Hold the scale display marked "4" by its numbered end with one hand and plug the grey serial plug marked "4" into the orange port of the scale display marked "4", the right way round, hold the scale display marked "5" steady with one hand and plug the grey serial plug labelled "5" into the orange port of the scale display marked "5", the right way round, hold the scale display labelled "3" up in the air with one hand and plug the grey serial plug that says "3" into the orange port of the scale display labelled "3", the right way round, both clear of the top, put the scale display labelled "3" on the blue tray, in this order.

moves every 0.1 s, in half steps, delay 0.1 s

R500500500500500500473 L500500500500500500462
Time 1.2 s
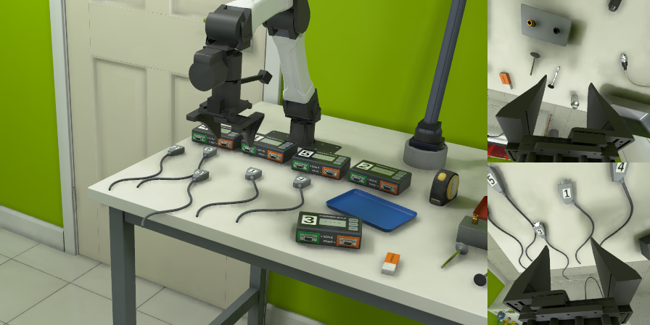C523 R500636602502600502586499449075 L627636527500600501586501449075

R510504501497502503500 L492500509503500506500
R526510505493504504500 L479498524506500514500
R553520515487508510500 L460496547513500527500
R578528523479512516500 L438490573520500542500
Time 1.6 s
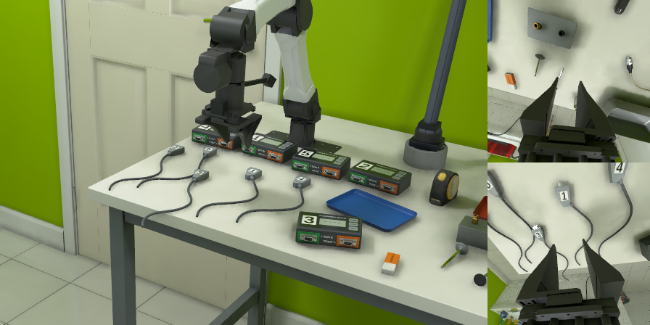C523 R503638603501600500585499448048 L624636530494600505586507449037

R599534527472514520500 L419486592525500555500
R608540527469518520500 L410484605526500562500
R608544527469518520500 L407484608528500563500
R598544528473518519500 L408484606531500563500
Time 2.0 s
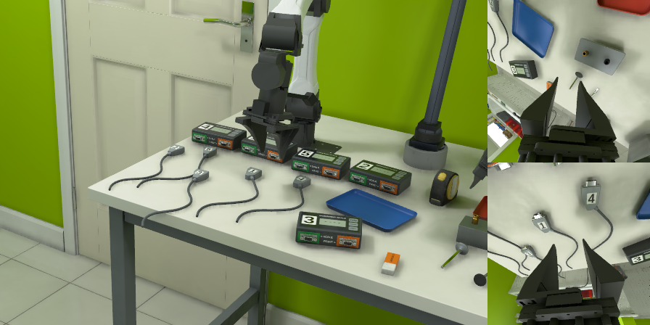C523 R523645607487597481580499440048 L608635548459589521576546454037

R580536527479514516500 L410484605532500562500
R557526519485510513500 L413484605532502562500
R533516512489506509500 L414482603529502562500
R514508505 L413480605531502563500
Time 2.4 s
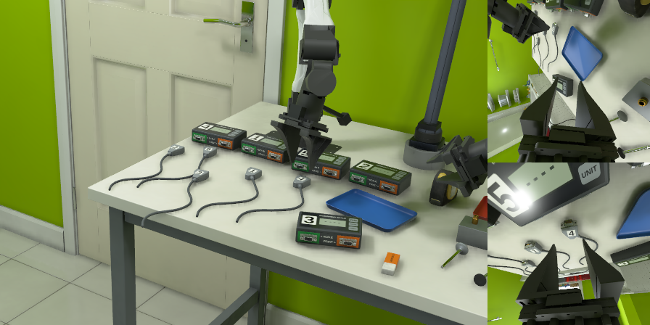C523 R538651611476593470574498433048 L590633567427558537549581468037

L418484605532504559500
L427492602533504555500
L443494590529504545500
L467498568522506532500
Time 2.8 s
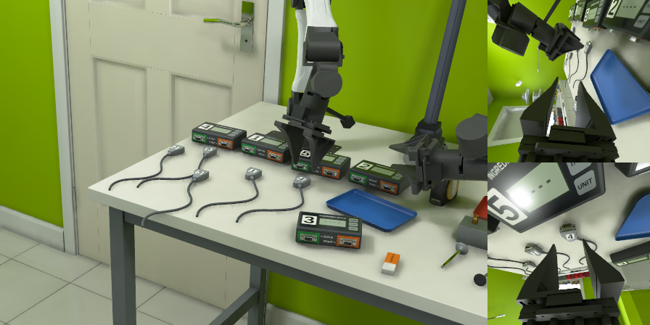C523 R539652611476592469574497433048 L573631585412517543512598486037

L484498543513504518500
L495502523
hold
hold
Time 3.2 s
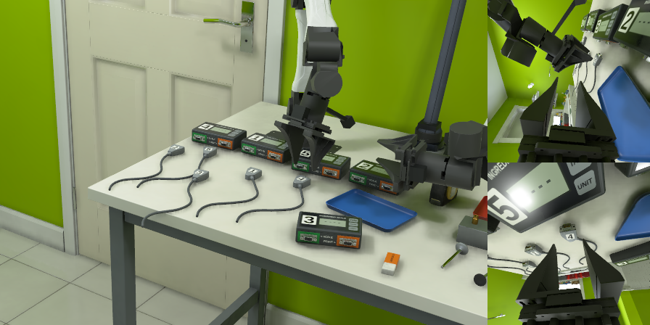C523 R539652611476592469574497433048 L569629592411503545500600493037

hold
R500510503501502501500
R500522506
R501534504503500500500
R504538504501500499500
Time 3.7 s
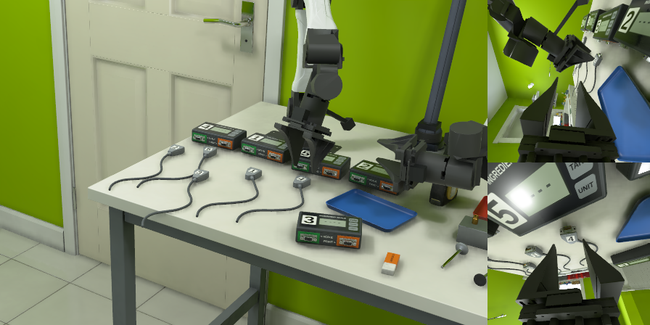C523 R539654612475592470574497433048 L569629592411503546500600493037

R504540504
R504536504
R503530503
R503520503
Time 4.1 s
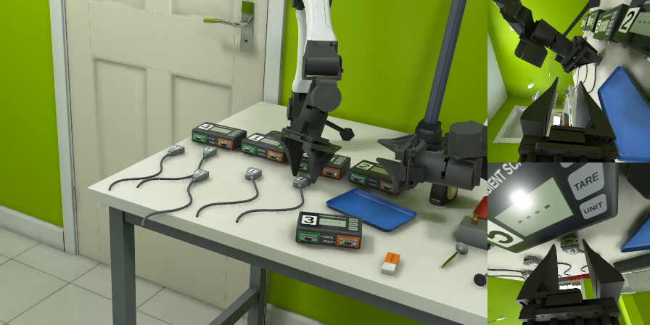C523 R539660612476592470574497432048 L569629592411503546500600493037

R503514503
hold
hold
R501510504503500500460
R501510504503500500460
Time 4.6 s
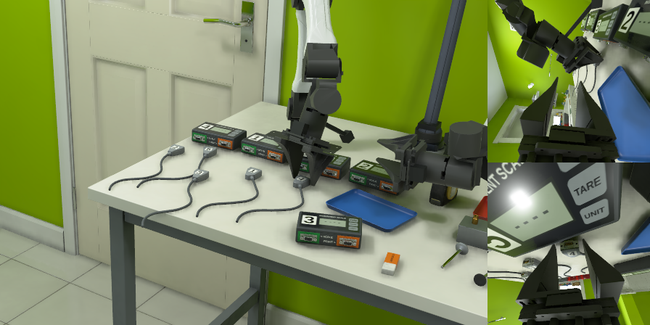C523 R539661612476592470574497432047 L569629592411503546500600493037

R500510506503500500463
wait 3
R500498506 L489504509503502500500
R501484504 L475502512501502501500
R501460501 L456502519
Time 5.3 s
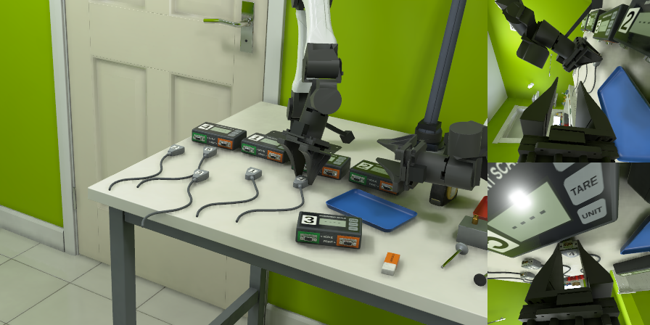C523 R540661611476592469574497432030 L569630592411503546500600493037

R501432493497498500500 L447500523
R505406486493496499500 L454502522
R508390486492492500500 L466504518
R508380491494488500500
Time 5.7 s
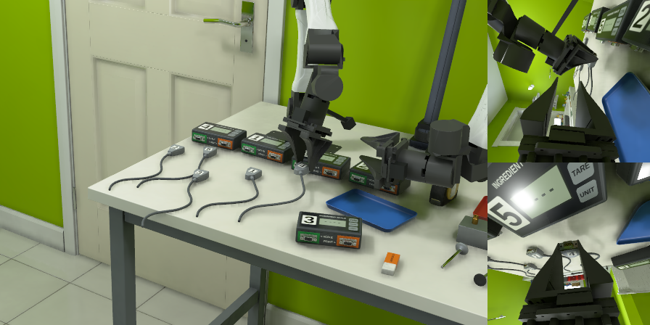C523 R540651612476593471574498433030 L561630596411502546499600493037

R510380496494480500500 L490504504
R514400494493468502500
R518430493492456503500
R524462493490442504500
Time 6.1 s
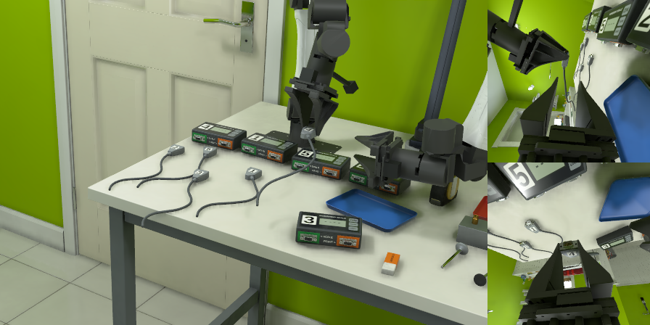C523 R541630610480591465582496443030 L559630597411502546498600493037

R530486492489436503500
R532504490489436503500
R530520490490442504500
R524530493492456503500
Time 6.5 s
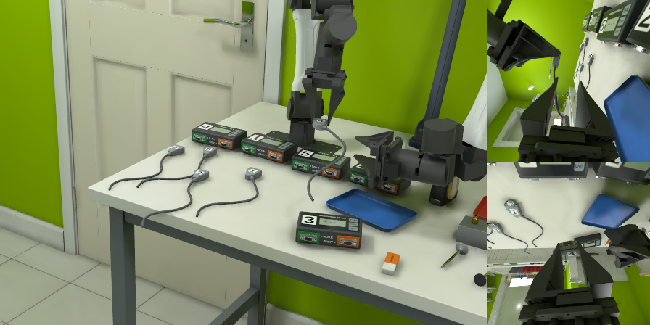C523 R546626609494589454598497480030 L559630597411502546498600492037

R515530496494472500500
R508518497497486500500
R506504497497494500500
hold
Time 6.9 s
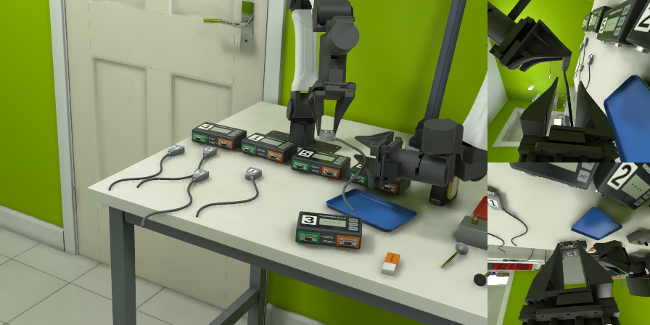C523 R549631608502588452600498501030 L559630597411502546498600492037

hold
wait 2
L489504506500500500500
L482502513500498503500
L473498522497496506500
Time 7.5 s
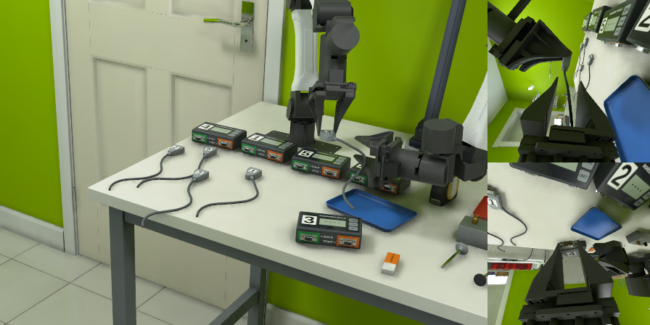C523 R549631608502588452600498502030 L559630598411502546498600492037

L465492527496496507500
L458490532497496509500
L458492532497496509500
L464498526
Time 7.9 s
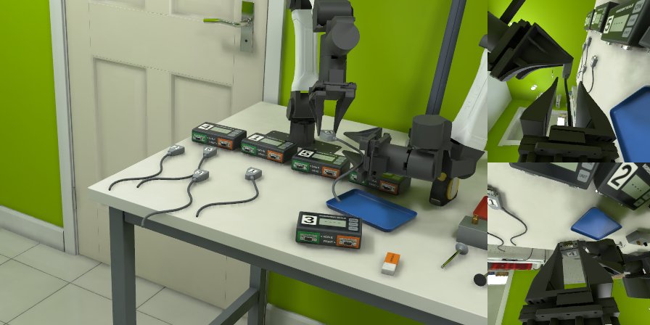C523 R549631608502588452600498502030 L553629602410499544495599491037

L468500519
L473500516500500500500
L482502516
L490502516
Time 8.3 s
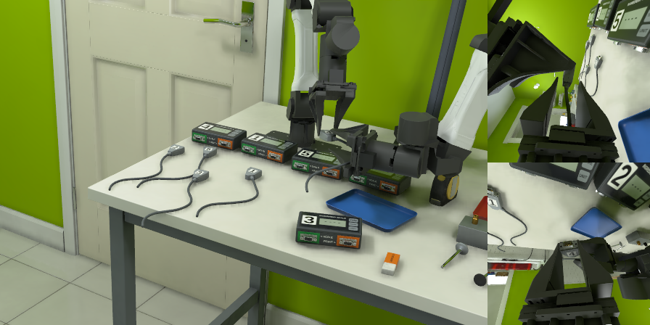C523 R549631608502588452600498502030 L547628605409498542493599490037

hold
hold
L497504511500504500490
L497504511500504500490
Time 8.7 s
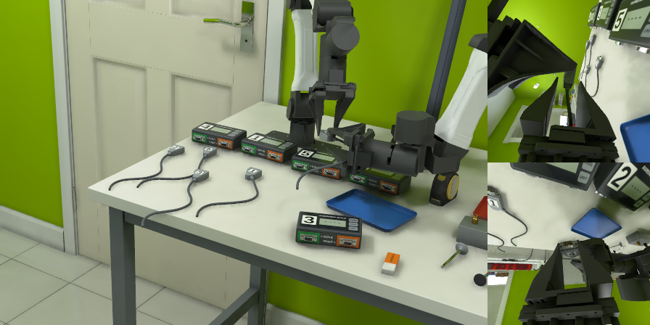C523 R549631608502588452600498502030 L546628606409498542493599490037

L497504511500504500490
L497502511500504500490
L497506511499504499491
L497506511499504499491
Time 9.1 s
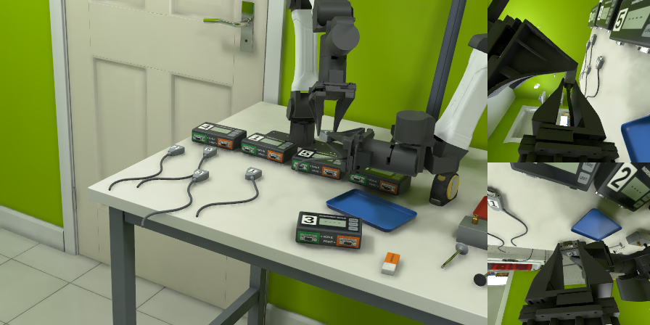C523 R549631608502588452600498502030 L546628606409497542493599490017

L499506510500502497493
L499506510500502497493
L499508510500504497493
hold
hold
R503498494496498499516
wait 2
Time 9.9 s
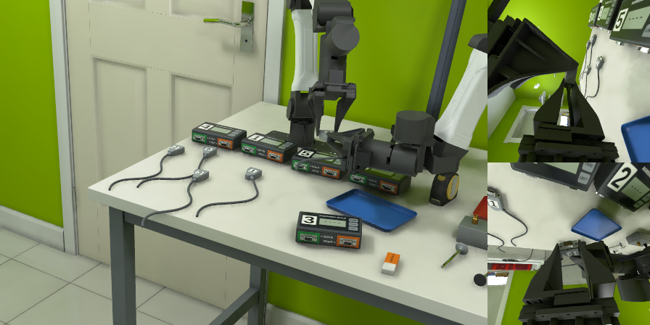C523 R549631608502588452600498502044 L546628606409497542493599490015

L499506510
R504498499
R503490503 L499502507500502500500
R502480510 L497500503
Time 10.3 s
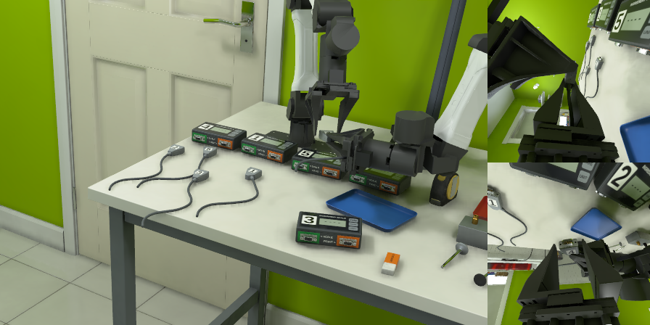C523 R549631608502587452600498502046 L546628606409498542493599490015

R499464521500502500500
R492450528499508499500
R474456533497520500500
R454476539497534500529 L497498503
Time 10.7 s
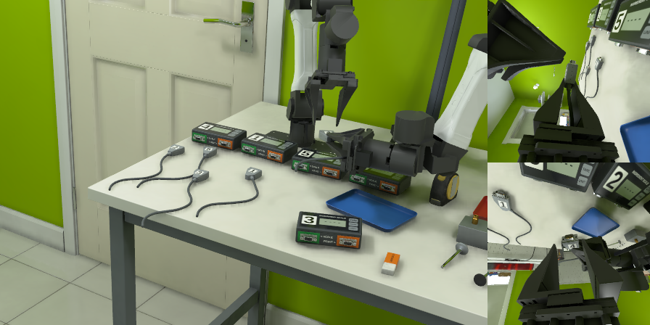C523 R548625613501588452600498498046 L546628606409498542493599490015

R429500542500552500500 L497484503
R412520545500562500500 L496462504
R405534552503568500500 L497424506499500501500
R408534558503568500500 L496392504499496504500
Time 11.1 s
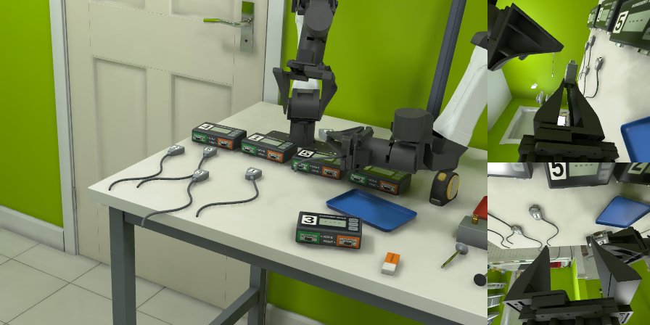C523 R534626621484587454593498464075 L545626606409500542496599491015

R410530558501568499500 L489390509500486500500
R413528561500568500500 L479414510503476489500
R413528564499570501500 L472456515505468477500
R415530568499568501500 L469494512507462473500
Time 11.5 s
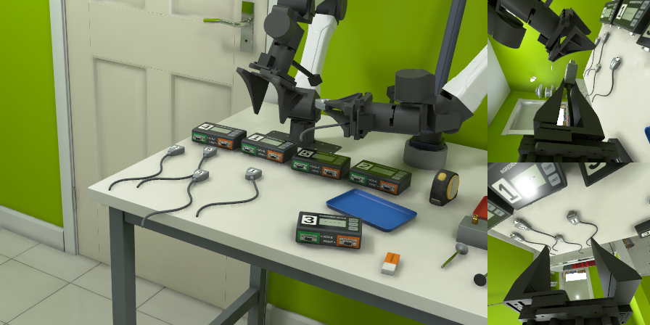C523 R516631632466588467567498426075 L542610607405506531503600492015

R418532573500568500500 L475540512507464473500
R421532579500570500500 L482568507505472477500
R426532582500570500500 L487566504504482487500
R431534583500568500500 L492558503503490491500
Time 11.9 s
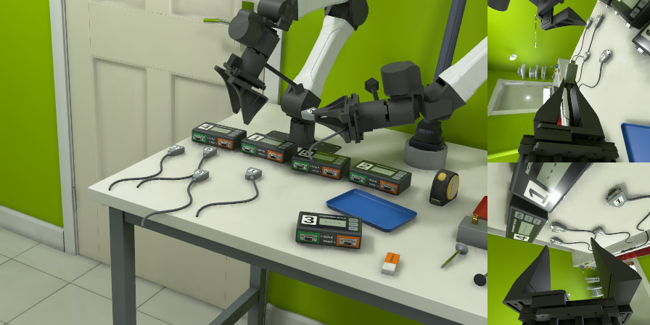C523 R499637646454587485526497403075 L538619609403522510522598499015

R435536585501568499500 L497540503
R439536586501568499500
R445534583500566500500
R450528577500560500500
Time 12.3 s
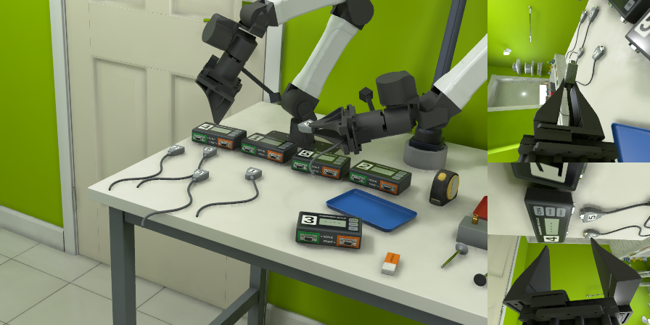C523 R486643662451587506481497402075 L537624609403524508524597500015

R460518559500546500500
R470508540500532503500
R476496522
R482492510500508506500
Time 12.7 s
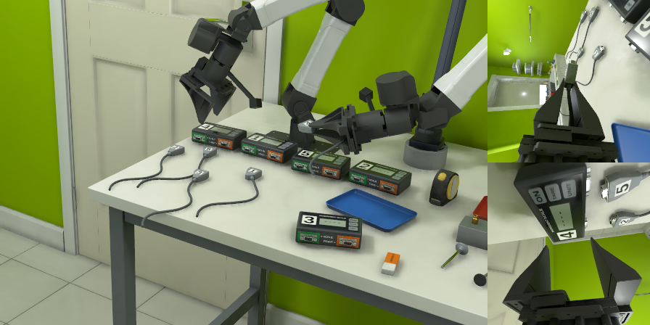C523 R480646672455587519454496411075 L537624609403524508524597500015

hold
R492494503
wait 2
R496508504503502500500
R499520507504500499500
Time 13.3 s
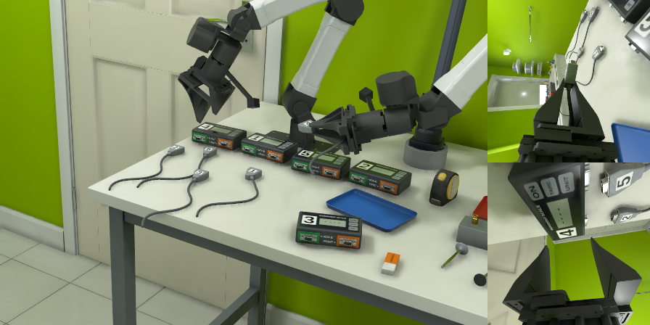C523 R479646673455587520453496412075 L537624609403524508524597500015

R500528508
R502528507
R502520507
hold
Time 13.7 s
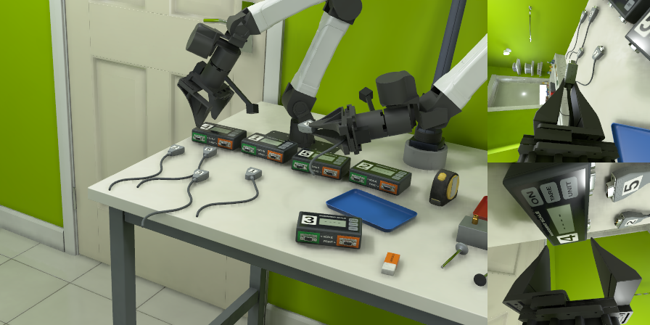C523 R479650674455587521454497412075 L537624609403524508524597500015

hold
hold
R501510504
R503516503503502500500
R503522503
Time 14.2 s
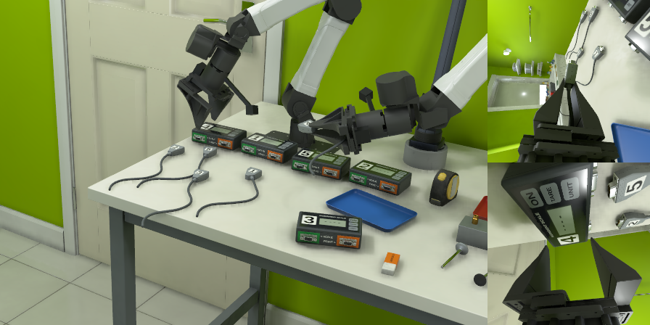C523 R479651674455587521453497412075 L537624609403524508524597500015

R503526503
R501524501
R501520501
R503520503
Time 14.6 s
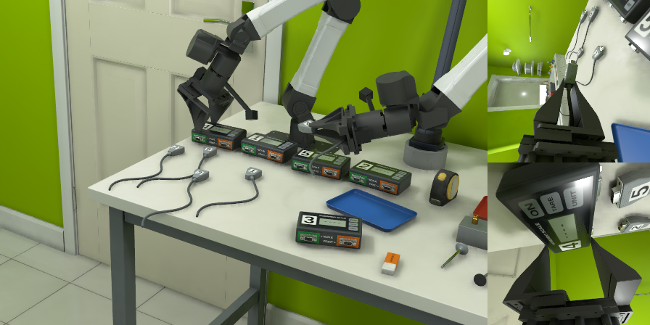C523 R478654674454586521453496412075 L537624609403524508524597500015

hold
hold
hold
R504508504503500497460
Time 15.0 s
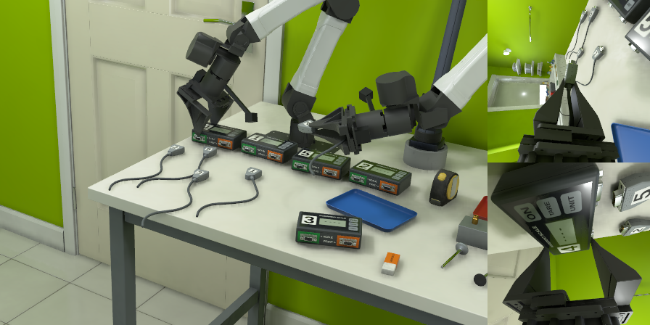C523 R478655674454586521453497412075 L537624609403524508525597500015

R504508504503500497460
R506508503503500497490
R506508503503502497490
R504508504503502497490
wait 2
R503496503501502499500 L502508518503506500500
R499482501501500501500 L505508532508514500500
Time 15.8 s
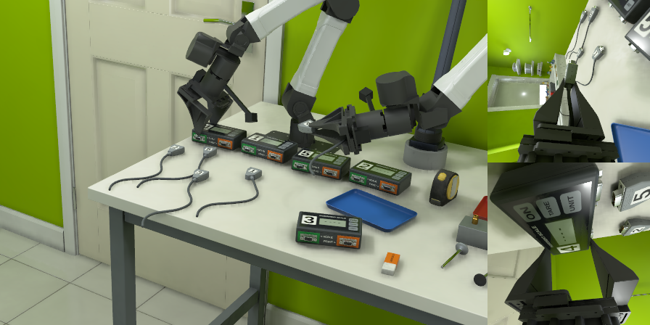C523 R478655674454586521453497412070 L537624609403524508525597500015

R499454499501498501500 L502502547513522504500
R497424494500496503500 L501492551513526507500
R495396482499490504500 L501490548513524507500
R504388467497484503500 L498488540510520507500
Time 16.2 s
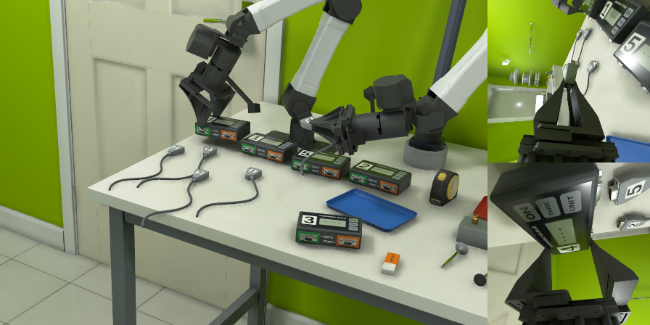C523 R480647673457588521454498411070 L538625617405522523523597503015

R523406450496472499500 L496488524506512506500
R546434433494462492500 L496488513
R565462415493454485500
R573476407491448483500
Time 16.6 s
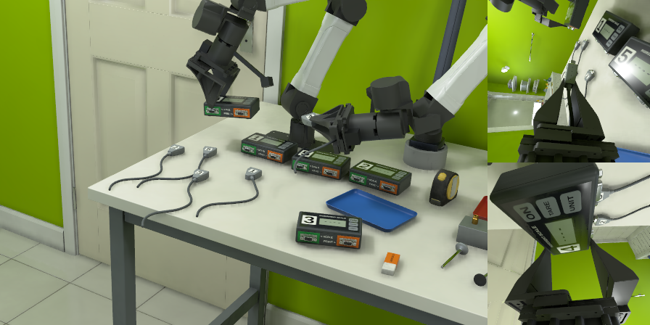C523 R487633663459591510473499404070 L538624620407520529523597505015

R578484400490446482500
R576486398491446480500
R576488401491448480500
R572490411493454482500
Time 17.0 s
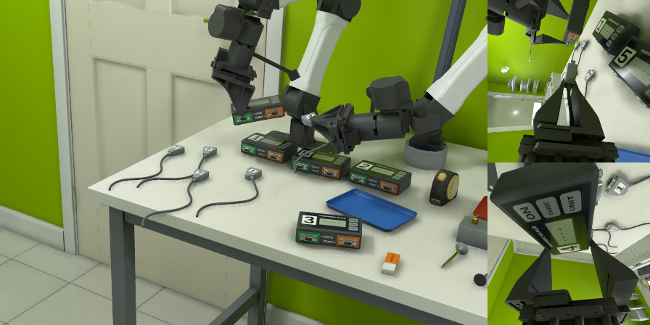C523 R502632644472596493509495401070 L538624620407520529523597505015

R558492434496464485500
R540492453497474489500
R522492474
R510492487
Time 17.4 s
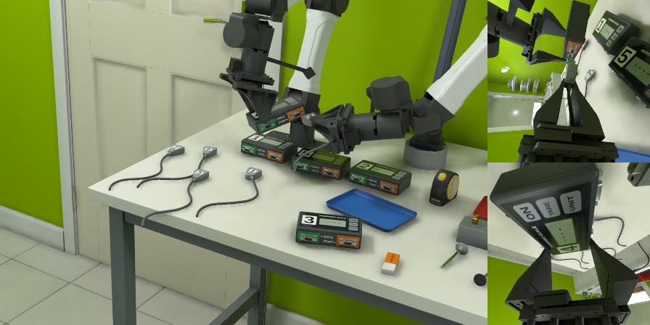C523 R513632632484598486530492405070 L538624620407520529523597505015

R504492493496498499500
hold
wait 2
L493482507501498504500
L492476509499492504500
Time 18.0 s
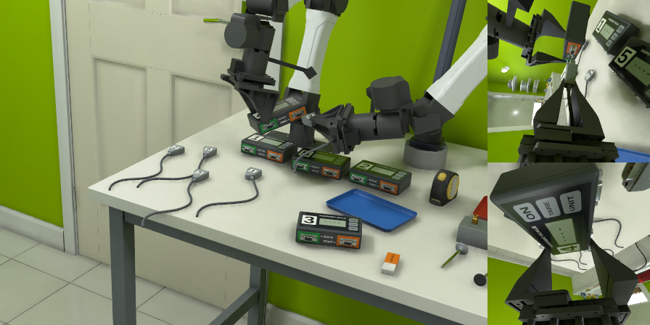C523 R513632632484598486531492405070 L538624620407520529523597505015

L490474510497486503500
L490474513496482501500
L489472514497482503500
L489474514497486503500
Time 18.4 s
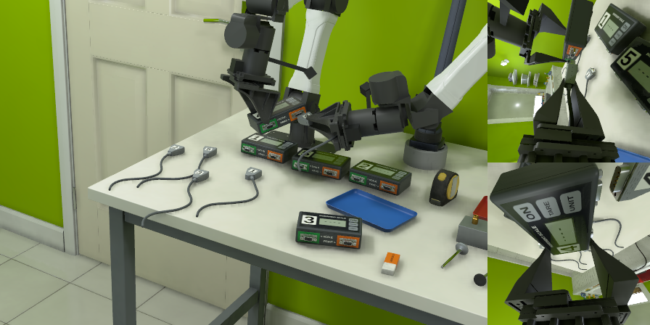C523 R513632632484598486531492405070 L537624622405523519524597504015

R501490493496500499500 L489486517499492501500
R501490487493500499500 L493494521500500500500
R503488483491502497500 L496494521501504501500
R501488479489502497500 L499496527501508501500
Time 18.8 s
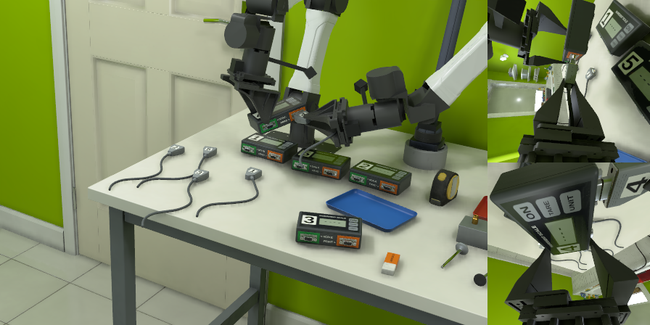C523 R513632632484598486531491405070 L536624624404524515525597504015

R502488477
R502488477487502499500
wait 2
R503480453476508496500 L507492554504520501500
R502472429465510494500 L516490585506532503500
R503464408455514492500 L526488611509542503500
R502454385443516490500 L538486637510552504500
R503442364432518487500 L549482662511564505500
R506428344422520483500 L562480686514574505500
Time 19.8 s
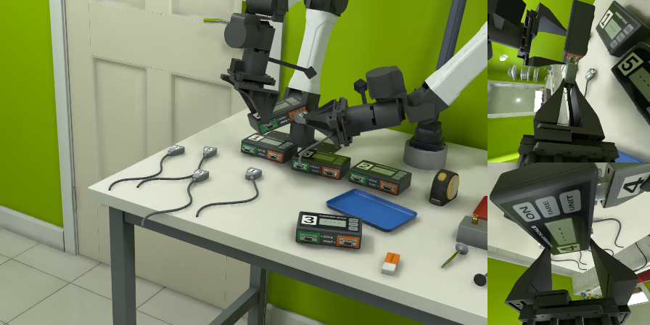C523 R513632631485598485530490405070 L535624625404524516525597505015

R508416324411522480500 L576476710514584505500
R510404306401524476500 L590472732516594507500
R511390290392524473500 L606470750517602505500
R513378276385524469500 L619468768518612507500
R513376273382524469500 L622468771518614507500
R513378276385524469500 L619468765518610507500
R509390292395522473500 L604472743517600505500
R505406313405522477500 L587474718514588505500
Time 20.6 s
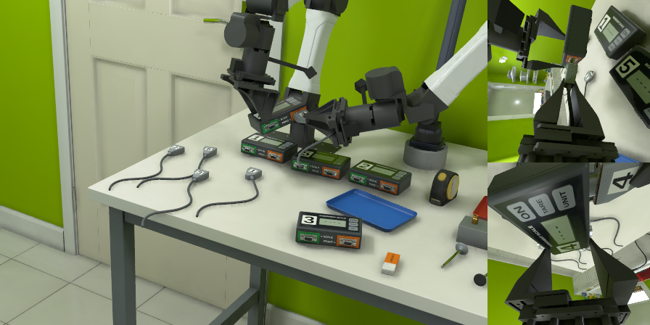C523 R514631630486597483529487405070 L536624628405523520525597505015

R503422336416520483500 L571478694511576505500
R502436357428518486500 L555482667510564504500
R502448380440516490500 L542484641509554506500
R503460405452512492500 L529486614507542504500
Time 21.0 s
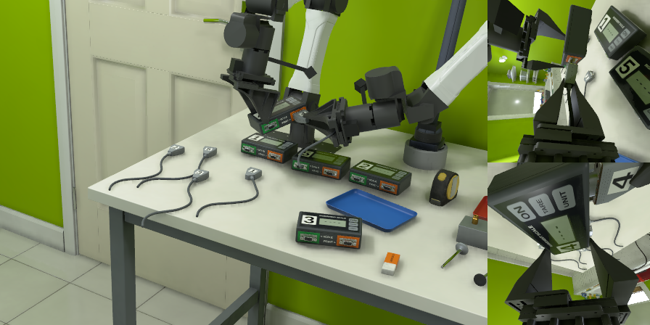C523 R513632630485598484530489405070 L536624627405524518525597505015

R503470428463510495500 L518488585504530504500
R503478450473506496500 L508490552503518503500
R504486476486502497500 L498494523501508501500
R504490501499498499500 L490498493499496501500
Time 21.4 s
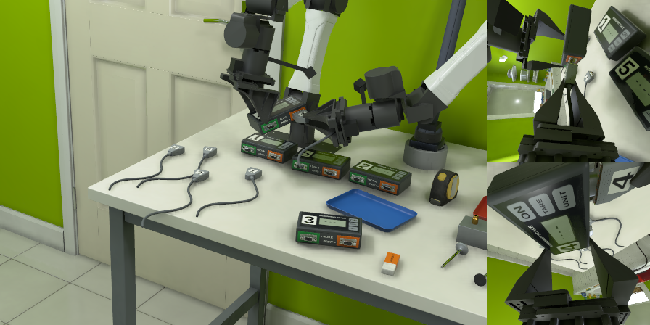C523 R513632631484598486530491405070 L535624627404524517525597505015

R505496527511492500500 L484498462496484501500
R506498548521488501500 L481498437496476501500
R508498549523488500500 L482500438496474501500
R509498548 L482498438
hold
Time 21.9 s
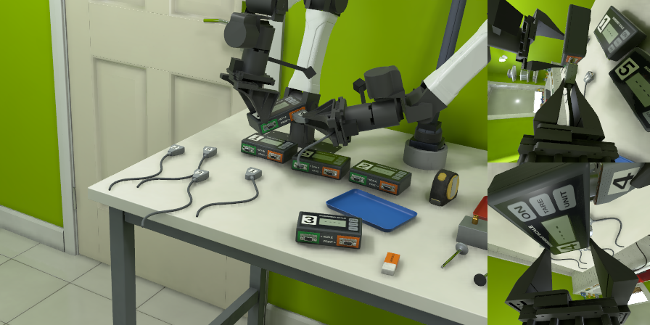C523 R512632632483598486531492405070 L535625626404524515525597505015

hold
R509496520507494498500 L488496472499488501500
R507494496497498497500 L494494500500500503500
R507494493494500497500 L496494504500502503500
L496494504500500503520
L496494501
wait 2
L497494503
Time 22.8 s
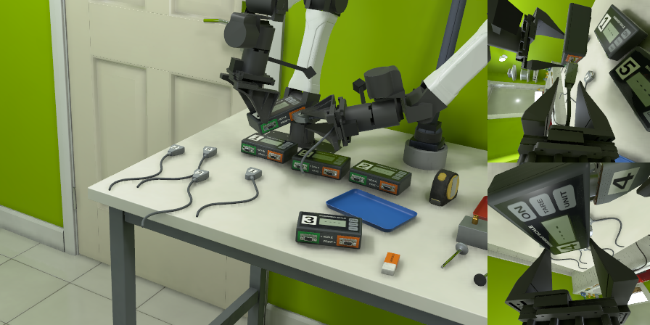C523 R512632632483598486531492405070 L535625626404524515525597505035

R503496497 L507490498
R501496499497500500500 L518486493
R499496501 L538482495496504501500
R493498510499504501500 L548480494490508502500
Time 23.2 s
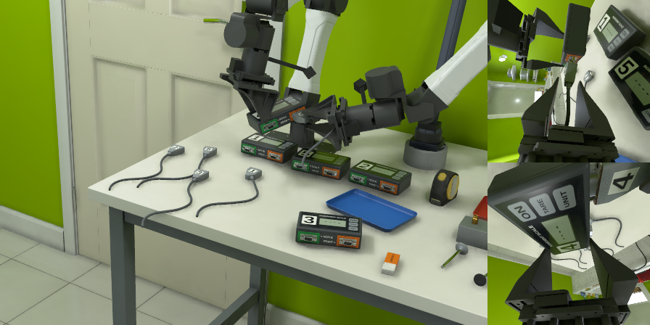C523 R512632632483598486531492405070 L536624625404525515526597505035

R481504529499512507500 L537480497476518502500
R465510550499522513500 L521488501462526499540
R447518574499532518500 L506498508452534495500
R434522592499540521500 L495500514446540495500
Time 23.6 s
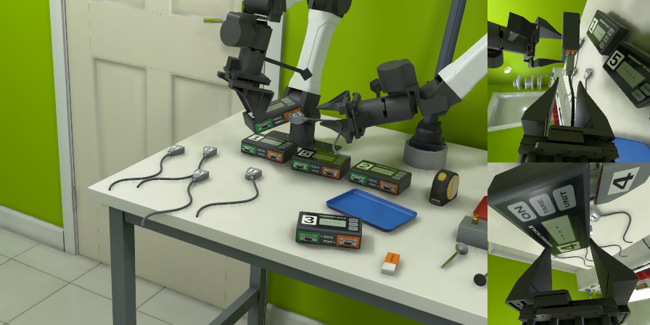C523 R508633637478597488524494403070 L543623626406528521526596488037

R427524602500544523500 L489496517442544497500
R425522606500546523500 L486504520442544497500
R427526604500546523500 L489518520443542492500
R428530603500544523500 L492526523443542490500
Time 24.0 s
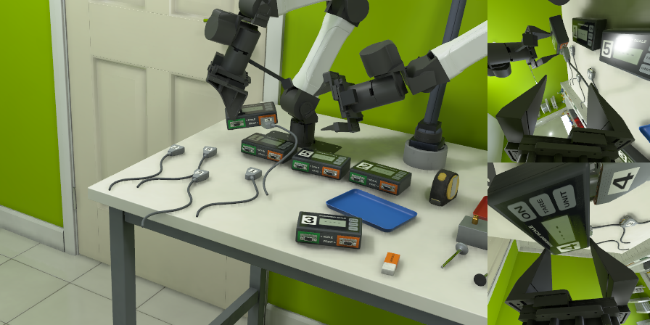C523 R494638656463593498495495400070 L542622629415541534518582446075

R435532593500540520500 L493524527442544488500
R446532576500532517500 L492518526442544491500
R463538550499522513500 L490516521440542492500
R479542524499510507500 L490516519442542494500
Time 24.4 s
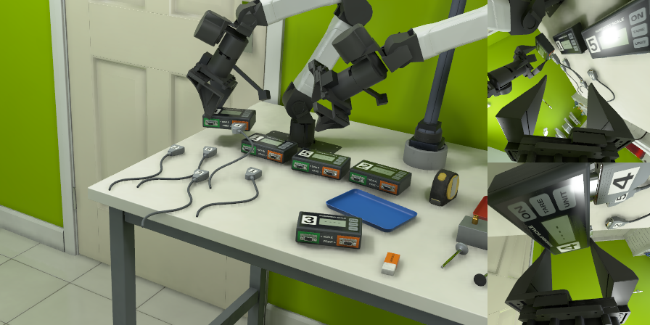C523 R482644675452587510469494405070 L540626633428560536502554416075

R490542510499504504500 L490516519443542492500
R492534503 L492516517448538494500
R494522500 L493514513459528494500
R493512499 L496512510472520495500
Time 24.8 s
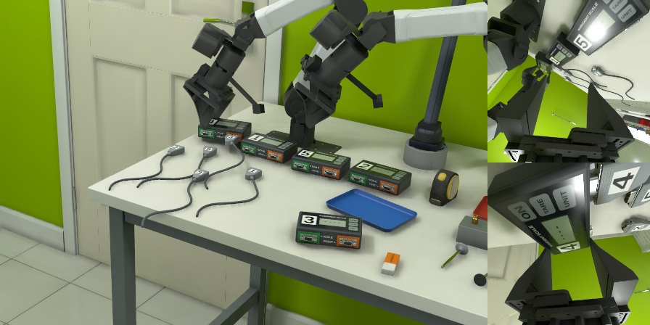C523 R480653678451586512464493407070 L538628636440574529478520404075

R493504499 L497510506486510497500
L500508503493504499500
hold
L500508503499502499500
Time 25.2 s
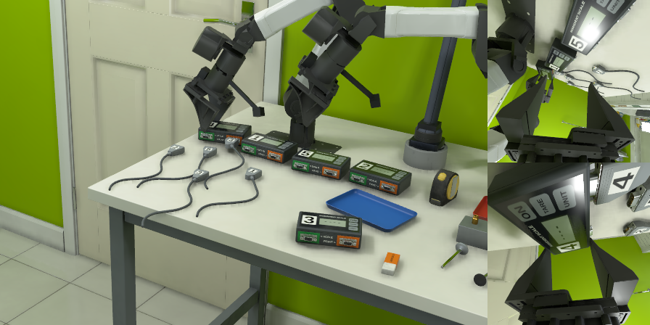C523 R480654678451586512464493407070 L538628637443578525470508405075

hold
L499508504
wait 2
R489492500
R483484500500498506500
R480480497500492506500
R476478490500488506500
R470478488499484507500
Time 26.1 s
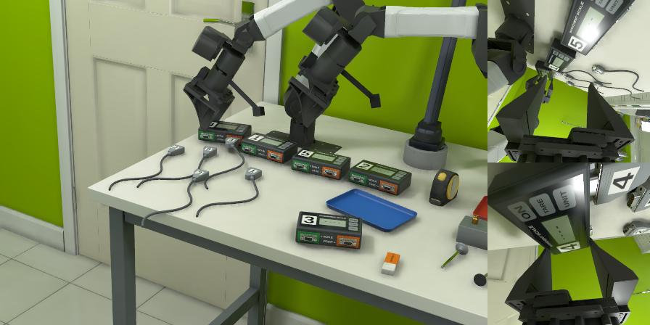C523 R480654678451587512466494406070 L538628637443579524470508405075

R467484488500484508500
R474496486500486506500
R483504489499488504500
R486502492499492504500
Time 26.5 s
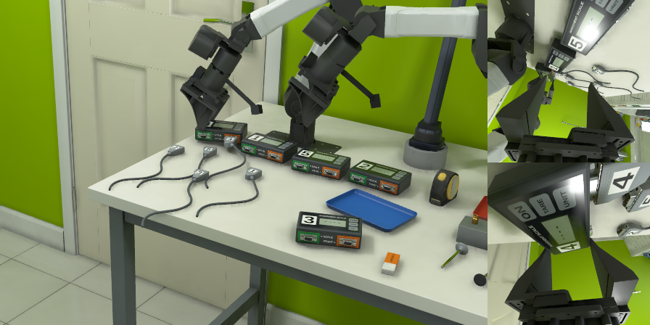C523 R478654676450587508475494403070 L538628637443579524470508405075

R487502493
hold
hold
R491502494497498503510
hold
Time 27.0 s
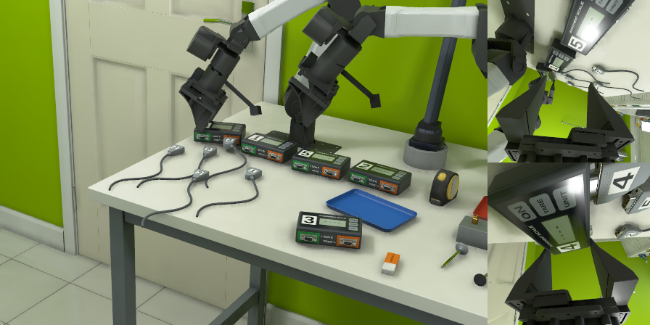C523 R477654676450586507477494403070 L538628637443579524470508405075

R494502494
hold
R496500496
R497490497
R497476500501500501500
R497452500
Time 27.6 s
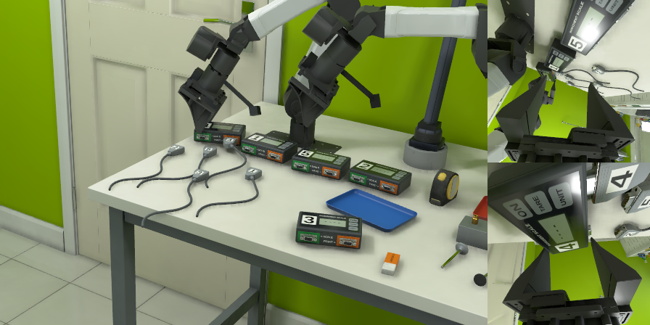C523 R477654676450586506478494403075 L538628637443579524470508405075

R494434500
R494436494503492500500
R498452487507484493500
R505476477512470484500
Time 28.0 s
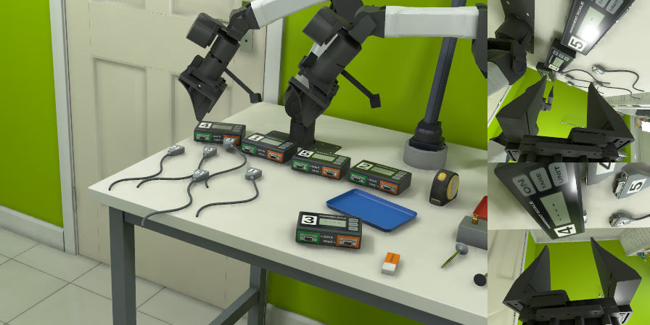C523 R476645675450586506479495402075 L538628637443579524470508405075

R509498470517458474473
R511510466519450469500
R508514463524446467500
R508512460522444469500
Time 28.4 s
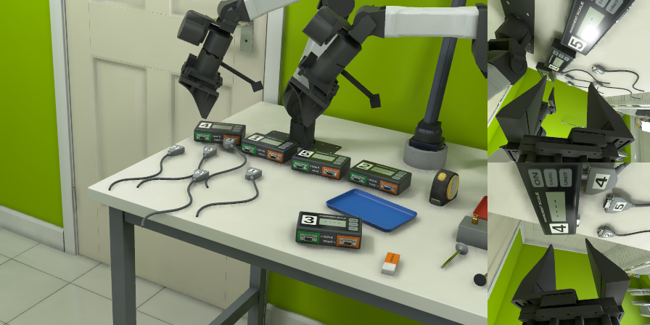C523 R478643670463593504505506400048 L538628637443579524470508405075

R508512460524444467500
R508512463524444467500
R508514463524444467500
R508514463521442467500
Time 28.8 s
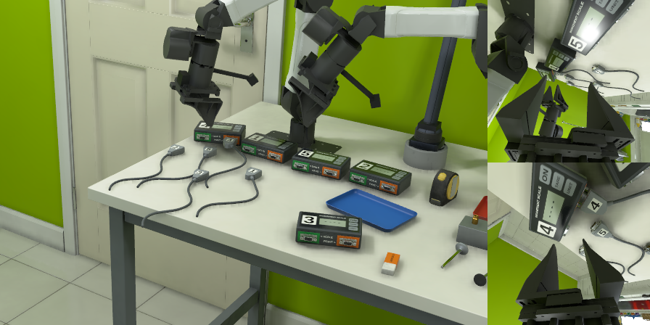C523 R480646662482598508543515411048 L538628637443579524470508405075

R508514463521444467500
R506514462522444469500
R505514460522444469500
R505514463522444469500
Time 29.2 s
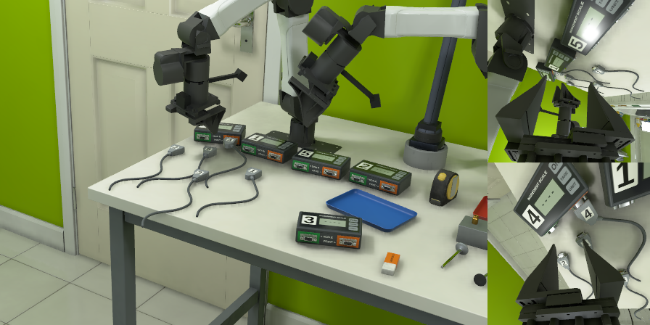C523 R482649655500598518576512436048 L538628637443579524470508405075

R504512467519450471500
R502510475517460477500
R501506484511474486500
R498502493507486493500
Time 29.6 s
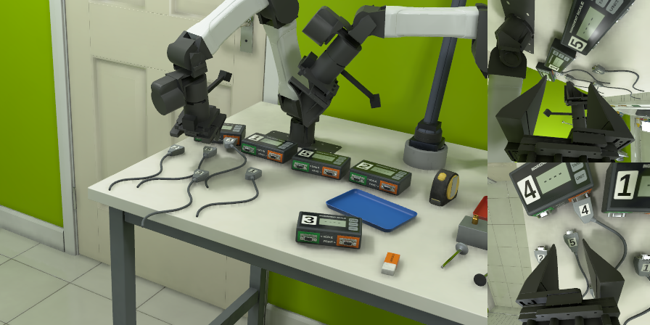C523 R483652648510594532594502466048 L538628637443579524470508405075

hold
hold
hold
hold
R503510503503498497500
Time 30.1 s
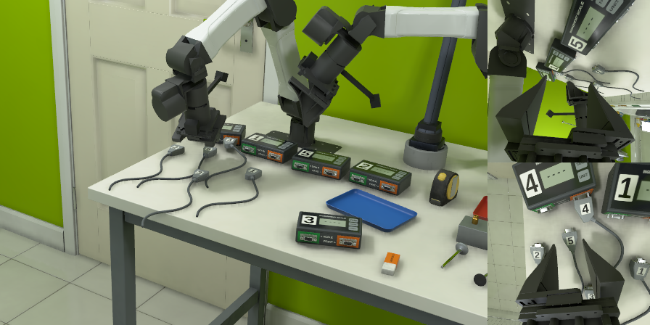C523 R484652647511593534596500471048 L538628637443579524470508405075

R506522506501498496500
R506532506499498496500
R507536504497498494500
R506538503
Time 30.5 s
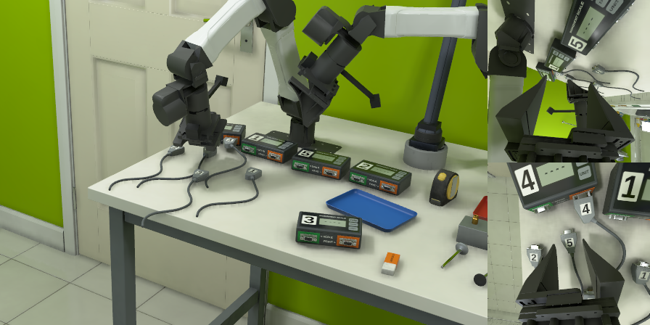C523 R484656648512594533596498472048 L538628637443579524470508405075

R504536504
R504530504
R503522503
R503516503
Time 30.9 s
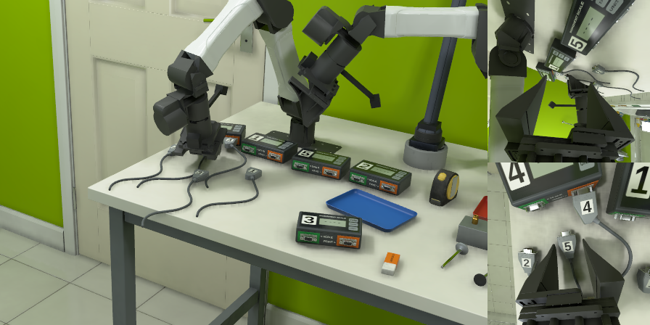C523 R484661648512594533596497472048 L538628637443579524470508405075

hold
hold
R503508503501500496460
R503508503501500496460
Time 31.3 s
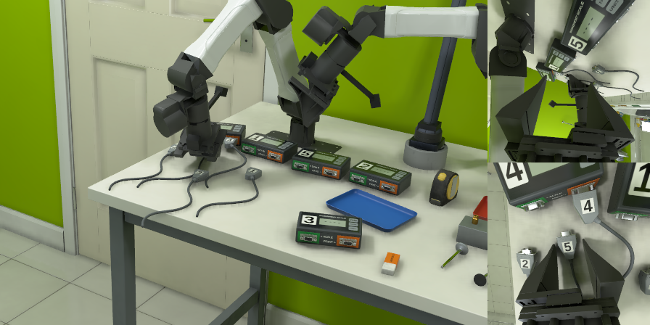C523 R484661648512594533596498472047 L538628637443579524470508405075

R506508503500502497463
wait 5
R503490500500500500500 L499526504494506497500
R499472499497500503500 L500546506487510496500
R497452500 L500570506480514495500
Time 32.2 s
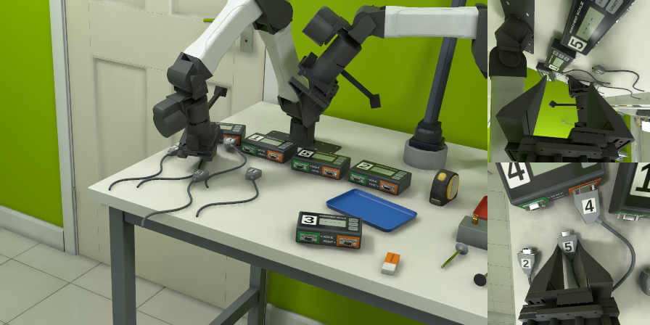C523 R484661648512593534596498473029 L538629637444579524469507405075

R493438496 L502582507476518493500
R493442496 L500578506476518493500
R497456497 L500562506480514495500
R500474500 L500540503
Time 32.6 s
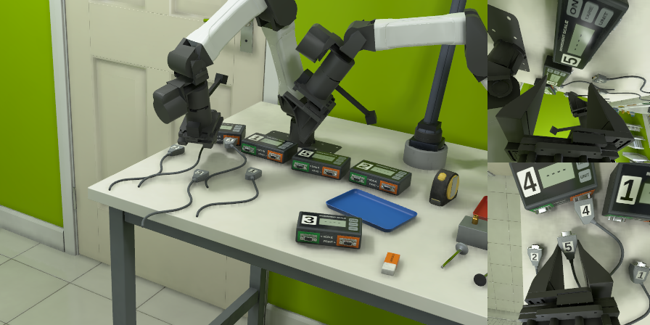C523 R484652648511594533596499472029 L537641638448583519460495409075

hold
hold
hold
L501524504497502497500
L502532507499504496500
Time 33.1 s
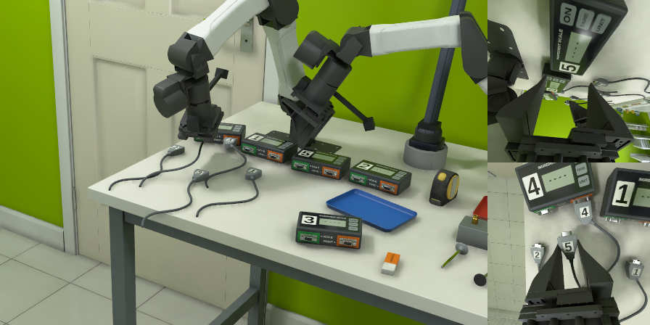C523 R484650648511594533596498472029 L537644638449584517457492410075

L500538508
L502534507500504497500
hold
hold
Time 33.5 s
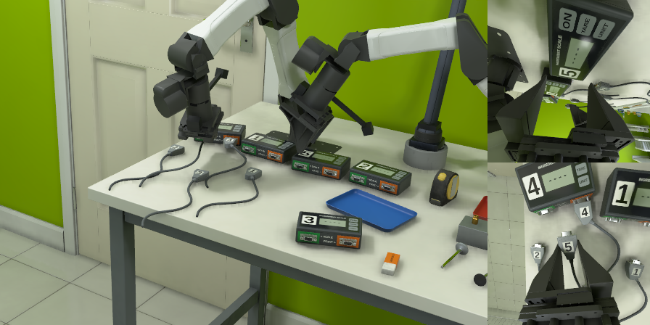C523 R484650648511594533596498472029 L537647638449584517456492411075

hold
hold
L500506503
L500502500500500500500
L500500503
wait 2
L499498504
L497494506
L497484506
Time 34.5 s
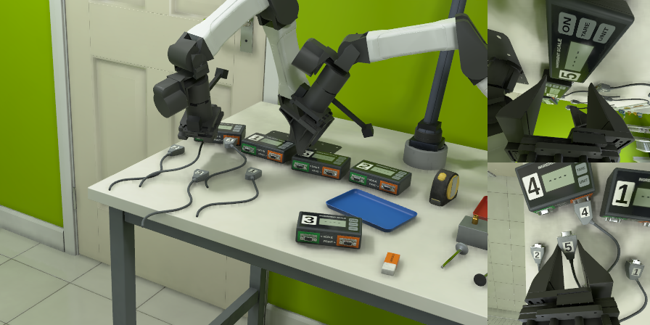C523 R484650648511594533596498472029 L537648638450585517456492411075

L497478506
L499486504
L501496504
L501502504
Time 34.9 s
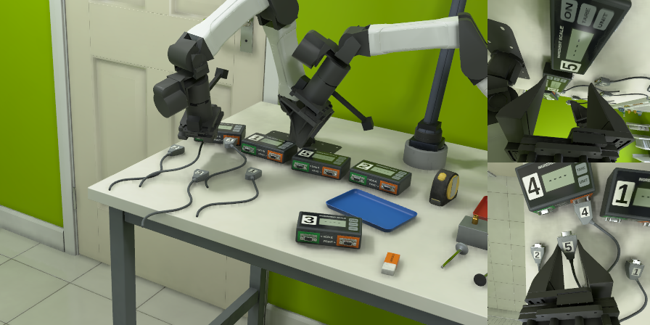C523 R484650648511594533596498472029 L537643639449584518456492411075

hold
L500504506500500497500
hold
hold
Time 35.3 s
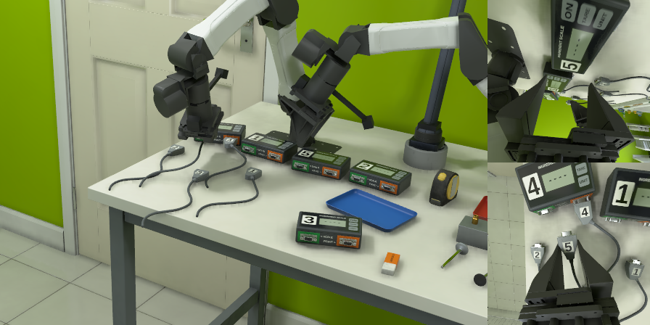C523 R484650648511594533596498472029 L537643639450585518456492411075

L501510504500502500500
L501514504
L506526506500502500500
L506530506
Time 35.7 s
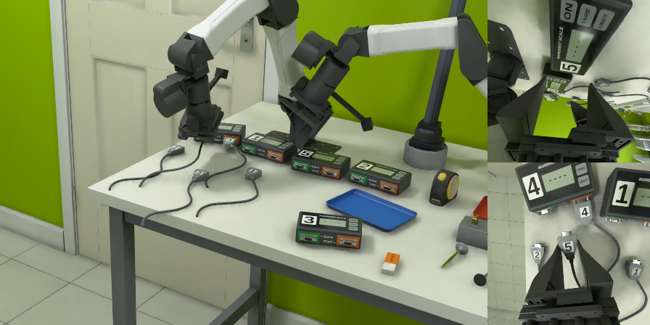C523 R484650648511594533596498472029 L537644639449584518456492411075

L506524506
L501506504
hold
hold
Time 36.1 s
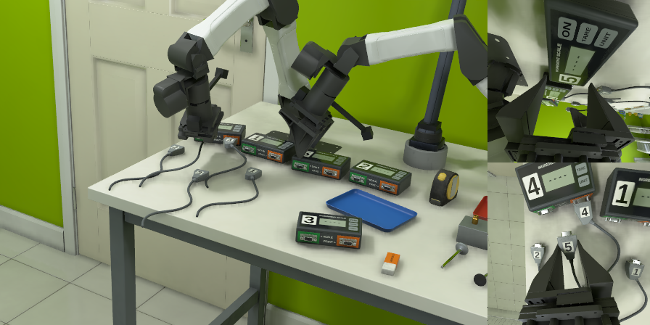C523 R484650648511594533596498472029 L537650639450585518455492411075

hold
hold
L500496500500500500500
L500498500
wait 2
L494484503
L493472504500502503500
L494470503
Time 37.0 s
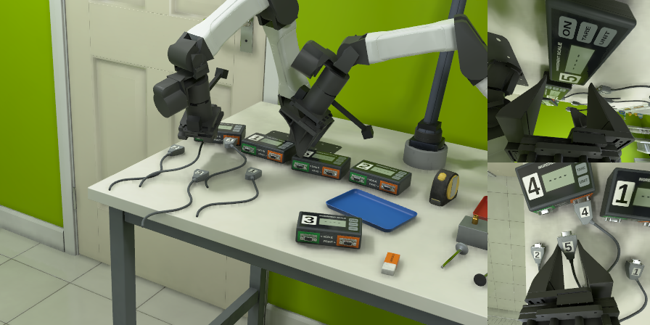C523 R484650648511594533596498472029 L537648639450585517455492411075

L500480500499502499500
L503482503
L499482501
L499492501500500500500
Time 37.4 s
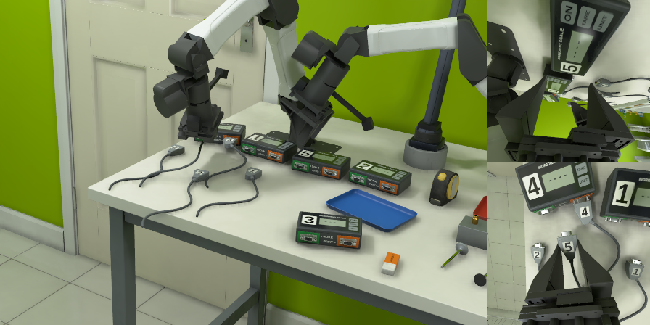C523 R484650648511594533596498472029 L537643639450585518455492411075

hold
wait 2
L500506503
L503514503501500501500
L503528503
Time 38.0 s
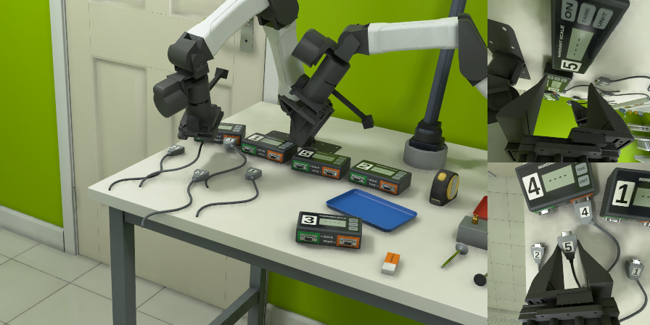C523 R484650648511594533596498472029 L537643639449584518455492411075

L507538501
L506540503500500500500
L503544506501500499500
L501532504
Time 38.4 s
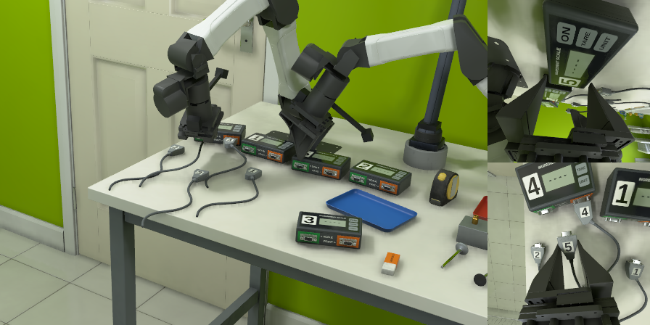C523 R484650648511594533596498472029 L538652639450585517455492411075

L499522504500500500500
hold
hold
L507520501
hold
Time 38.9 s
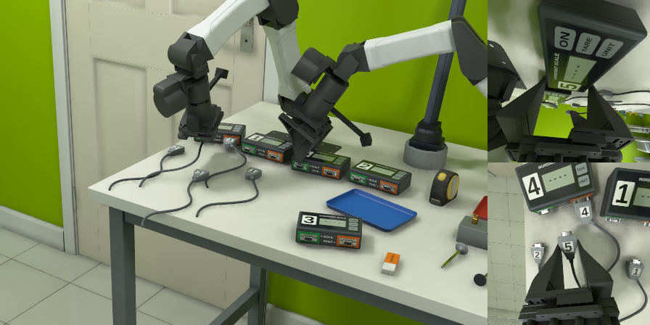C523 R484650648511594533596498472029 L537653639449584518455492411075

hold
L508520500500500494460
L508520500500500494460
L510520504499500496460
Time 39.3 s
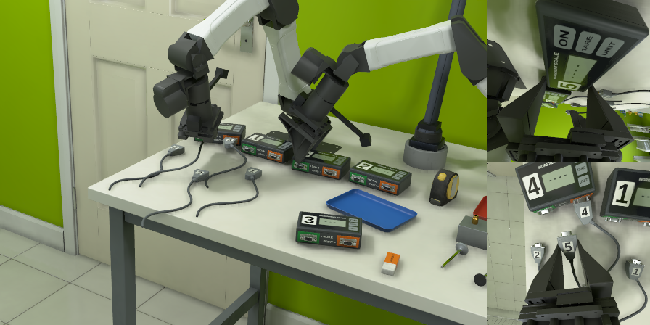C523 R484650648511594533596498472029 L537653639449584518456492411071

L509520503499500496490
L508520500500500494490
L510520501500500494490
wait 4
L506504500500500497500
R497492497 L504488499
R503492489494494506500 L510462496501494493500
R510492479489484511500 L518436487505488489500
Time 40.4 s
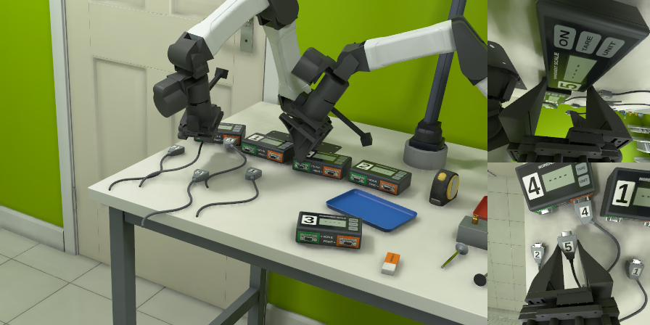C523 R484650648511594533596499473029 L538653638450585517456492411071

R522492463480470517500 L529416473511478480500
R533490449475458520500 L546414455516466469500
R541488437469452523500 L560422438519456463500
R547484431466448526500 L560434433523450464500
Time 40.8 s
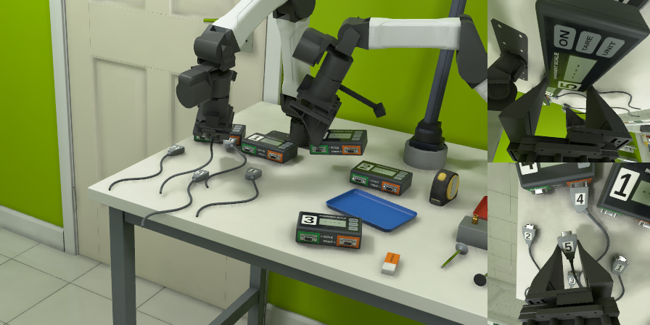C523 R489649640494598520600508494029 L545639632464592516471506404071

R553480431465446525500 L550448434529446470500
R555476431465446525500 L536456437534444477500
R558476431465446525500 L529458439536442482500
R561474431466448526500 L529446439537440488500
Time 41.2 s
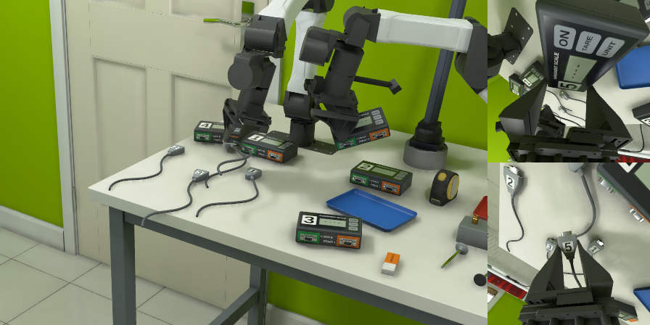C523 R499645625475596490593527525029 L554632619476594523510526404071

R565468432464448526500 L530434437537438491500
R568462432461448526500 L527428440538438492500
R574458435461448526500 L526434439538440492500
R580456435459448525500 L526440439538440489500
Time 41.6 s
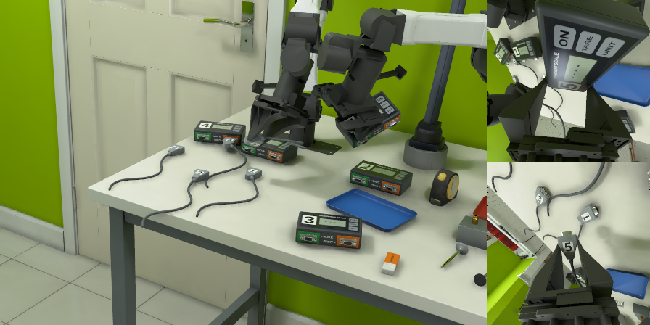C523 R512638611470585457574549546029 L558625605472590532550542424071

R582454438459450522500 L526442439539440488500
R584454442458452520500 L526442439541440489500
R591450446455452521500 L527440440541440489500
R595444450452452521500 L527440443539440491500
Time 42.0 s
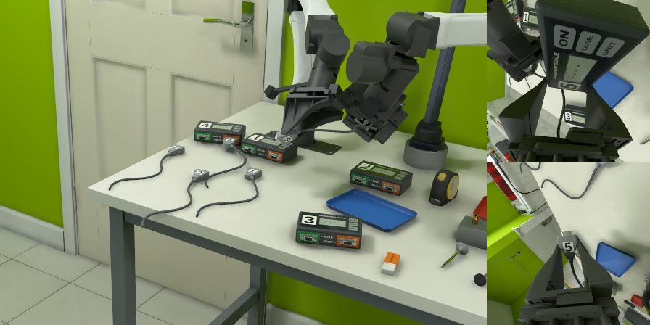C523 R529630599480565427549572550029 L562619591466585539578549462071

R597438457449452518500 L526438444539440491500
R596436462449454515500 L525440443539440491500
R600432466449454512500 L522440440540440494500
R603430469448456511500 L522444440538442492500
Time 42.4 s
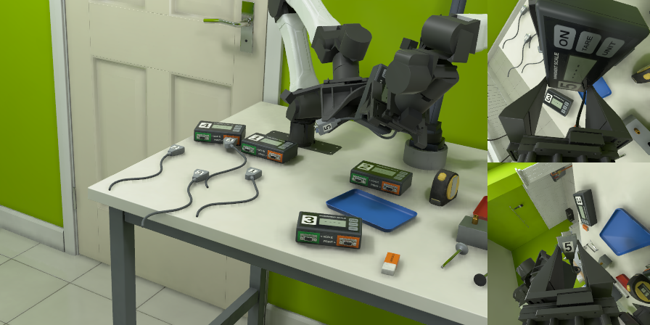C523 R549619591501536407525590535029 L566612578457580542589544508071

R606432477445456508500 L522460437539442491500
R607438484445456505500 L519480437541442492500
R602444493448458502500 L519508443538446492500
R593444496449460501500 L513522452535450495500
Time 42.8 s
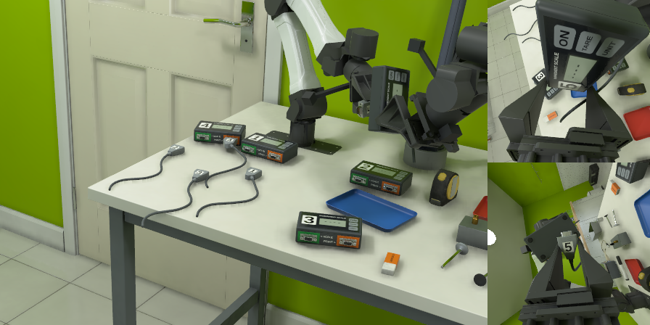C523 R568606586527502404514599506029 L571611565449575541582527551071

R566448492456468499500 L496516485528462497500
R535456484467478496500 L478496517520478503500
R512472481480488497500 L469476534511490508500
R497484480 L472466540
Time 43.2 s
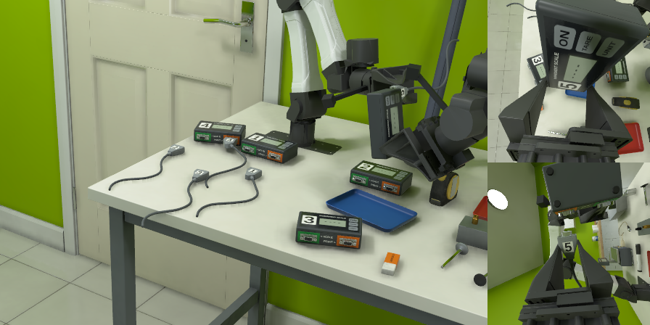C523 R579597584544478413516597484030 L569619561445574539568512572071

R496486487494498497500 L479464533504500510500
R497484494
R500484497 L496472513502502510500
hold
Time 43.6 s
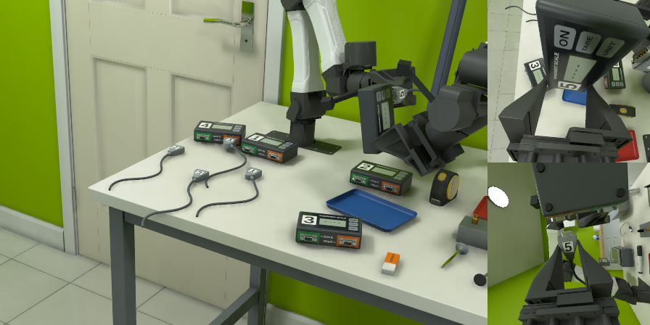C523 R578598582545477414516597483029 L567618565445573540567511573071

hold
hold
hold
hold
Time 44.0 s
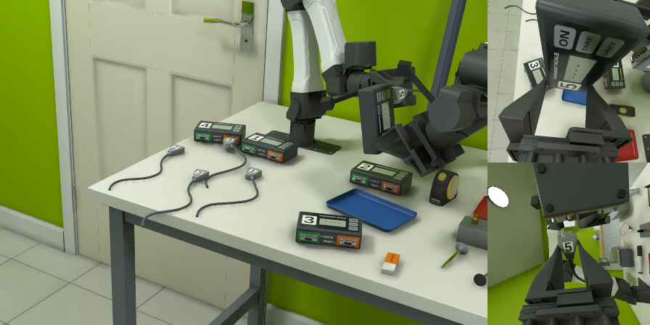C523 R578598582545477414516597483029 L567618565445573540567511573071

hold
hold
hold
hold
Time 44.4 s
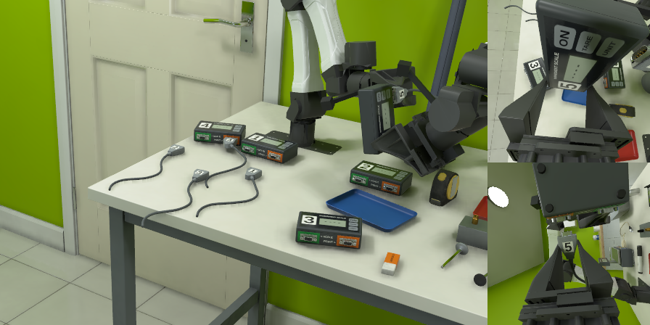C523 R578598582545477414516597483029 L567618565445573540567511573071

hold
hold
hold
hold
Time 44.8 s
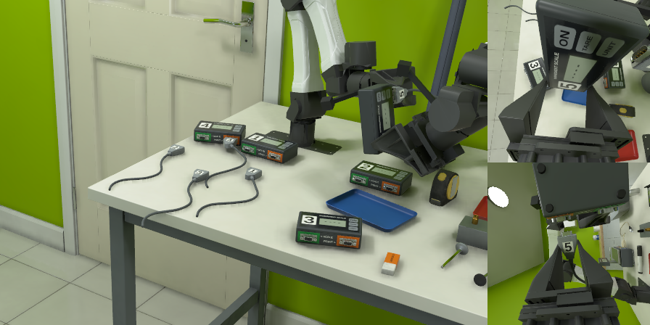C523 R578598582545477414516597483029 L567618565445573540567511573071

hold
R497494494496498499500
R493500493496494499500
R489492489494492497500
R486484486491494497500
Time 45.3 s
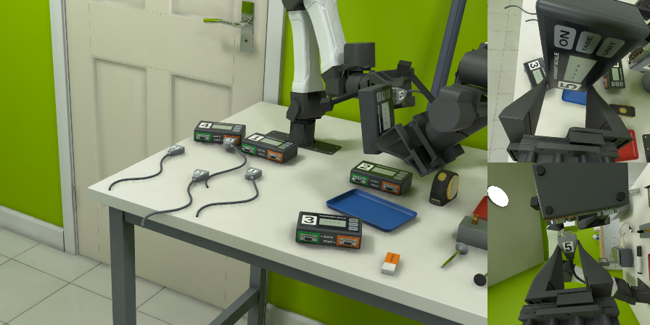C523 R578598581546477414516597482029 L567618565445573540567511573071

R487486485
R490488487 L497472511502504510500
R489484492496502496500 L499470516502506510500
R486484492496506496500 L499470518502508510500
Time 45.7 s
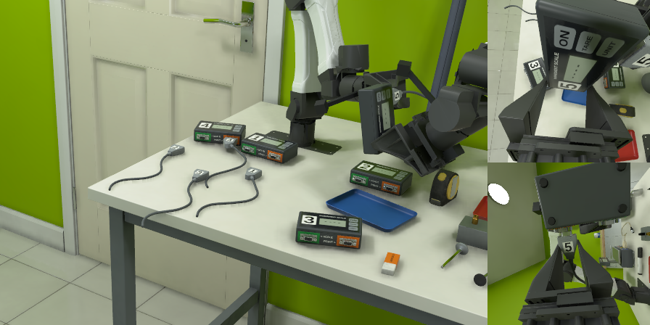C523 R575598579548475416517597481029 L567618565445573540567511573071

L499470518
R486484492
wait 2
R484480496497508494500
R483476497497510494500
R482474499496510493500 L500472517
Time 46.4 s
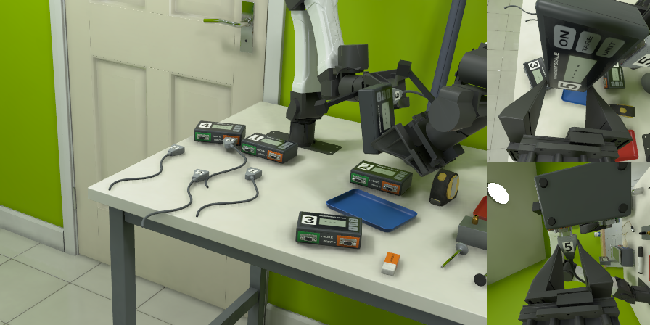C523 R575597579548475416517597481029 L567618565445573540568511573071

R482472499
R482472499
R483470497491510494500 L500474517
R483470497
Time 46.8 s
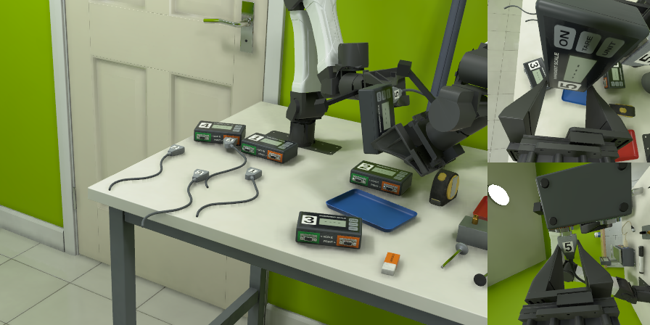C523 R575597579548476416518597482029 L567618565445573540568511573071

R482468499
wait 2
R484476493493508496500
R486484489494508497500 L499472516
R487482490493508499500
R486480492 L500472517
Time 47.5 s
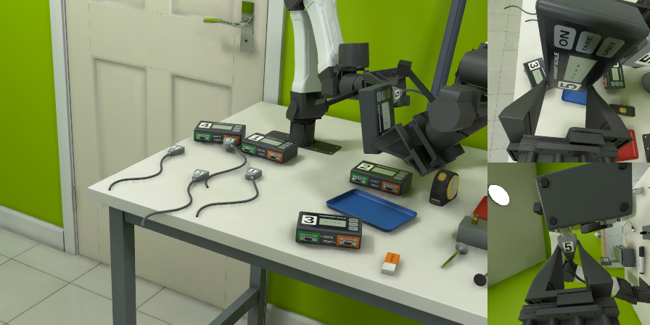C523 R575597579548475416518597481029 L567618565445573540568511573071

R483474495491508497500 L500474517
R483468497490508496500
R483464497 L500476517
R483466497490508496500 L500476517502508507500
hold
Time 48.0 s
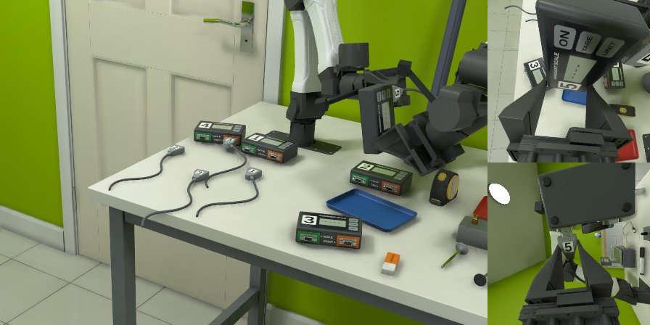C523 R575596579548475416517597481029 L567618565445573540568511573071

hold
R484466496 L499478516
hold
R484470496
R484486496496508496500 L497476517502508510500
R483504495501508496500 L499472518
R483508495 L499472518503508511500
R482510496 L499472518
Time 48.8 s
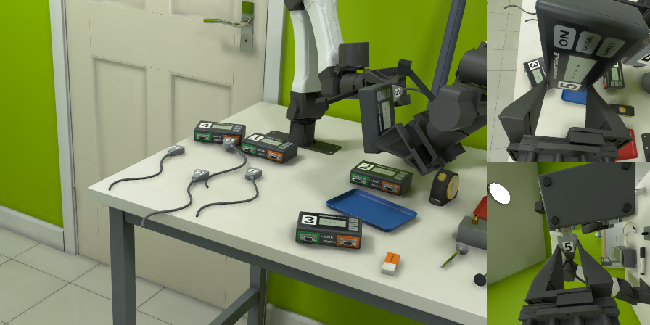C523 R575596579548474416518597481029 L567617565445573540568511573071

R482512496501508496500 L499470518
R480514497
R479516496504510499500 L499468518
R477518495
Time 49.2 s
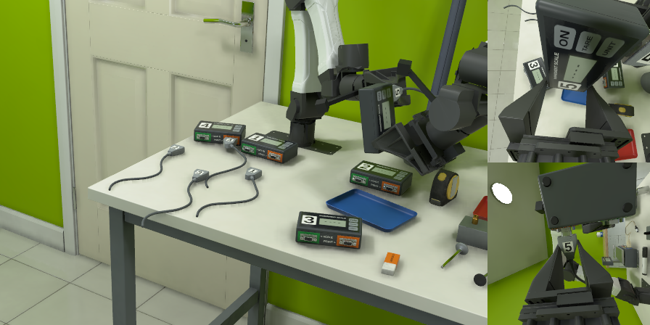C523 R575596580548473416519596479029 L567618565445574540568511573071

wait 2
R453506485504522496500 L508470538506516511500
R429498476504536493500 L518470556507524510500
R400498468504548490500 L527470576510532510500
R372502462505562489500 L535468593511540511500
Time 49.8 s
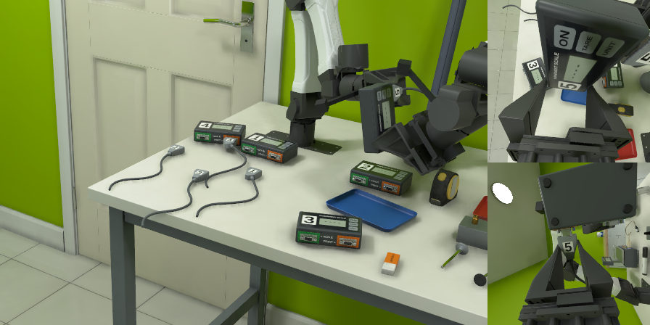C523 R574596579547473416519596479029 L567617566446574541569510572071

R345504459508574486500 L547466612514548511500
R318508458508588483500 L557464631516554510500
R293512458511600480500 L569458647519562510500
R273516461512608479500 L576452660520566511500
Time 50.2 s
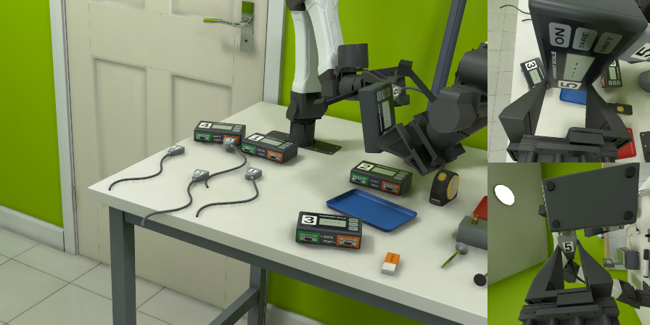C523 R573596578544472415519596478029 L568617567447573543570509571070

R269516463512610479500 L579452663520568511500
R275514465512608481500 L576452657520566511500
R300512465510596484500 L567454640517560511500
R328508465510582487500 L556458621514552511500
R355506466507568490500 L544460601511542511500
R384504468506554491500 L532464582509534511500
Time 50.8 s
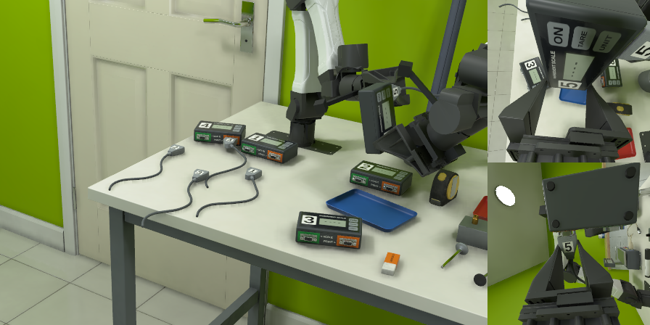C523 R572596578544472415520596479029 L568618567447573543570509571070

R412500473504542493500 L522466560506526511500
R442498480503528494500 L513468541503518511500
R470496488501516499500 L503470520500510511500
R499496499500502500500 L492470500499500513500
R526494508497488503500 L484470479497492511500
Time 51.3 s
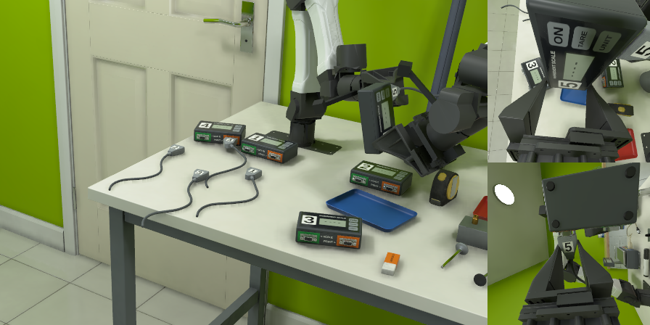C523 R573596578547472416519596479029 L568618566446573541569510572070

R548494519496476504500 L477468461496484513500
R548494519496476504500 L475468462496484513500
hold
hold
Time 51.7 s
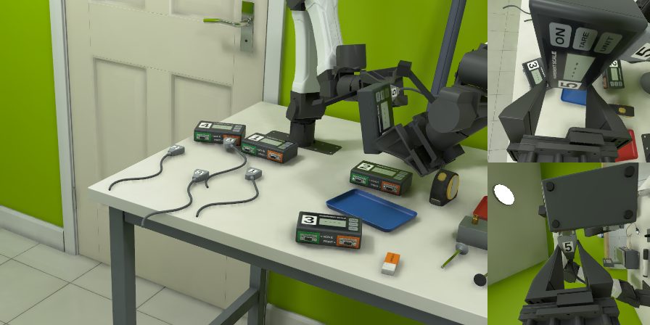C523 R574596579548472417519596479029 L567618564445573540567510573070

R523494508497490503500 L484468485496496513500
R503496500500500500500 L490468502497502511500
R500496497500502500500 L493470504499502510500
L493470502499502510500
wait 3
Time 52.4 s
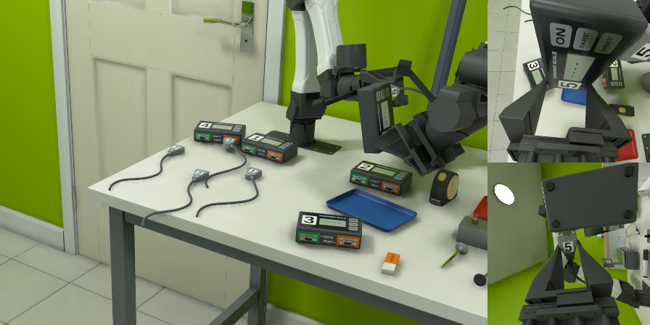C523 R574596579547472417519596478029 L567618565445573540568511573070

R501498499500500500514
hold
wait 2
R500498503 L494472500
R495500511499500499500 L494474500
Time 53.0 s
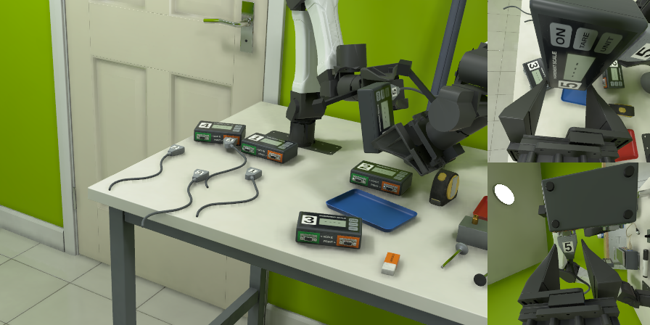C523 R574596579547472417519596478043 L567618565445573540568511573070

R482508524501500499500 L493470502
R467522540507502496500 L493464504497502511500
R447532538517508494500 L492446509492506517500
R427546524532516490500 L492420514483514523500
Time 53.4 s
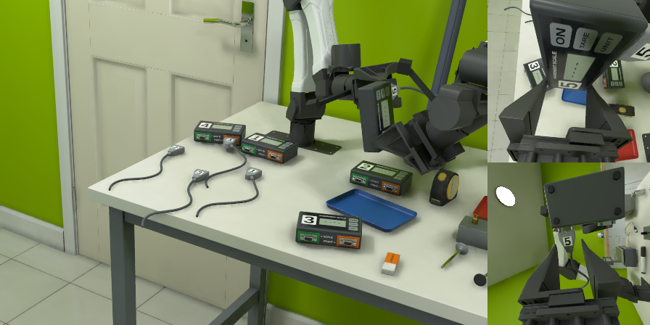C523 R569598584546473415521596480043 L567617565445573540568512572070

R411558509545522485500 L489384526474522530500
R404564502553528479500 L488354538468528536500
R400564500555534475500 L488348550465532539500
R397552503550538471500 L490360554462536539500
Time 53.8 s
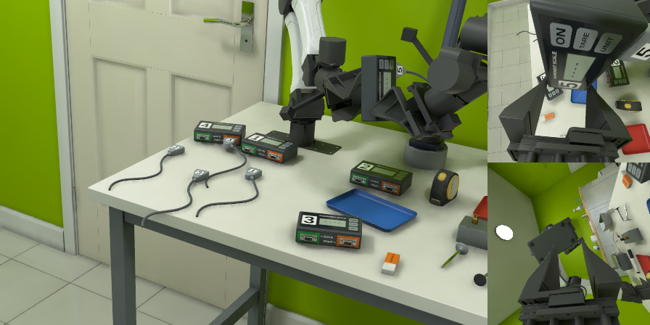C523 R552609585530498405530595507043 L565601568441573535574533558070

R397542509545538468500 L492394560464542537500
R391542514545542465500 L493434565465550533500
R394546520543542464500 L488480569468556527500
R401550524542542463500 L486510570469558523500
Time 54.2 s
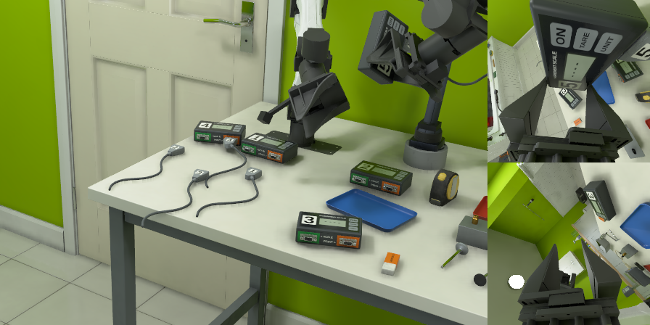C523 R532620588506526404554580525043 L563586578436569534577560523070

R406556528540544461500 L487522571471560522500
R410556533538544461500 L488520569469560523500
R411556537538546458500 L490518571468560525500
R416554541536548457500 L491518569469560523500
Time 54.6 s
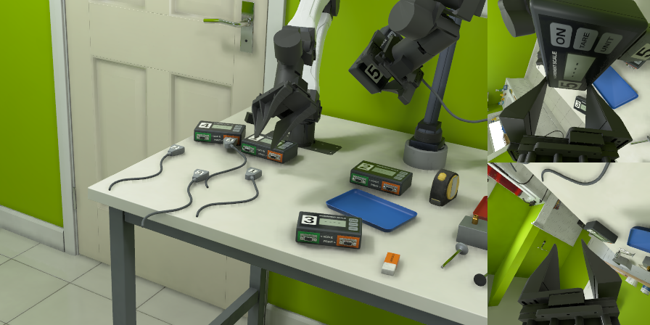C523 R513632594489552415579556524043 L561594590443571542569569477070

R419550544533550457500 L490520571469560523500
R426544548530550457500 L490522568471560522500
R432540551528550457500 L491522569469558520500
R434538551526552459500 L490524568468560522500
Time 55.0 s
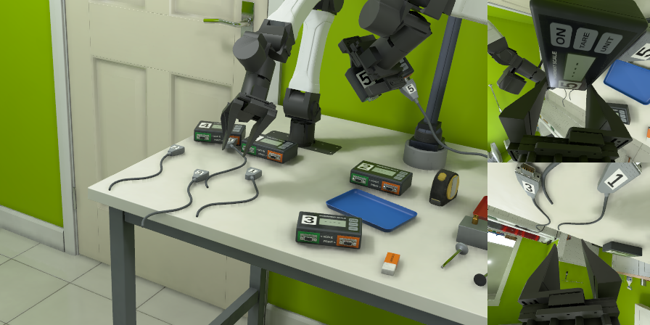C523 R497641603481573435596527503043 L559600602452575546542566438070

R439534549525552460500 L493524568468560522500
R444528546522550460500 L493522565468558522500
R451520539518544464500 L493522568468558522500
R468514527514532474500 L491522567468560522500
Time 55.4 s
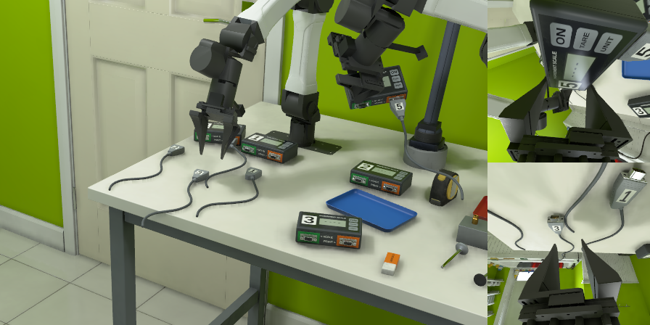C523 R485648612483587454596504471043 L557607614459580544503550413070

R482510516507518484500 L491522567466560520500
R490506507503510491500 L491522567465560522500
L491522567466560523500
R499500499 L488522564466560523500
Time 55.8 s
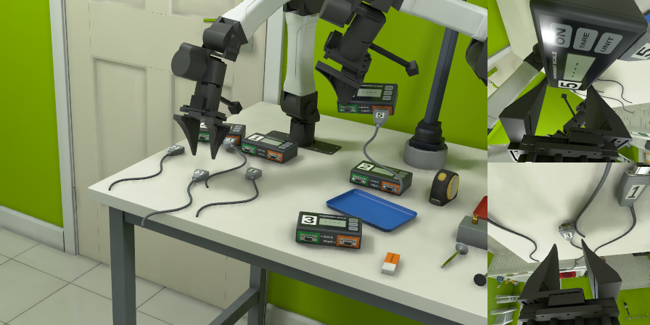C523 R482650615486590460592497460043 L556613626466586539461525411070

L478526563469556526500
L471532556472550526500
L464546549478540526500
L455560540486526526500
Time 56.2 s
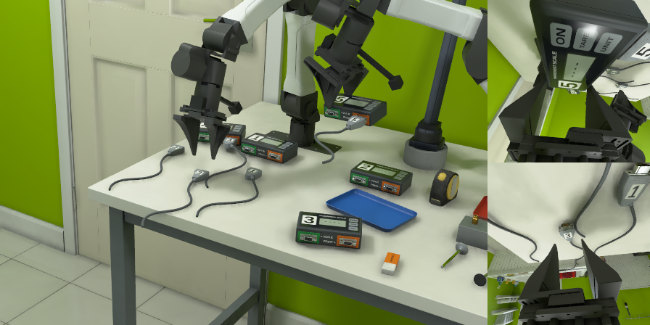C523 R482650615486590460592497460043 L552621637467588533430500429070

L445572533496512524500
L441580526502504521500
L447574518505502518500
L461570512503502514500
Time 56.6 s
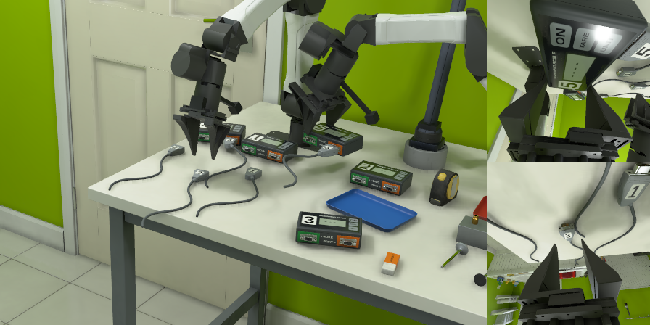C523 R482650615486590460592497460043 L542640642459585533425489435070

L482558510
L493554502
L497542500
L497526503
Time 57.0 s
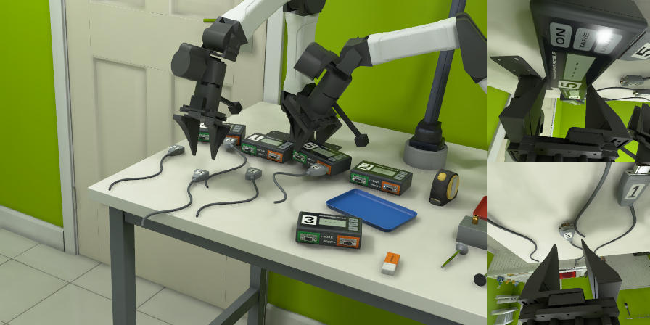C523 R482650615486590460592497460043 L539651643456583534425487435070

L494510503
hold
hold
hold
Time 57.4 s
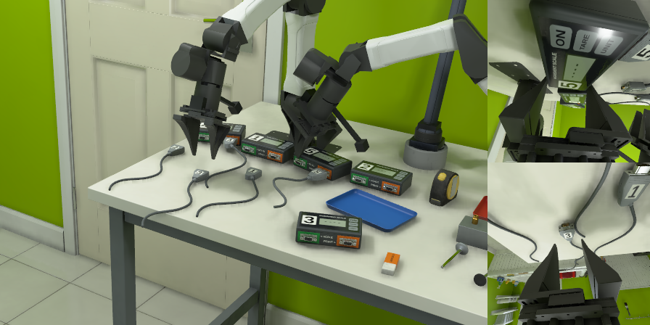C523 R482650615486590460592497460043 L539653643457584534425488435070

hold
hold
hold
L492502503501502504510
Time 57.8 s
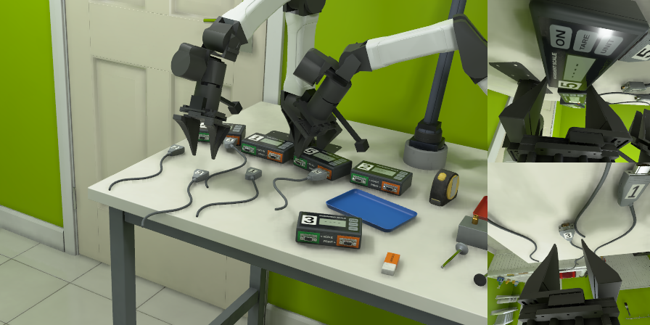C523 R482650615486590460592497460043 L539653643457584534425488435070

hold
hold
hold
R499500499501500499491 L500500500
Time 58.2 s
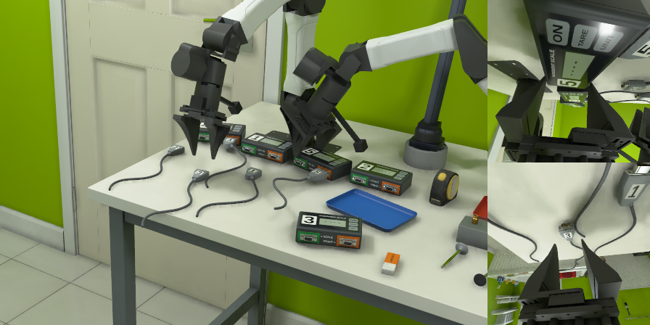C523 R482650615486590460592497460043 L538652643456583534425487435075

L500492500
R496500499500500500500 L501472504
R496502496500498500500 L501446504
L497432503499500501500
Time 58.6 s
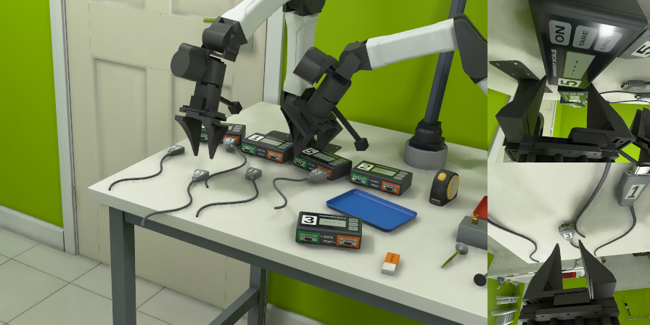C523 R482650615486591460592497461034 L539651643457584534425488435075

L496444501500500500500
L497462503
L500484503
L503498500
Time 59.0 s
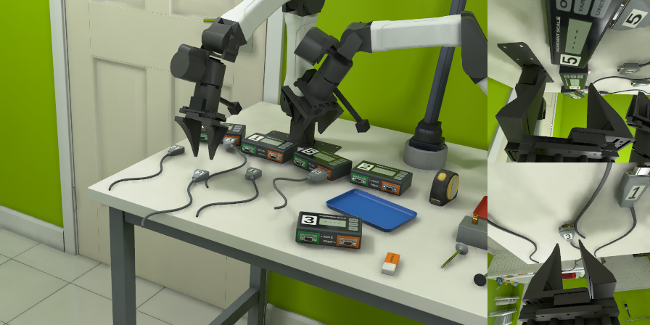C523 R482650615486591460592497461034 L538641643456583534425487435075

hold
hold
L499502501
hold
hold
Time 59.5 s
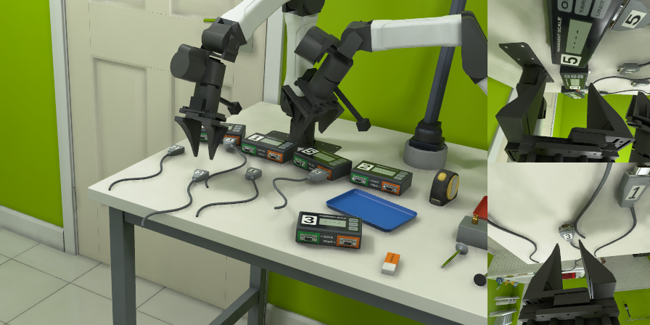C523 R482650615486591460592497461034 L539641643457584534425487435075

R496510499501500501500
R497520500
R497530503
R499538504503500500500
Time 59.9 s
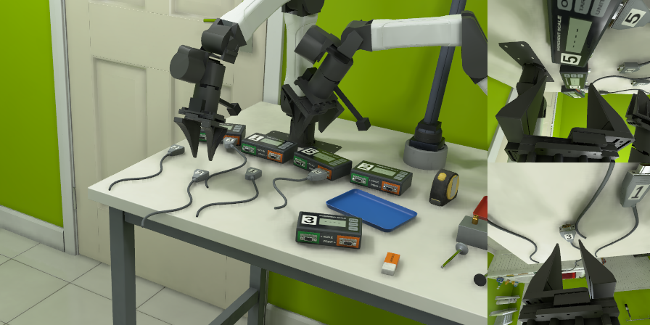C523 R481651615486591460592498461034 L539640643456583534425487435075

R501542504
R501540504
R503532503
R500524503
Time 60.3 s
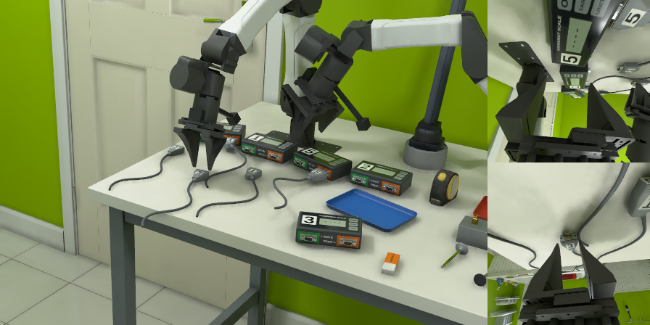C523 R481657615485591461592498461034 L539640643456583534425487435075

hold
R503512503
hold
hold
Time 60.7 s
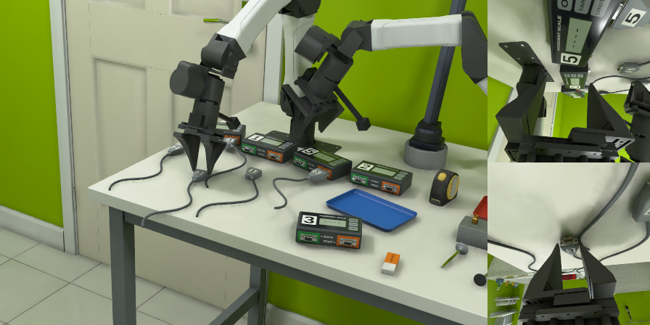C523 R481659615485591461592498461034 L539640643456583534425487435075

hold
R501508504503500500465
hold
hold
hold
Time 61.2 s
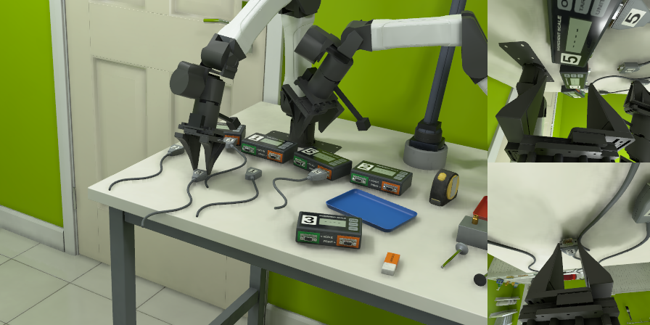C523 R481659615485591461592498461030 L539640643456583534425487435075

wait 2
R500498503 L496502493507494496462
R500484503 L491496483515486493500
R503462500500500500500 L485490472528476491500
R503440494497500500500 L480484458538464487500
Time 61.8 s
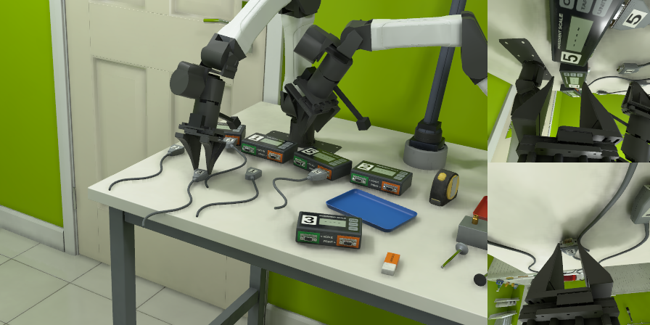C523 R482659616486591462592497461030 L538639642456582536428492431040

R517422491491500494500 L475480448545458485500
R541412487487500485500 L475476445548456485500
R569408483483500475500 L475476448551454485500
R586410483480500469500 L477476449551454485500
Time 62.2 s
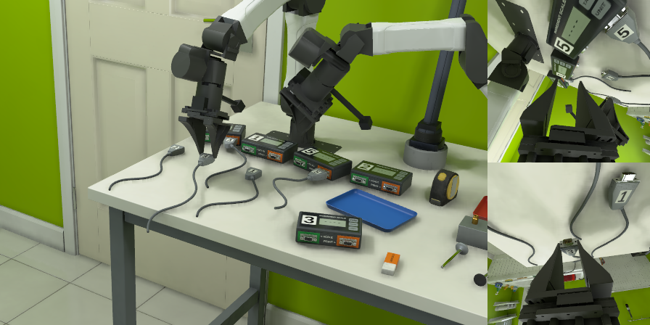C523 R486647615492591459591490461029 L534635633452575546449519416037

R596416484480500464500 L478474448552454484500
R590426487481500465500 L482472447552456484500
R571442490485500472500 L481468445551456485500
R549458492488500480500 L479466444551454485500
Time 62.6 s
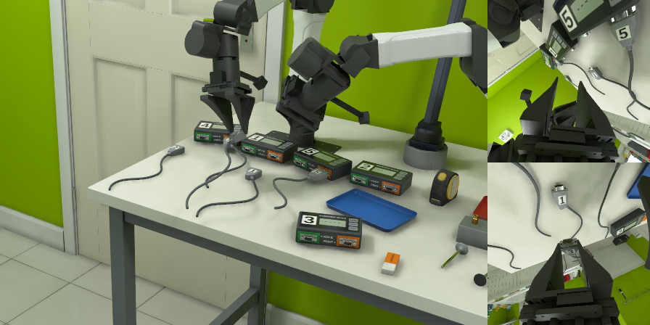C523 R503633613513585450586465463029 L529631623444563554480552417037

R527472492 L478460442552454486500
L479456444551454488500
L479454444551454488500
R504488496 L478458445551456488500
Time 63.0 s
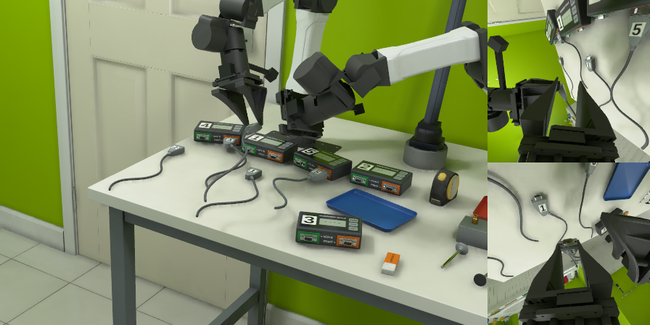C523 R510629613520582447582456464029 L524628612433552554511578439037

L475476454545460488500
L468496467538466487500
L459500491525476494500
L449506512514486500500
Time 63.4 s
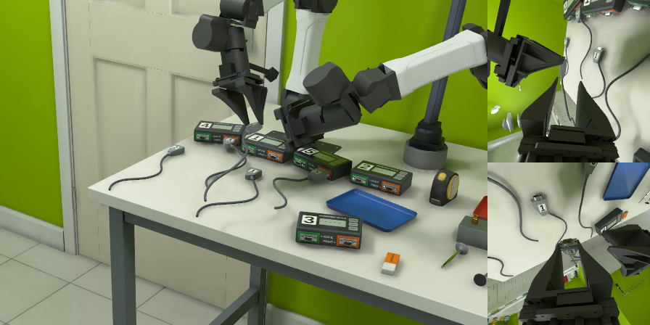C523 R510629612520582447582456464029 L519624603424543548533590471037

L455516515
L468522519
L483518514
hold
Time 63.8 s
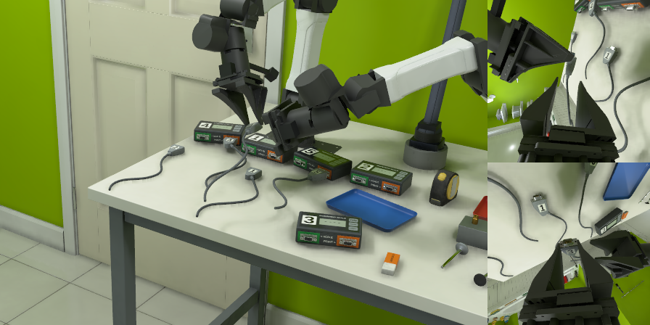C523 R510629612520582447582456464030 L512624605421540546534591479037

L493506504
hold
hold
L489506509501500501500
L482508516503500503500
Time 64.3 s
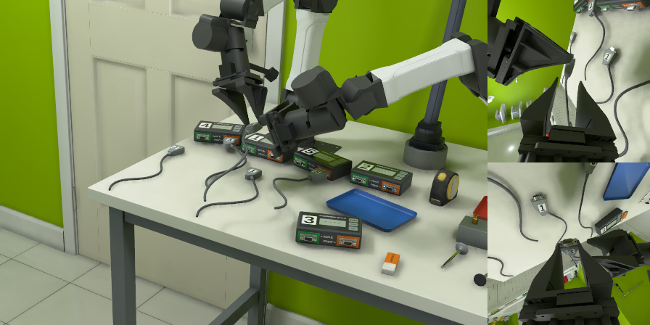C523 R510629612520582447582456464030 L511625606421540546534591479037

L475512523503500503500
L469516529503500503500
L468518527
L471518525
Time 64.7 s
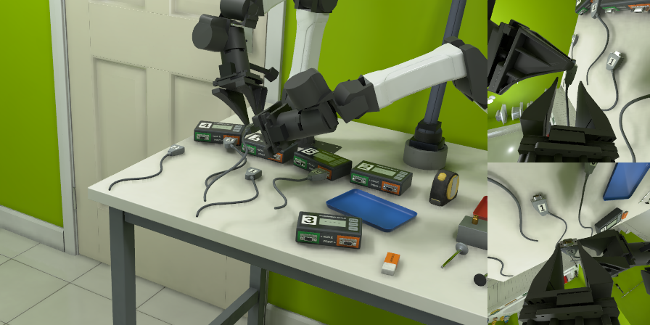C523 R510629612520582447582456464030 L507627610421538547533592480037

L478516517
L483514512
hold
L492510506501498499463
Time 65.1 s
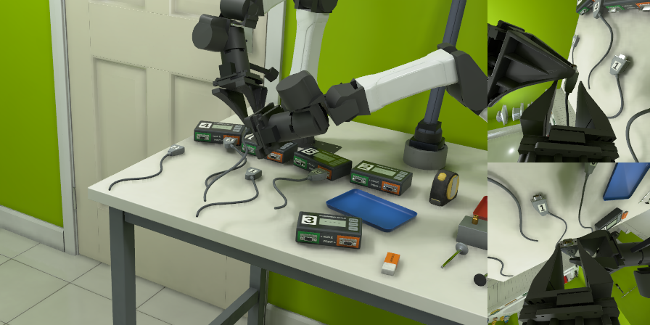C523 R510629612520582447582456464030 L504628613420537547532593480037

hold
L496510504
hold
hold
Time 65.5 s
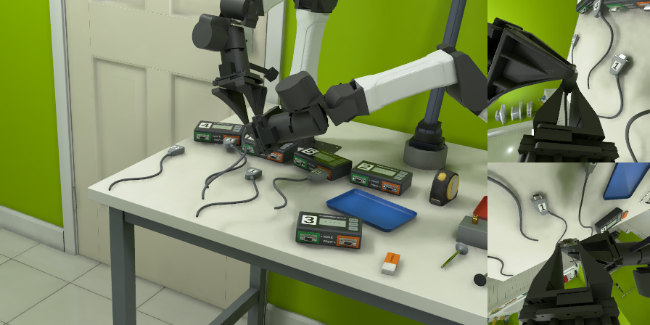C523 R510629612520582446583457464030 L504628613420538547533593481015

hold
hold
hold
R504492496497498500516
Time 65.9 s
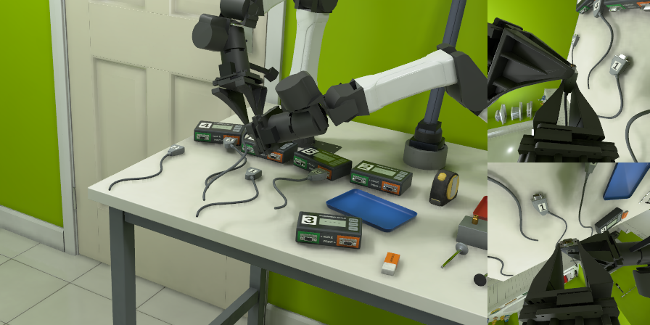C523 R510629612520582446583457464030 L504628613420538547533592481015

hold
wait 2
R503490497
R501486501 L503506494
R499476507496500501500 L510504479497500500500
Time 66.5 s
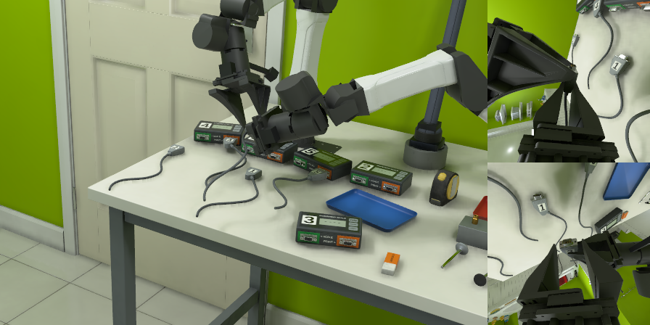C523 R510629612520582446583457464046 L504628613420538547533592481015

R495464514494498503500 L529502456496498499500
R492450520494496503500 L545488421493494499500
R497456506493486507500 L556472393492492500500
R508472483490472510529 L560460383492492503500
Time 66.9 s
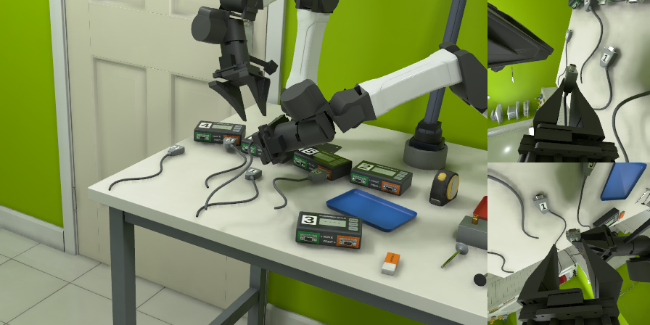C523 R509624615520582446583457465046 L508632605421542544536591479015

R519494454487456510500 L563460386492492503500
R530514429485444513500 L566466394490494502500
R535528412485438516500 L566474400490494499500
R538532409483436517500 L569478400490494499500
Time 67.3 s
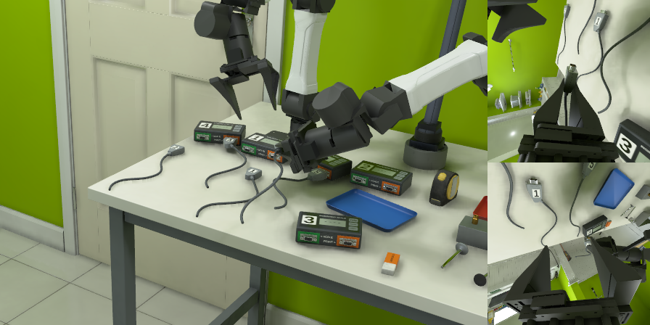C523 R512622608528580447592462491075 L520628582418545536538589476015

R538532406482434519500 L569478397490494499500
R538532409482436516500 L568472396490494499500
R540534407483434517500 L565470390490494499500
R540536407483434517500 L559466387490492502500
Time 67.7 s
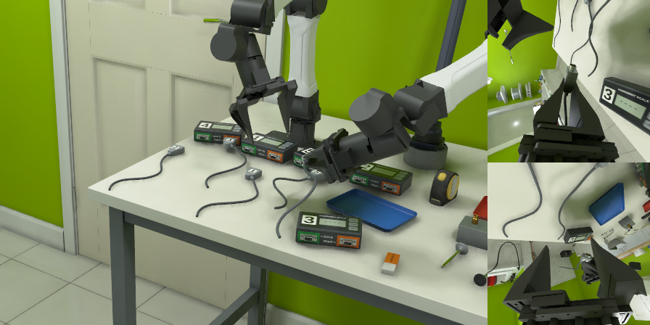C523 R519629591540579453590475535075 L532627561418549529542586472015

R540534410485436516500 L553466390489494503500
R540534416485436516500 L553474396490494502500
R538536420488436516500 L544486417494496500500
R537540422489436517500 L533500443496496499500
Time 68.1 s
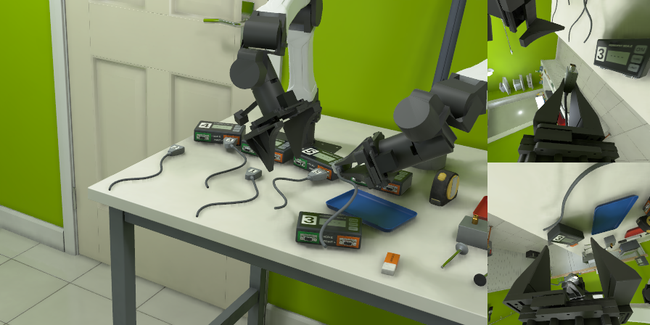C523 R526636574548580464568491573075 L544622540417551521544584468015

R534544422489440517500 L521510464
R533544426489442517500
R527538440492452514500
R521526459494466509500
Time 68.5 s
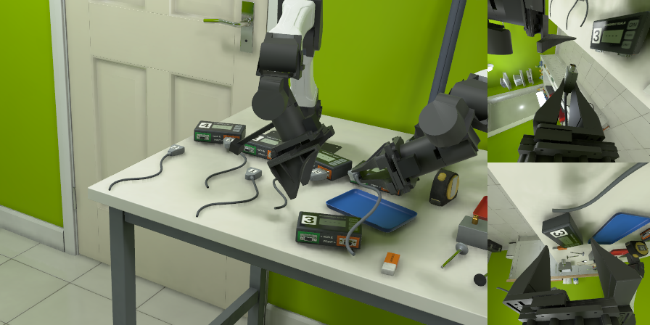C523 R533643558551583477533506594075 L548622532417553518545583467015

R512518479499480504500
hold
hold
hold
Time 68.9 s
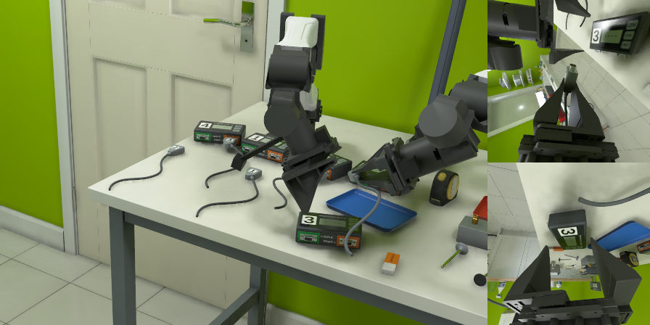C523 R536645552552584482518510598075 L549622532417553517546583467015

hold
R501506499500498503500
R501506499499498501500
R500514497499498501500
R501520499499498501500
R500518497
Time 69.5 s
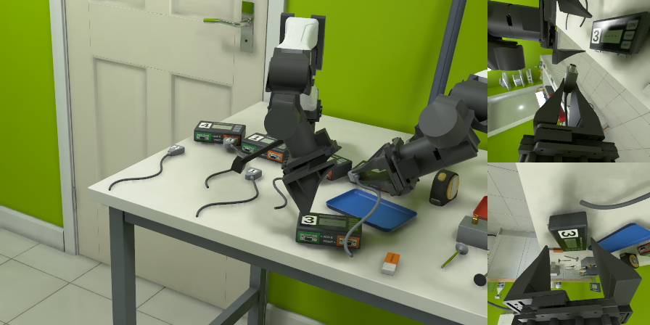C523 R536647552551584482517511598075 L549622532417553517546583467015

R501514499
R503504497497498503500
hold
hold
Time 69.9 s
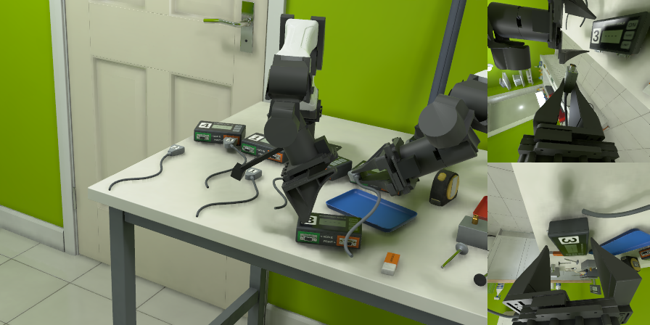C523 R536650552551584482517511598075 L549622532417553517546583467015

hold
R500500500
R500506500
R503512500
R501514499
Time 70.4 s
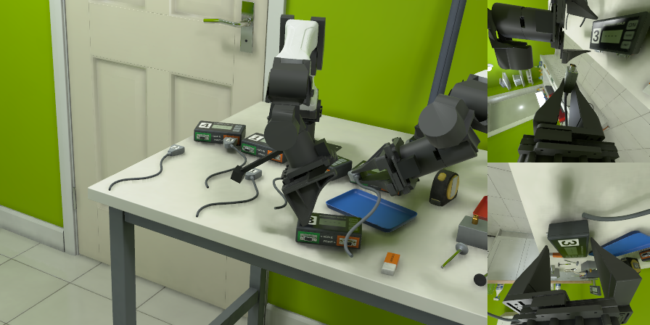C523 R536652552551584482517511598075 L549622532417553517546583467015

R499512499
R499506499
hold
hold
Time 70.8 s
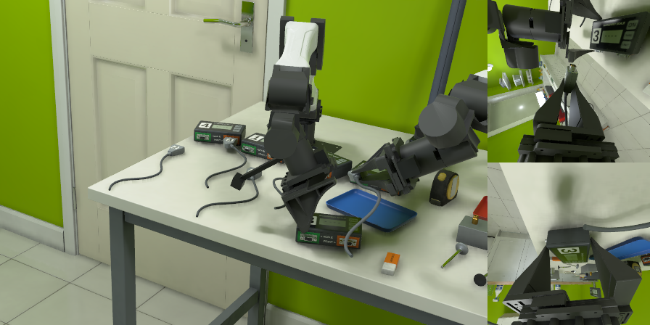C523 R536655552551584482516511598075 L549622532417553517545583467015

hold
R500494497499500501460
R500494497499500501460
R499492499497500503460
R500492497497500503490
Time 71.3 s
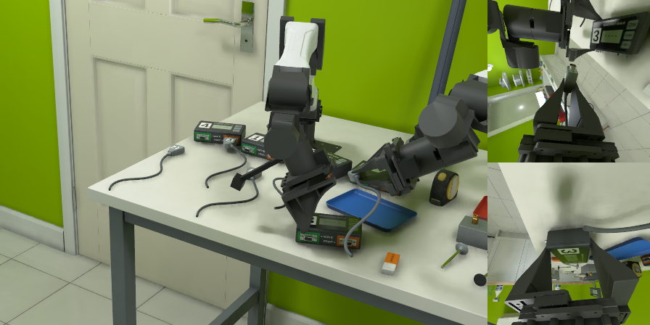C523 R536655552551584482517511598070 L549622532417553517545583467015

R499494499499500501490
R499494499499500501490
R500492497
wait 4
R501482496497500500500 L499500499
R501468496496500499500 L497498500
R500446500493500493500 L487498507503504500500
R503424506486500483500 L479500513504506499500
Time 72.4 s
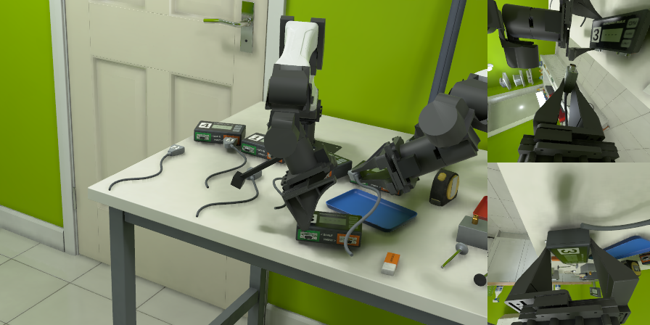C523 R535654552551584483517510598070 L548621532417553518545583467015

R500400517474502466500 L468498525507508498500
R496384530464504454500 L462496539508510500500
R494386544462506447500 L467492549507510501500
R498398545464504448500 L478490548506508500500
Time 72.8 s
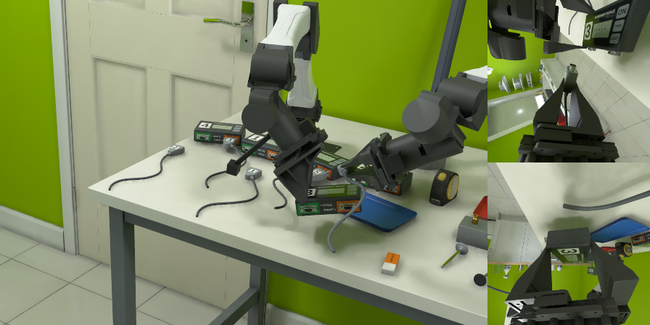C523 R534641558567569472522517596070 L543620537418552523544584468015

R503422537471502455500 L489494537
R505440524478502468500 L499496524
R506456511486502480500
R507462504
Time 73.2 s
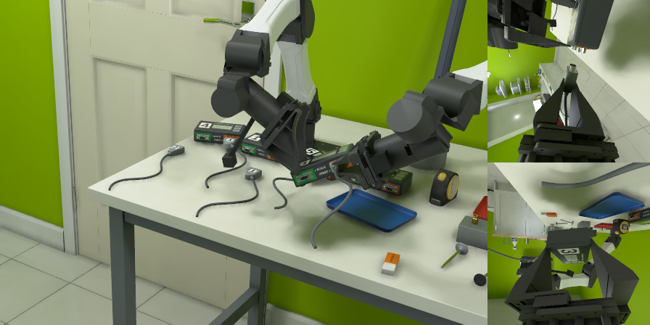C523 R533632565580547464529522593070 L541622542420553526545584469015

hold
hold
hold
hold
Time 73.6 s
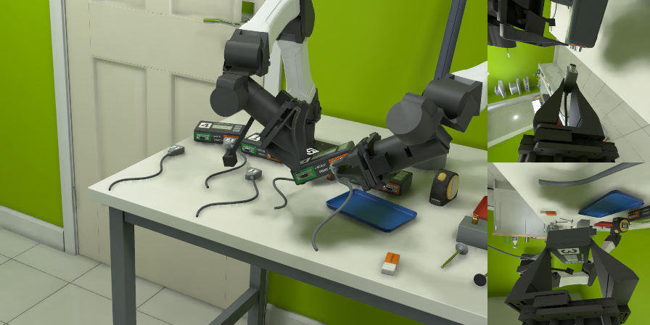C523 R532631566580547463530522593070 L541622542420553526546584470015

hold
L499480513499500507500
L500482520500500508500
L503486525502502510500
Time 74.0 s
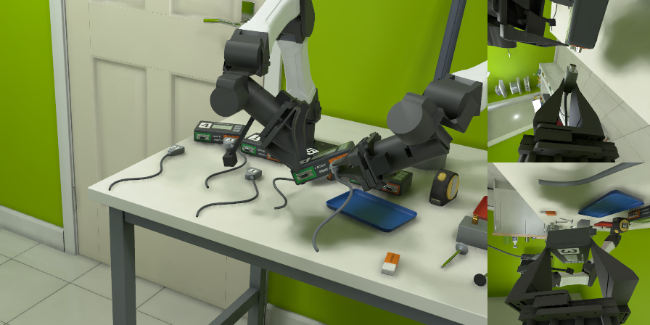C523 R532631566580547463530522593070 L541622543419553526545584470015

L503488528502502510500
R510466496487500493500 L505488530
R510464493 L505488527501502504500
R507464490486500495500 L503486525503504503500
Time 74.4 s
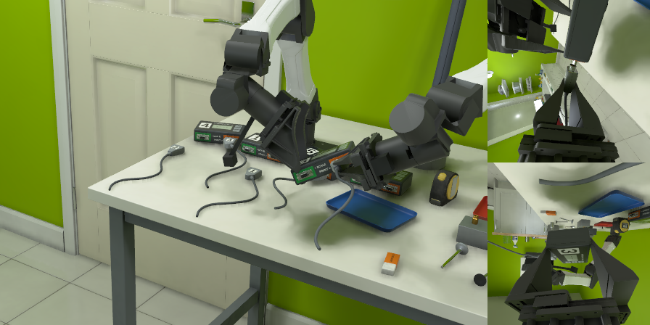C523 R533631566580547463530523593070 L542623547418550527543586471015

R503462486483500495500 L503486528506506500500
R504462484 L503488528
L503486528506506500500
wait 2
R495452468475500498500 L509488559514514497500
R488442452465502499500 L516488590525522494500
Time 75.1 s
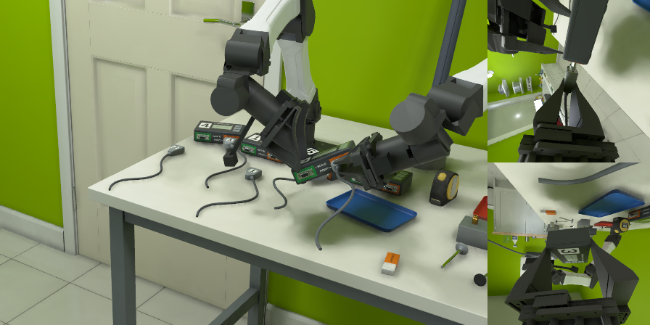C523 R533631566580546463530523593070 L542623548418550527543586472015

R479432438455502501500 L525490616535530490500
R469422423445502505500 L532492642544538487500
R460412412435504507500 L540492669553544482500
R452400398428504508500 L547492693563550478500
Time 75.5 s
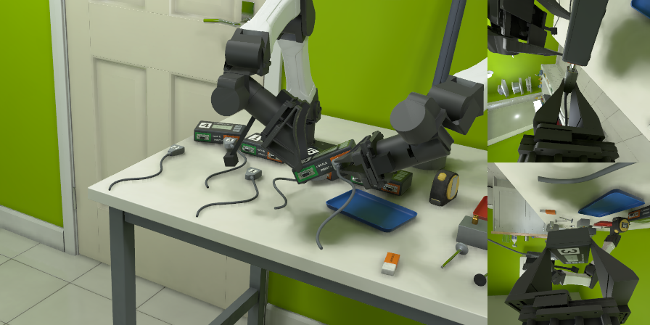C523 R533631566580546462530524592070 L543623550418549529543586473015

R442386385418506510500 L554492714572556475500
R431372372408506514500 L565488738582564470500
R423358361398506516500 L572486759591570466500
R416346351390506519500 L579482777600574463500
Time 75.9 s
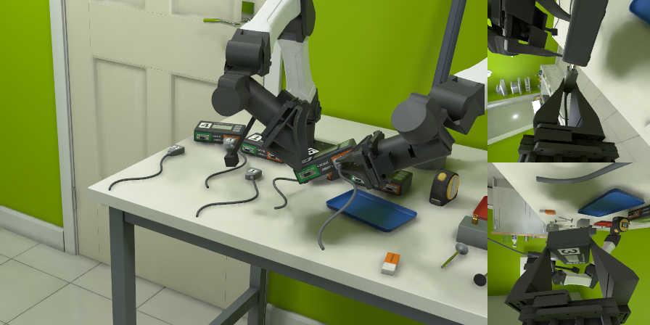C523 R533631565580546462530524592071 L543622552418549531543587475015

R416342351 L579480777598574462500
R417344353 L578482770
R424358363397504517500 L569488748586568466500
R433374374408504514500 L560494723573562473500
R442388388418504513500 L548496697563554478500
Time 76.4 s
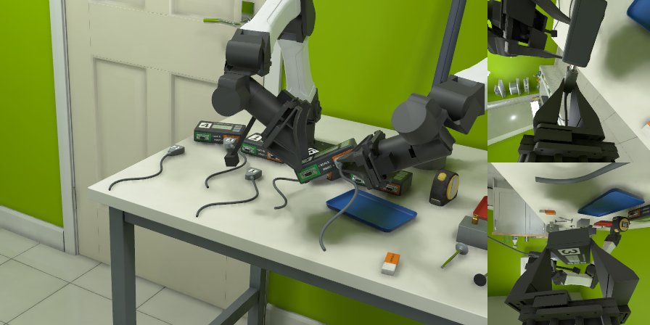C523 R533631566580546462531523592071 L543622553419549532543587476015

R452400400428504508500 L538496668552546481500
R462414413439504505500 L529496640541538487500
R472426428451502502500 L519494610530532490500
R484436445459502499500 L511492580520522494500
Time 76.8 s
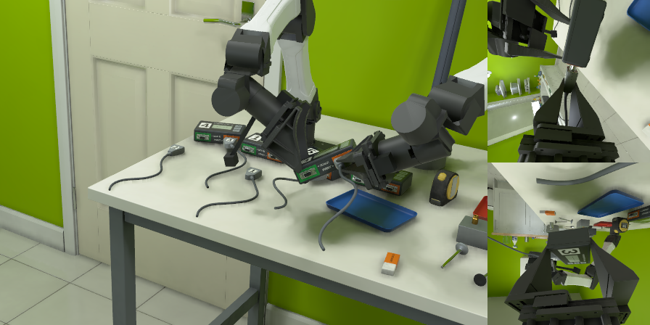C523 R533631566580547463530523593071 L543623552418549530543587475015

R494448460470500496500 L504492551510514498500
R504462479480500495500 L499490518500504503500
R514470497491498492500 L493486487489496506500
R524478515503498489500 L488482455480488509500
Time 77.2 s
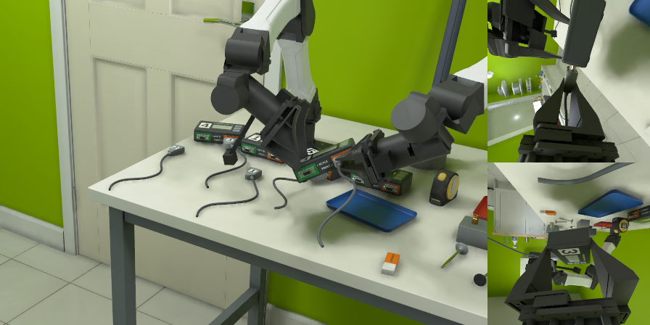C523 R533631566580547463530523593071 L543623550418549528542586473015

R532484531511496486500 L486476428473480513500
R532484531510496487500 L483472428472480515500
R532484531 L483472431
hold
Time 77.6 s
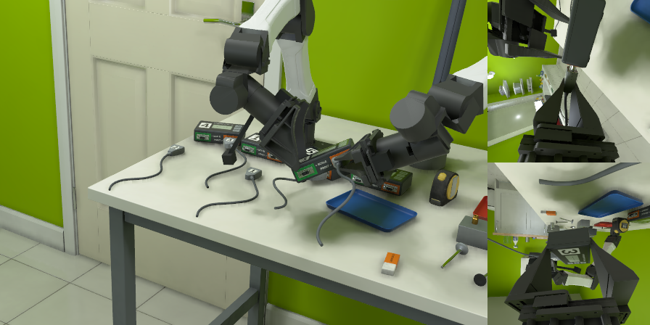C523 R533631567580548463530522593071 L543623549417550526543586472015

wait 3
R524476512500498489500 L488480469486492509500
R514470497491498492500 L493486499496500504500
R514470494490498490500 L494488503496500504500
L494488500496500504520
hold
hold
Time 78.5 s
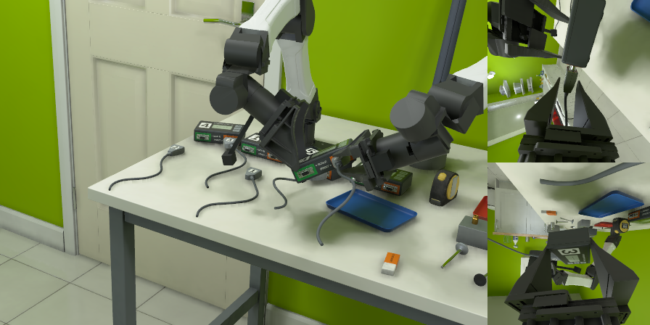C523 R532631566580547463530523593071 L543623550417549527542586472035

hold
L499488496
R514470494491498492500 L510484493
R513472496 L524478490
R514472494491500494500 L538468487497498503500
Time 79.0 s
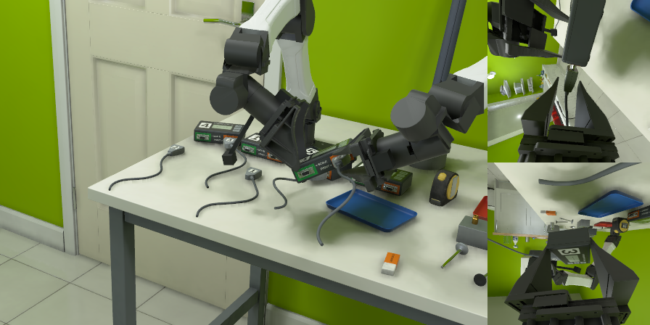C523 R533631566580547463530522593071 L544622549417549527542586471035

R520474497493502496500 L546464484
R531484508499508501500 L542466488
R546494519504516510500 L530474492
R566502530512526517500 L518484498
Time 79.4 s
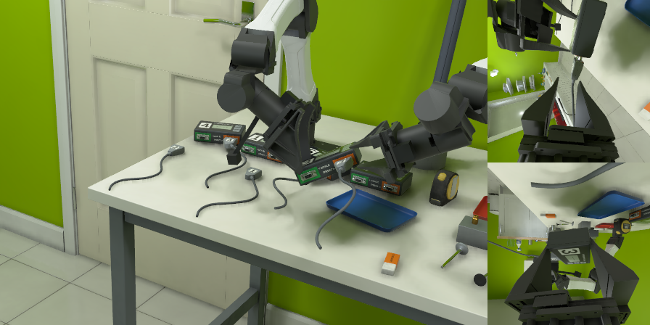C523 R536633568577551461534519592071 L551617546416549525541586471035

R581506537516536521500
R591514544519542524500
R591518547519546524500 L507488501
R584518548520544522500
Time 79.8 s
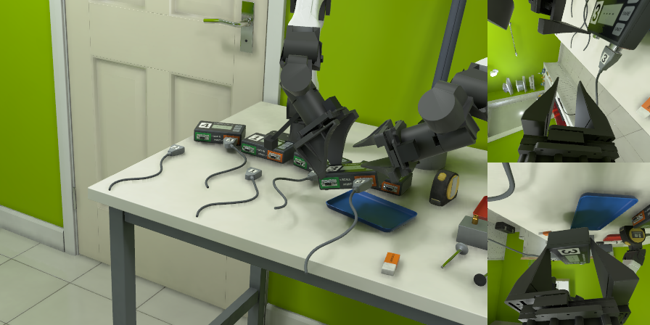C523 R551639577555570455554511583071 L552617545416549525542586471035

R571512541517540520500
R560506524510530515500
R545500508504520510500
R527490495497510503500
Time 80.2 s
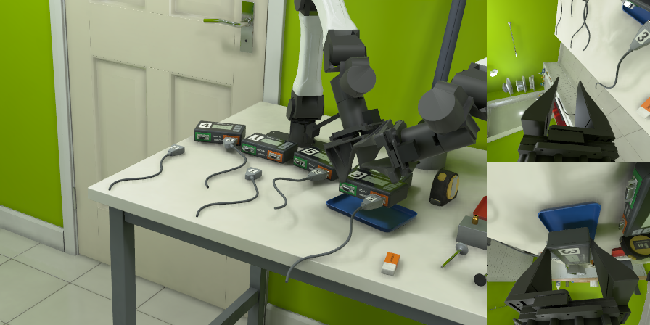C523 R563646587533584457572507569071 L552617545417549525542586471035

R515488487
hold
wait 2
R503494483493500499500
R500506483
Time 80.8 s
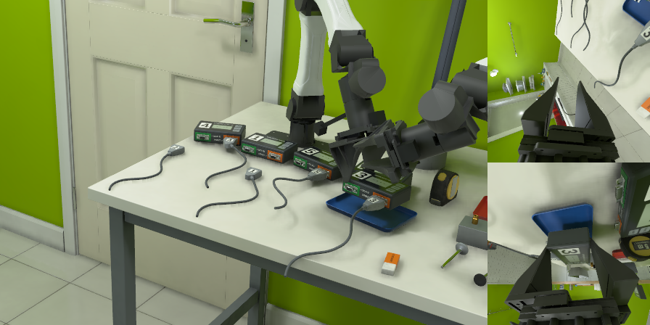C523 R565647588530586458574506567071 L552617545417549525542586471035

R501516482
R501522482
R501522482
R500518480
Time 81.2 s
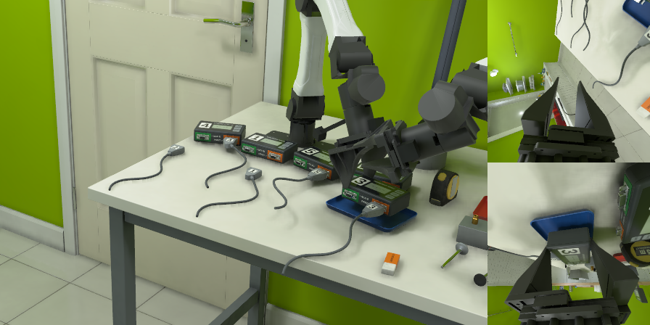C523 R565651588530586459574506567071 L552617545417549525542586471035

R501510479
R502502477
hold
hold
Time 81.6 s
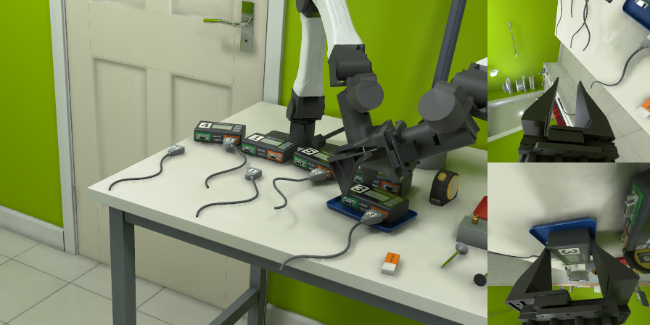C523 R565654587530586458574507567071 L552617545417549525542586471035

hold
R500500486494500500510
hold
hold
hold
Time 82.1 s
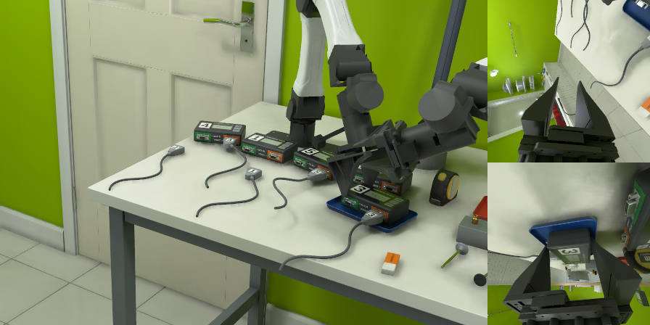C523 R565654587530585458574507567075 L552617545417549525542586471035

R500496492
R500488492
R498468493497500500500
R499444496
R500422497
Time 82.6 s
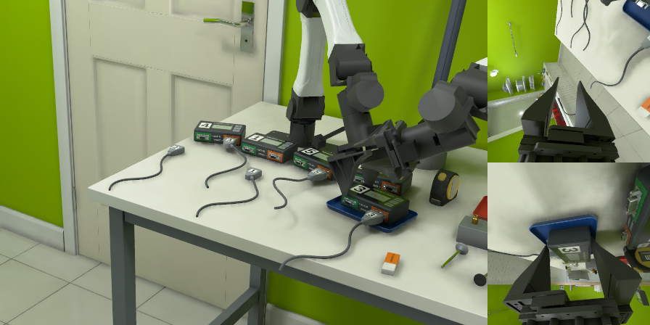C523 R565653587530585458574507567075 L552617545417549525542586471035

R499406499
R497400500
R500400503
R500416503500500500500
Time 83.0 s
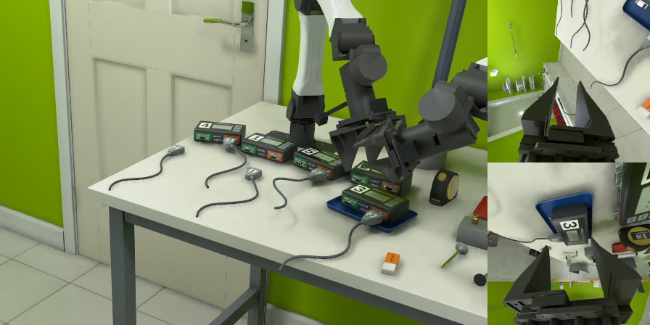C523 R565638587530585457574507567075 L552617545417549525542586471035

R499440501503500500500
R501466501
hold
hold
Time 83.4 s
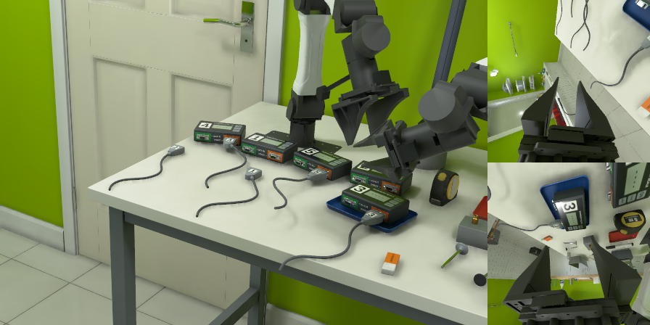C523 R565626588530585457574507567075 L552617545417549525542586471035

R500498497501500501500 L506488503
hold
hold
hold
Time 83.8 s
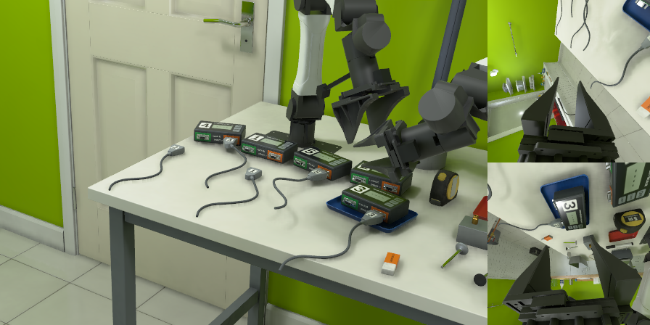C523 R565625587530585458574507567075 L552617545417549525542586471035

hold
hold
hold
hold
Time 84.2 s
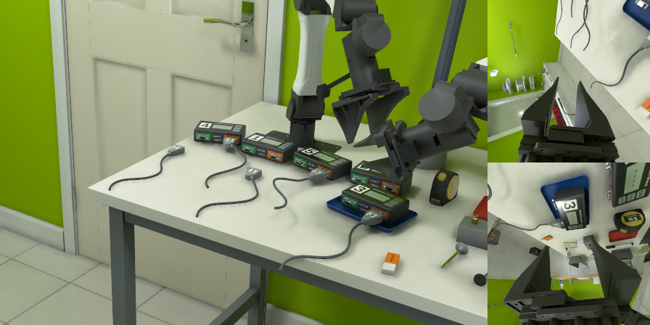C523 R565625587530585458574507567075 L552617545417549525542586471035

hold
hold
hold
hold
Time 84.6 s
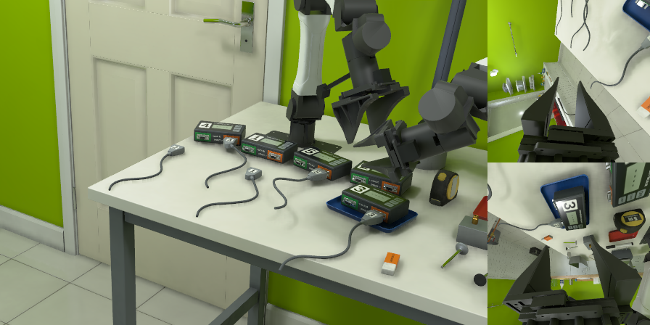C523 R565625587530585458574507567075 L552617545417549525542586471035

done
